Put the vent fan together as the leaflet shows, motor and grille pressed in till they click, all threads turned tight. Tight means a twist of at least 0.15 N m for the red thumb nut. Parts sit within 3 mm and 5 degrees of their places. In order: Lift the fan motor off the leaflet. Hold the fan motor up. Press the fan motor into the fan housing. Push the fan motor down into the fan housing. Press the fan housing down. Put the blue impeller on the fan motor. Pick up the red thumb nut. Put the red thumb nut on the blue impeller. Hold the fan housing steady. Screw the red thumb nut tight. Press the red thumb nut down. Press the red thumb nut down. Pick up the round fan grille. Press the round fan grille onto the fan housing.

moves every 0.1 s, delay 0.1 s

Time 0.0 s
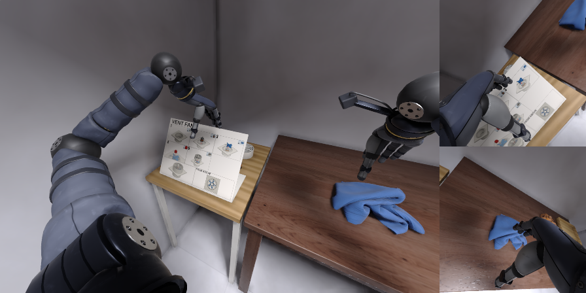C531 R595563330500600500571500570096t515488623i521606624m504606625r487607622l472604602e605543242 L487557372500600500429500430096t515512623i521394624m504394625r487393622l472396602e408554333

hold
L502498505500496500500
L506495514500491500500
L509492520500487500500
L511490523500485500500
L512490525500484500500
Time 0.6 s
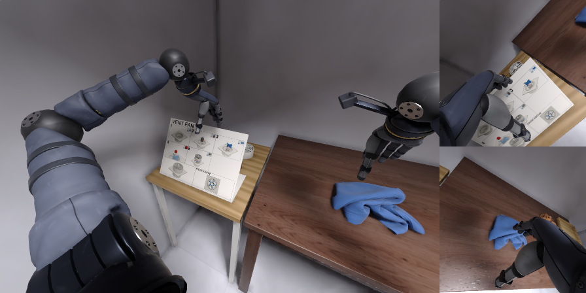C531 R595563330500600500571500570096t515488623i521606624m504606625r487607622l472604602e605543242 L491554380499600499442499418096t515512623i521394624m504394625r487393622l472396602e408532328

L511491526501483499500
L511490526501483499500
L511490525500484500500
L511490525500484500500
L511490525501484500500
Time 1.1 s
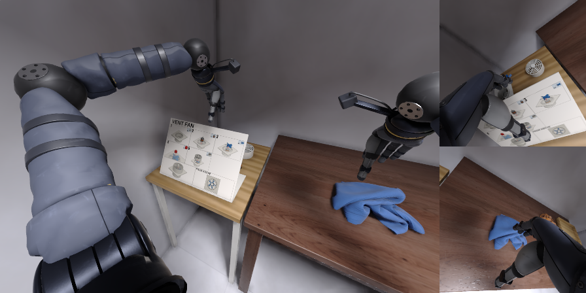C531 R595563330500600500571500570096t515488623i521606624m504606625r487607622l472604602e605543242 L497549394500600499471499404096t515512623i521394624m504394625r487393622l472396602e423513328

L511491525501484500500
L511491525501484500500
L510491523501485500500
L508492520500487500500
L505495513500491499500
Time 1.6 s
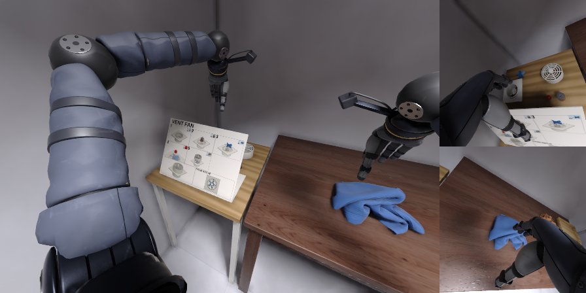C531 R595563330500600500571500570096t515488623i521606624m504606625r487607622l472604602e605543242 L502544407500600499500499400096t515512623i521394624m504394625r487393622l472396602e441504330

L502498505
hold
hold
hold
B500500506
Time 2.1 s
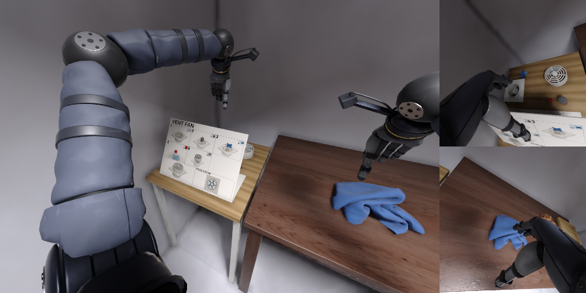C531 R595563330500600500571500570096t515488623i521606624m504606625r487607622l472604602e605543242 L503544409500600500503500400096t515512623i521394624m504394625r487393622l472396602e443504331

B500500519
L498500500 B500500537
R497499501 L496500500500500500500 B500500552
L496500501 B500500560
R498499501 B500500560
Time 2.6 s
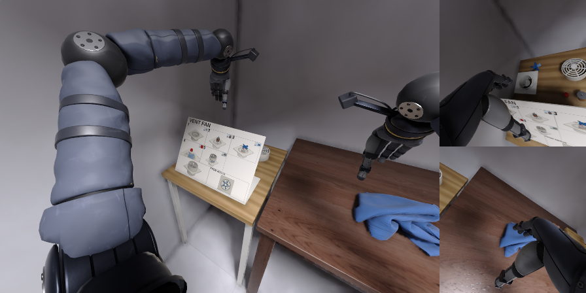C531 R595563330500600500571500570096t515488623i521606624m504606625r487607622l472604602e605543242 L503544409500600500503500400096t515512623i521394624m504394625r487393622l472396602e443504330

B500500554
B500500542
B500500525
R502500498 L502499499 B502500508
L504500499 B511500499
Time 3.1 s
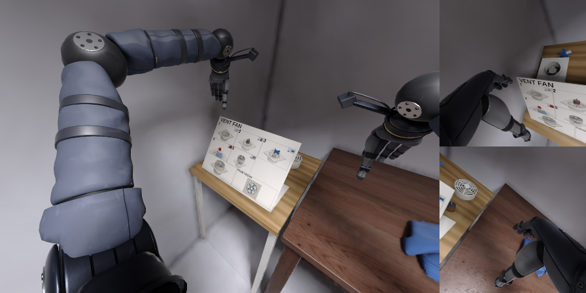C531 R595563330500600500571500570096t515488623i521606624m504606625r487607622l472604602e606543242 L503544409501600500503500400096t515512623i521394624m504394625r487393622l472396602e443504331

R503501499 L504500499 B524500498
B537500499
B547500500
B555500500
B559500500
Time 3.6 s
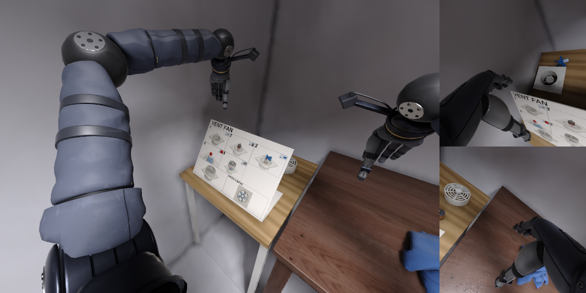C531 R595563330500600500571500570096t515488623i521606624m504606625r487607622l472604602e606543242 L503544409500600500503500400096t515512623i521394624m504394625r487393622l472396602e443504331

B558500500
B554500500
B548500500
B538500501
B525500501
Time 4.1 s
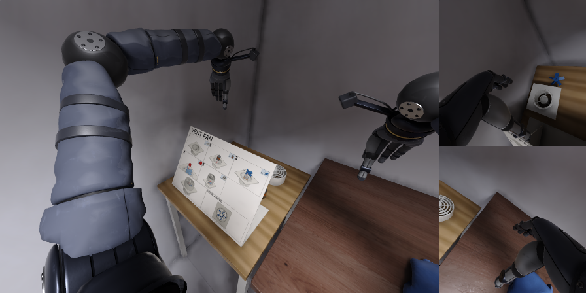C531 R595563330500600500571501570096t515488623i521606624m504606625r487607622l472604602e605543241 L503544408500600500503500400096t515512623i521394624m504394625r487393622l472396602e442504330

B511500500
B502500495
B499500486
B500500474
R503502500 L504501501 B500500462
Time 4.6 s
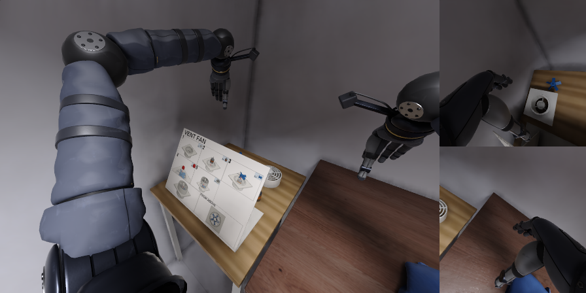C531 R595563330500600500571500570096t515488623i521606624m504606625r487607622l472604602e606543242 L503544409501600500503500400096t515512623i521394624m504394625r487393622l472396602e444504331

R504502500 B500500451
R502500498 L502499499 B500500443
L501498497 B500500437
B500500431
B500500427
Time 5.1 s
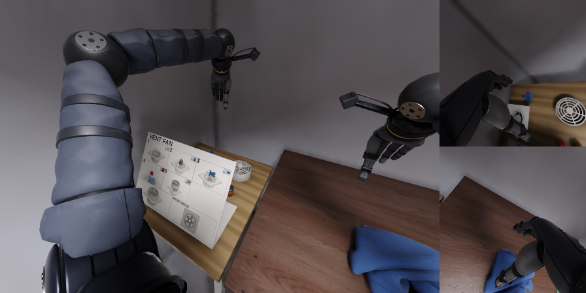C531 R595563330500600500571500570096t515488623i521606624m504606625r487607622l472604602e606544242 L504544409500600500503500400096t515512623i521394624m504394625r487393622l472396602e444504331

B500500425
R501500499 B500500425
L500499499 B500500426
B500500429
B500500434
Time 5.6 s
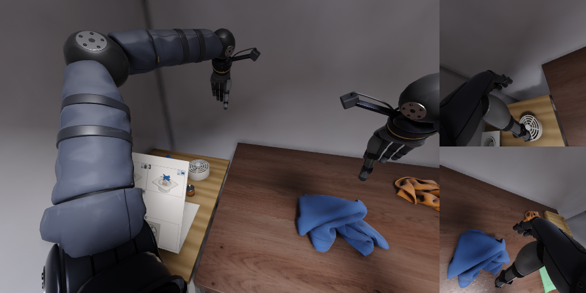C531 R595563329500600500571500570096t515488623i521606624m504606625r487607622l472604602e606544242 L504544409500600500503500400096t515512623i521394624m504394625r487393622l472396602e443504331

L499500500 B500500442
B500500450
L498500500 B500500460
R498499501 L498500500 B500500470
B500500482
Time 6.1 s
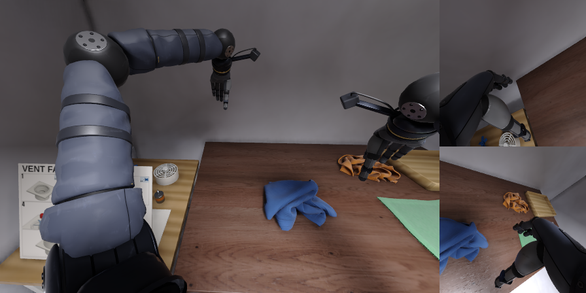C531 R595563330500600500571500570096t515488623i521606624m504606625r487607622l472604602e605544242 L504544409500600500503500400096t515512623i521394624m504394625r487393622l472396602e443504331

L498500501 B500500492
R498500501 L497500501
hold
hold
L501499499
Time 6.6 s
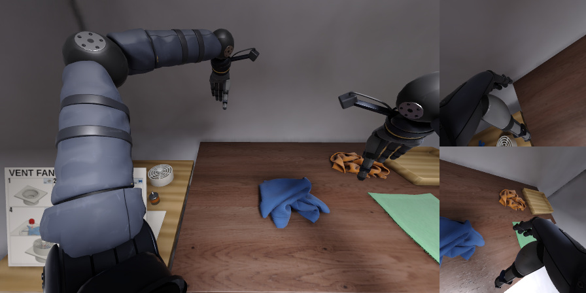C531 R595563330500600500571500570096t515488623i521606624m504606625r487607622l472604602e605543242 L503544409500600500503500400096t515512623i521394624m504394625r487393622l472396602e443504331

hold
hold
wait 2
Li501500500r500508501l500501501
Li502500500m501500500r500538496l502520507
Lm502500500r502563471l505552499
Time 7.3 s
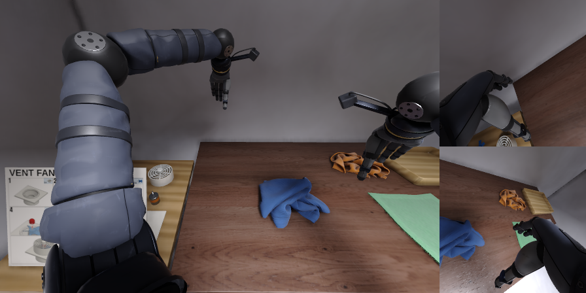C531 R595563330500600500571500570096t515488623i521606624m504606625r487607622l472604602e605543242 L503544409500600500503500400096t515512623i522395624m504394625r487405623l472400604e443504331

Li502500500r502555450l507563472
Lr502529450l505544452
Lr501506474l502515459
Ll500500480
Lr501500498
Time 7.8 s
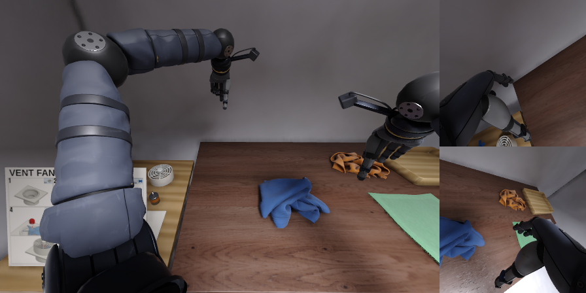C531 R595563330500600500571500570096t515488623i521606624m504606625r487607622l472604602e605543242 L503544409500600500503500400096t515512623i524395624m506394625r490460570l478461562e443504331

L499495499500498500500r500499497l501500498
L497487498500494500500e503500501
L495478497500490500500r500500498e505498500
L491471495500486500500e507496499
L487468492500484500500e506496498
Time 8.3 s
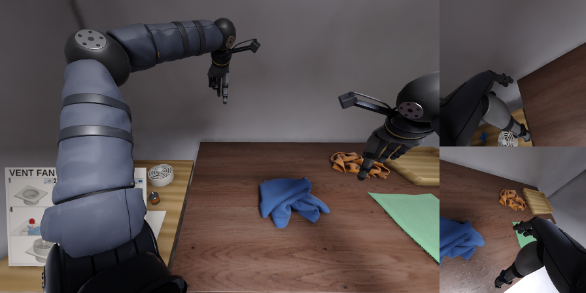C531 R595563330500600500571500570096t515488623i521606624m504606625r487607622l472604602e605544242 L501535407500600500517500402096t515512623i524395624m506394625r490460567l479461560e445503330

L481469489500483500500e502497498
L477476486500483500500e496496494
L473488483500483501500e488496492
L471501481499484501500e481498492
L470513482499483500500e478500491
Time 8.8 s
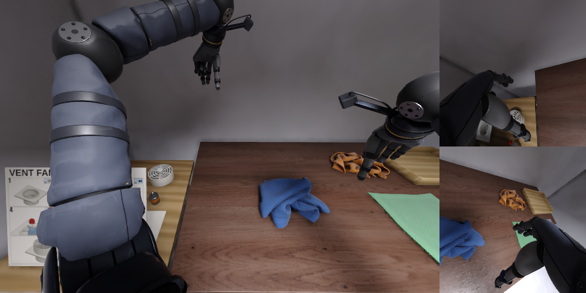C531 R595563330500600500571500570096t515488623i521606624m504606625r487607622l472604602e605544242 L488525399500600500548500412096t515512623i524395624m506394625r490460566l479461560e440501327

L472522483500482500500e479502491
L475526484500482501500e480505494
L477528484499482501500e482507498
L478530485499482500500e484507498
L479531487500483500500e489501494
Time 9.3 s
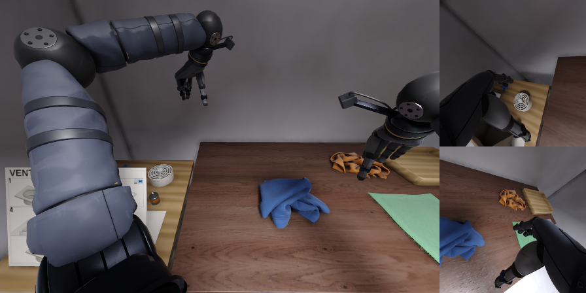C531 R595563330500600500571500570096t515488623i521606624m504606625r487607622l472604602e605544242 L473540390500600500575500434096t515512623i524395624m506394625r490460566l479461560e429504324

L480532487499483500500e491501494
L481531487499482500500e493501496
L482532487500482500500e496498495
L482533488500482501500e496501498
L482533488499482501500e495504501
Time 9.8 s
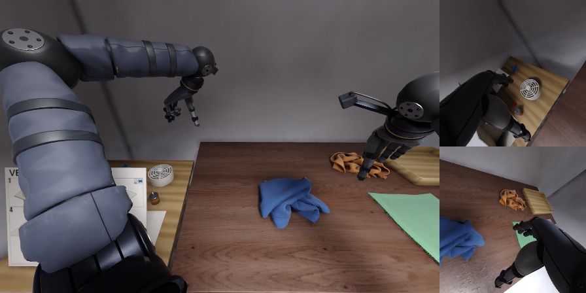C531 R595563330500600500571500570096t515488623i521606624m504606625r487607622l472604602e605543242 L463558383500600501593500463096t515512623i524395624m506394625r490460566l479461560e425504322

L482534488499482500500e496504501
L482534488500482500500e497503500
L482533488500482500500e501498499
L483532488500482500500e501499501
L483533488500483500500e497506504
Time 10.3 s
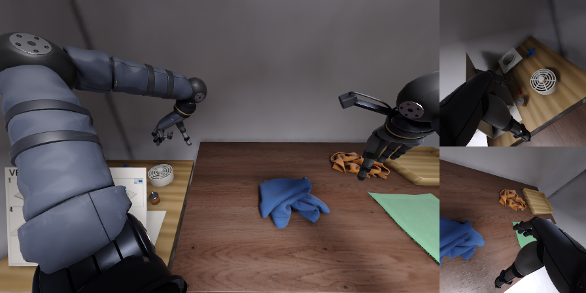C531 R595563330500600500571500570096t515488623i521606624m504606625r487607622l472604602e605544242 L453577377500600500600500497096t515512623i524395624m506394625r490460566l479461560e424506322

L482534488499483500500
L482534488499482500500
L482533488500482500500
L481532487500482500500
L481531487500482500500
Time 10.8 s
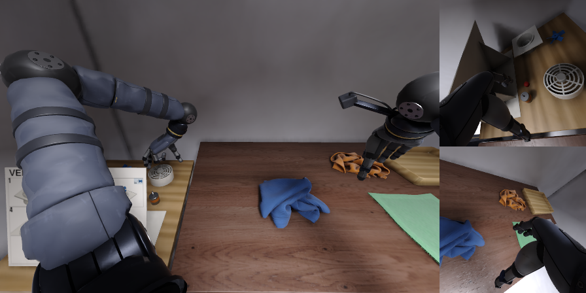C531 R595563330500600500571500570096t515488623i521606624m504606625r487607622l472604602e605544242 L442596370500600500595500531096t515512623i524395624m506394625r490460566l479461560e420512325

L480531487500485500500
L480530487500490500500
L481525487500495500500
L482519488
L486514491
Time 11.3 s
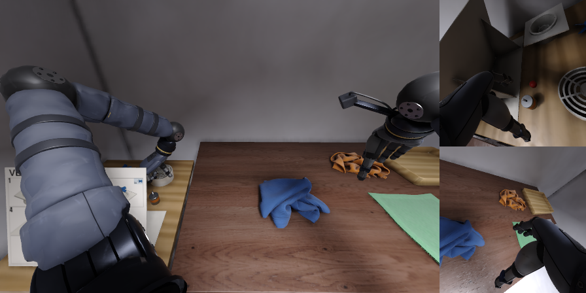C531 R595563330500600500571500570096t515488623i521606624m504606625r487607622l472604602e605543242 L432611363501600500588499547096t515512623i524395624m506394625r490460566l479461560e415517324

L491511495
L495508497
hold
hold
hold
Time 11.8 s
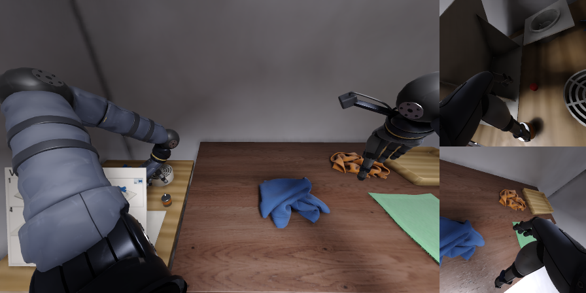C531 R595563330500600500571500570096t515488623i521606624m504606625r487607622l472604602e605543242 L429614361500600500588500547096t515512623i524395624m506394625r490460566l479461560e414517324

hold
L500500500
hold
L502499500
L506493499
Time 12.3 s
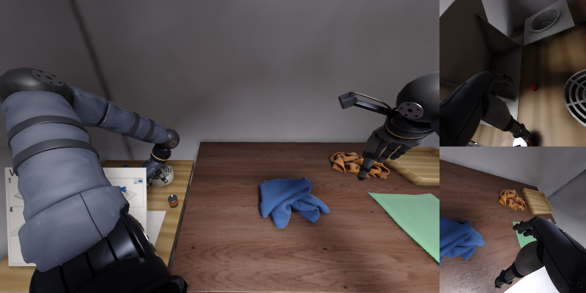C531 R595563330500600500571500570096t515488623i521606624m504606625r487607622l472604602e605543242 L429614361500600500588500547096t515512623i524395624m506394625r490460566l479461560e414517324

L512489498500501500500
L521489497500502500500
L527492496500503501500
L527500496500503500500e512500510
L521507496500503500500e521492511
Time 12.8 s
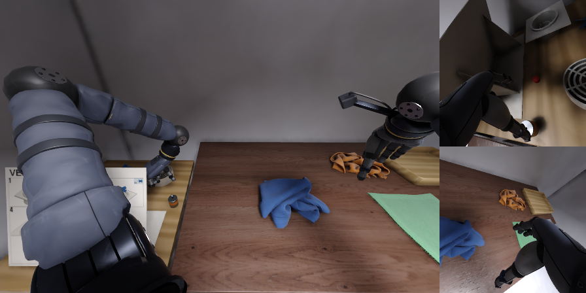C531 R595563330500600500571500570096t515488623i521606624m504606625r487607622l472604602e605543242 L441610360500600500590500543096t515512623i524395624m506394625r490460566l479461560e418517327

L512510498e522490509
L505510499e516494507
L501506500e508498503
L499502500e502499501
hold
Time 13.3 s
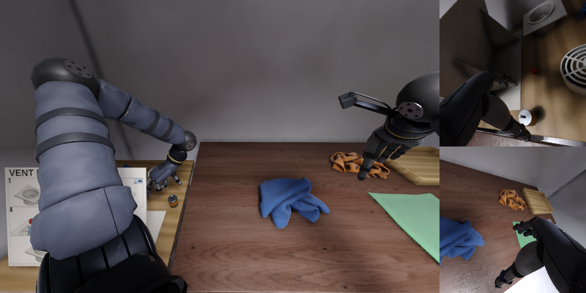C531 R595563330500600500571500570096t515488623i521606624m504606625r487607622l472604602e605543242 L444614359499600500591500542096t515512623i524395624m506394625r490460566l479461560e425514330

hold
L506503499499500500500t500495501i500508501m500505500e511496503
L511506498499500499500t500488501i500515501m500512500e523491506
L513508497i500514501m500512500e528489507
L512509497t500487500i500511500m500512500e529491507
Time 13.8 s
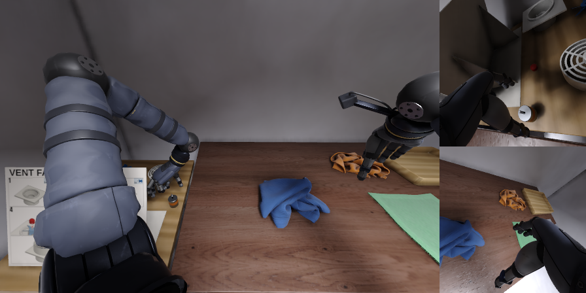C531 R595563330500600500571500570096t515488623i521606624m504606625r487607622l472604602e605543242 L448617358500600499591500542081t515502624i524408626m506404625r490460566l479461560e433511332

L507512498t500488500i500504500m500512500e524497508
L502515499t500493500i500504500m500506500e518502508
L500516500t500494500i500504500m500505500e515504508
L500516500t500495500i500502500e514505508
L500513500t501481499i499508500m500509499r500500497l500500498e513504507
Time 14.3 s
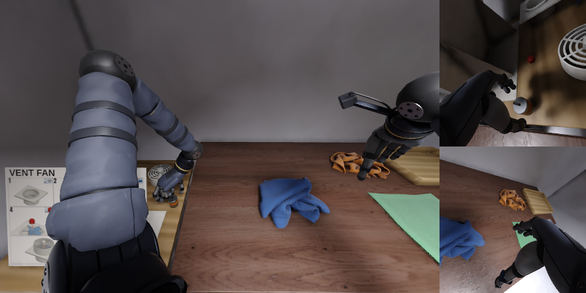C531 R595563330500600500571500570096t515488623i521606624m504606625r487607622l472604602e605544242 L450625358500600499591500542061t515491624i524415626m506414625r490460566l479461560e444511337

L500510500t500495500i500502500m500503500r500500499l500500499e510504505
L500507500t500503500i500501500m501500500l500500501e507503503
L500504500r500500501l500500501
L499502500m500498500
hold
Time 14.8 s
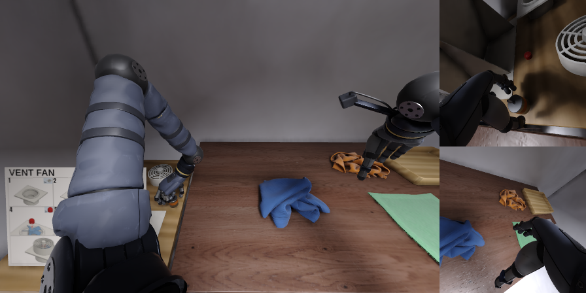C531 R595563330500600500571500570096t515488623i521606624m504606625r487607622l472604602e605543242 L450629358500600499591500542057t515489624i524417626m507417625r490460566l479461559e447512338

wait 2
Lt500494500i500505500m500505500
hold
Lm500505500
Lt500496500i500505500m500505500
Lt500496500i500506500m500505500
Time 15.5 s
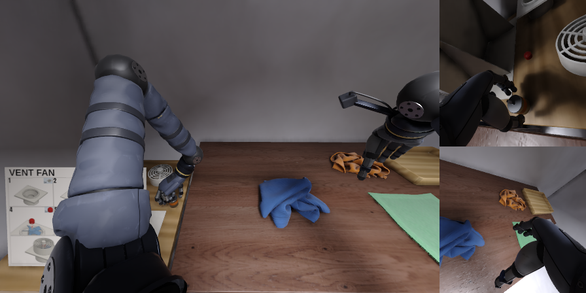C531 R595563330500600500571500570096t515488623i521606624m504606625r487607622l472604602e605543242 L449629358500600499591500542047t515484624i524422626m506421625r490460566l479461559e447512338

Lm500505500
Lt500496500i500506500m500505500
Lt500496500i500506500m500505500
Li500506500m500505500
Lt500501500i500506500m500505500
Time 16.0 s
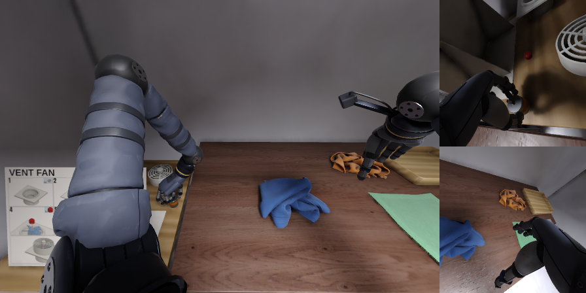C531 R595563330500600500571500570096t515488623i521606624m504606625r487607622l472604602e605543242 L449629358500600499591500542034t515479624i524431626m506429625r490460566l479461559e447512338

Li500501500m500502500
Lt500491499i499505499m500503499
Lt501481496i499507498m500505498r500500497l501500497
Lt502475494i499511497m500508497
L500497500t502477494r500500497
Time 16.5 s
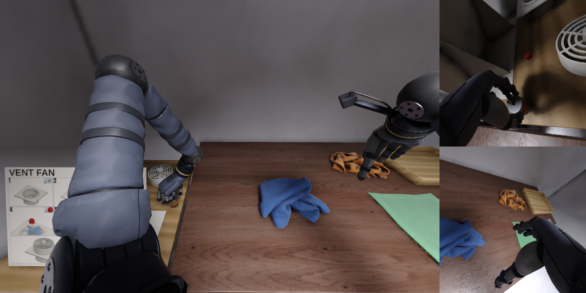C531 R595563330500600500571500570096t515488623i521606624m504606625r487607622l472604602e605543242 L449629358500600499591500542031t515478624i524433626m506432625r490460564l479461558e447512338

L499492500t502477494i498513496m500510496r500500497l501500497
L494489501500502500500r500500497
L487489502500505500500
L480489504500507500500r500500497l500500498
L474489506500508500500
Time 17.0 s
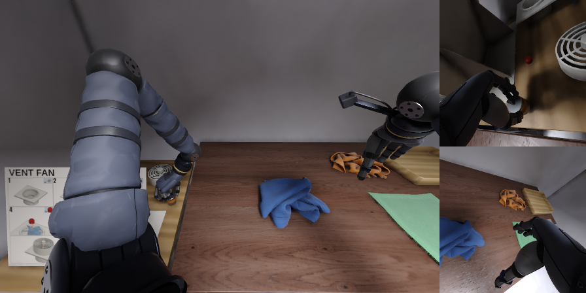C531 R595563330500600500571500570096t515488623i521606624m504606625r487607622l472604602e605543242 L445624359501600499593500537030t515478624i524433626m506432625r490460560l479461554e443508335

L468489507500509501500
L462489508500510501500r500499498l500499498
L457488509501512500500e478491483
L453488510501513500500e472493480
L451488510500514500500t503477494r499499499l500499499
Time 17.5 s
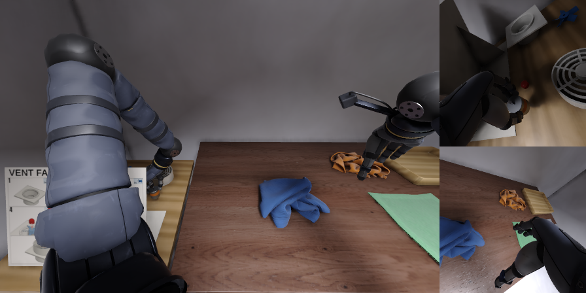C531 R595563330500600500571500570096t515488623i521606624m504606625r487607622l472604602e605544242 L425619363501600499598500518030t515478624i524433626m506432625r491460557l479460552e432504325

L450489511500514501500
L449489512500514501500
L449489512500514501500r500498499l500499500
L449489511501514501500
L448490511501514500500
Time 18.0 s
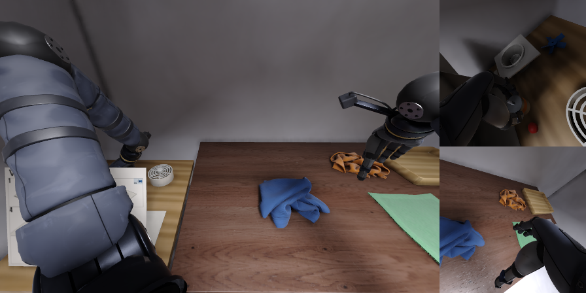C531 R595563330500600500571500570096t515488623i521606624m504606625r487607622l472604602e605544242 L397613370500600499600500491030t515478624i524433626m506432625r490458556l478459551e422502316

L449491511500510500500
L450492511500505501500
L454494510
L459495509
L465497508
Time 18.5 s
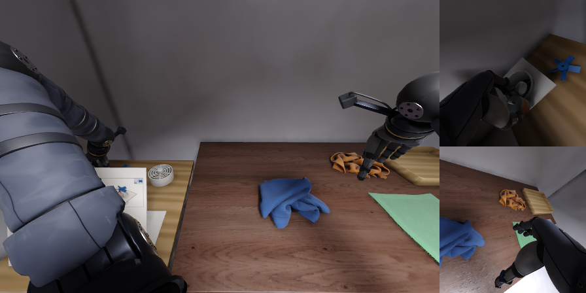C531 R595563330500600500571500570096t515488623i521606624m504606625r487607622l472604602e605544242 L369609375500600499598499478030t516478624i524433626m506432625r490457556l478458551e411508313

L471499507
L479503505
L487506503
L494506501
hold
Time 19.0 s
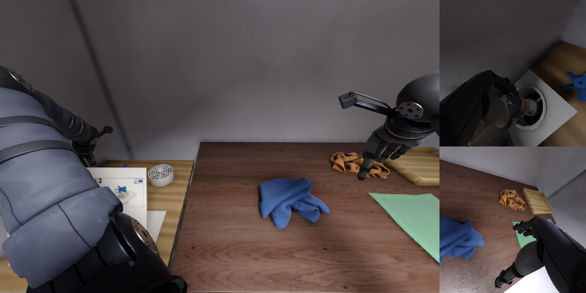C531 R595563330500600500571500570096t515488623i521606624m504606625r487607622l472604602e605543242 L357611378500600499598500478030t516478624i524433626m506432625r490457556l478458551e407515314

hold
hold
hold
L500504500501500499500
L499509500502500499500
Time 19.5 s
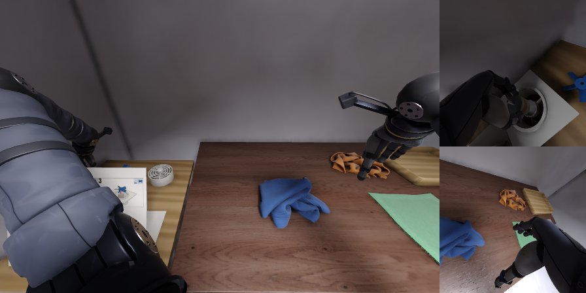C531 R595563330500600500571500570096t515488623i521606624m504606625r487607622l472604602e605544242 L357612378500600500598500478030t516478624i524433626m506432625r490457556l478458551e407515314

L499512500
L499512500e501506508
L500510500e502505507
L500508499
L500505499
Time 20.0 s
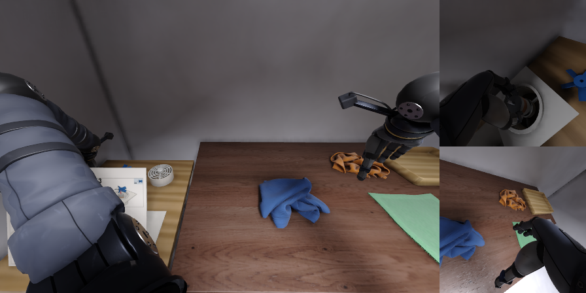C531 R595563330500600500571500570096t515488623i521606624m504606625r487607622l472604602e605543242 L356619379501600501598499478030t516478624i524433626m506432625r490457556l478458551e407518317

L500503500
L500504500
L500505500
L500504500
L500503500
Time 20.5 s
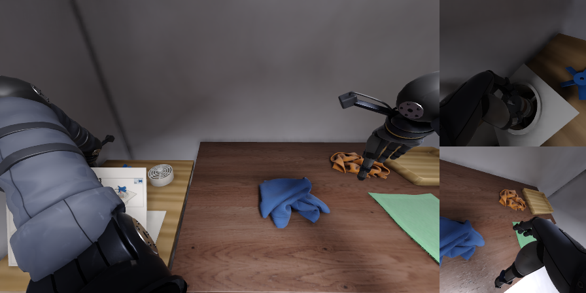C531 R595563330500600500571500570096t515488623i521606624m504606625r487607622l472604602e605543242 L356622379501600501598499478030t516478624i524433626m506432625r490457556l478458551e407520318

L500503499
L501503499
L501502500
hold
hold
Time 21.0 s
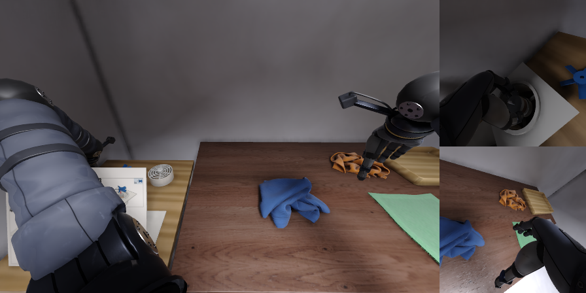C531 R595563330500600500571500570096t515488623i521606624m504606625r487607622l472604602e605543242 L356623379501600501598500479030t516478624i524433626m506432625r490457556l478458551e406521319

L500504500t502472492i498514496m499511497
L500507499t504460484i497521493m499517494
L500511499t505458482i497522492m499518493
L500516500t505458482i497523492
L500519499m500518493
L500523499m500519492
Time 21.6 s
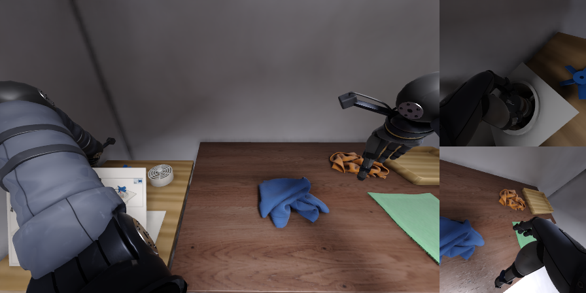C531 R595563330500600500571500570096t515488623i521606624m504606625r487607622l472604602e604544243 L355624380500600502598501478029t515477624i523433626m505433625r490457556l478458551e405522321

L500526500
L500528500498500498500
L501529500
L501530499
hold
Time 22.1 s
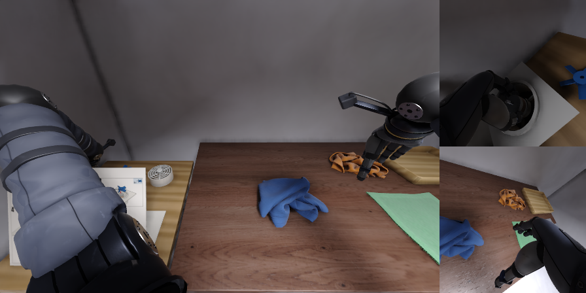C531 R595563330499600500571500570096t515488623i521606624m504606625r487607622l472604602e604544244 L355625380500600503598501479029t515478624i523435625m504434623r490457556l478458551e405524322

L501527499
L501519499
L501511499
L501504499
L501498499
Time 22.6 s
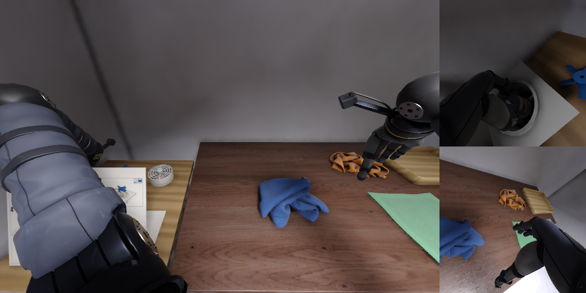C531 R595563330500600500571500570096t515488623i521606624m504606625r487607622l472604602e605544242 L356625379501600502598500478029t515478624i524435625m504434623r490457556l478458551e406522320

L501494499
L501492499
hold
L500496500
hold
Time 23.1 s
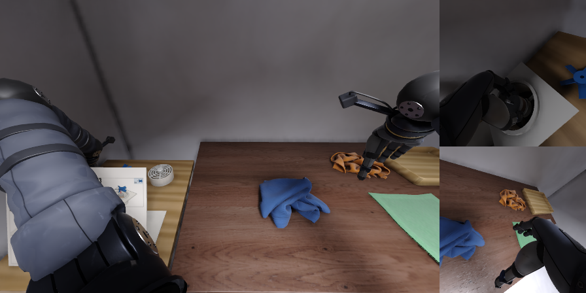C531 R595563330500600500571500570096t515488623i521606624m504606625r487607622l472604602e605543242 L356623379501600501598499478029t515477624i524434626m504433624r490457556l478458551e406521318

hold
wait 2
L501498499
L501498499
hold
hold
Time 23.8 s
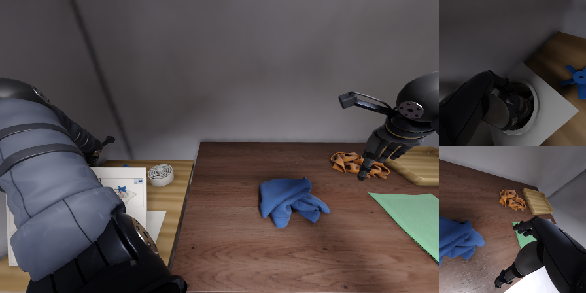C531 R595563330500600500571500570096t515488623i521606624m504606625r487607622l472604602e605543242 L357622379501600501598499479029t515477624i524434626m504433624r490457556l478458551e406520318

L501493499t503460484i497522492
L504489499t503462485i497521492
L510486498t503463486i497520493m501517493
L516485497
L522484497t503464487m501516493
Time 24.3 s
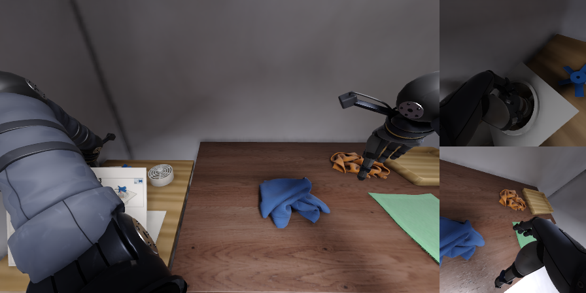C531 R595563330500600500571500570096t515488623i521606624m504606625r487607622l472604602e605543242 L361617378501600501598499479029t515478624i523434626m504433624r490457556l478458551e408516316

L528485496i498519493
L535486495
L540487494t503465487e519479498
L545487494
L549487493
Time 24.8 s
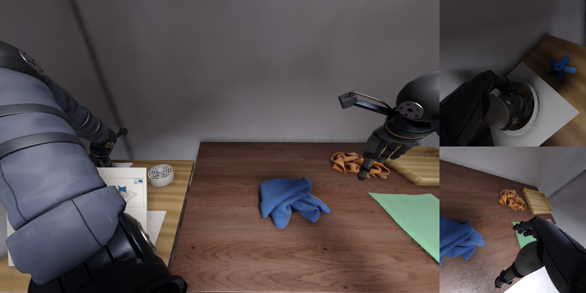C531 R595563330500600500571500570096t515488623i521606624m504606625r487607622l472604602e605543242 L381610376501600501598499479029t515478624i524434626m505433624r490457556l478458551e417504314

L551488493
L552490493499500500500e511488495
L553492493499501500500e495497491
L552493493500503499500e482505489
L551493493500509499500e476512489
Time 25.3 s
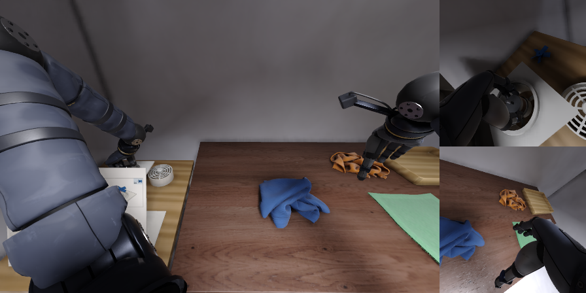C531 R595563330500600500571500570096t515488623i521606624m504606625r487607622l472604602e605544242 L409605372500600500597500477029t515478624i524434626m505433624r490457556l478458551e419500310

L552493493500515500500e481511493
L553495493500518500500e492507500
L553496493499518500500e492511505
L553497493499518499500e494513509
L552498494500518499500
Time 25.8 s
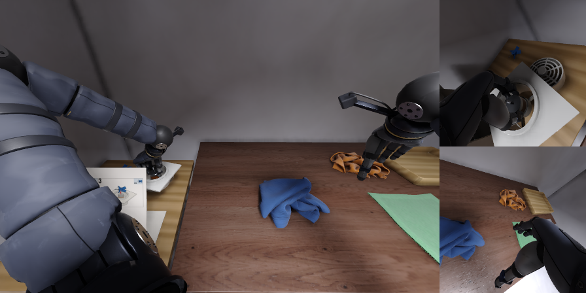C531 R595563330500600500571500570096t515488623i521606624m504606625r487607622l472604602e605544242 L439603368500600500585500447029t515478624i524434626m505433624r490457556l478458551e413506311

L551500493500518500500
L552501493500518500500
L553503493500518499500
L552505493500518499500e517512526
L550508494500518500500e523510527
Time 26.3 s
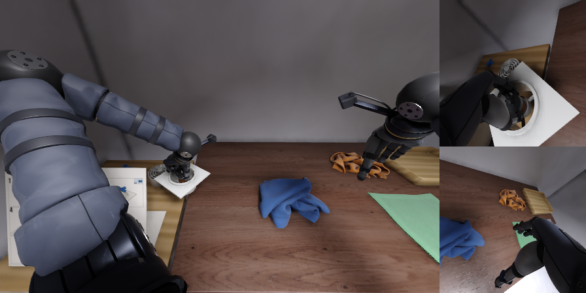C531 R595563330500600500571500570096t515488623i521606624m504606625r487607622l472604602e605544242 L468604364499600500562501421029t515478624i524434626m505433624r490457556l478458551e419512324

L548511494499518500500e527509526
L542514494499516499500e528507522
L535516496500514499500
L525519497500511499500
L515520498500509499500
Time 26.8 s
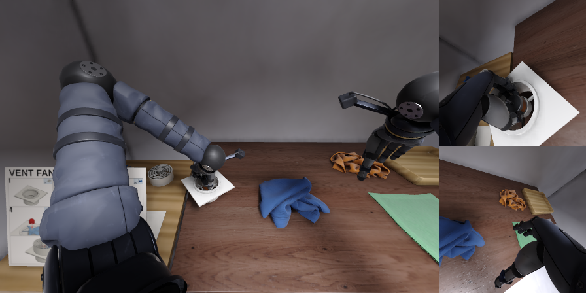C531 R595563330500600500571500570096t515488623i521606624m504606625r487607622l472604602e605543242 L488613362499600500537500407029t515478624i524434626m505433624r490457556l478458551e434516336

L507518499500506500500
L502514499500503500500
L500511500t504465488i497518494
L500509500
L500508500
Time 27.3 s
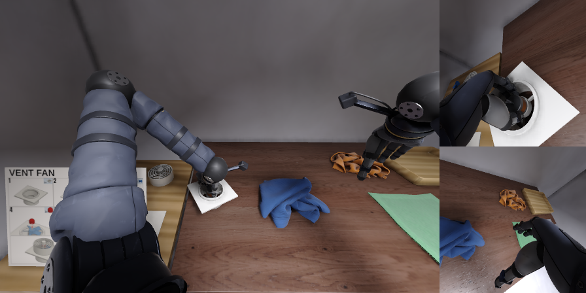C531 R595563330500600500571500570096t515488623i521606624m504606625r487607622l472604602e605543242 L490621362499600500531500405029t516478624i524434626m505434624r490457556l478458551e439520341

L500506500
L500504499
L500503499
L499503499
L500503500
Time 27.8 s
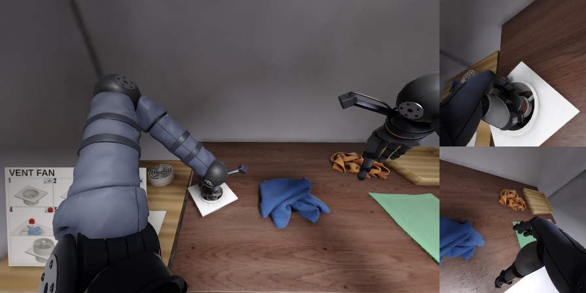C531 R595563330500600500571500570096t515488623i521606624m504606625r487607622l472604602e605543242 L491624362499600500532500405029t516478624i524434626m505434624r490457556l478458551e440522342

L500503500
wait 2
R500499501
R500496501e500496500 L499504500e503499502
R500491500e500491500 Le506497505
R500488500e500487500 Le508495507
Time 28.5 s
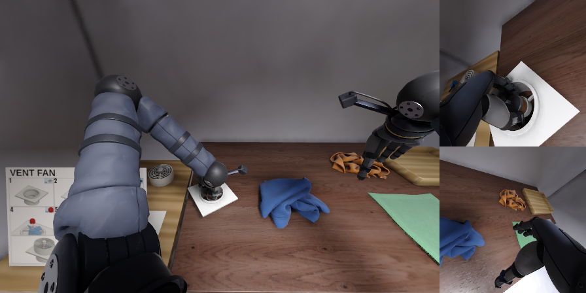C531 R595563330500600500571500570096t515488623i521606624m504606625r487607622l472604602e605543242 L491625362500600501532501405029t516478624i524434626m505434624r490457556l478458551e441522343

R500486501e500484500 Le509495508
R500484501e500483500 Le509495508
R500482501e500482500 Le510495508
R500483501e500483500 L500503500e510495507
R500486501e500485500 Le509496506
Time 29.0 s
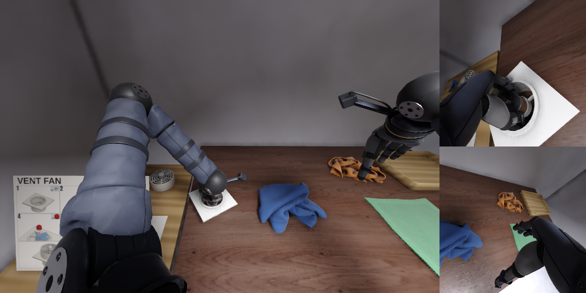C531 R595563330500600500571500570096t515488623i521606624m504606625r487607622l472604602e605542242 L491635362499600500532501405029t516478624i524434626m505434624r490457556l478458551e446528347

R500489501e500489500 Le506497505
R501492500e500492500 Le504498504
hold
hold
R500500501
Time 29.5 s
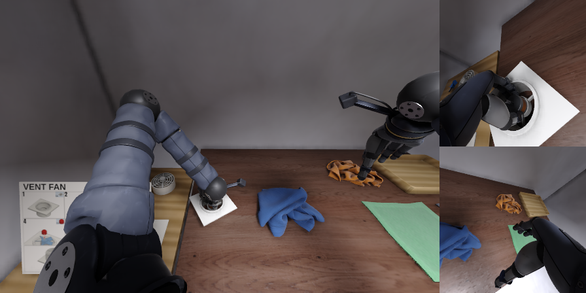C531 R595563330500600500571500570096t515488623i521606624m504606625r487607622l472604602e605543242 L491639362499600501532501405029t516478624i524434626m505434624r490457556l478458551e448531348

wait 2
Lt502471491i498514495m501513495
Lt501489498i499506499m500505499
Lt500501500i500499500m500499500
Lt500502500i500498500m499498500
Lt500503500i500497500m500497500
Lt500503500i500496500m500496500
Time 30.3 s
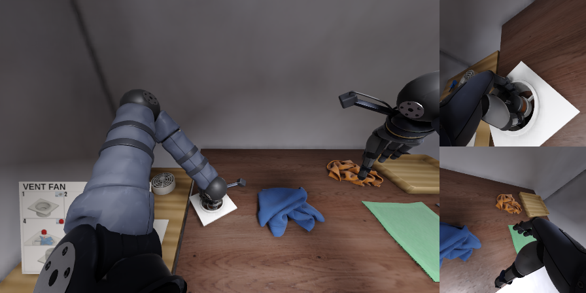C531 R595563330500600500571500570096t515488623i521606624m504606625r487607622l472604602e605543242 L491639362499600500532500405033t516481625i524432626m504433624r490457556l478458551e448531348

L499502499t500503500i499492500m501491501r500501502l500501501
Lt500501500i499494500m502490502r500502506l501502505
Lt500499500m502490502r500501505l500501504
Lm502493501r500501503l500501503
L500500500t499498500m501494501r500502503l501502503
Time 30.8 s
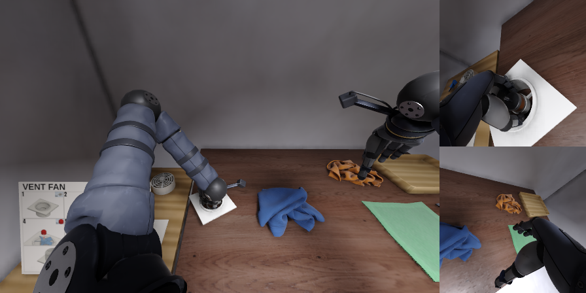C531 R595563330500600500571500570096t515488623i521606624m504606625r487607622l472604602e605543242 L490640362499600500532500405043t515482624i524425626m506424625r490459561l478460555e448531348

L500496500i500501500m501495500r500502504l501502503
L500490500
L500483500i500502499m500498500
L500478500m500502500r500499501l500499501
L499475500m499506500r500499501e488484491
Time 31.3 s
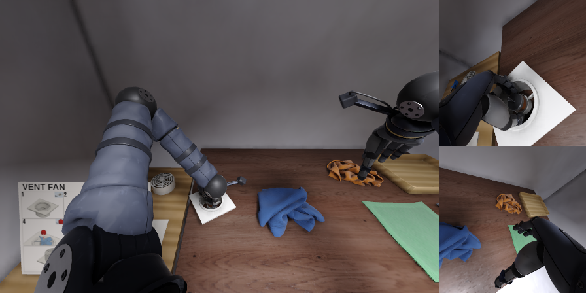C531 R595563330500600500571500570096t515488623i521606624m504606625r487607622l472604602e605543242 L490634362499600500532500405044t515481624i524426625m507419626r490461565l479462558e444527346

L497475500m499506500r500499501l500499501e486484489
L488483505e478491489
L477492510e470498488
L468497515i500499501e465499485
L461499519e466496481
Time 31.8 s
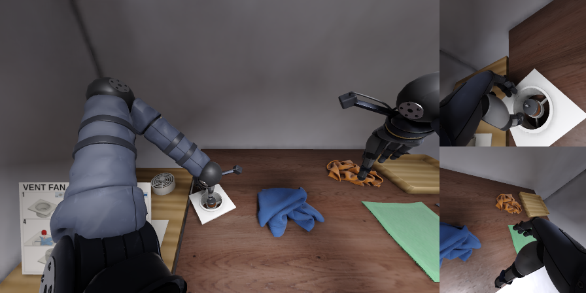C531 R595563330500600500571500570096t515488623i521606624m504606625r487607622l472604602e605543242 L483626365499600500532500405040t515481624i524426625m506425626r490460566l479461559e430523339

L456499522e472489478
L454499525e482484479
L453499526e488483481
L452500526e492486484
L452501526e495489488
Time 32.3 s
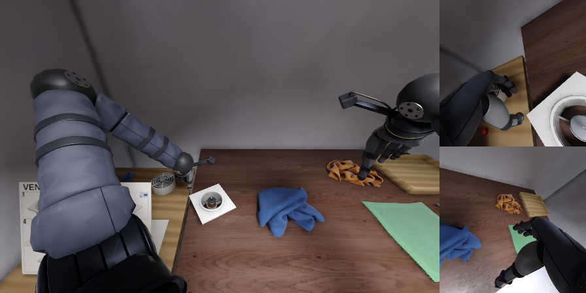C531 R595563330500600500571500570096t515488623i521606624m504606625r487607622l472604602e605543242 L458625378500600500531500405041t515481625i524425626m506425626r490460566l479461559e420516328

L452501526e497493492
L453501526e497496495
L453501525e498499498
L456501522500494500500e502501503
L461502520500487500500e506503507
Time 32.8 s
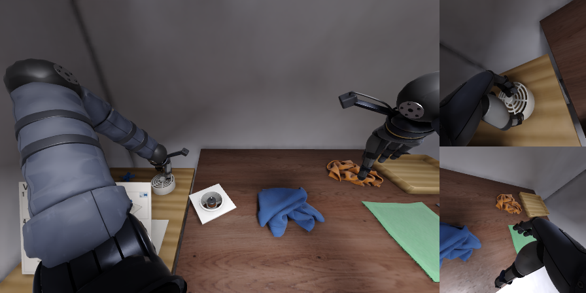C531 R595563330500600500571500570096t515488623i521606624m504606625r487607622l472604602e605543242 L432626392500600500533500405041t515481625i524425626m506425626r490460566l479461559e419514326

L462502519500485501500e508505510
L461502519500486501500e508506511
L457502519501491500500e506509511
L453503519500496500500e505512511
L452503518e501515510
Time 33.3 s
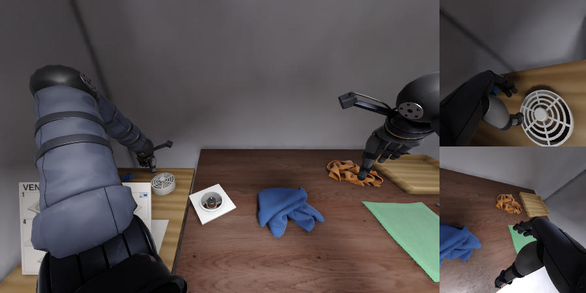C531 R595563330500600500571500570096t515488623i521606624m504606625r487607622l472604602e605543242 L409628403500600499552499415041t515481625i524425626m506425626r490460566l479461559e423518332

L452502518501500501500e482521501
L452503516e464529490
L451504513
L453506509
L459506506
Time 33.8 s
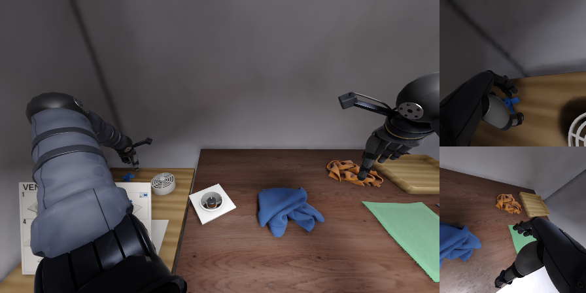C531 R595563330500600500571500570096t515488623i521606624m504606625r487607622l472604602e606543242 L382630412500600500553500415041t515481625i524425626m506425626r490460566l479461559e408535328

L466506503
L471506501
L480508500
L489510499
L495507499
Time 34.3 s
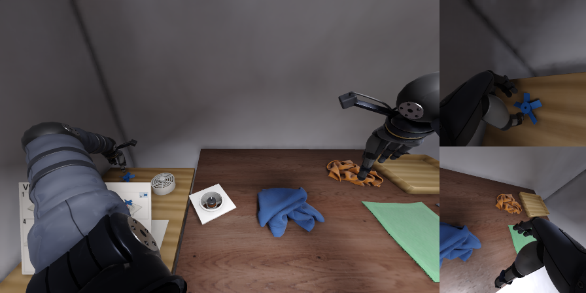C531 R595563330500600500571500570096t515488623i521606624m504606625r487607622l472604602e605543242 L367634413500600500553500415041t515481625i524425626m506425626r490460566l479461559e403546327

L499502500500500500500
hold
hold
hold
hold
hold
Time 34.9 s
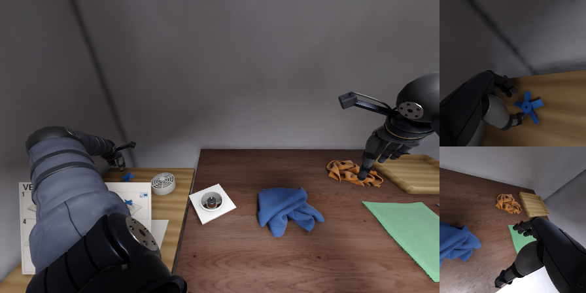C531 R595563330500600500571500570096t515488623i521606624m504606625r487607622l472604602e605543242 L366635413500600500553500415041t515481625i524425626m506425626r490460566l479461559e403547327

L500500500
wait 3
Lt501502500i500498500m500502499
Lt500510501i498489501m499515491
Lt500521501i495478501m499528473
Lt500527499i495474499m500528462
Lt501523497i494481496m501515463
Lt500513497
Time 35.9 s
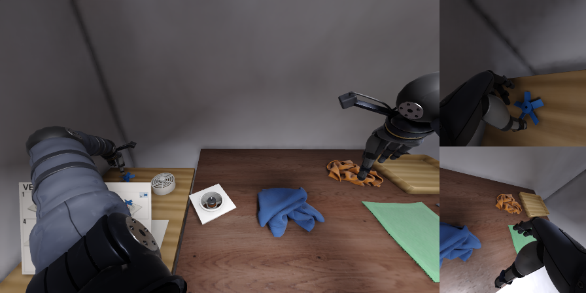C531 R595563330500600500571500570096t515488623i521606624m504606625r487607622l472604602e605543242 L366635413500600500553500415061t515504625i519400626m505454594r490460566l479461559e403547327

Li497495498m500502490
Lm500501494
hold
L499500499t500496501i499502500
L498502499t500485501i499511501
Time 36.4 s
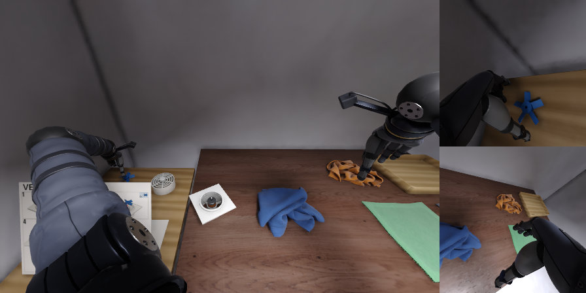C531 R595563330500600500571500570096t515488623i521606624m504606625r487607622l472604602e605543242 L366635413500600500553500415071t515512623i515396624m506456575r490460566l479461559e403547327

L497504498t501483502i500512501
L497507498t500486501i500509500
L496509498t500488500i500509499
L497512498t500489500i500511500
L498515499t500489500i500511500
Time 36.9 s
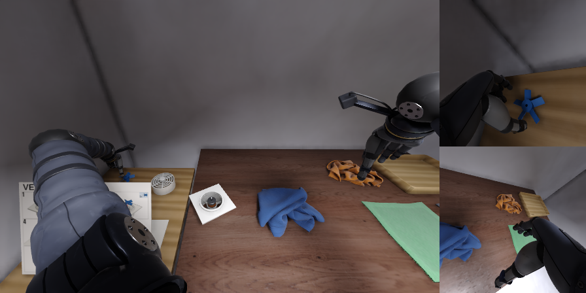C531 R595563330500600500571500570096t515488623i521606624m504606625r487607622l472604602e605543242 L364639412500600500553500415042t515492625i515412625m506456575r490460566l479461559e403550328

L500517500t500490500i500512500
L500516500t500496500i500505500m500500499
L500514499t500503500i500501500
L500511500t500498500i500503500
L500508500t501491498i501511498m500500499r500500499
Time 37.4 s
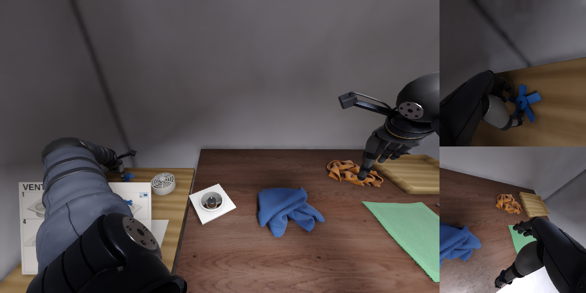C531 R595563330500600500571500570096t515488623i521606624m504606625r487607622l472604602e605543242 L364648412500600500553500415029t515484625i515423626m506456574r490460566l479461559e405557330

L500505500t500499500i500502500m500500501r499500500
Lt500495499i500505499m500500501
Lt499502501i499497501m500500501r500500501
hold
hold
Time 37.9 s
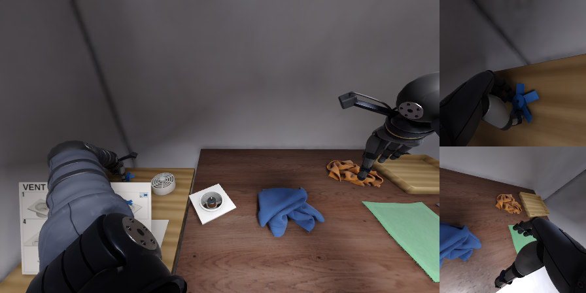C531 R595563330500600500571500570096t515488623i521606624m504606625r487607622l472604602e605543242 L364650412500600500553500415023t515480625i515427626m506457574r490460566l478461559e405558330

L500500499t500498500i500502500
Lt500493500i500506500
hold
Lt500494500i500506500
Lt500495500i500506500
Lt500495500i500506500
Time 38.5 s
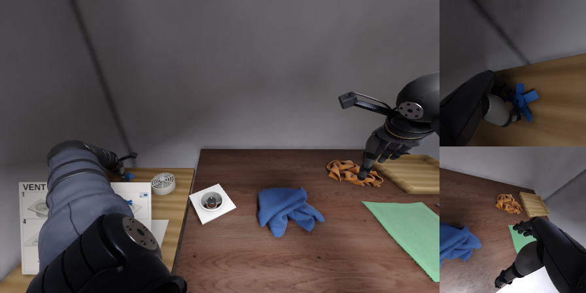C531 R595563330500600500571500570096t515488623i521606624m504606625r487607622l472604602e605543242 L364650412500600500553500415013t515473625i515433626m506457574r490460566l478461559e405558330

Lt500497499i500504499
Lt500493498i501507498m500500498r500500498l500500499
Lt501491497i502510497m500500497r500500497l501500497
Lt501493498i501507498
Lt500496499i500504499m500500497r500500497
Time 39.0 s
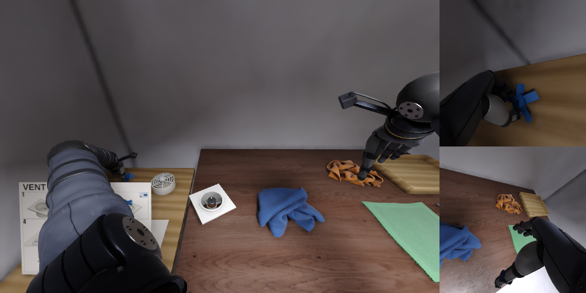C531 R595563330500600500571500570096t515488623i521606624m504606625r487607622l472604602e605543242 L364650412500600500553500415011t515472624i515435626m506457572r490460564l479461557e405558330

L501497500i500504499m500500497r500500497l500500498
L502492500m500500497l500499498
L505487497r500499498
L511485494
L518483492
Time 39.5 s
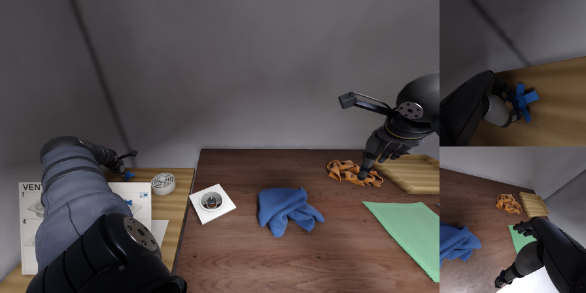C531 R595563330500600500571500570096t515488623i521606624m504606625r487607622l472604602e605543242 L367645411500600500553500415012t515472624i515434626m506456569r490459560l479460555e404552329

L524481491
L529479489
L534479487
L535481487500503499500e528458508
L533484487500508499500t501494499i501506499m500500499e521467503
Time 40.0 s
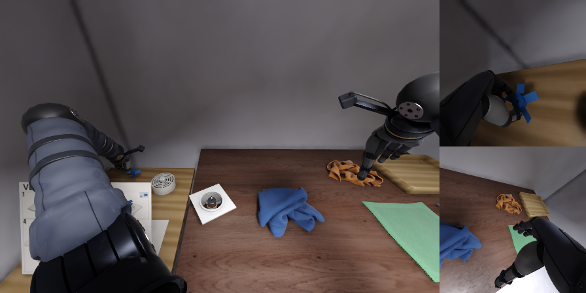C531 R595563330500600500571500570096t515488623i521606624m504606625r487607622l472604602e605543242 L383634405499600500551500414012t515472624i515434626m506457568r490459560l479460555e412530330

L531486487500511499500t501493498i501507498r500499499l500500499e501477488
L535485485500513499500t501492498i501508498m500499498e487481476
L541483482500516500500m500499498r499499498l500499498
L545483481500518500500t501491498i501509498m500500497r499499497
L547485481499519500500m500500497l500499498
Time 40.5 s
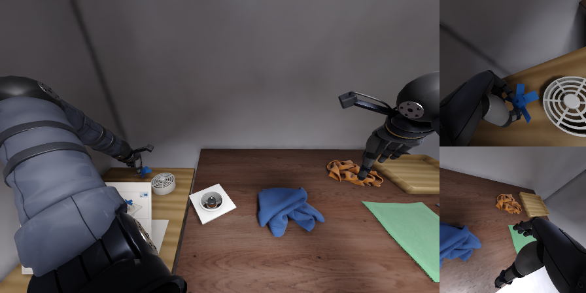C531 R595563330500600500571500570096t515488623i521606624m504606625r487607622l472604602e606543242 L404625397500600501525501403012t515472624i515435626m506456566r490458558l478459553e408518319

L547487481499519500500r500499498
L547488482500518500500t501492498m500499498
L547489481500518499500
L547491480499519499500i501508498r500500499l500500499
L548493481499519500500t500494499i501507498
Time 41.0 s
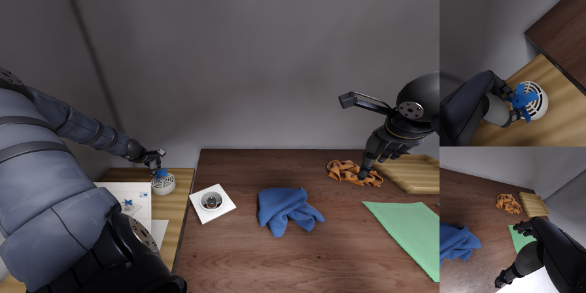C531 R595563330500600500571500570096t515488623i521606624m504606625r487607622l472604602e606543242 L431618386500600500490500401012t515472624i515435626m506455563r490457557l478459551e407512311

L548494481500518500500t500495499i501506498m500500501r500500501l501500501
L548495481500518499500t500496500i501504499m500501503r500501502
L548496481500518499500t501496499m500501504r500501503l501501503
L548498481500518500500
L548499481499518500500m500500502r500500502l500501502
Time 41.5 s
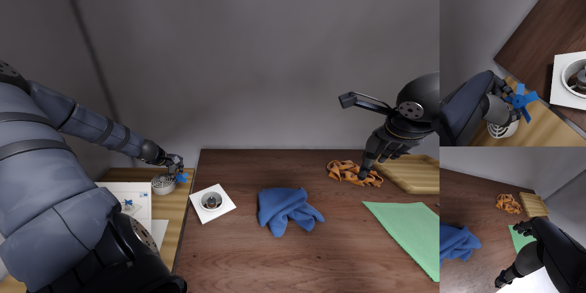C531 R595563330500600500571500570096t515488623i521606624m504606625r487607622l472604602e605543242 L458616376500600501456500410012t515472624i515434626m506456566r490458559l479459553e409511313

L548501481499518500500
L548503482500518499500
L543506484500517499500
L537509485500515499500t500495499i500506499m500500501
L530512488500512499500i500505499
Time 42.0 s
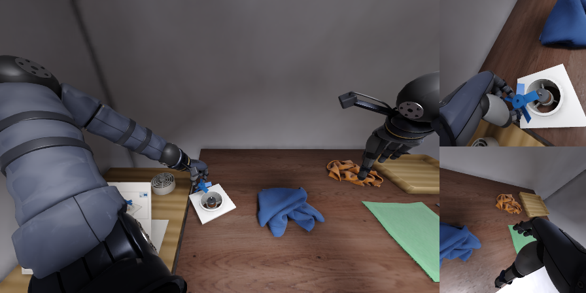C531 R595563330500600500571500570096t515488623i521606624m504606625r487607622l472604602e605543242 L482619366500600500429500429012t515472624i515434626m506456567r490458560l478460554e414514322

L522515492500509499500t500496499
L513516495500506500500
L506515498
L502509499
L500503500
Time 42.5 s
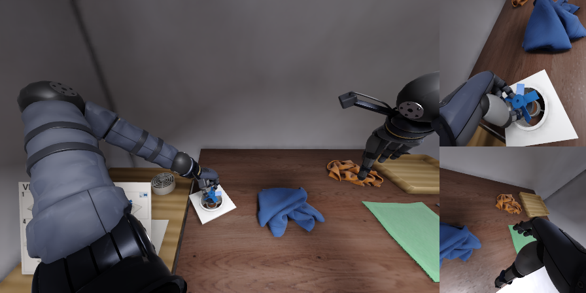C531 R595563330500600500571500570096t515488623i521606624m504606625r487607622l472604602e605543242 L489626363500600500423500436012t515472624i515434626m507456568r490458560l478460554e414524329

hold
hold
L498500501504500498500
L498500501508500497500
L499501500
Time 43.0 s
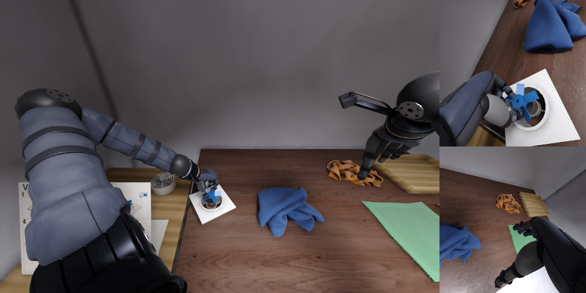C531 R595563330500600500571500570096t515488623i521606624m504606625r487607622l472604602e605543242 L488626364502600506423506436012t515472624i515434626m507456568r490458560l478460554e409529327

L500502500
L501502500
L501502500
L500503500
L499503500
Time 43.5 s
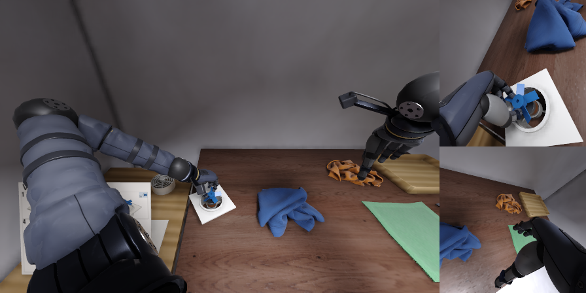C531 R595563330500600500571500570096t515488623i521606624m504606625r487607622l472604602e605543242 L489628364502600507423506437012t515472624i515434626m507456568r490458560l478460554e408532327

L499504500
L500505500
L501507500
L500508500
L500507499
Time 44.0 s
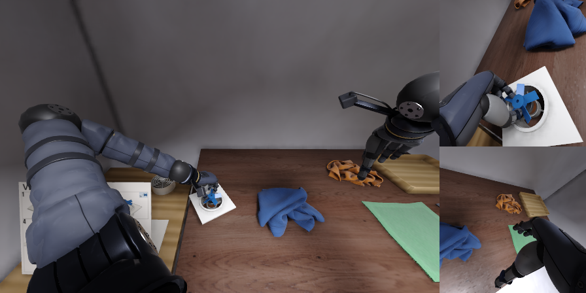C531 R595563330500600500571500570096t515488623i521606624m504606625r487607622l472604602e605543242 L488631364502600507423506437012t515472624i515434626m507456568r490458560l478460554e407535328

L500506500
L500506500
L500504500501500500500
L500502499
hold
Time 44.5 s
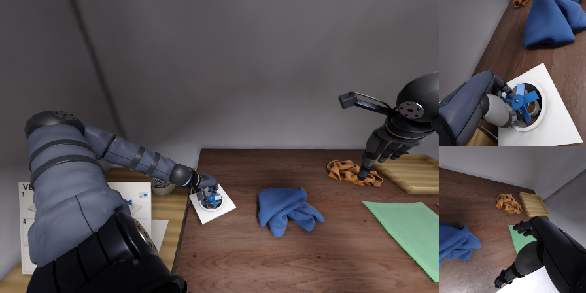C531 R595563330500600500571500570096t515488623i521606624m504606625r487607622l472604602e605543242 L488634364502600508423507437012t515472624i515434626m507456568r490458560l478460554e407539329

L500500500
hold
Lt500497500i501504499
Lt500499500i500501500
Lt500501500i500499500
Lt500502500i500497500
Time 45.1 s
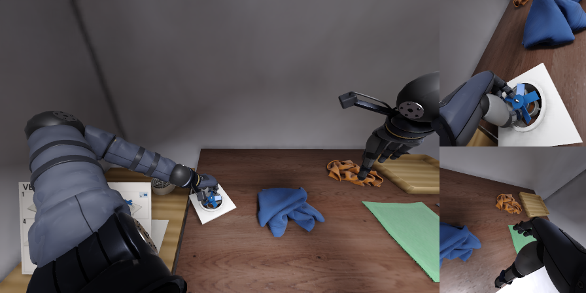C531 R595563330500600500571500570096t515488623i521606624m504606625r487607622l472604602e605543242 L489634364502600508423507437013t515473625i515434626m507456568r490458560l478460554e407539329

Lt500503500i500497500
Lt500505500i500496500
Li500495500m500500502r500500502l500500502
Lt500504500r500502503
Lm500500505r500501504l500500503
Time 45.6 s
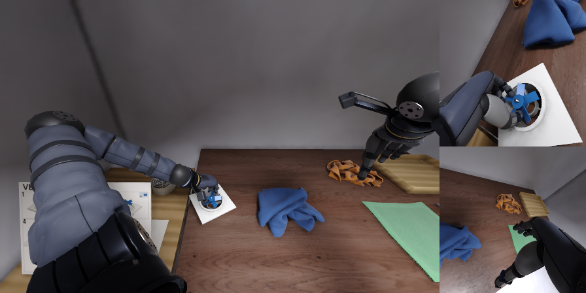C531 R595563330500600500571500570096t515488623i521606624m504606625r487607622l472604602e605543242 L488634364502600508423507437021t515478624i515428626m507456569r490458561l478460555e407539329

Lr500501503
L500499500m500500504
L500495500r500500502l500500501
L500490499
L499484500
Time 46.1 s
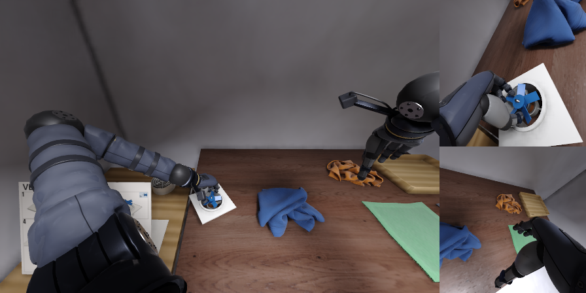C531 R595563330500600500571500570096t515488623i521606624m504606625r487607622l472604602e605543242 L489632364502600508423507437023t514479624i515427626m507456574r490460565l478460558e407536328

L497481502500502500500l501501501
L489485508500506501500
L480490516500510501500
L472492522499513501500
L466493524499515501500
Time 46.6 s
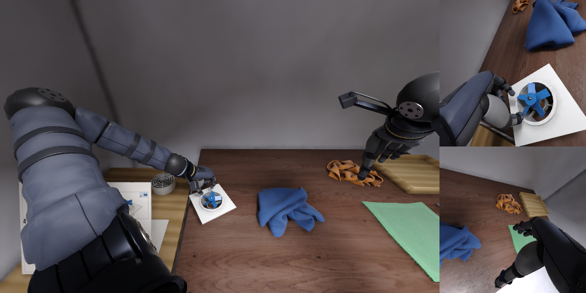C531 R595563330500600500571500570096t515488623i521606624m504606625r487607622l472604602e605543242 L482625369502600508416506446023t514479624i515427626m507456574r490460566l479461559e414519325

L462494523499517501500
L458495521499518501500e513491504
L454497516499518501500e504501504
L451500510499518501500
L451502503499518501500
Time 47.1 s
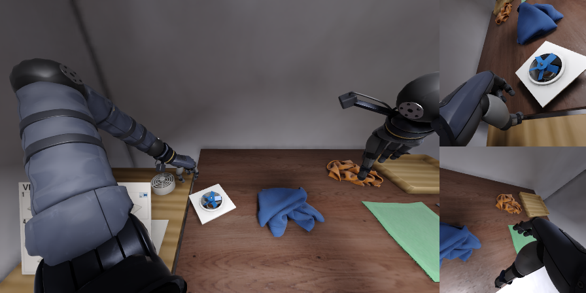C531 R595563330500600500571500570096t515488623i521606624m504606625r487607622l472604602e605543242 L459622380502600506403503476023t514479624i515427626m507456574r490460566l479461559e420515327

L452504498498518502500
L454506492498518502500
L455508486499518501500
L456509482499518501500
L459511479499518501500
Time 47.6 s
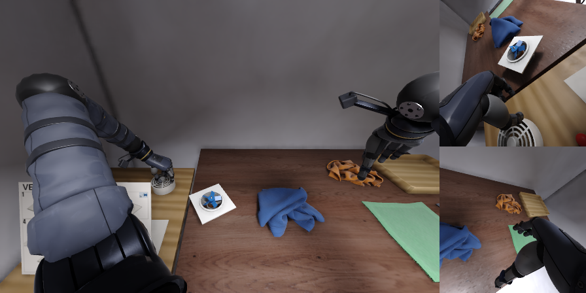C531 R595563330500600500571500570096t515488623i521606624m504606625r487607622l472604602e605543242 L432625376501600503401501511023t514479624i515427626m507456574r490460566l479461559e415522328

L464512478498516501500
L470512479498514501500
L476512482499512501500
L482512484499510501500
L489511490499507501500
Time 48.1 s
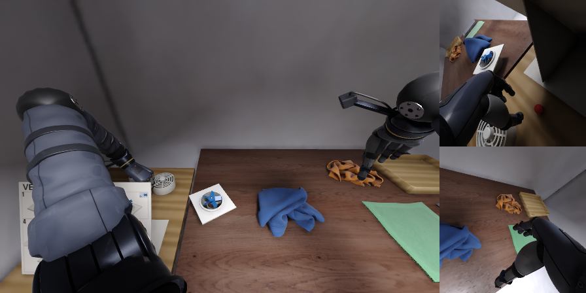C531 R595563330500600500571500570096t515488623i521606624m504606625r487607622l472604602e605543242 L415632365501600501407500537023t514479624i515427626m507456574r490460566l479461559e411528328

L495511495499504501500
L498507498
L500502499500501500500
hold
hold
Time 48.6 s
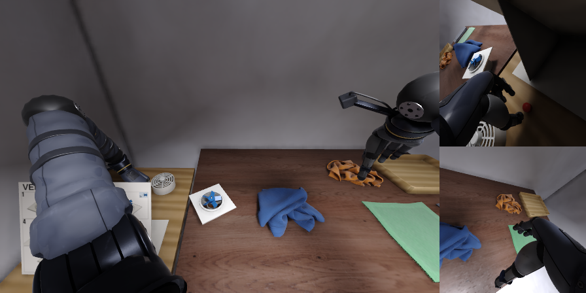C531 R595563330500600500571500570096t515488623i521606624m504606625r487607622l472604602e605543242 L412636363500600500410500543023t514479624i515427626m507456574r490460566l479461559e411530329

hold
Lt500503501i500495501m499500505
Lt500513502i502485502m499497521
Lt500524500i505475500m498477542
Lt501528498i505476498m500445545
Lt501521497i507482497m500449530
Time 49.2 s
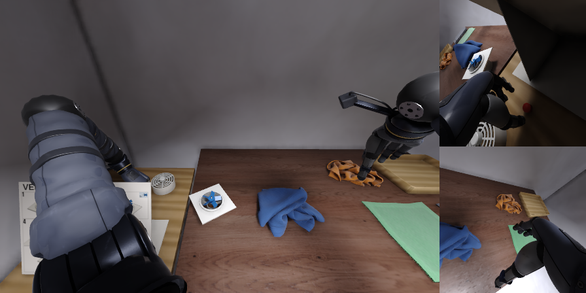C531 R595563330500600500571500570096t515488623i521606624m504606625r487607622l472604602e605543242 L413636363500600500410500543054t514496626i518408627m505447606r490460566l479461559e411530329

Lm502462509
Lm501481500
hold
L500500500t500497501i500506501m500506500
L500503500t500489501i500511501m500512500
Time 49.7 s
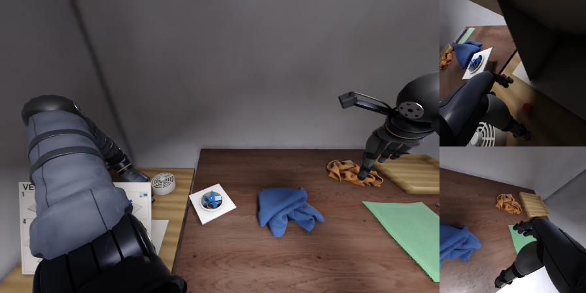C531 R595563330500600500571500570096t515488623i521606624m504606625r487607622l472604602e605543242 L413636363500600500410500543096t515512623i524395624m506395625r490460566l479461559e411530329

L500506500i500513501
L501508499t500487500i500511500m500512500
L501509499t500489500i500511500m500512500
L500512499t500488500i500510500m500512500
L500515500t500487500i500511500m500512500
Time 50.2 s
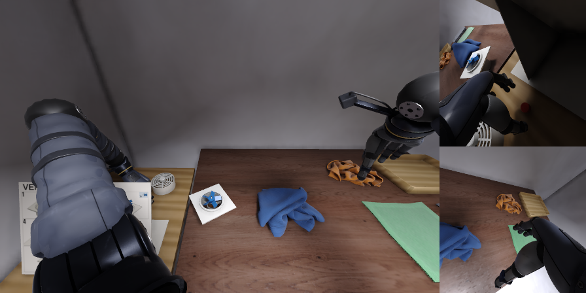C531 R595563330500600500571500570096t515488623i521606624m504606625r487607622l472604602e605543242 L413640363500600500410500543066t515495624i524413626m506415625r490460566l479461559e410534330

L500516500t500489500i500511500m500510500
L500516500t500490500i500505500m500505500
L500513500t500497500i500505500m501503500
L500510500t500497500
L500507500i500503499m500502499
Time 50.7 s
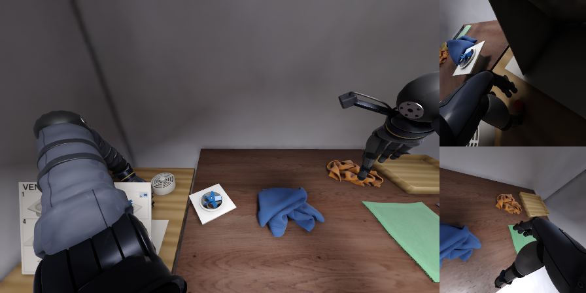C531 R595563330500600500571500570096t515488623i521606624m504606625r487607622l472604602e605543242 L413648363500600500410500543041t515481625i524425626m506426625r490460566l479461559e409540331

L500505499t500494499i500505499m500504499r500500498l500500498
Lt500499500i500501500m500501500r500501500l500500501
L500500500i500499500l500500501
Lr500500501
Li500499500m500499500
R499499499t500504501i500496501m500496500r500496500l500497502 Lt500496500i500504500m500504500
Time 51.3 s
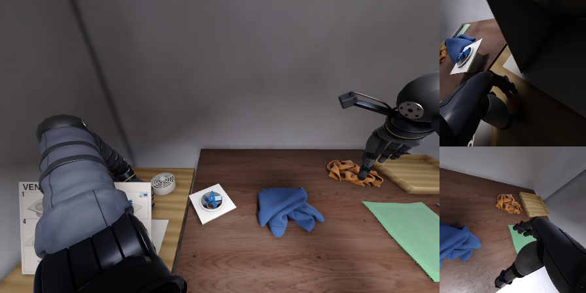C531 R595563330500600500571500570096t515488623i521606624m504606625r487607622l472604602e605543242 L413650363500600500410500543037t515479624i524427625m507428625r490460566l479461560e408541331

R494498496500501501500t500512501i500488501m500488500r500488500l500491505 Lt500494500m500505500
R488497491500502502500t500511501i500488501m500488500r500488500 Li500504500
R481498487500505505500t500513500i500488500m500488500r500488500l501491504e502492495 Lt500495500i500504500m500505500
R475500485500508509500t500511500i500489500m500488500r500488500l501491503e502485492 Lt500496500i500504500m500505500
R470505486501510512500t500512500i500489500m500488500r500488500l501491502e501485493 Lt500496500i500504500m500505500
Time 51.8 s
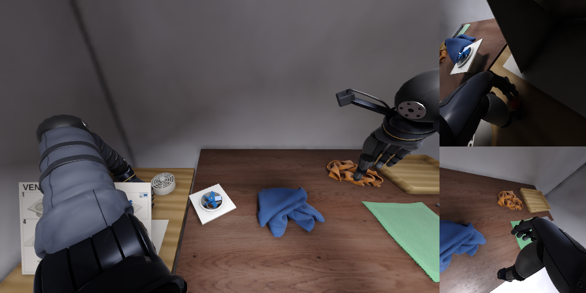C531 R586562325492600501576506565070t515504624i521589626m504590625r488590622l473592608e606540240 L413650363500600500410500543023t515472625i524433625m507435625r490460566l479461560e408542331

R467510487500511513500t500514500i500489500m500488500r500488500l500488501e500489495 Lt500496500i500504500m500505500
R466514490500512514500t500512500i500489500m500488500r500488500l500487500e499495499 Lt499500500i500504500m500501500
R466518493500512514500t500510500i500488500m500488500r500488500l500488500e498498502 L500499500i500504500
R467521495500512514500t500509500i500493500m500489500r500493500l500494500e498504504 L501495500i500505500
R468522496500512514500t500503500i500494500m500495500r500495500l500495500 L502491500i500505500
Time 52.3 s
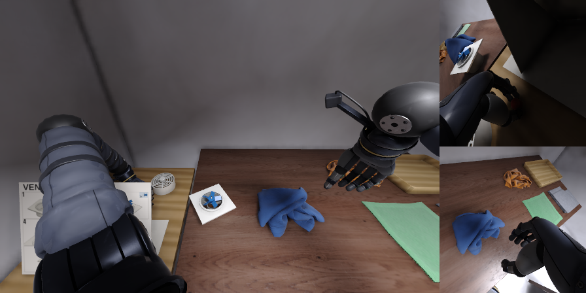C531 R567571320467594506585526546036t515521624i521572626m504572625r488572622l473575609e605538240 L413649363500600500410500543020t515472625i524438625m507437626r490460566l479461560e409541331

R469524497500512514500t500503500m500497500r500497500l500496500 L509489500t501493498i500501499m500503499
R469525498501512514500t500499500i500498500 L517489501t502486497i499503499m499506498r500500497l500500497
R470527500501512513500t500506499i500496499m500497499 L523489502t502482495i499504498m499507497l501500497
R471527501500512513500t500503500i500499500m500499500 L527488502t502485496i499506498r500500497
R471528502500512514500t500506499i500496499m500498499 L533486502t501486496i498508497m500508497r500500497l501499497
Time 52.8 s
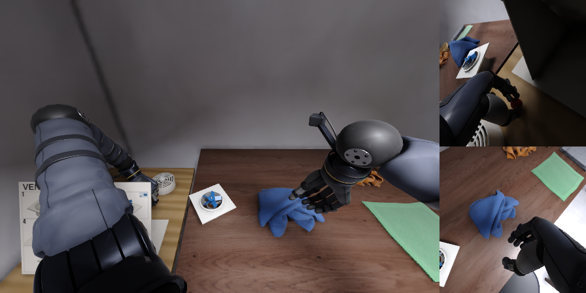C531 R549585320447583517584548527026t515526624i521567625m504567625r488569622l473571609e604549245 L423643364500600500410500543016t516469624i524438626m506438625r490460563l479461557e411534330

R471529502500512514500t500499500i500501500m500501500 L538485502r500500497
R472529503501512514500t500499500 L543483502t500487496
R473529504501512513500e495525505 L546482501500501500500r500500497l500500498e512483502
R473530505500512513500 L548482500500502499500e514484503
R474531506501512514500e491537504 L549483500500502499500
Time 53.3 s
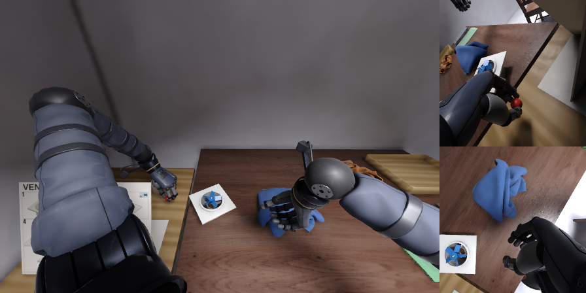C531 R532601323433567532572568508027t515526624i521568625m504568625r488569622l473571609e601565249 L447634365500600500411500545016t515470624i523439625m506438625r490460559l479460554e417525331

R475532506501512514500 L549484499500502500500t500485496r500499498l500499498
R475531507501512514500 L549484499500502500500
R475531508501512513500 L549485498t500486496
R475532509500512513500 L547487498r499499499l500499499
R477533511500512513500 L542491497t500484495i499508498
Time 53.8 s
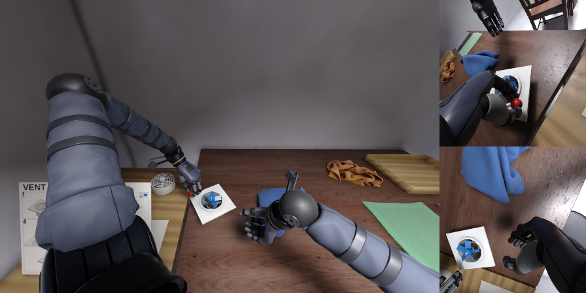C531 R518618328427548549552585495027t515526624i521568625m504568625r488569622l473571609e594585250 L474626364499600500412499547016t515470624i523439625m506438625r490459557l478459552e426520334

R478533512501512513500 L537494497500500499500t501482494i499509497m500509496r499499499
R480532513501512513500e479538494 L531497498t501480493i499510497r500498499
R482531515501511513500e472544491 L525500498t501483495i499508497m500508497
R485528515500510512500e470541490 L516505499t500486496i499507498m500507497
R489523515500509510500e474530492 L507509499
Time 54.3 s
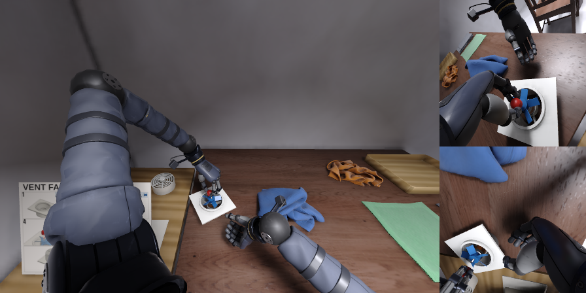C531 R507634336430529565527595487027t515526624i521568625m504568625r488569622l473571609e580607246 L489625363500600500412500547016t515469624i524439625m506438625r490457556l478458551e433520338

R494517513501507507500e482518495 L502506500
R497511510501505505500e488510497
R500506505
L500500499
hold
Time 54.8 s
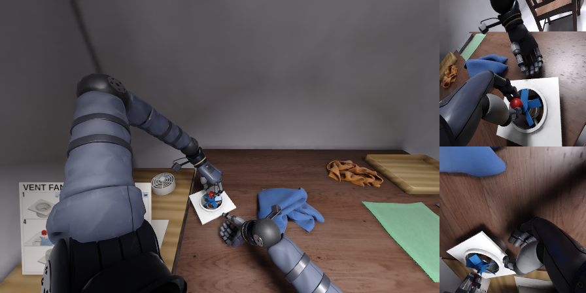C531 R505640341433523570519597486027t515526624i521568625m504568625r488569622l473571609e574612245 L490627363500600500412500547016t514469624i524439625m507438625r490457556l478458551e433521339

hold
R493499507 L499502500500500499500
R487500513 L499503500499500498500
R487500513e488494513 L498504501
R491500509e494493511 L499503501
R494499506e496494508 L501503500
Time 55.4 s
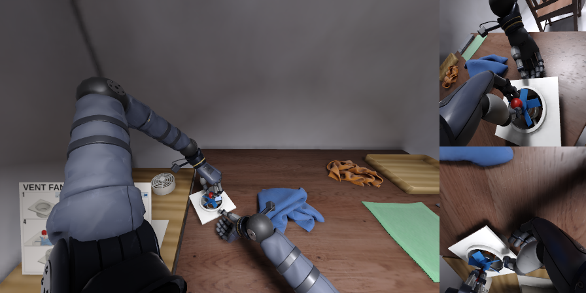C531 R501640346433523570519597486027t515526624i521568625m504568625r488569622l473571609e570610249 L490628363502600499412502547016t514469624i524439625m507438625r490457556l478458551e432523339

R496500504 L501503499
L500504499
L500504500
L500503500t502486496
L500502500
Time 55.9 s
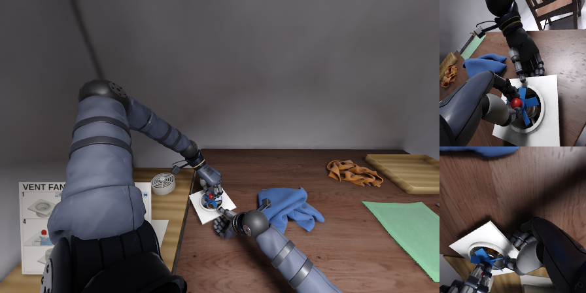C531 R499640347433523570519597486027t515526624i521568625m504568625r488569622l473571609e569609251 L490630363502600499412502547016t515470624i524439625m507438625r490457556l478458551e432524340

Lt502484495i498508497m499508497
L500502500t502482494i498509497m499509497
Lt502480493m499510496
hold
Rt500503500i500497500m500497500r500496500l500496500 L500502500500504500500
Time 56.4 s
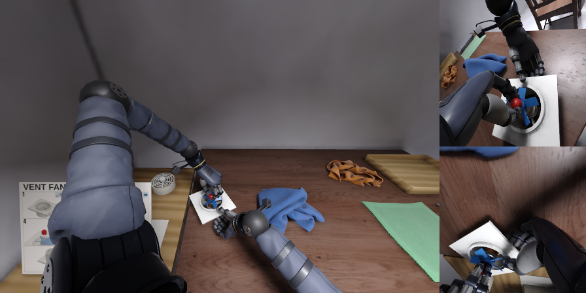C531 R499640347433523570519597486027t515526624i521568625m504568625r488569622l473571609e569609251 L490630363502600499412502547016t515470624i524440625m506439625r490457556l478458551e432525341

Rt500504500i500496500m500496500r500495500l500495500 L500502500500523500500t502481494m500509497
Rr500495500l500495500 L500502500500543500500
Rt500504500i500496500m500496500r500495500l500495500 L500502500500553500500t500482495m500508497
Rt500503500i500496500m500496500r500495500l500495500 L500502500500555500500e546506514
Rt500503500i500496500m500496500r500495500l500495500 L500502500500555501500
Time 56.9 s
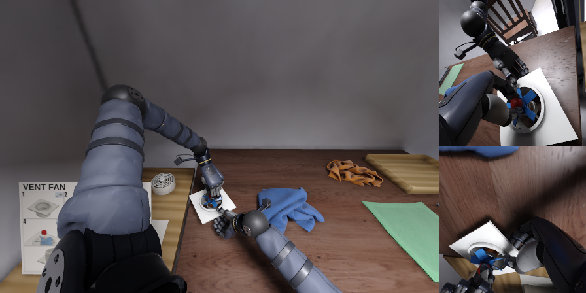C531 R499640347433523570519597486018t515530624i521563625m504563625r488563622l473564609e569609251 L490630363502600498458502591015t516470624i524439625m506439625r490457556l478458551e447528347

Rt500503500i500496500m500496500r500495500l500495500 L500502500500555501500
Rt500503500i500496500m500496500r500495500l500495500 L500502499500555500500e533502504
Rt500504500i500496500m500496500r500495500l500495500 L500502499500554500500e523502502
Rt500504500i500496500m500496500r500494500l500495500 L500502499500554501500e515502501
Rt500504500i500495500m500496500r500500499l500496500 L500502500500555501500e509502501
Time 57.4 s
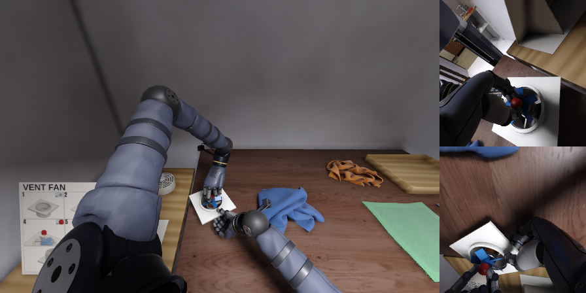C531 R499640347433523570519597486007t515535624i521557625m504557625r487556622l472557609e569609251 L490630363500600498557502582016t516470625i524439625m506439625r490457556l478458551e463529349

Rt500504500i500498500m500495500r500501499 L500502500500555501500t499483494m500507497e506498499
Rt499504500i500501500m500501500 L500502500500555501500e501497499
Rt499500500i500498500m500499500l500498500 L500502500500555500500e495496498
Rt500505498i500493498m500497498r500499500l500498500 L500502500500555500500
Rt502511495i499489496m500494497 L500501500500555500500
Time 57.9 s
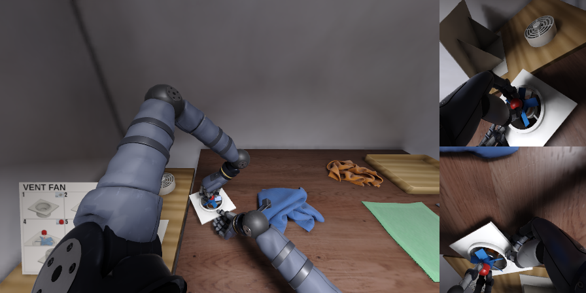C531 R499640347433523570519597486003t515538624i521557626m504556626r487557622l472553609e569609251 L490630363498600500600502493016t515470624i524440625m506439625r490457556l478458551e462526348

Rt502516494i499488495m500494497r500498499 L500501499500555501500e477497498
Rr500498499 L499502499500554500500
Rt502514495 L499502500500554500500
Rm501494498 L499501499500555500500
L500501499500555500500
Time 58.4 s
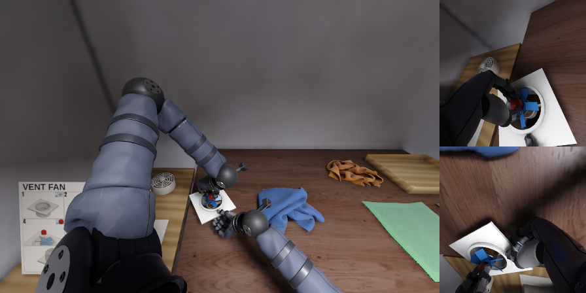C531 R499640347433523570519597486000t515540623i521555626m504555625r487556621l472551609e569609251 L490630363499600501545502411016t515470624i523440625m506439625r490457556l478458551e446523344

L500501499501555500500
L499501499501551500500
L499501499500532500500e471499487
hold
hold
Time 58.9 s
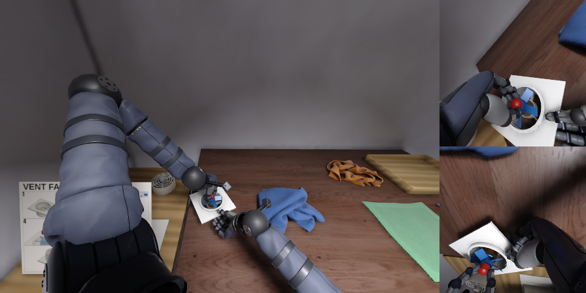C531 R499640347433523570519597486000t515540624i521555626m504555626r487556621l472551609e569609251 L490630363500600502467502406016t515470624i524440625m506439625r490457556l478458551e429522337

hold
hold
hold
L499501500499499500500t499491498i499504499m500504499
R500501500 L500501500498493501500t501500500i500501500m500501500
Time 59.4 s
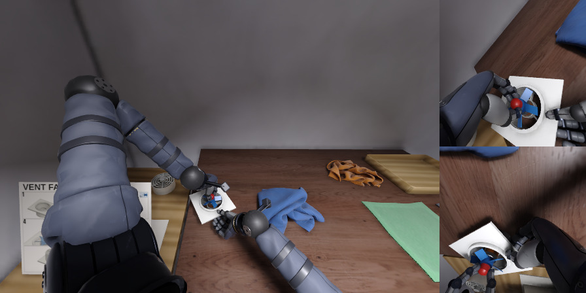C531 R499640347433523570519597486000t515540624i521555626m504555626r487556621l472551609e569609251 L490630363501600502467502406016t515470624i524440625m506439625r490457556l478458551e429522337

L500501500498475500500t500502500i500498500m500499500e517505510
R501501500 L500501500499456500500t500502500i500497500m500497500
L499501500500448500500t500503500i500496500m500496500e539510519
L500501500500447500500t500503500i500496500m500496500
R500501500 L501500499500447501500
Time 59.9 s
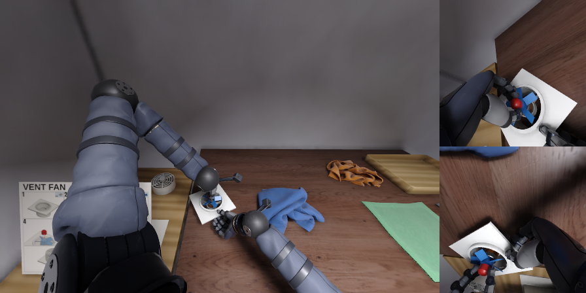C531 R499640347433523570519597486000t515539624i521555625m504554625r487555621l472551609e569609251 L490631363500600500533500406023t515474624i524436625m506435625r490457556l478458551e445525345

L500500499500447501500t500501500i500497500m500498500r500502503l501502502
L500500500500447500500r500503504l500501503
L500500500499447500500i500498500m500499500r500501505l501502506
L500500500499447500500r500501503l500501504
L501500500500447500500r500500502
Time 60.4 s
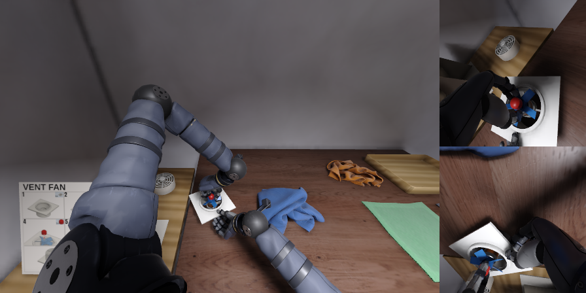C531 R499640347433523570519597486000t515539624i521554625m504554625r487555621l472551609e568609251 L490631363500600500598500479028t515475624i524432625m507432625r490459561l479460555e458530349

L501500500500447500500r500500502l500500502
L500500499500448499500r500500502e491514504
L499500499500448499500r500500502
L499500500499447500500r500500502l500500502e487505500
L500500500499447500500r500500502
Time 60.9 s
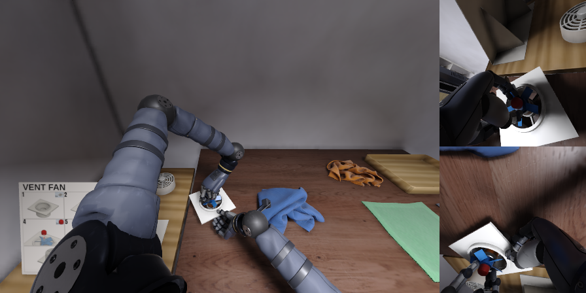C531 R499640347433523570519597486000t516539624i521554625m504554625r487555621l472551609e568609251 L490631363500600500568500573028t515475624i524432625m507432625r490459564l478460558e455536350

L501499500500448499500r500500502
L500499499500448499500
L499500500500447500500l501500500
L499500500500447500500
L500500499500449500500
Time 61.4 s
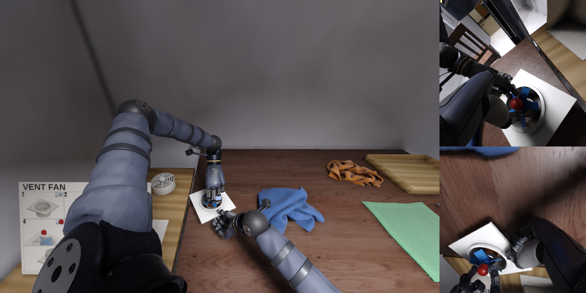C531 R499640347433523570519597486000t516539624i521554625m504554625r487555621l472551609e568609251 L490631363500600500473500596028t515475624i524432625m507432625r490459566l479460560e435538347

L500500499500455500500
L500499499500461500500
L500499500500463500500
L501500500500464500500
L501500499500465500500
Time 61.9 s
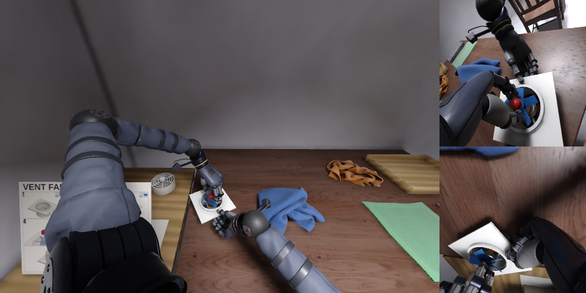C531 R499640347433523570519597486000t516539624i521554625m504554625r487555621l472551609e568609251 L490631363500600500411500546028t515475624i524432625m507432625r490459566l479460560e416541337

L501500499500464500500
L500500500501457500500
L499500501501455500500
L499499501501472500500
L500500501500491500500
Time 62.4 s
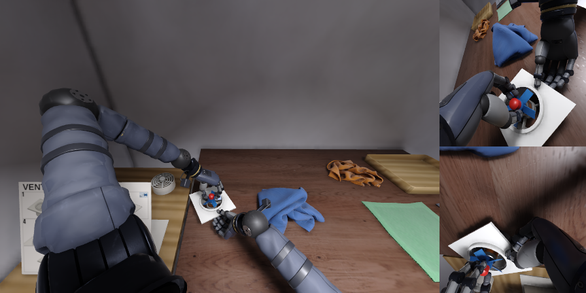C531 R499640348433523570519597486000t516539624i521554625m504554625r487555621l472551609e568609251 L490631363500600500403500474028t515475624i524432625m507432625r490459566l479460560e420524333

L500500501
hold
Lt500494500i500505500m500505500
hold
Li500505500m500505500
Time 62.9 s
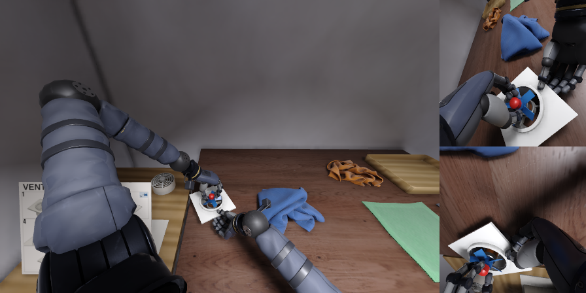C531 R499640347433523570519597486000t516539624i521554625m504554625r487555621l472551609e568609251 L490630363500600500404500471024t515473624i524434625m507434625r490459566l479460560e420523333

Lt501499500i500500499m500501500
Lt501494498i500501499m500502498r500500499l500500499
Lt501493498i499501499m500503498r500500497l500500497
L500500500500505500500
Rt502515494i499491497m500495497r501500500 L501500500500525500500t500493498i499503500m499505499r500500497
L501500500500543500500t500492498i500504500r500500497l501499498
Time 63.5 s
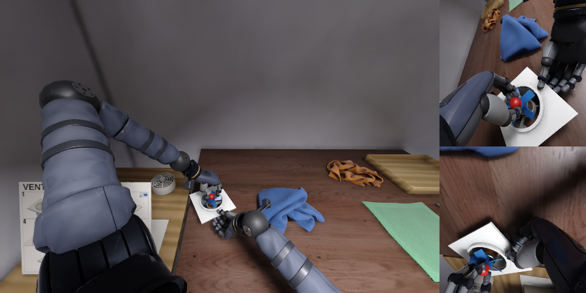C531 R499640347433523570519597486000t516539624i521554625m504554625r487555621l472551609e568609251 L490631363500600500402500479018t515469624i523436625m507436625r490460563l479460557e417528333

L500500500500543500500t500490497i500505499m500506498l501499498
L500500500500536500500t500488497i500506499m500506498r500500497l501499498
L500500499500533501500t500489497i499505499r500500497l500500498
L499500499500532501500t499490497i499504499m500505498l500500498e516510514
L499500500499530500500r500499497l500500498e529490517
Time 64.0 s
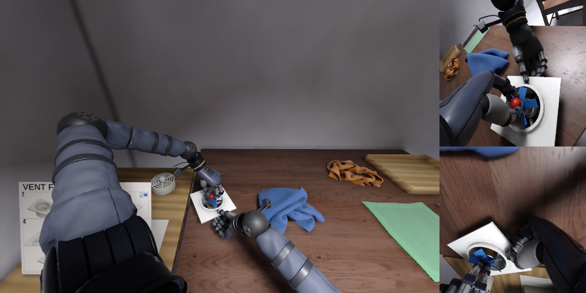C531 R499640347433523571519597486000t515539624i521554626m504554625r488555621l472551609e568609251 L490631363500600501414500551016t516469624i523438625m506437625r490459559l479459554e417543339

L501500500499530500500t499490497l500499498
L501500499500533500500
L501500499500542500500r499499499l500499499
L501500499500551500500
L501500499500553500500t499488496r499499499
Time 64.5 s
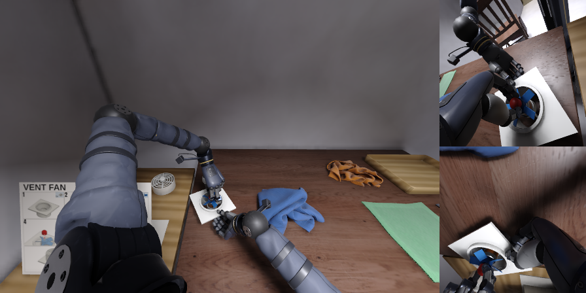C531 R499641347433523570519597486000t515539624i521554626m504554625r488555621l472551609e569609251 L490631363500600500468500595017t515469624i523438625m506437625r490458556l478458552e439538348

L501500499500553500500t500486496i500505498m500506498r500499499
L500500499500554500500t500484495i499506498
L500500500500554500500
L500500500500553500500
L500499499501553500500t499485495
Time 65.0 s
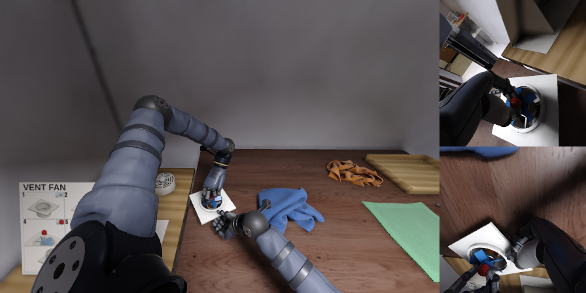C531 R499641347433523570519597486000t515539624i521554626m504554625r488555621l472551609e568609251 L490631363501600499564500577016t515469624i523438625m506438625r490457556l478458551e458533350

L500499499501554500500e508491497
L500500500501554500500
L500500500501553500500
L500499500500553500500e494487495
L500499499500554500500
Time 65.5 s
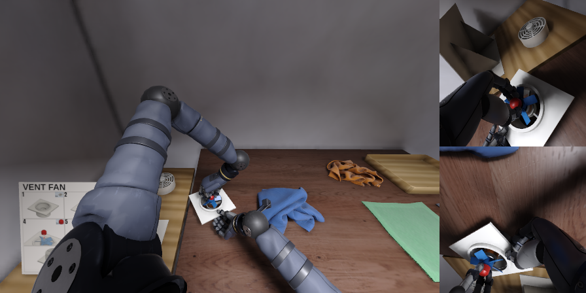C531 R499640347433523570519597486000t515539624i521554626m504554625r488555621l472551609e568609251 L490631363499600500599500485016t515469624i523438625m506437625r490457556l478458551e460527348

L499499500501554499500
L499499500500554499500
L499499499500553499500
L500499499500553499500
L500499500500554499500
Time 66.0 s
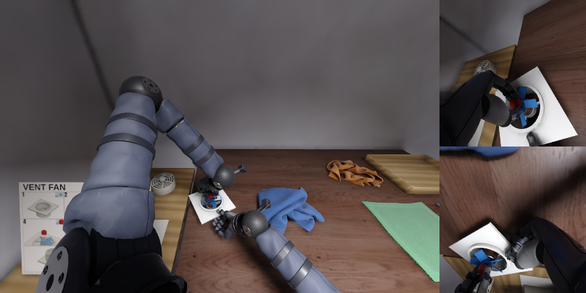C531 R499641348433523570519597486000t515539624i521554626m504554625r488555621l472551609e568609251 L490631363499600500538500408016t515469624i523438625m506437625r490457556l478458551e445522344

L500499500500554499500e456493481
L500499499500545499500e463496482
L500499498500524499500
L500499499500507499500
Lt498486496
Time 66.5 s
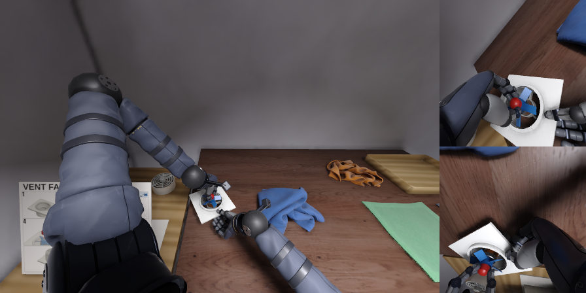C531 R499640347433523570519597486000t515539624i521554626m504554625r488555621l472551609e568609251 L490631363500600500467500406016t515469624i523438625m506437625r490457556l478458551e430521337

Lt498490497i500504498m500504498
L500499500500499500500t499494499i500502499m500502499
L499499500500498500500t500499500i500501500m500501500
L499499501500489500500t501501500i499499500m500499500
L500499501500469500500t500502500i499498500m500498500
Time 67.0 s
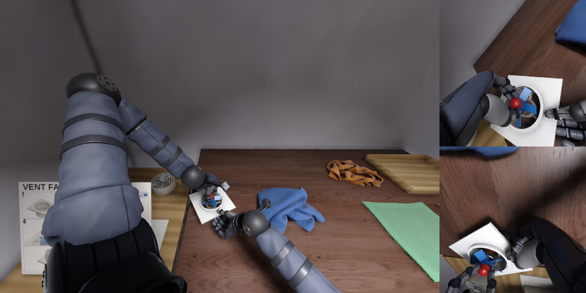C531 R499640347433523570519597486000t515539624i521554626m504554625r488555621l472551609e568609251 L490631363500600500470500405018t515470624i524438625m506436625r490457556l478458551e431521338

L500500500500453500500t500502499i500496500m500496500e530511519
L500500500500447500500i500497500
L501500500500447500500t501501499
L501500499500447500500
L501500499500447500500t501500500
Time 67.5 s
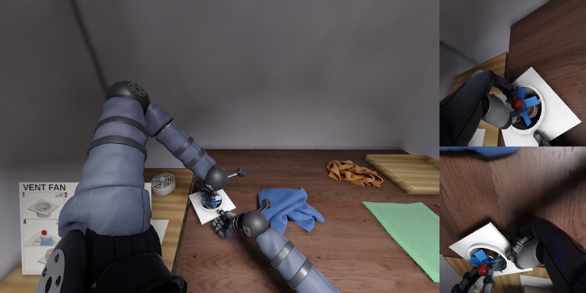C531 R499641347433523570519597486000t515539624i521554626m504554625r488555621l472551609e568609251 L489631363500600500556500417025t515474623i523434625m506433625r490457556l478458551e449527347

L501500500499447500500r500500501
L501500500499447500500t500500501i500499501m500499500r500502503l500500502
L500500500500447500500i501498501r500502506l501502505
L500500500500447500500t500501501r500501504l500501503
L500500500500447499500l501502505
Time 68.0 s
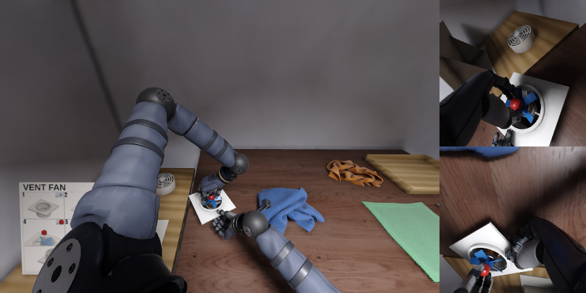C531 R499641347433523570519597486000t515539624i521554626m504554625r488555621l472551609e568609251 L489631363500600501600500506027t515474624i523433626m507432625r490459560l479459554e458532350

L500500499500447499500r500499504l500501504
L500500499499448500500l501502503
L500500500499448500500l500500502e485507500
L499500500500447500500r500500502
L500500500500447499500r500501501
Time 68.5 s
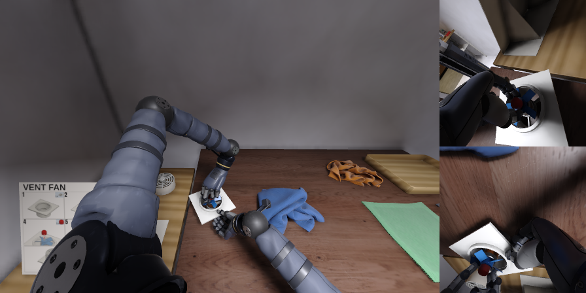C531 R499640347433523570519597486000t515539624i521554626m504554625r488555621l472551609e568609251 L490630363500600500547500588028t515475625i524432626m507432625r490459564l479461559e451536350

L500500500500448499500
L499500500500448500500r500501501
L499500499500447500500
L500500499500450500500
L500499499500457500500
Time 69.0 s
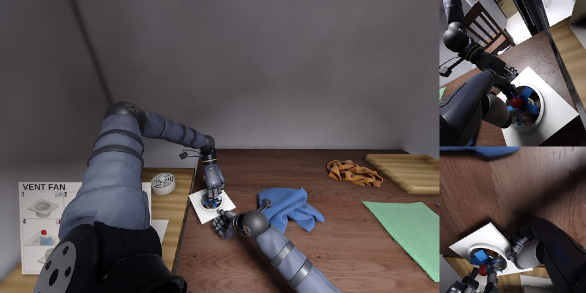C531 R499640347433523570519597486000t515539624i521554626m504554625r488555621l472551609e568609251 L489631363500600500449500586028t515475625i524432626m507432625r490460566l479461559e428539344

L500499499500462500500
L501500499500463500500
Rt501516494m500496498 L501500499500464500500
L501499500500464500500
L500499500500460500500
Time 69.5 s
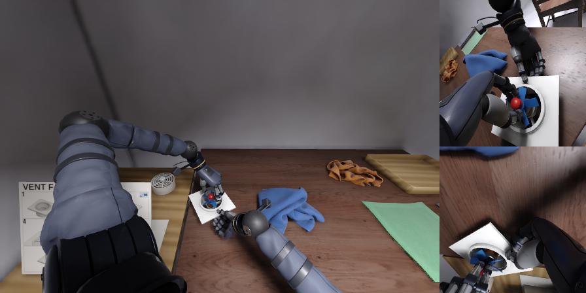C531 R499640347433523570519597486000t515539624i521554626m504554625r488555621l472551609e569609251 L490630363500600500405500530028t515475625i524432626m507432625r490460566l479461559e414537335

L500500500501453500500
L499500501501460500500
L499500501501481500500
hold
L500500501500500500500
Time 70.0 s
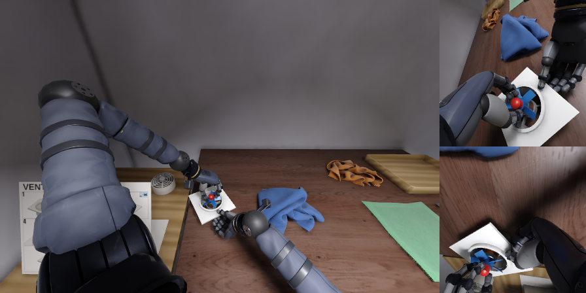C531 R499640348433523570519597486000t515539624i521554626m503554625r488555621l472551609e568609251 L489630363500600500404500471028t515475625i524432626m507432625r490460566l479461559e419523333

hold
L500500500t500494500i500506500m500505500
L500500499
Lt500494500m500505500
Lt500497499m500501499
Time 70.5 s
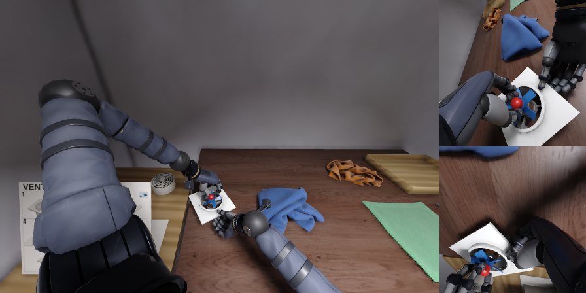C531 R499640347433523570519597486000t515539624i521554626m503554625r488555621l472551609e568609251 L489630363500600500404500471020t515471625i524437626m507436625r490460566l479461559e419523332

L501500500500512500500t501491497i499504498m500503498r500500498l500500499
L501500500500534500500t502485495i499507497m499505497r500500497l501500497
L500500500500544500500t502484495i499507497m499506497
L500500500500540500500i499508498r500500497
L501500499500535500500m500507498r500500497l501500498
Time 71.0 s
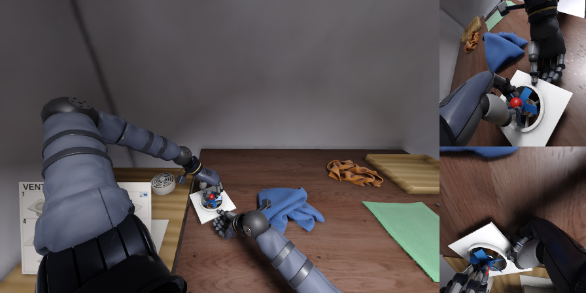C531 R499640347433523570519597486000t515539624i521554626m503554625r488555621l472551609e569609250 L490630363500600501402500519016t516468624i524438625m506437624r490460563l479461557e414538335

L500499499500532501500l500500498e508522512
L498500499499532501500t500485495m500506498r500500497l500500498e523500516
L500500499499532500500i498508497r500500497l500500498e535485519
L502499499500533500500
L501500499500540500500r500499498l500499498
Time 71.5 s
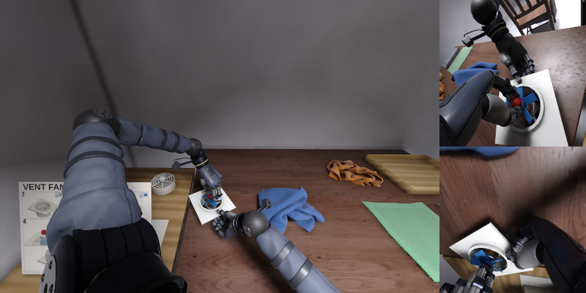C531 R499641347433523570519597486000t515539624i521554626m503554625r488555621l472551609e568609251 L489631363500600500432500573016t515469624i524438625m506438624r490460559l479460554e426539343

L500500500500549500500
L501500500500553500500
L501500499500553500500r499499498l500499499
L501499499500553500500
L500499499500554500500
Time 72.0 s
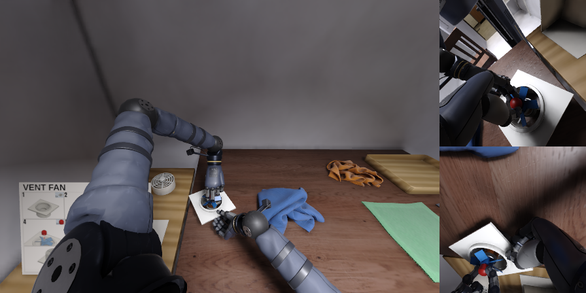C531 R499641347433523570519597486000t515539624i520554626m503554625r488555621l472551609e568609251 L489631363500600500520500598016t515469624i523438625m506438624r490459557l478459552e450535350

L500500500500554500500m500505499r500498499l500499499
L500500500500553501500e521490498
L500500499501553500500e510493498
L499499499501553500500
L499499500500554500500
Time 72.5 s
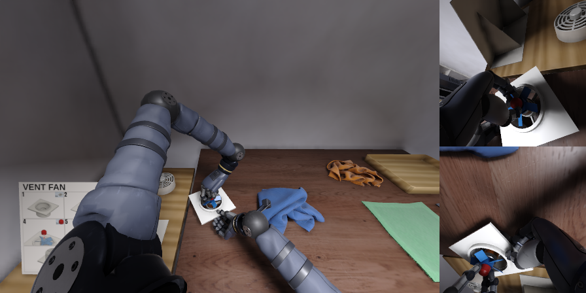C531 R499640347433523570519597486000t515539624i520554626m503554625r488555621l472551609e568609251 L489631363500600500594500533016t516469624i523438625m506438625r490457556l478458551e460530349

L500500500500554500500t499485496e496487495
L500499500501553499500
L499499500501553499500
L499500500500553499500
L500499500500553500500
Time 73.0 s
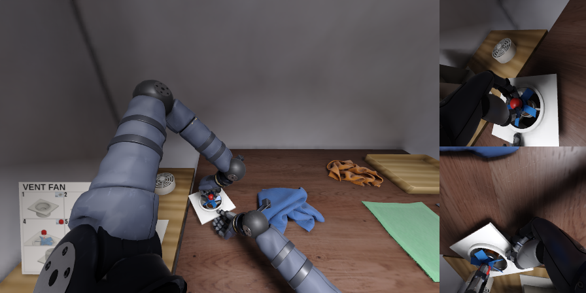C531 R499640347433523570519597486000t515539624i520554626m503554625r488555621l472551609e568609251 L489631363500600500577500436016t514469624i523438625m506438625r490457556l478458551e454524346

L500499500500553500500
L500500500500553499500
Rt503515495i500490496m501497499 L500499499500554499500t499486495i499506498e455494483
L499499499500551499500
L499500499500533500500e471499487
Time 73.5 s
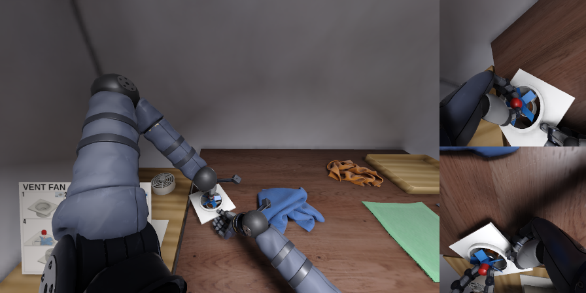C531 R499641347433523570519597486000t515539624i521554626m504554625r488555621l472551609e568609251 L490631363500600500486500401016t514469624i523438625m506438625r490457556l478458551e433520338

hold
L501499500500501499500t500486495i499508498m500506497
hold
Lt500488497i499506499m500505498
L500499500500498500500t500496499i500502499m500502499
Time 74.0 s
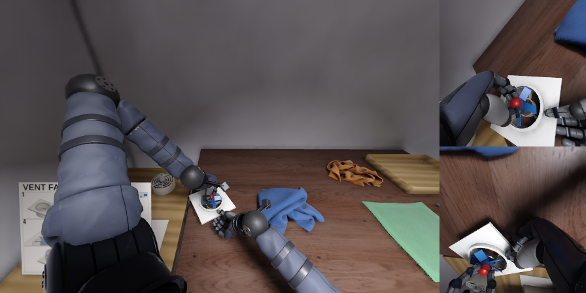C531 R499641347433523570519597486000t516539624i522554626m504554625r488555621l472551609e568609251 L489631362500600500467500406016t514468624i524438625m506437625r490457556l478458551e429521337

L500499500500495500500t500501500i500499499m500499500
L500499500500477500500t500502500i500498500m500498501e512505509
L500499500500457500500t500503500i500497500m500497500e526510517
L500500500500449500500t500503500i500496500m500497500
L501501500500448500500m500497500e542507516
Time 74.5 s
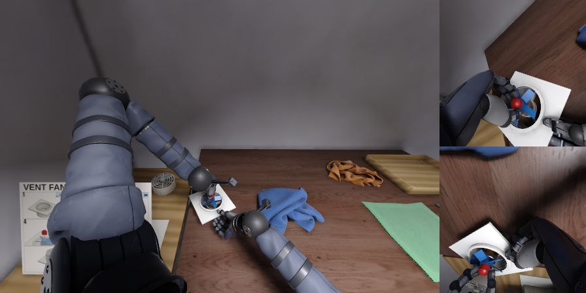C531 R499641347433523570519597486000t516539624i522554626m504554625r488555621l472551609e568609251 L489631363500600500512500401022t514472624i524435625m506435625r490457556l478458551e439525343

L501500500500447500500r500502502l500501502
L500500499499447501500t501501500r500501504l500501503
L500500499499447500500t501501500i500499500r500503505l501502506
L500500500500447500500m501499500r500501506l500501503
L500500500500447500500l501502504
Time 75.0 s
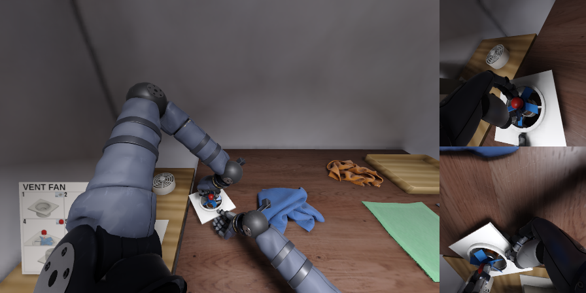C531 R499640347433523570519597486000t516539624i522554626m504554625r488555621l472551609e568609251 L489630363500600500591500458027t514474624i524432625m506432625r490459560l478460555e457528348

L500500500499447500500r500500504l501501503
L500500500499447500500l501501503
L500500500500448500500r500500502e492514504
L499500500500448499500l500500501
L499500499499447499500r500500501e485508501
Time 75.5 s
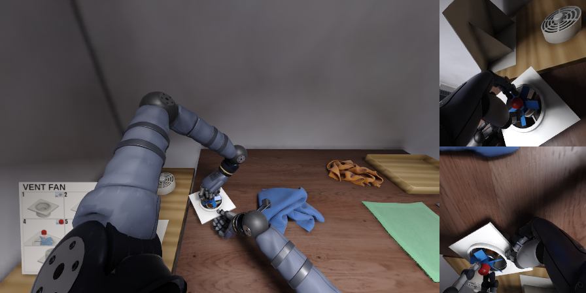C531 R499640347433523570519597486000t516539624i522554626m504554625r488555621l472551609e568609251 L490630363500600500583500556027t514474624i524432625m507431625r490460565l479461559e455535350

L500500499499447500500e485502499
L500500500500448500500
L500500500501448500500
L499500500500447500500
L499500500500447499500
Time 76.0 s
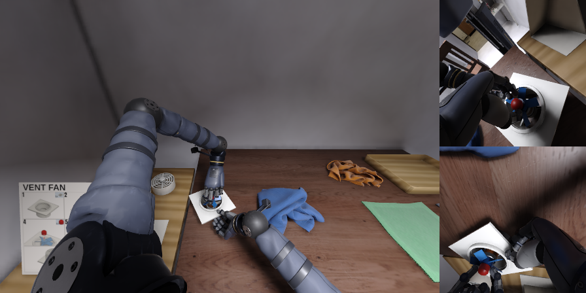C531 R499641347433523570519597486000t516539624i522554626m504554625r488555621l472551609e568609251 L489631363499600500496500600028t514474624i524432625m507431625r490460566l479461559e441537348

L500500499500448499500
L500499499500454500500e453511481
L500499499500461500500
L500500500500463500500
L501500499500464500500e477495483
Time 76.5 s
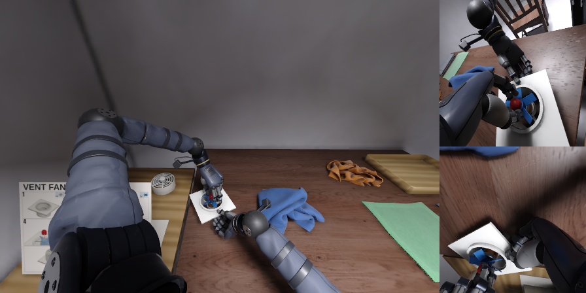C531 R499640347433523570519597486000t516539624i522554626m504554625r488555621l472551609e568609251 L489631363500600500420500560028t514474624i524432625m507431625r490460566l479461559e417542338

L502500499500464500500
L501499500500462500500
L500499500500456500500
L499500501501455500500
L498500501501472500500
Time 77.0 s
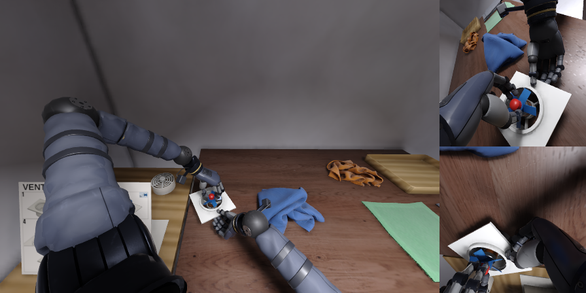C531 R499640347433523570519597486000t516539624i522554626m504554625r488555621l472551609e568609251 L490630362500600499401500487028t514474624i524432625m507431625r490460566l479461559e418525333

hold
hold
hold
hold
L501500500i500499501m500501500
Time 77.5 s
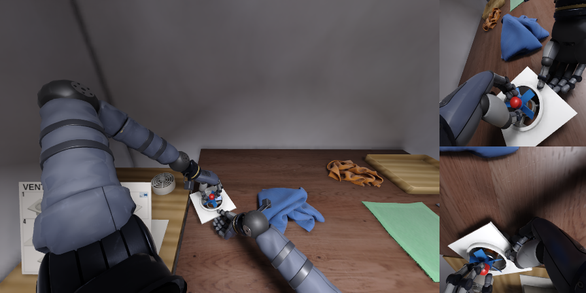C531 R499640347433523570519597486000t516539624i522554626m504554625r488555621l472551609e568609251 L489630363500600500404500471028t514474624i524432625m507431625r490460566l479461559e419523332

L502500501t501496501i500503501m500505500
L502500502t501496500i500504500
Lt501496500i500506500m500505500
L501500500500503500500i500502499m500501499
L501500500500522500500t501492498i499504499m499504498r500500499l500500499
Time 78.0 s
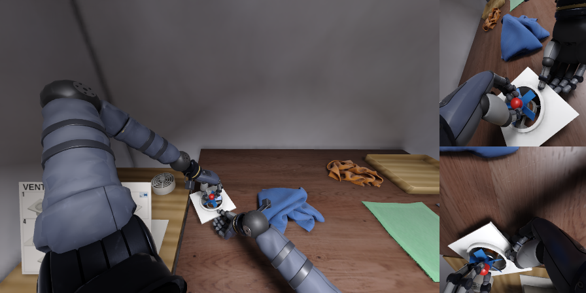C531 R499640347433523570519597486000t516539624i522554626m504554625r488555621l472551609e568609251 L490631363500600500404500472020t515471624i524436626m507436626r490460566l479461559e420524333

L501500500500542500500t501487497i499505499m499505498r500500497l501500497
L500500500500545500500t500490497i499504499
L500500500500539500500t500490497r500500497
L500500499500536501500t499489497i499505499m500506498r500500497l501499497
L499500499499533501500t499490497i500504499m500504498e518510515
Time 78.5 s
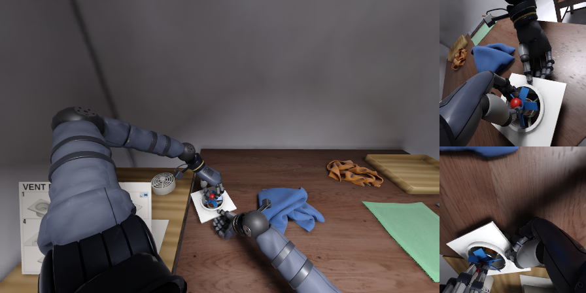C531 R499640347433523570519597486000t516539624i522554626m504554625r488555621l472551609e569609251 L490631363501600501409500541017t516469624i523438625m506437625r490460563l479461556e415543337

L499500500499532501500r500500497e530490517
L501500499500532500500m500505498r500500497l500500498
L501500499500537500500l500500498
L501499499500546500500r500499497
L501500500500552500500l500499499
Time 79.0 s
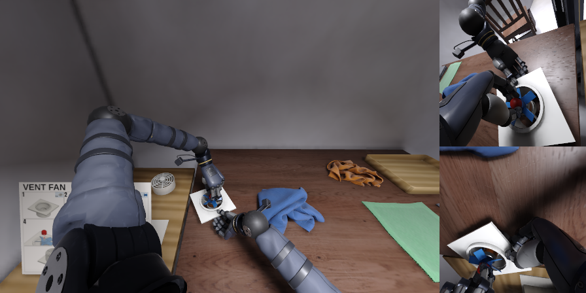C531 R499641347433523570519597486000t516539624i522554626m504554625r488555621l472551609e569609251 L490631363500600501455499589016t516469624i524438625m506437625r491460559l479460553e435539347

L501500500500553500500t499489497l500499499
L501499499500553500500t499487496i499505498r499499499
L500500499500553500500t499486496m500506498l500499499
L500500499500554501500t499485495i499506498r499499499e528492501
L500500500500554501500r500498499
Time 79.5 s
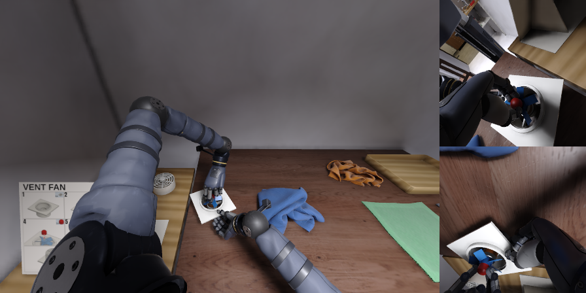C531 R499641347433523570519597486000t516539624i522554626m504554625r488555621l472551609e568609251 L490631363501600500552500585016t516469624i524439624m506438624r490458557l478459551e456535350

L500500500500553500500
L500499499500553500500e507489497
L500499499501554500500
L500500500501554499500e496489496
Ri499491496m500496498 L500499500500554499500
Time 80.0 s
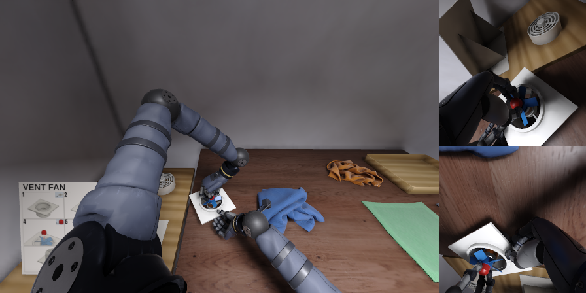C531 R499641347433523570519597486000t516539624i522554626m504554625r488555621l472551609e568609251 L490631363499600500600501499016t516469624i524438625m506438625r490457556l478458551e460529349

L499499500500553499500
L499499500501553499500
L499499499501554499500
L500499499500554500500
L500499500500553500500
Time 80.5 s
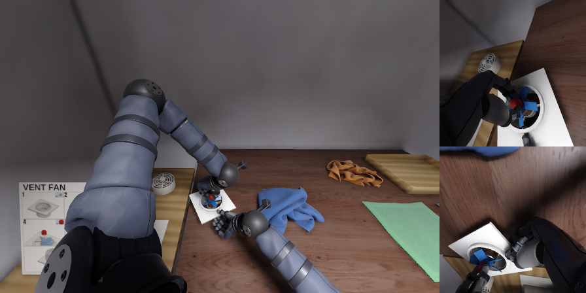C531 R499641347433523570519597486000t516539624i522554625m504554625r488555621l472551609e568609251 L490631363499600500551500414016t516469624i524438625m506438625r490457556l478458551e447524345

L500499500500553499500
L500499499500554499500t496486496e455493480
L500499498500540499500
L500499498500518499500t492486496m501505498
hold
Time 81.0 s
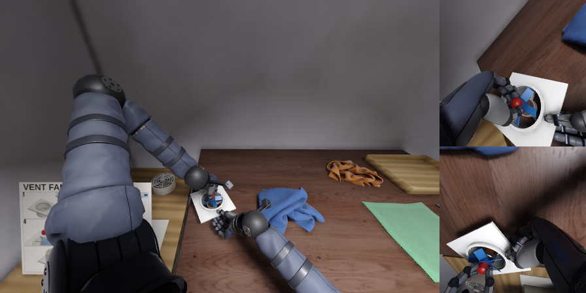C531 R499641347433523570519597486000t516539624i522554625m504554625r488555621l472551609e568609251 L490631363499600501468500405015t520468624i524438625m505438625r490457556l478458551e431521338

hold
Lt493488496
Lt495494498i499503499m500503499
Lt500501500i499500500m499500500
Lt500502500i500499500m500499500
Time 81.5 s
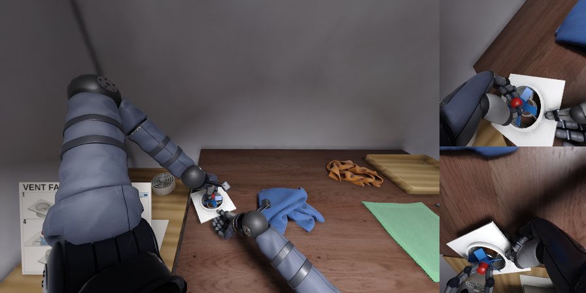C531 R499641347433523570519597486000t516539624i522554625m504554625r488555621l472551609e568609251 L490631363500600501467500406016t520468624i524437625m506438625r490457556l478458551e430521338

Lt499503500i500497500m500497500
L500500499t499504500i501496500m500496500
Lt497506500i500495500m500494500r500502502l500501502
Lt497505500r500501504l500501503
L500500500t496503500m501497500r500502507l501503504
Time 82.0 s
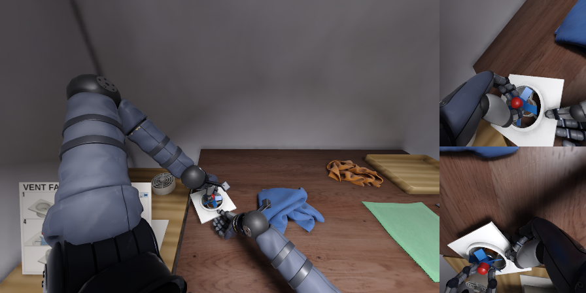C531 R499641347433523571519597486000t516539624i522554625m504554625r488555621l472551609e568609251 L490631363500600500467500406027t519474624i524432625m506432625r490458557l478459552e430521338

Ll501501505
Lr500500504
L500500501500499500500r500500502l500500503
L501500501500497500500t499500500r500500502
L501500501500486500500l500500502
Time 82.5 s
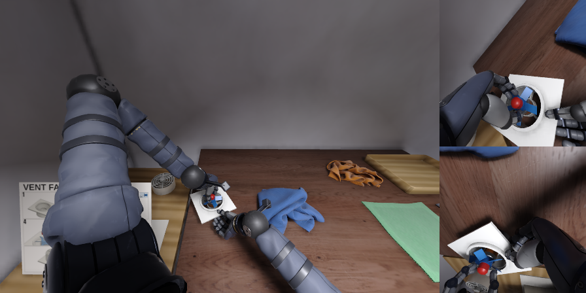C531 R499641347433523571519597486000t516539624i522554625m504554625r488555621l472551609e568609251 L490631363500600500468500405031t516476624i524431625m506430625r490459564l479461558e430521338

L501500501500471500500r500500502l500500502e518506511
L500500500500462500500r500501501
L501500500500459500500r500501501e533506515
L501500500500458500500
L500500500499459500500
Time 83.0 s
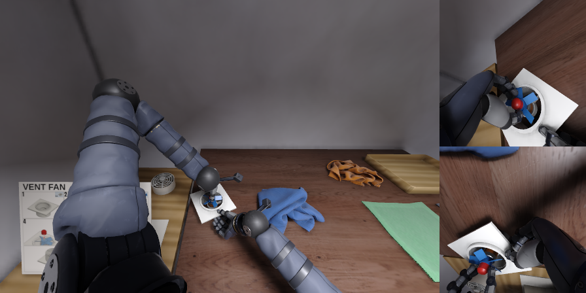C531 R499641347433523571519597486000t516539624i522554625m504554625r488555621l472551609e568609251 L490631364500600500529500404031t515476624i524431625m506430625r490460566l478461560e444525345

L500500500499459500500
L500500500500459500500
L500500499500470501500
L500500500499487501500
L500500500
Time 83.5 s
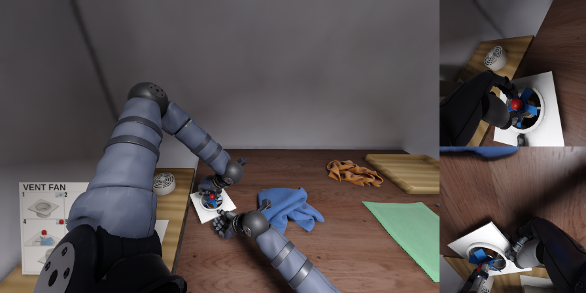C531 R499641347433523571519597486000t516539624i522554625m504554625r488555621l472551609e568609251 L490631363500600500582500443031t515476624i524431625m506430625r490460566l478461560e455527348

hold
Lm500501500
Lt500495500i500504500m500505500
hold
Li500504500m500505500
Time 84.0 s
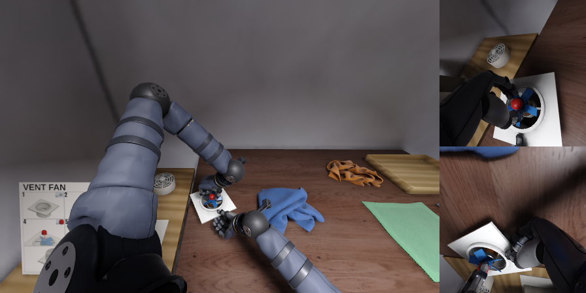C531 R499641347433523571519597486000t516539624i522554625m504554625r488555621l472551609e568609251 L490631363500600500582500443024t515473624i524433625m506434625r490460566l478461560e455527348

Lt500496500i500504500m500505500
Lt500496500i500504500
Lt500496499i500501500m500502499
Lt501485495i499505498m499506497r500500498l500500498
Lt502475490i498510496m499511494r500500497l501500497
Lt502478492i498509497m499510495
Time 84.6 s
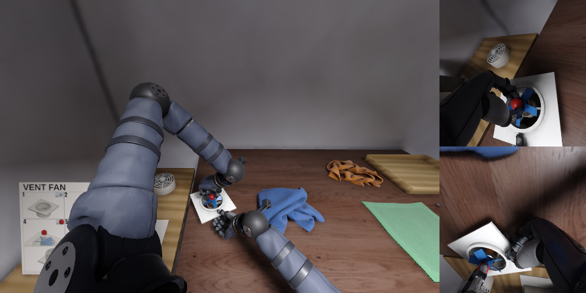C531 R499641347433523570519597486000t516539624i522554625m504554625r488555621l472551609e568609251 L490631363500600500582500443016t516469624i523438625m506437625r490460564l479461558e455527348

Lt501484495i499507498m500508497r500500497l501499497
L499500500500511500500m500508497r500500497
L499500500500529500500l500500498
Rt501516494 L500500500500540499500t500484495r500500497l500500498
L500500501501542499500t499481493i499508497m500509496l500500498
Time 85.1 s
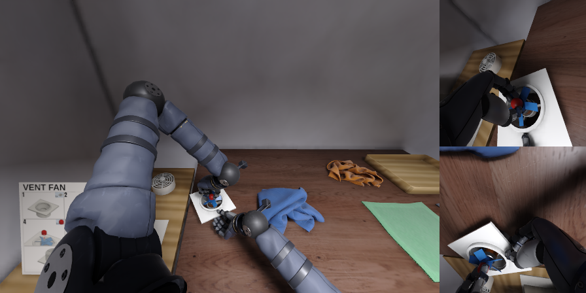C531 R499641348433523570519597486000t516539624i522554625m504554625r488555621l472551609e568609251 L490631363500600499556499417015t519469624i523438625m506439624r490460561l479460555e449525346

L500500501501542500500t496483494m500506497r500499497l500499498
L500500500500542500500t494480493i499509497m500506497l500499498
L500500500500543500500t492478492i498512496m500507497r500499498l500499498
L500500500500543500500t490478491m500508496e470492483
L499500499500532500500t488480491i498515495r499499499l500499499
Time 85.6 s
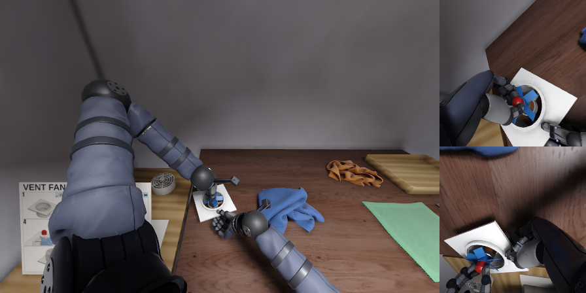C531 R499641347433523570519597486000t516539624i522554625m504554625r488555621l472551609e568609251 L491631364500600500479500402012t525465623i523434625m505441624r491459557l478459552e431523339

L499500499500514500500t486482492i498517494
Lt484484493m501508496r499499499
hold
Lt486485494r500499499
Lt493493498i499508498m501504498
Rt502516494m500495497 Lt500500499i500499500m500499500r500500501
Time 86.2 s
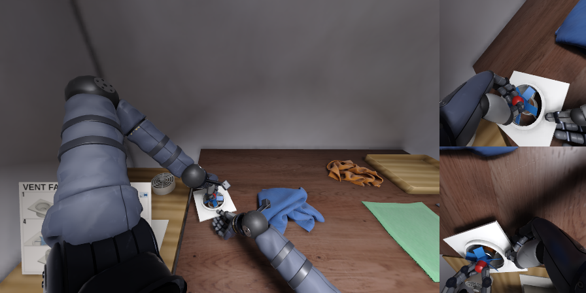C531 R499640347433523570519597486000t515539624i522554625m504554625r488555621l472551609e568609251 L490630363500600500467500406011t525463622i523434625m505441624r490458556l478458551e429522337

Lt500501500i500498500m500498500r500501501
Lt499503500i500498500m499497500
Lt498504501i500497500m500496500
Lt495508502i500497500m500492501r500500502l500501502
Lt492509502i500497500m501491501r500502503l501502503
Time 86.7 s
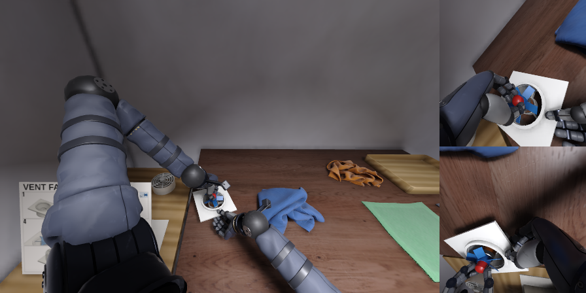C531 R499641347433523571519597486000t516539624i522554625m504554625r488555621l472551609e568609251 L490630363500600500467500406018t526467622i523429626m504437624r490459557l478458551e429522337

Lt492508502i500500499m502493501r500501506l501502506
Lt494505501i500502500m501497501r500501504l500501504
Lt496502500m501500500l500500503
L502500501501499500500t498501500r500500502l500500502
L505500502500497500500r500500502
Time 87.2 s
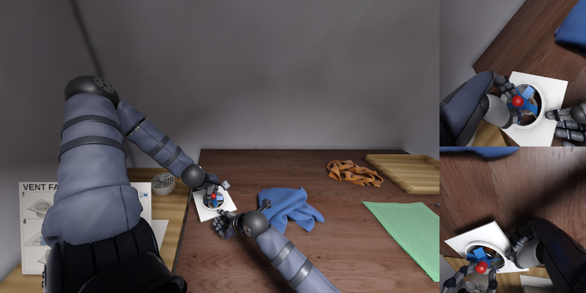C531 R499640347433523571519597486000t516539624i522554625m504554625r488555621l472551609e568609251 L490630363500600500467500406031t516475624i523430626m506430625r490460563l478460557e429522338

L505501502500486500500t499501500r500500502
L502500502500468500500r500500502l500500501e522507513
L500500500500457500500
L501500499500455501500
L500500500500455501500
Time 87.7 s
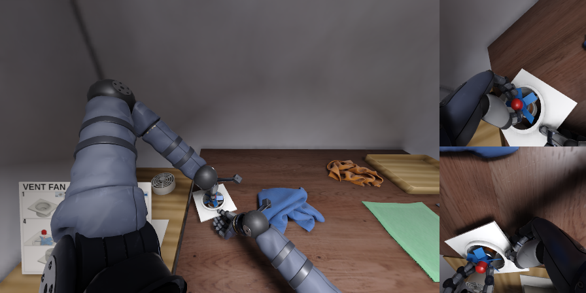C531 R499640347433523571519597486000t516539624i522554625m504554625r488555621l472551609e568609251 L492630364500600500518500402031t515476624i523430626m506430625r490460565l478460559e442526344

L500500500500455500500l501501501
L501500499500467500500
L500500499499486500500
L499500500
L499500501500500500500
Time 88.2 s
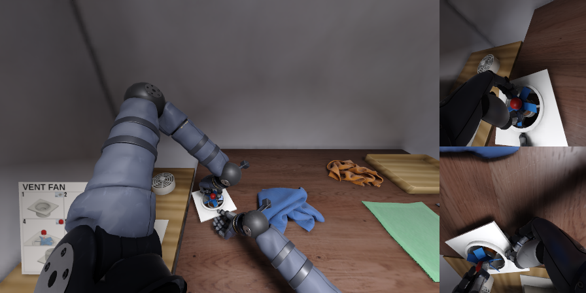C531 R499640347433523571519597486000t516539624i522554625m504554625r488555621l472551609e568609251 L492630364500600500568500426032t515476624i523430626m506430625r490460566l479461560e452527347

L500500500
Li500502500
L500500500t500495500i500506500m500505500
L499500500
L498500500i500506500
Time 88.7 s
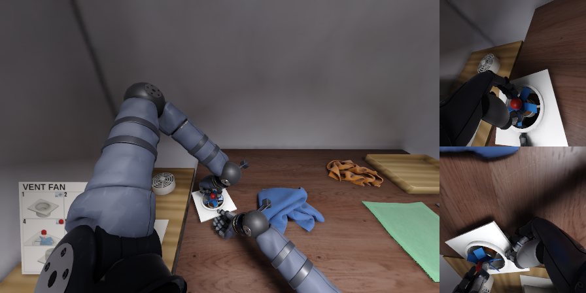C531 R499640347433523571519597486000t516539624i522554625m504554625r488555621l472551609e568609251 L492630364500600500568500426027t515474624i523433626m506432625r490460566l479461560e452527347

Lt500496500i500505500m500505500
L500500501500513500500t500496500
L500500501500532500500t500499500i500502499m500499500
L499500500500543500500t501490497i499505498m500502498r500499499l500499498
L499500499500546500500t501481494i499509497m500507497r500500497l500500497e461496488
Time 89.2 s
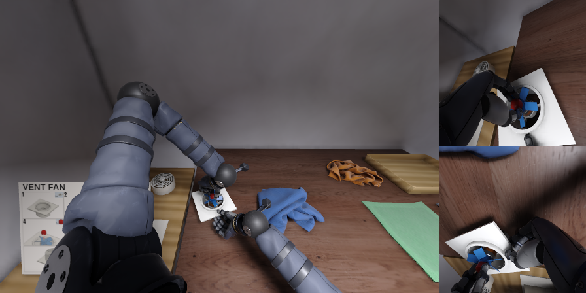C531 R499640347433523571519597486000t516539624i522554625m504554625r488555621l472551609e568609251 L491630364500600500541500409019t516472625i523439625m506436625r490460566l479461560e443526345

L500500499500547500500t501473490i498513496m499512495l501500497
L500500500500547500500i498512495r500500497l501500497e464493482
L499500500500535499500t498475490i498513495m500512495r500500497
L499500500501516500500t494476491i498514495l500500498
L500500500t491478492m501510496r500500497l500500498
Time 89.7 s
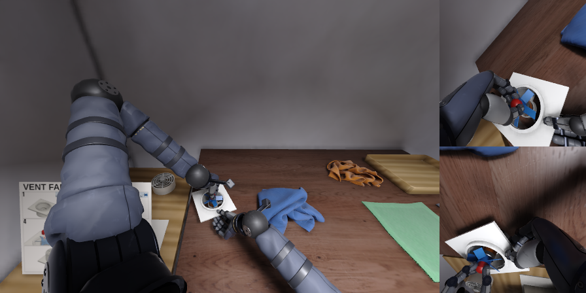C531 R499640347433523570519597486000t516539624i522554625m504554625r488555621l472551609e568609251 L491630364500600500468500405011t524466623i523440625m505440624r490460561l479461556e428523338

Lt489480492m500509496l500500498
Rt501516494i499492497m501496498 Lt491484494i498511496m500507497
Rt501508497i499496498m500498499 Lt494493498i499505499m500504499
Rt500499500i500501500m499500500 Lt501500500i500499500m501500500r500500501l500500501
Rt500498500i500502500m500502500r500502500l500502500 Lt500502500i500499500m500498500
Rt500497500i500503500m500503500r500504500l500504500 Lt500503500i500498500m500497500
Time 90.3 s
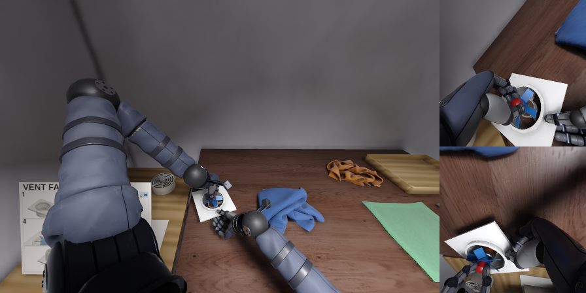C531 R499641347433523570519597486002t515537624i521555625m503554625r488555621l472551609e568609251 L491630364499600501467500406014t525467624i524438626m506439625r490460560l479461554e428523338

Rt500497500i500504500m500504500r500505500l500505500 Lt499504500i500497500m500496500
Rt500492500i500509500m500509500r500509500l500510500 Lt496508500i500491499m500491500r500500502l500500502
Rt500489500i500511500m500511500r500510501l500512500 Lt493508500m501493500r500499503
Rt500492500 Lt492506501i500494500r500499503
Rl500509500 Lr500499503l500500502
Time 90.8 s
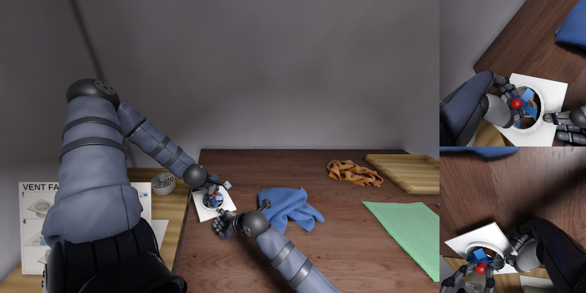C531 R499641347433523570519597485022t515527624i521565625m504565625r488566621l472564609e568609251 L491631364500600500467500406031t521476624i524430625m506430625r490460562l478461556e428523338

Lt496501501r500500502
Rr499501500 Lt498500500m500499501r500500502
Ll501500502
R504499496 L500497500r500500501
R509498490 L500492500
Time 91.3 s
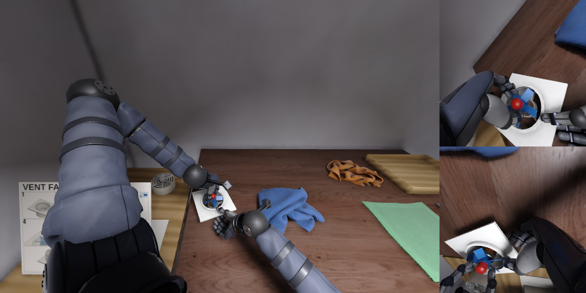C531 R499640347433523570519597486028t515525624i521568625m504568625r487569622l472570609e569609250 L491630364500600500467500406034t516477624i524429626m506429626r490460565l479461559e428523338

R514497485 L499488500
R517494481e516509483 L497485501499499500500
R518487478500499500500e516509481 L490487506499497500500
R517476476500498500500e517505483 L481492511500495500500
R515468476500497500500e517501486 L473496515500493500500
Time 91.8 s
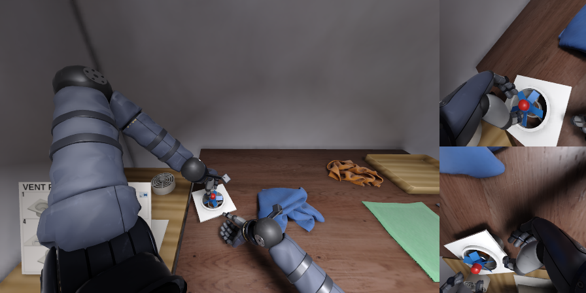C531 R508636337432524570519597486028t515525624i521568625m504568625r487569622l472570609e578613241 L488624366500600500470500405034t516477624i524429626m506429626r491460566l479461559e427515332

R514465475500497500500e516500488 L467498518500492500500
R512465477500497500500e513499491 L462498520500491500500
R509467480500497501500e509498494 L459498520500490500500
R507471483500497501500e507497496 L457498522501489500500
R507477486500498500500e505498498 L455499523501489501500
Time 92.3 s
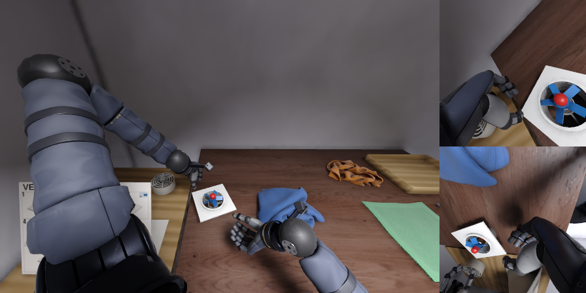C531 R514617325429523566519597487028t515525624i521568625m504568625r487569622l472570609e585612237 L468623377501600500486500401034t516477624i524429626m506429626r491460566l479461559e421512326

R505482489500498500500e503499499 L454500523500489501500
R504486492500498500500e502499499 L454501522500489500500
R503491495 L455502521500489500500
L456503521500489501500
L460504519500490501500
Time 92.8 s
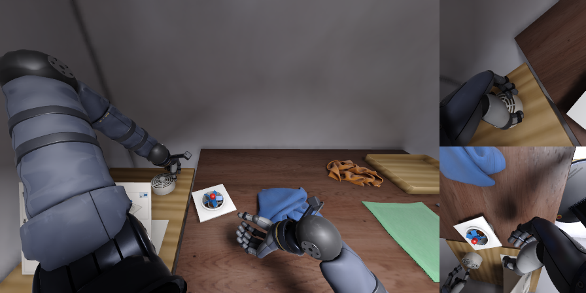C531 R517610320427524564520597487028t515525624i521568625m504568625r487569622l472570609e586612236 L442624389501600500508500400034t516477624i524429626m506429626r491460566l479461559e420511324

L466504517500492500500
L471505514500493500500
L476507511500494501500e503507508
L484509508501495501500e501508507
L492510505501497500500e496510505
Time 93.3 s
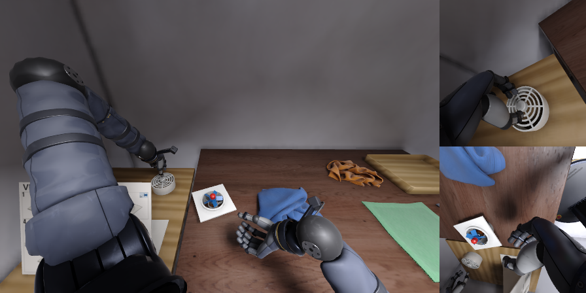C531 R517610320427524564520597487028t515525624i521568625m504568625r487569622l472570609e586612236 L426627397500600500522500402034t516477624i524429626m506429626r491460566l479461559e421515328

L497507502e495508502
L499503500e498503501
Le500501500
hold
Lt499501500
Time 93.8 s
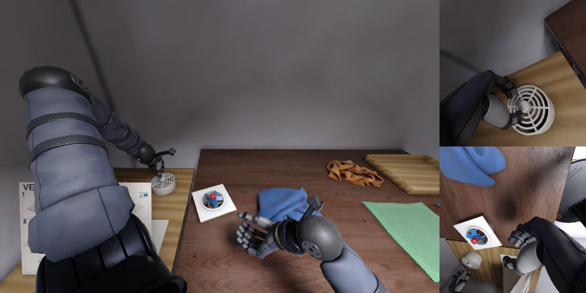C531 R517610320427524564520597487028t515525624i521568625m504568625r487569622l472570609e586612236 L424629398500600500523500403034t516477624i524429626m506429626r491460566l479461559e419517328

L501500500t499507500i500493500m500493500
L501502500
L501505499499500501500t500506500
L501506499
L500508500
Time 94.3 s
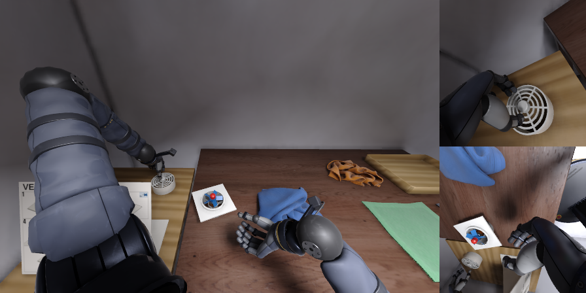C531 R517609320427524564520597487028t515525624i521568625m504568625r487569622l472570609e586612236 L425631398499600499523500403047t515484624i524422626m506422626r491460566l479461559e420518329

L500512500
L500513499
L500512500
L500509500
L500506500
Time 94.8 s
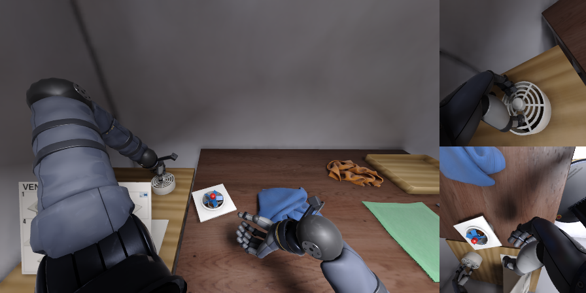C531 R517609320427524564520597487028t515525624i521568625m504568625r487569622l472570609e586612236 L425637398499600499523499403048t515485624i524422626m506422626r491460566l479461559e416524330

hold
hold
Lt500498500i500502500m500502500
Lt500494500i500506500m500506500
hold
Lt500495500i500506500m500506500
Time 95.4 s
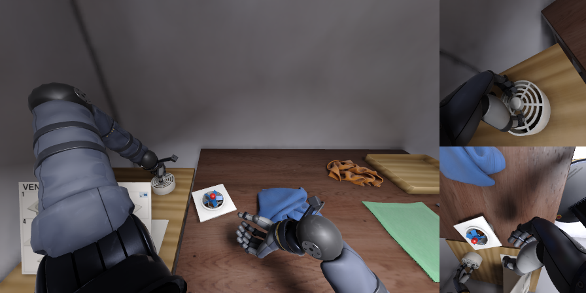C531 R517609320427523564520597487028t515525624i521568625m504568625r487569622l472570609e586612236 L424638398499600499523500403041t515481624i524425626m506425626r491460566l479461559e416524330

Lt500496500i500506500m500506500
Lt500496500i500506500m500506500
Lt500496500i500506500m500506500
Lt500496500i500506500m500506500
Lt500496500i500506500m500506500
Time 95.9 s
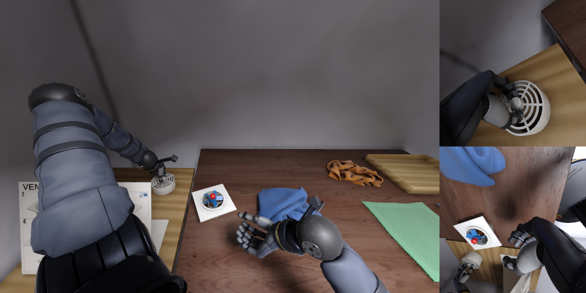C531 R517609320427524564520597487028t515525624i521568625m504568625r487569622l472570609e586612236 L424638398499600499523500403026t515475624i524434626m506434626r491460566l479461559e416524330

Lt500495500i500506500m500506500
Lt500498499i500502499m500502499
Lt501489497i499505498m500505497r500500499l500500499
Lt502481495i498508497m499508496r500500497l500500497
Lt502477493i498510497m499510496
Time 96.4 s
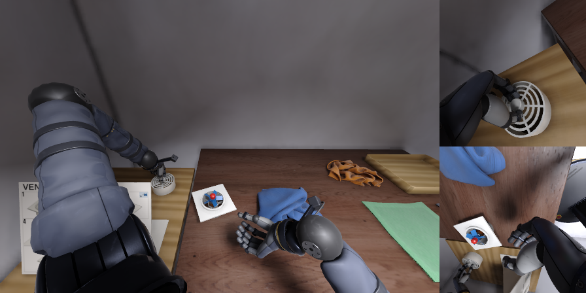C531 R517609320427524564520597487028t515525624i521568625m504568625r487569622l472570609e586612236 L424638398499600499523500403022t515474624i524438625m507437625r491460565l479461559e416524331

Lm499510496r500500497
L501497499t501478493i498512496m500511495r499500497l501499498
L501493499l501499498
L505489498r500500497l501499498
L512488494r500499497l500500498
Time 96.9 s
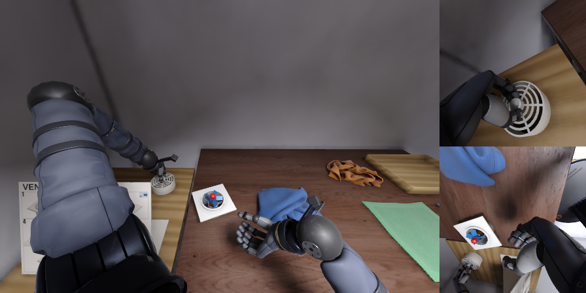C531 R517609320427524564520597487028t515525624i521568625m504568625r487569622l472570609e586612236 L425636397499600499523500403020t515473624i524438625m506437625r490460561l479460555e417522330

L518488490
L522486489r500499497l500500498
L526484487
L531483484
L535481482r499499499l500499499
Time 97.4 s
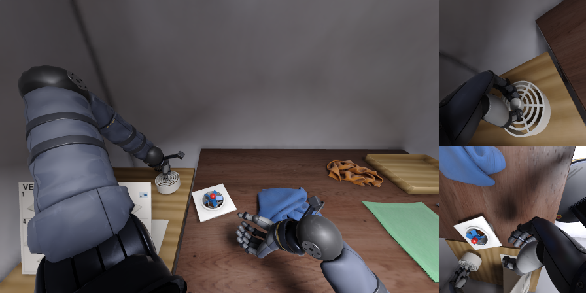C531 R517609320427524564520597487028t515525624i521568625m504568625r487569622l472570609e586612236 L437629392499600500524500403020t515473624i524438625m506437625r490459557l479460552e421514327

L538479480
L541479478
L542479478
L542481478e509490497
L543482478e501498499
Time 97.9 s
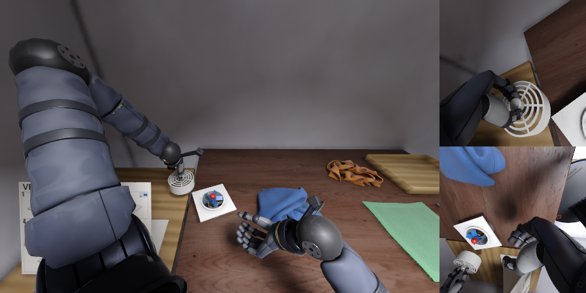C531 R517609320427523564520597487028t515525624i521568625m504568625r487569622l472570609e586611236 L459617380499600500524500403020t515473624i524438625m506437625r490458556l478459551e428505324

L543483479500499499500e497506503
L542485479e504504507
L539490480e515499509
L536494482e518501512
L530499484e511510515
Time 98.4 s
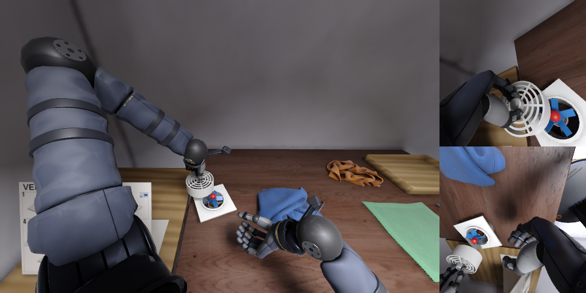C531 R517609320427524564520597487028t515525624i521568625m504568625r487569622l472570609e586612236 L482610369499600500524500403020t515473624i524438625m506437625r490458556l478459551e433506328

L524503487e510512515
L516508492
L508510496
L504508499
hold
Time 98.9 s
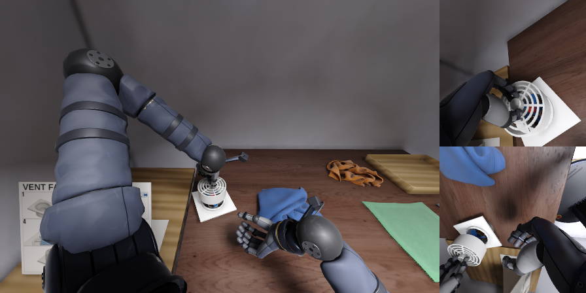C531 R517610320427524564520597487028t515525624i521568625m504568625r487569622l472570609e586612236 L491613363499600500525500403020t515473624i524438625m506437625r490458556l478459551e438511335

hold
L499500500
L499504500
L500508501
L500512502
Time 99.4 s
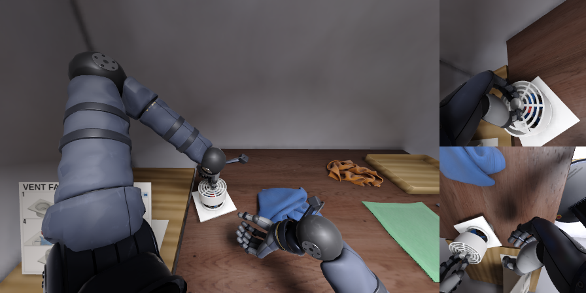C531 R517609320427523564520597487028t515525624i521568625m504568625r487569622l472570609e586612236 L491615364500600500524500403020t515473624i524438625m506437625r490458556l478459551e439512336

L500513501
L500511500
L500509499
L500506499
L500505500
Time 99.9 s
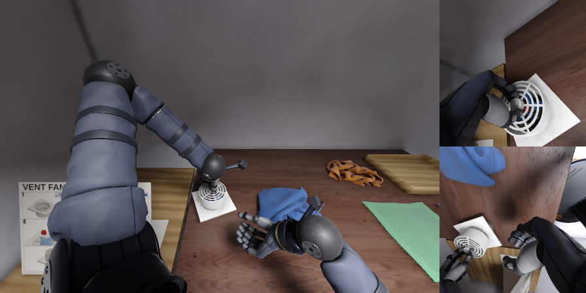C531 R517609320427524564520597487028t515525624i521568625m504568625r487569622l472570609e586612236 L491621364500600500524500403020t515473624i524438625m506437625r490458556l478459551e441516339

L500504500
L500504500
L500504500
L500504500
L500506499
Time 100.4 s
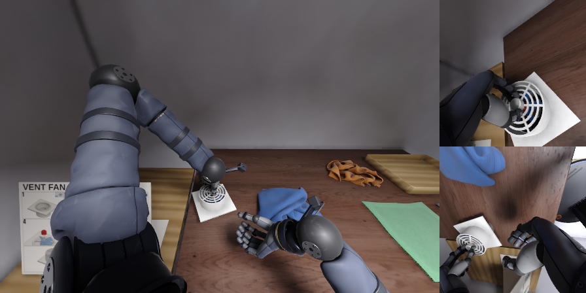C531 R517609320427524564520597487028t515525624i521568625m504568625r487569622l472570609e586612236 L491623364500600500524500403020t515473624i524438625m506437625r490458556l478459551e442517340

L500508499
L500510499
L500514500
L499517500
L499519500
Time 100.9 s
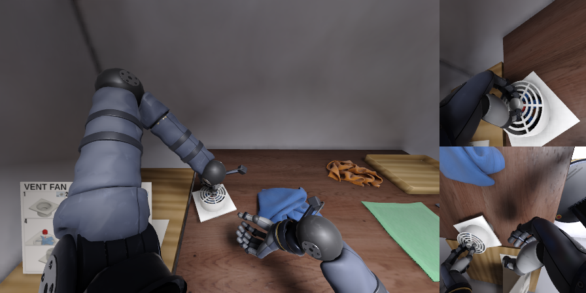C531 R517609320427523564520597487028t515525624i521568625m504568625r487569622l472570609e586612237 L492625365500600501524501403019t514472624i524439625m506438624r490458556l478459551e443519343

L499521500
L498523500
hold
L498522500
L498516500
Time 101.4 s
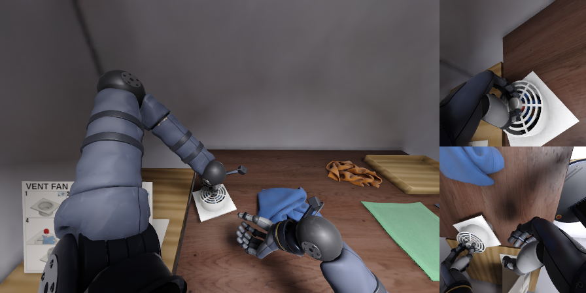C531 R517609320427523564520597488028t515525624i521568625m504568625r487569622l472570609e586612238 L492625366501600501524501403019t514472623i524439625m506437624r490458556l478459551e443520344

L498509500
L498504500
L499499499
L499496499
L500494500
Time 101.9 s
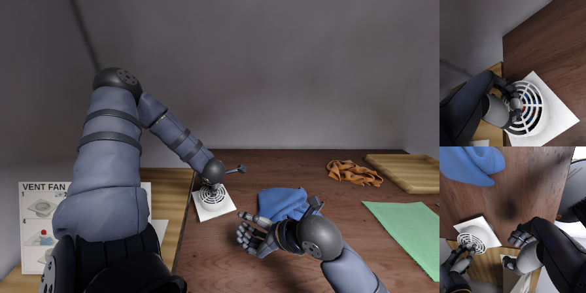C531 R517609320427524564520597487028t515525624i521568625m504568625r487569622l472570609e586611236 L491624364500600500524500403020t514472624i524439625m506437625r490458556l478459551e442518340

L500494500
hold
R500500499
hold
hold
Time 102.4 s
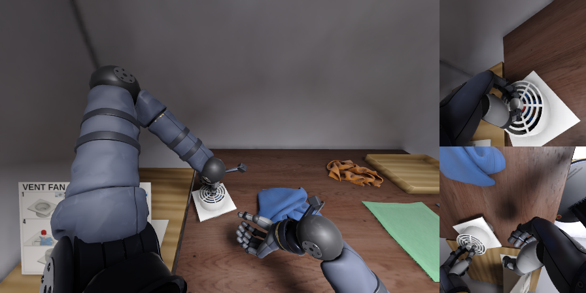C531 R517609320427523564520597487028t515525624i521568625m504568625r487569622l472570609e586611236 L491623364500600500524500403020t514472624i524438625m506437625r490458556l478459551e441517340

hold
hold
L500504499
L500509500
L500513500
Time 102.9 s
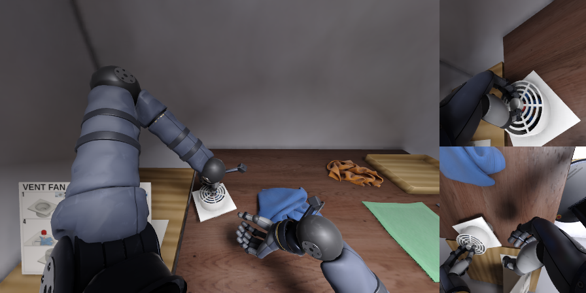C531 R517609320427523564520597487028t515525624i521568625m504568625r487569622l472570609e586612236 L491625364500600500524500403020t514472624i524439625m506437625r490458556l478459551e442519341

L500516500
L500520500
L499524500
L499526500
R502502505 L499527501
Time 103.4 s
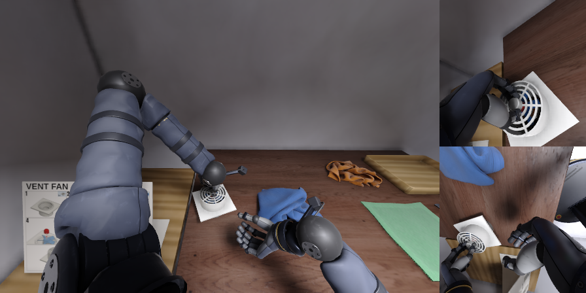C531 R517609320427523564520597488028t515525624i521568625m504568625r487569622l472570609e586612238 L492626366500600502524501403019t513472623i524439625m506437624r490458556l478459551e443520344

L499527501
L499526501
R501503506 L501504506499500500500
hold
hold
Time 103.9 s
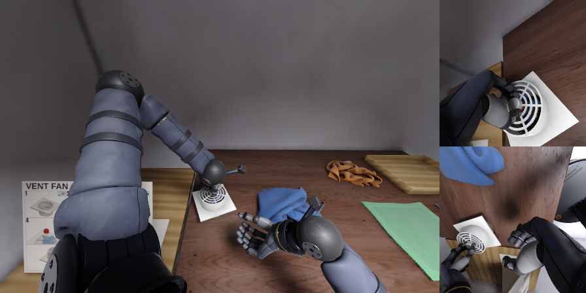C531 R517610320427524564520597487028t515525624i521568625m504568625r487569622l472570609e586612236 L492625366501600500525500403019t514473624i524439625m506437624r490458556l478459551e442519342

L499505497
L498505498
hold
L498504499
L498503499
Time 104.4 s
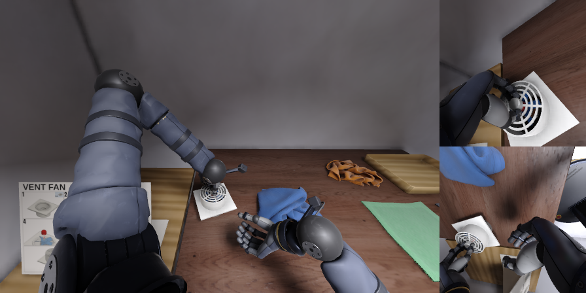C531 R517609320427523564520597487028t515525624i521568625m504568625r487569622l472570609e586612236 L492625366501600501524501403019t514472624i524439625m506437625r490458556l478459551e442519342

L498503499
L498502499
L498500499
L499497499
L499496499
hold
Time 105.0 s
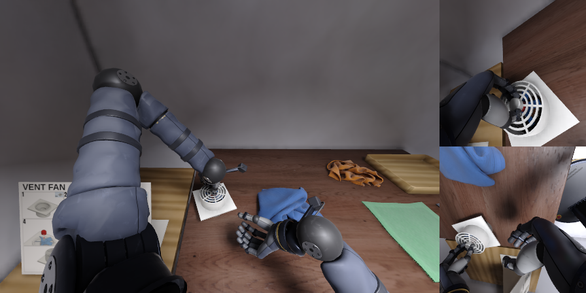C531 R517610320427524564520597487028t515525624i521568625m504568625r487569622l472570609e586612236 L492624365501600500525500403020t514472624i524439625m506437625r490458556l478459551e442519341

L501498499
hold
L501498500
hold
hold
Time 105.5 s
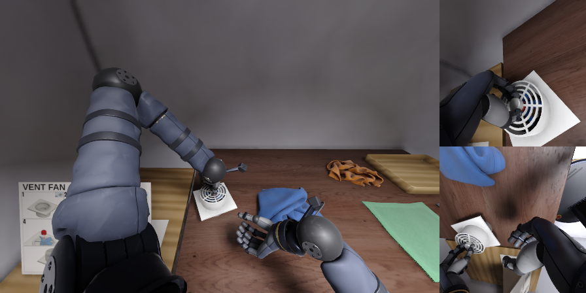C531 R517610320427524564520597487028t515525624i521568625m504568625r487569622l472570609e586612236 L492624365501600500525500403020t514472624i524439625m506437625r490458556l478459551e442518341

hold
L497504496
L495510494
L496516495499500501500
L496523496
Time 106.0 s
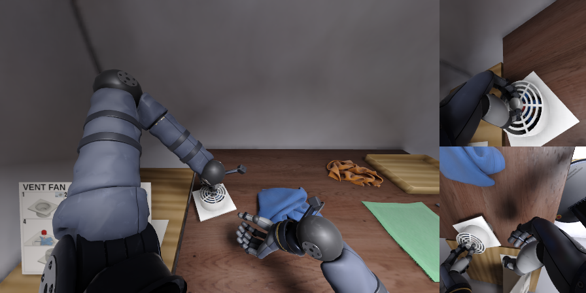C531 R517610320427523564520597487028t515525624i521568625m504568625r487569622l472570609e586612237 L492625365501600502524502403019t514471623i524438625m506436625r490458556l478459551e442520342

L495527497
L495531498
L495533498497499501500
L500504506499500500500
L500504506
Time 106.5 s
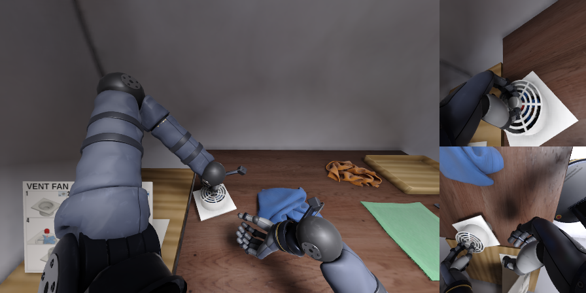C531 R517610320427523564520597487028t515525624i521568625m504568625r487569622l472570609e586612237 L492625366502600501524501403020t514472623i524438625m506436625r490458556l478459551e441520343

hold
hold
hold
L499505499
L499504499
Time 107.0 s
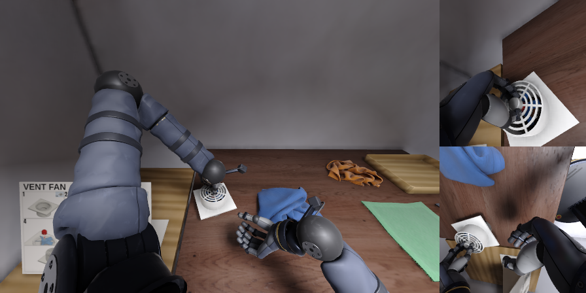C531 R517609320427523564520597487028t515525624i521568625m504568625r487569622l472570609e586612236 L492625366501600502524502403019t514472623i524439625m506437625r490458556l478459551e442520342

L499503499
L499502499
L499501499
L499500499
L499497499
L499495499
hold
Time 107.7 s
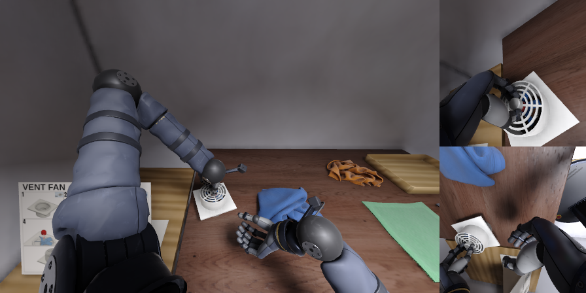C531 R517610320427524564520597487028t515525624i521568625m504568625r487569622l472570609e586612236 L492624366501600501524501403020t514472624i524439625m506437625r490458556l478459551e441519341

hold
hold
hold
hold
hold
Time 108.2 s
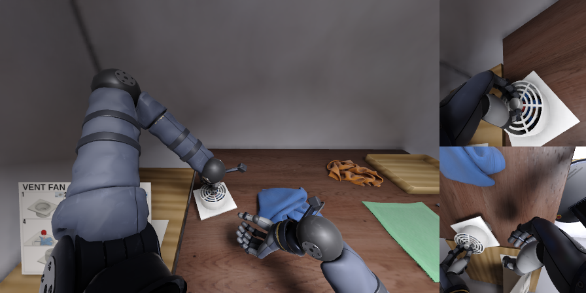C531 R517610320427524564520597487028t515525624i521568625m504568625r487569622l472570609e586612236 L492624366501600502524501403020t514472624i524439625m506437625r490458556l478459551e441519341

L500500500
L500502500
L500502500
hold
hold
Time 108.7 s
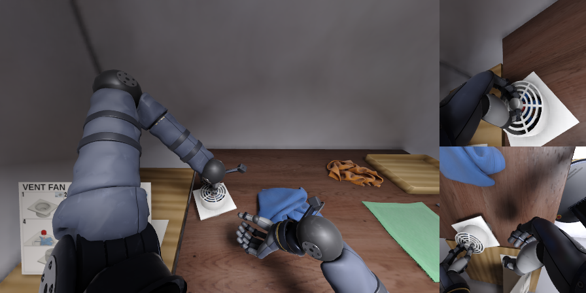C531 R517610320427523564520597487028t515525624i521568625m504568625r487569622l472570609e586612236 L492625366501600502524501403021t514473624i524438626m506436625r490458556l478459551e441520341

Lt501489498i499506499m500506498
Lt499500500i500501500m500501500
Lt500501500i500499500m500499500
Lt500502500i500497500m500497500
Lt500503500i500496500m500496500
Lt500508500i500489500m500491500r500501502l500501502
Lt501510500i499487500m500489500r501503503l500501504
Lt501507500r500501506l500501503
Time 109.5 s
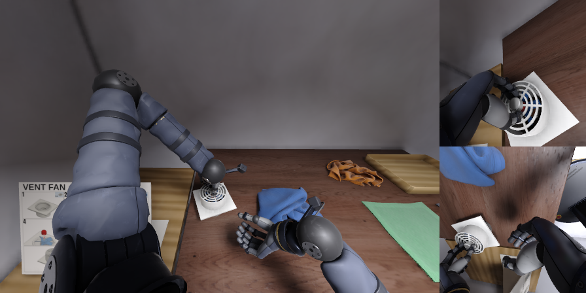C531 R517610320427523564520597487028t515525624i521568625m504568625r487569622l472570609e586612236 L492625366501600502524501403038t514480624i524428626m506427626r490459558l478460553e441520341

Ll501502503
Lr500501503l501502503
Lr500500502l501501503
Lr500500502
L500497500r500500502l500500502
L500493499r500500502
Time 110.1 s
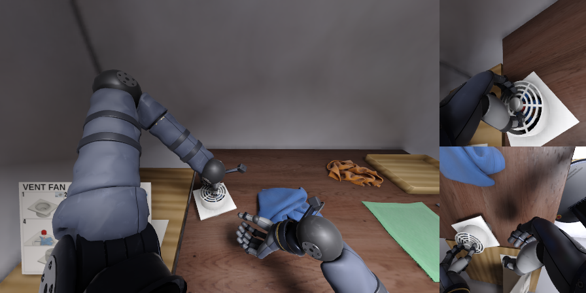C531 R517610320427524564520597487028t515525624i521568625m504568625r487569622l472570609e586612236 L492624366501600502524501403046t515484624i523423626m506423626r490460564l479461558e441519341

L501488499r500500502
L501484499
L503479498l501499501
L506475495
L509471493
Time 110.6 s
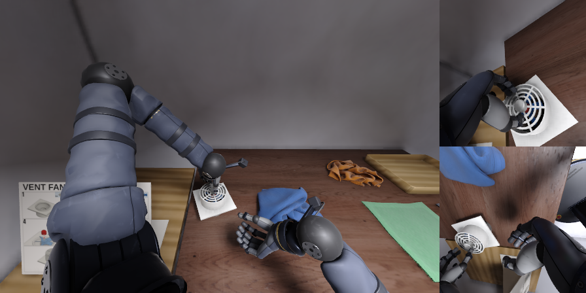C531 R517610320427523564520597487028t515525624i521568625m504568625r487569622l472570609e586612236 L493616365501600502524501403046t515484624i523423626m506423626r490460566l479461559e439513336

L511468491
L512465490499500501500e496486488
L514462489e493491491
L514463489e496489490
L513466490499500500500e499489490
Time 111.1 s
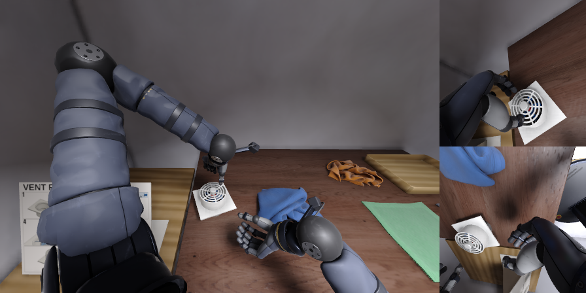C531 R517610320427523564520597487028t515525624i521568625m504568625r487569622l472570609e586612236 L500597360501600501524501403046t515484624i523423626m506423626r490460566l479461560e437506330

L511471491e497496495
L509476492499500501500e498500498
L507481494e501497497
L506486496
L504491497
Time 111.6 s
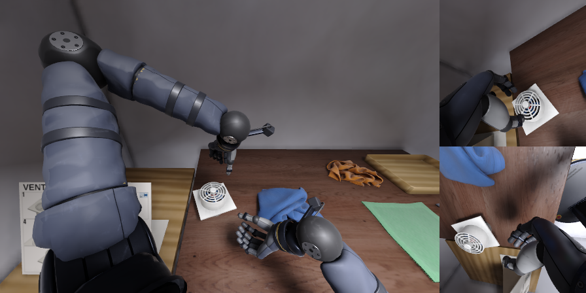C531 R517610320427524564520597487028t515525624i521568625m504568625r487569622l472570609e586612236 L505583355500600500524500403046t515484624i523423626m506423626r490460566l479461560e437503327

hold
hold
hold
hold
hold
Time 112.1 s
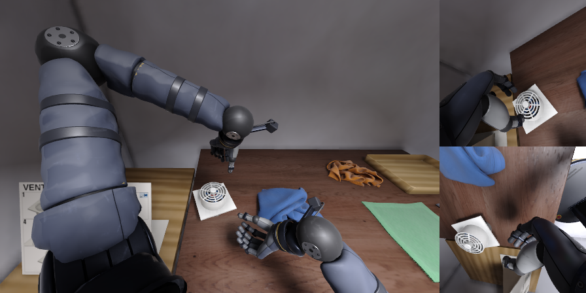C531 R517610320427524564520597487028t515525624i521568625m504568625r487569622l472570609e586612236 L505582355500600500524500403046t515484624i523423626m506423626r490460566l479461560e437503327

hold
hold
hold
hold
hold
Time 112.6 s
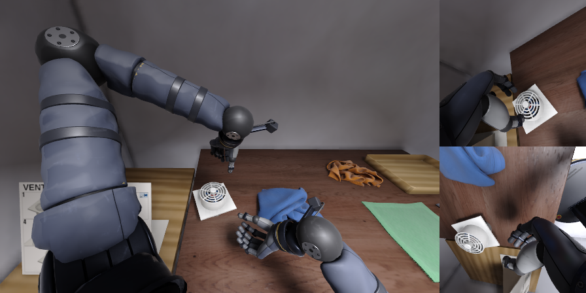C531 R517610320427524564520597487028t515525624i521568625m504568625r487569622l472570609e586612236 L505582355500600500524500403046t515484624i523423626m506423626r490460566l479461560e437503327

hold
hold
hold
hold
hold
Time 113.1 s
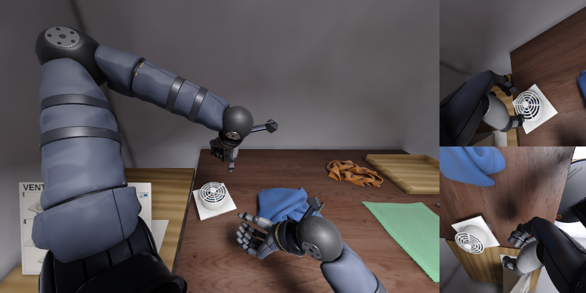C531 R517610320427523564520597487028t515525624i521568625m504568625r487569622l472570609e586612236 L505582355500600500524500403046t515484624i523423626m506423626r490460566l479461560e437503327

done
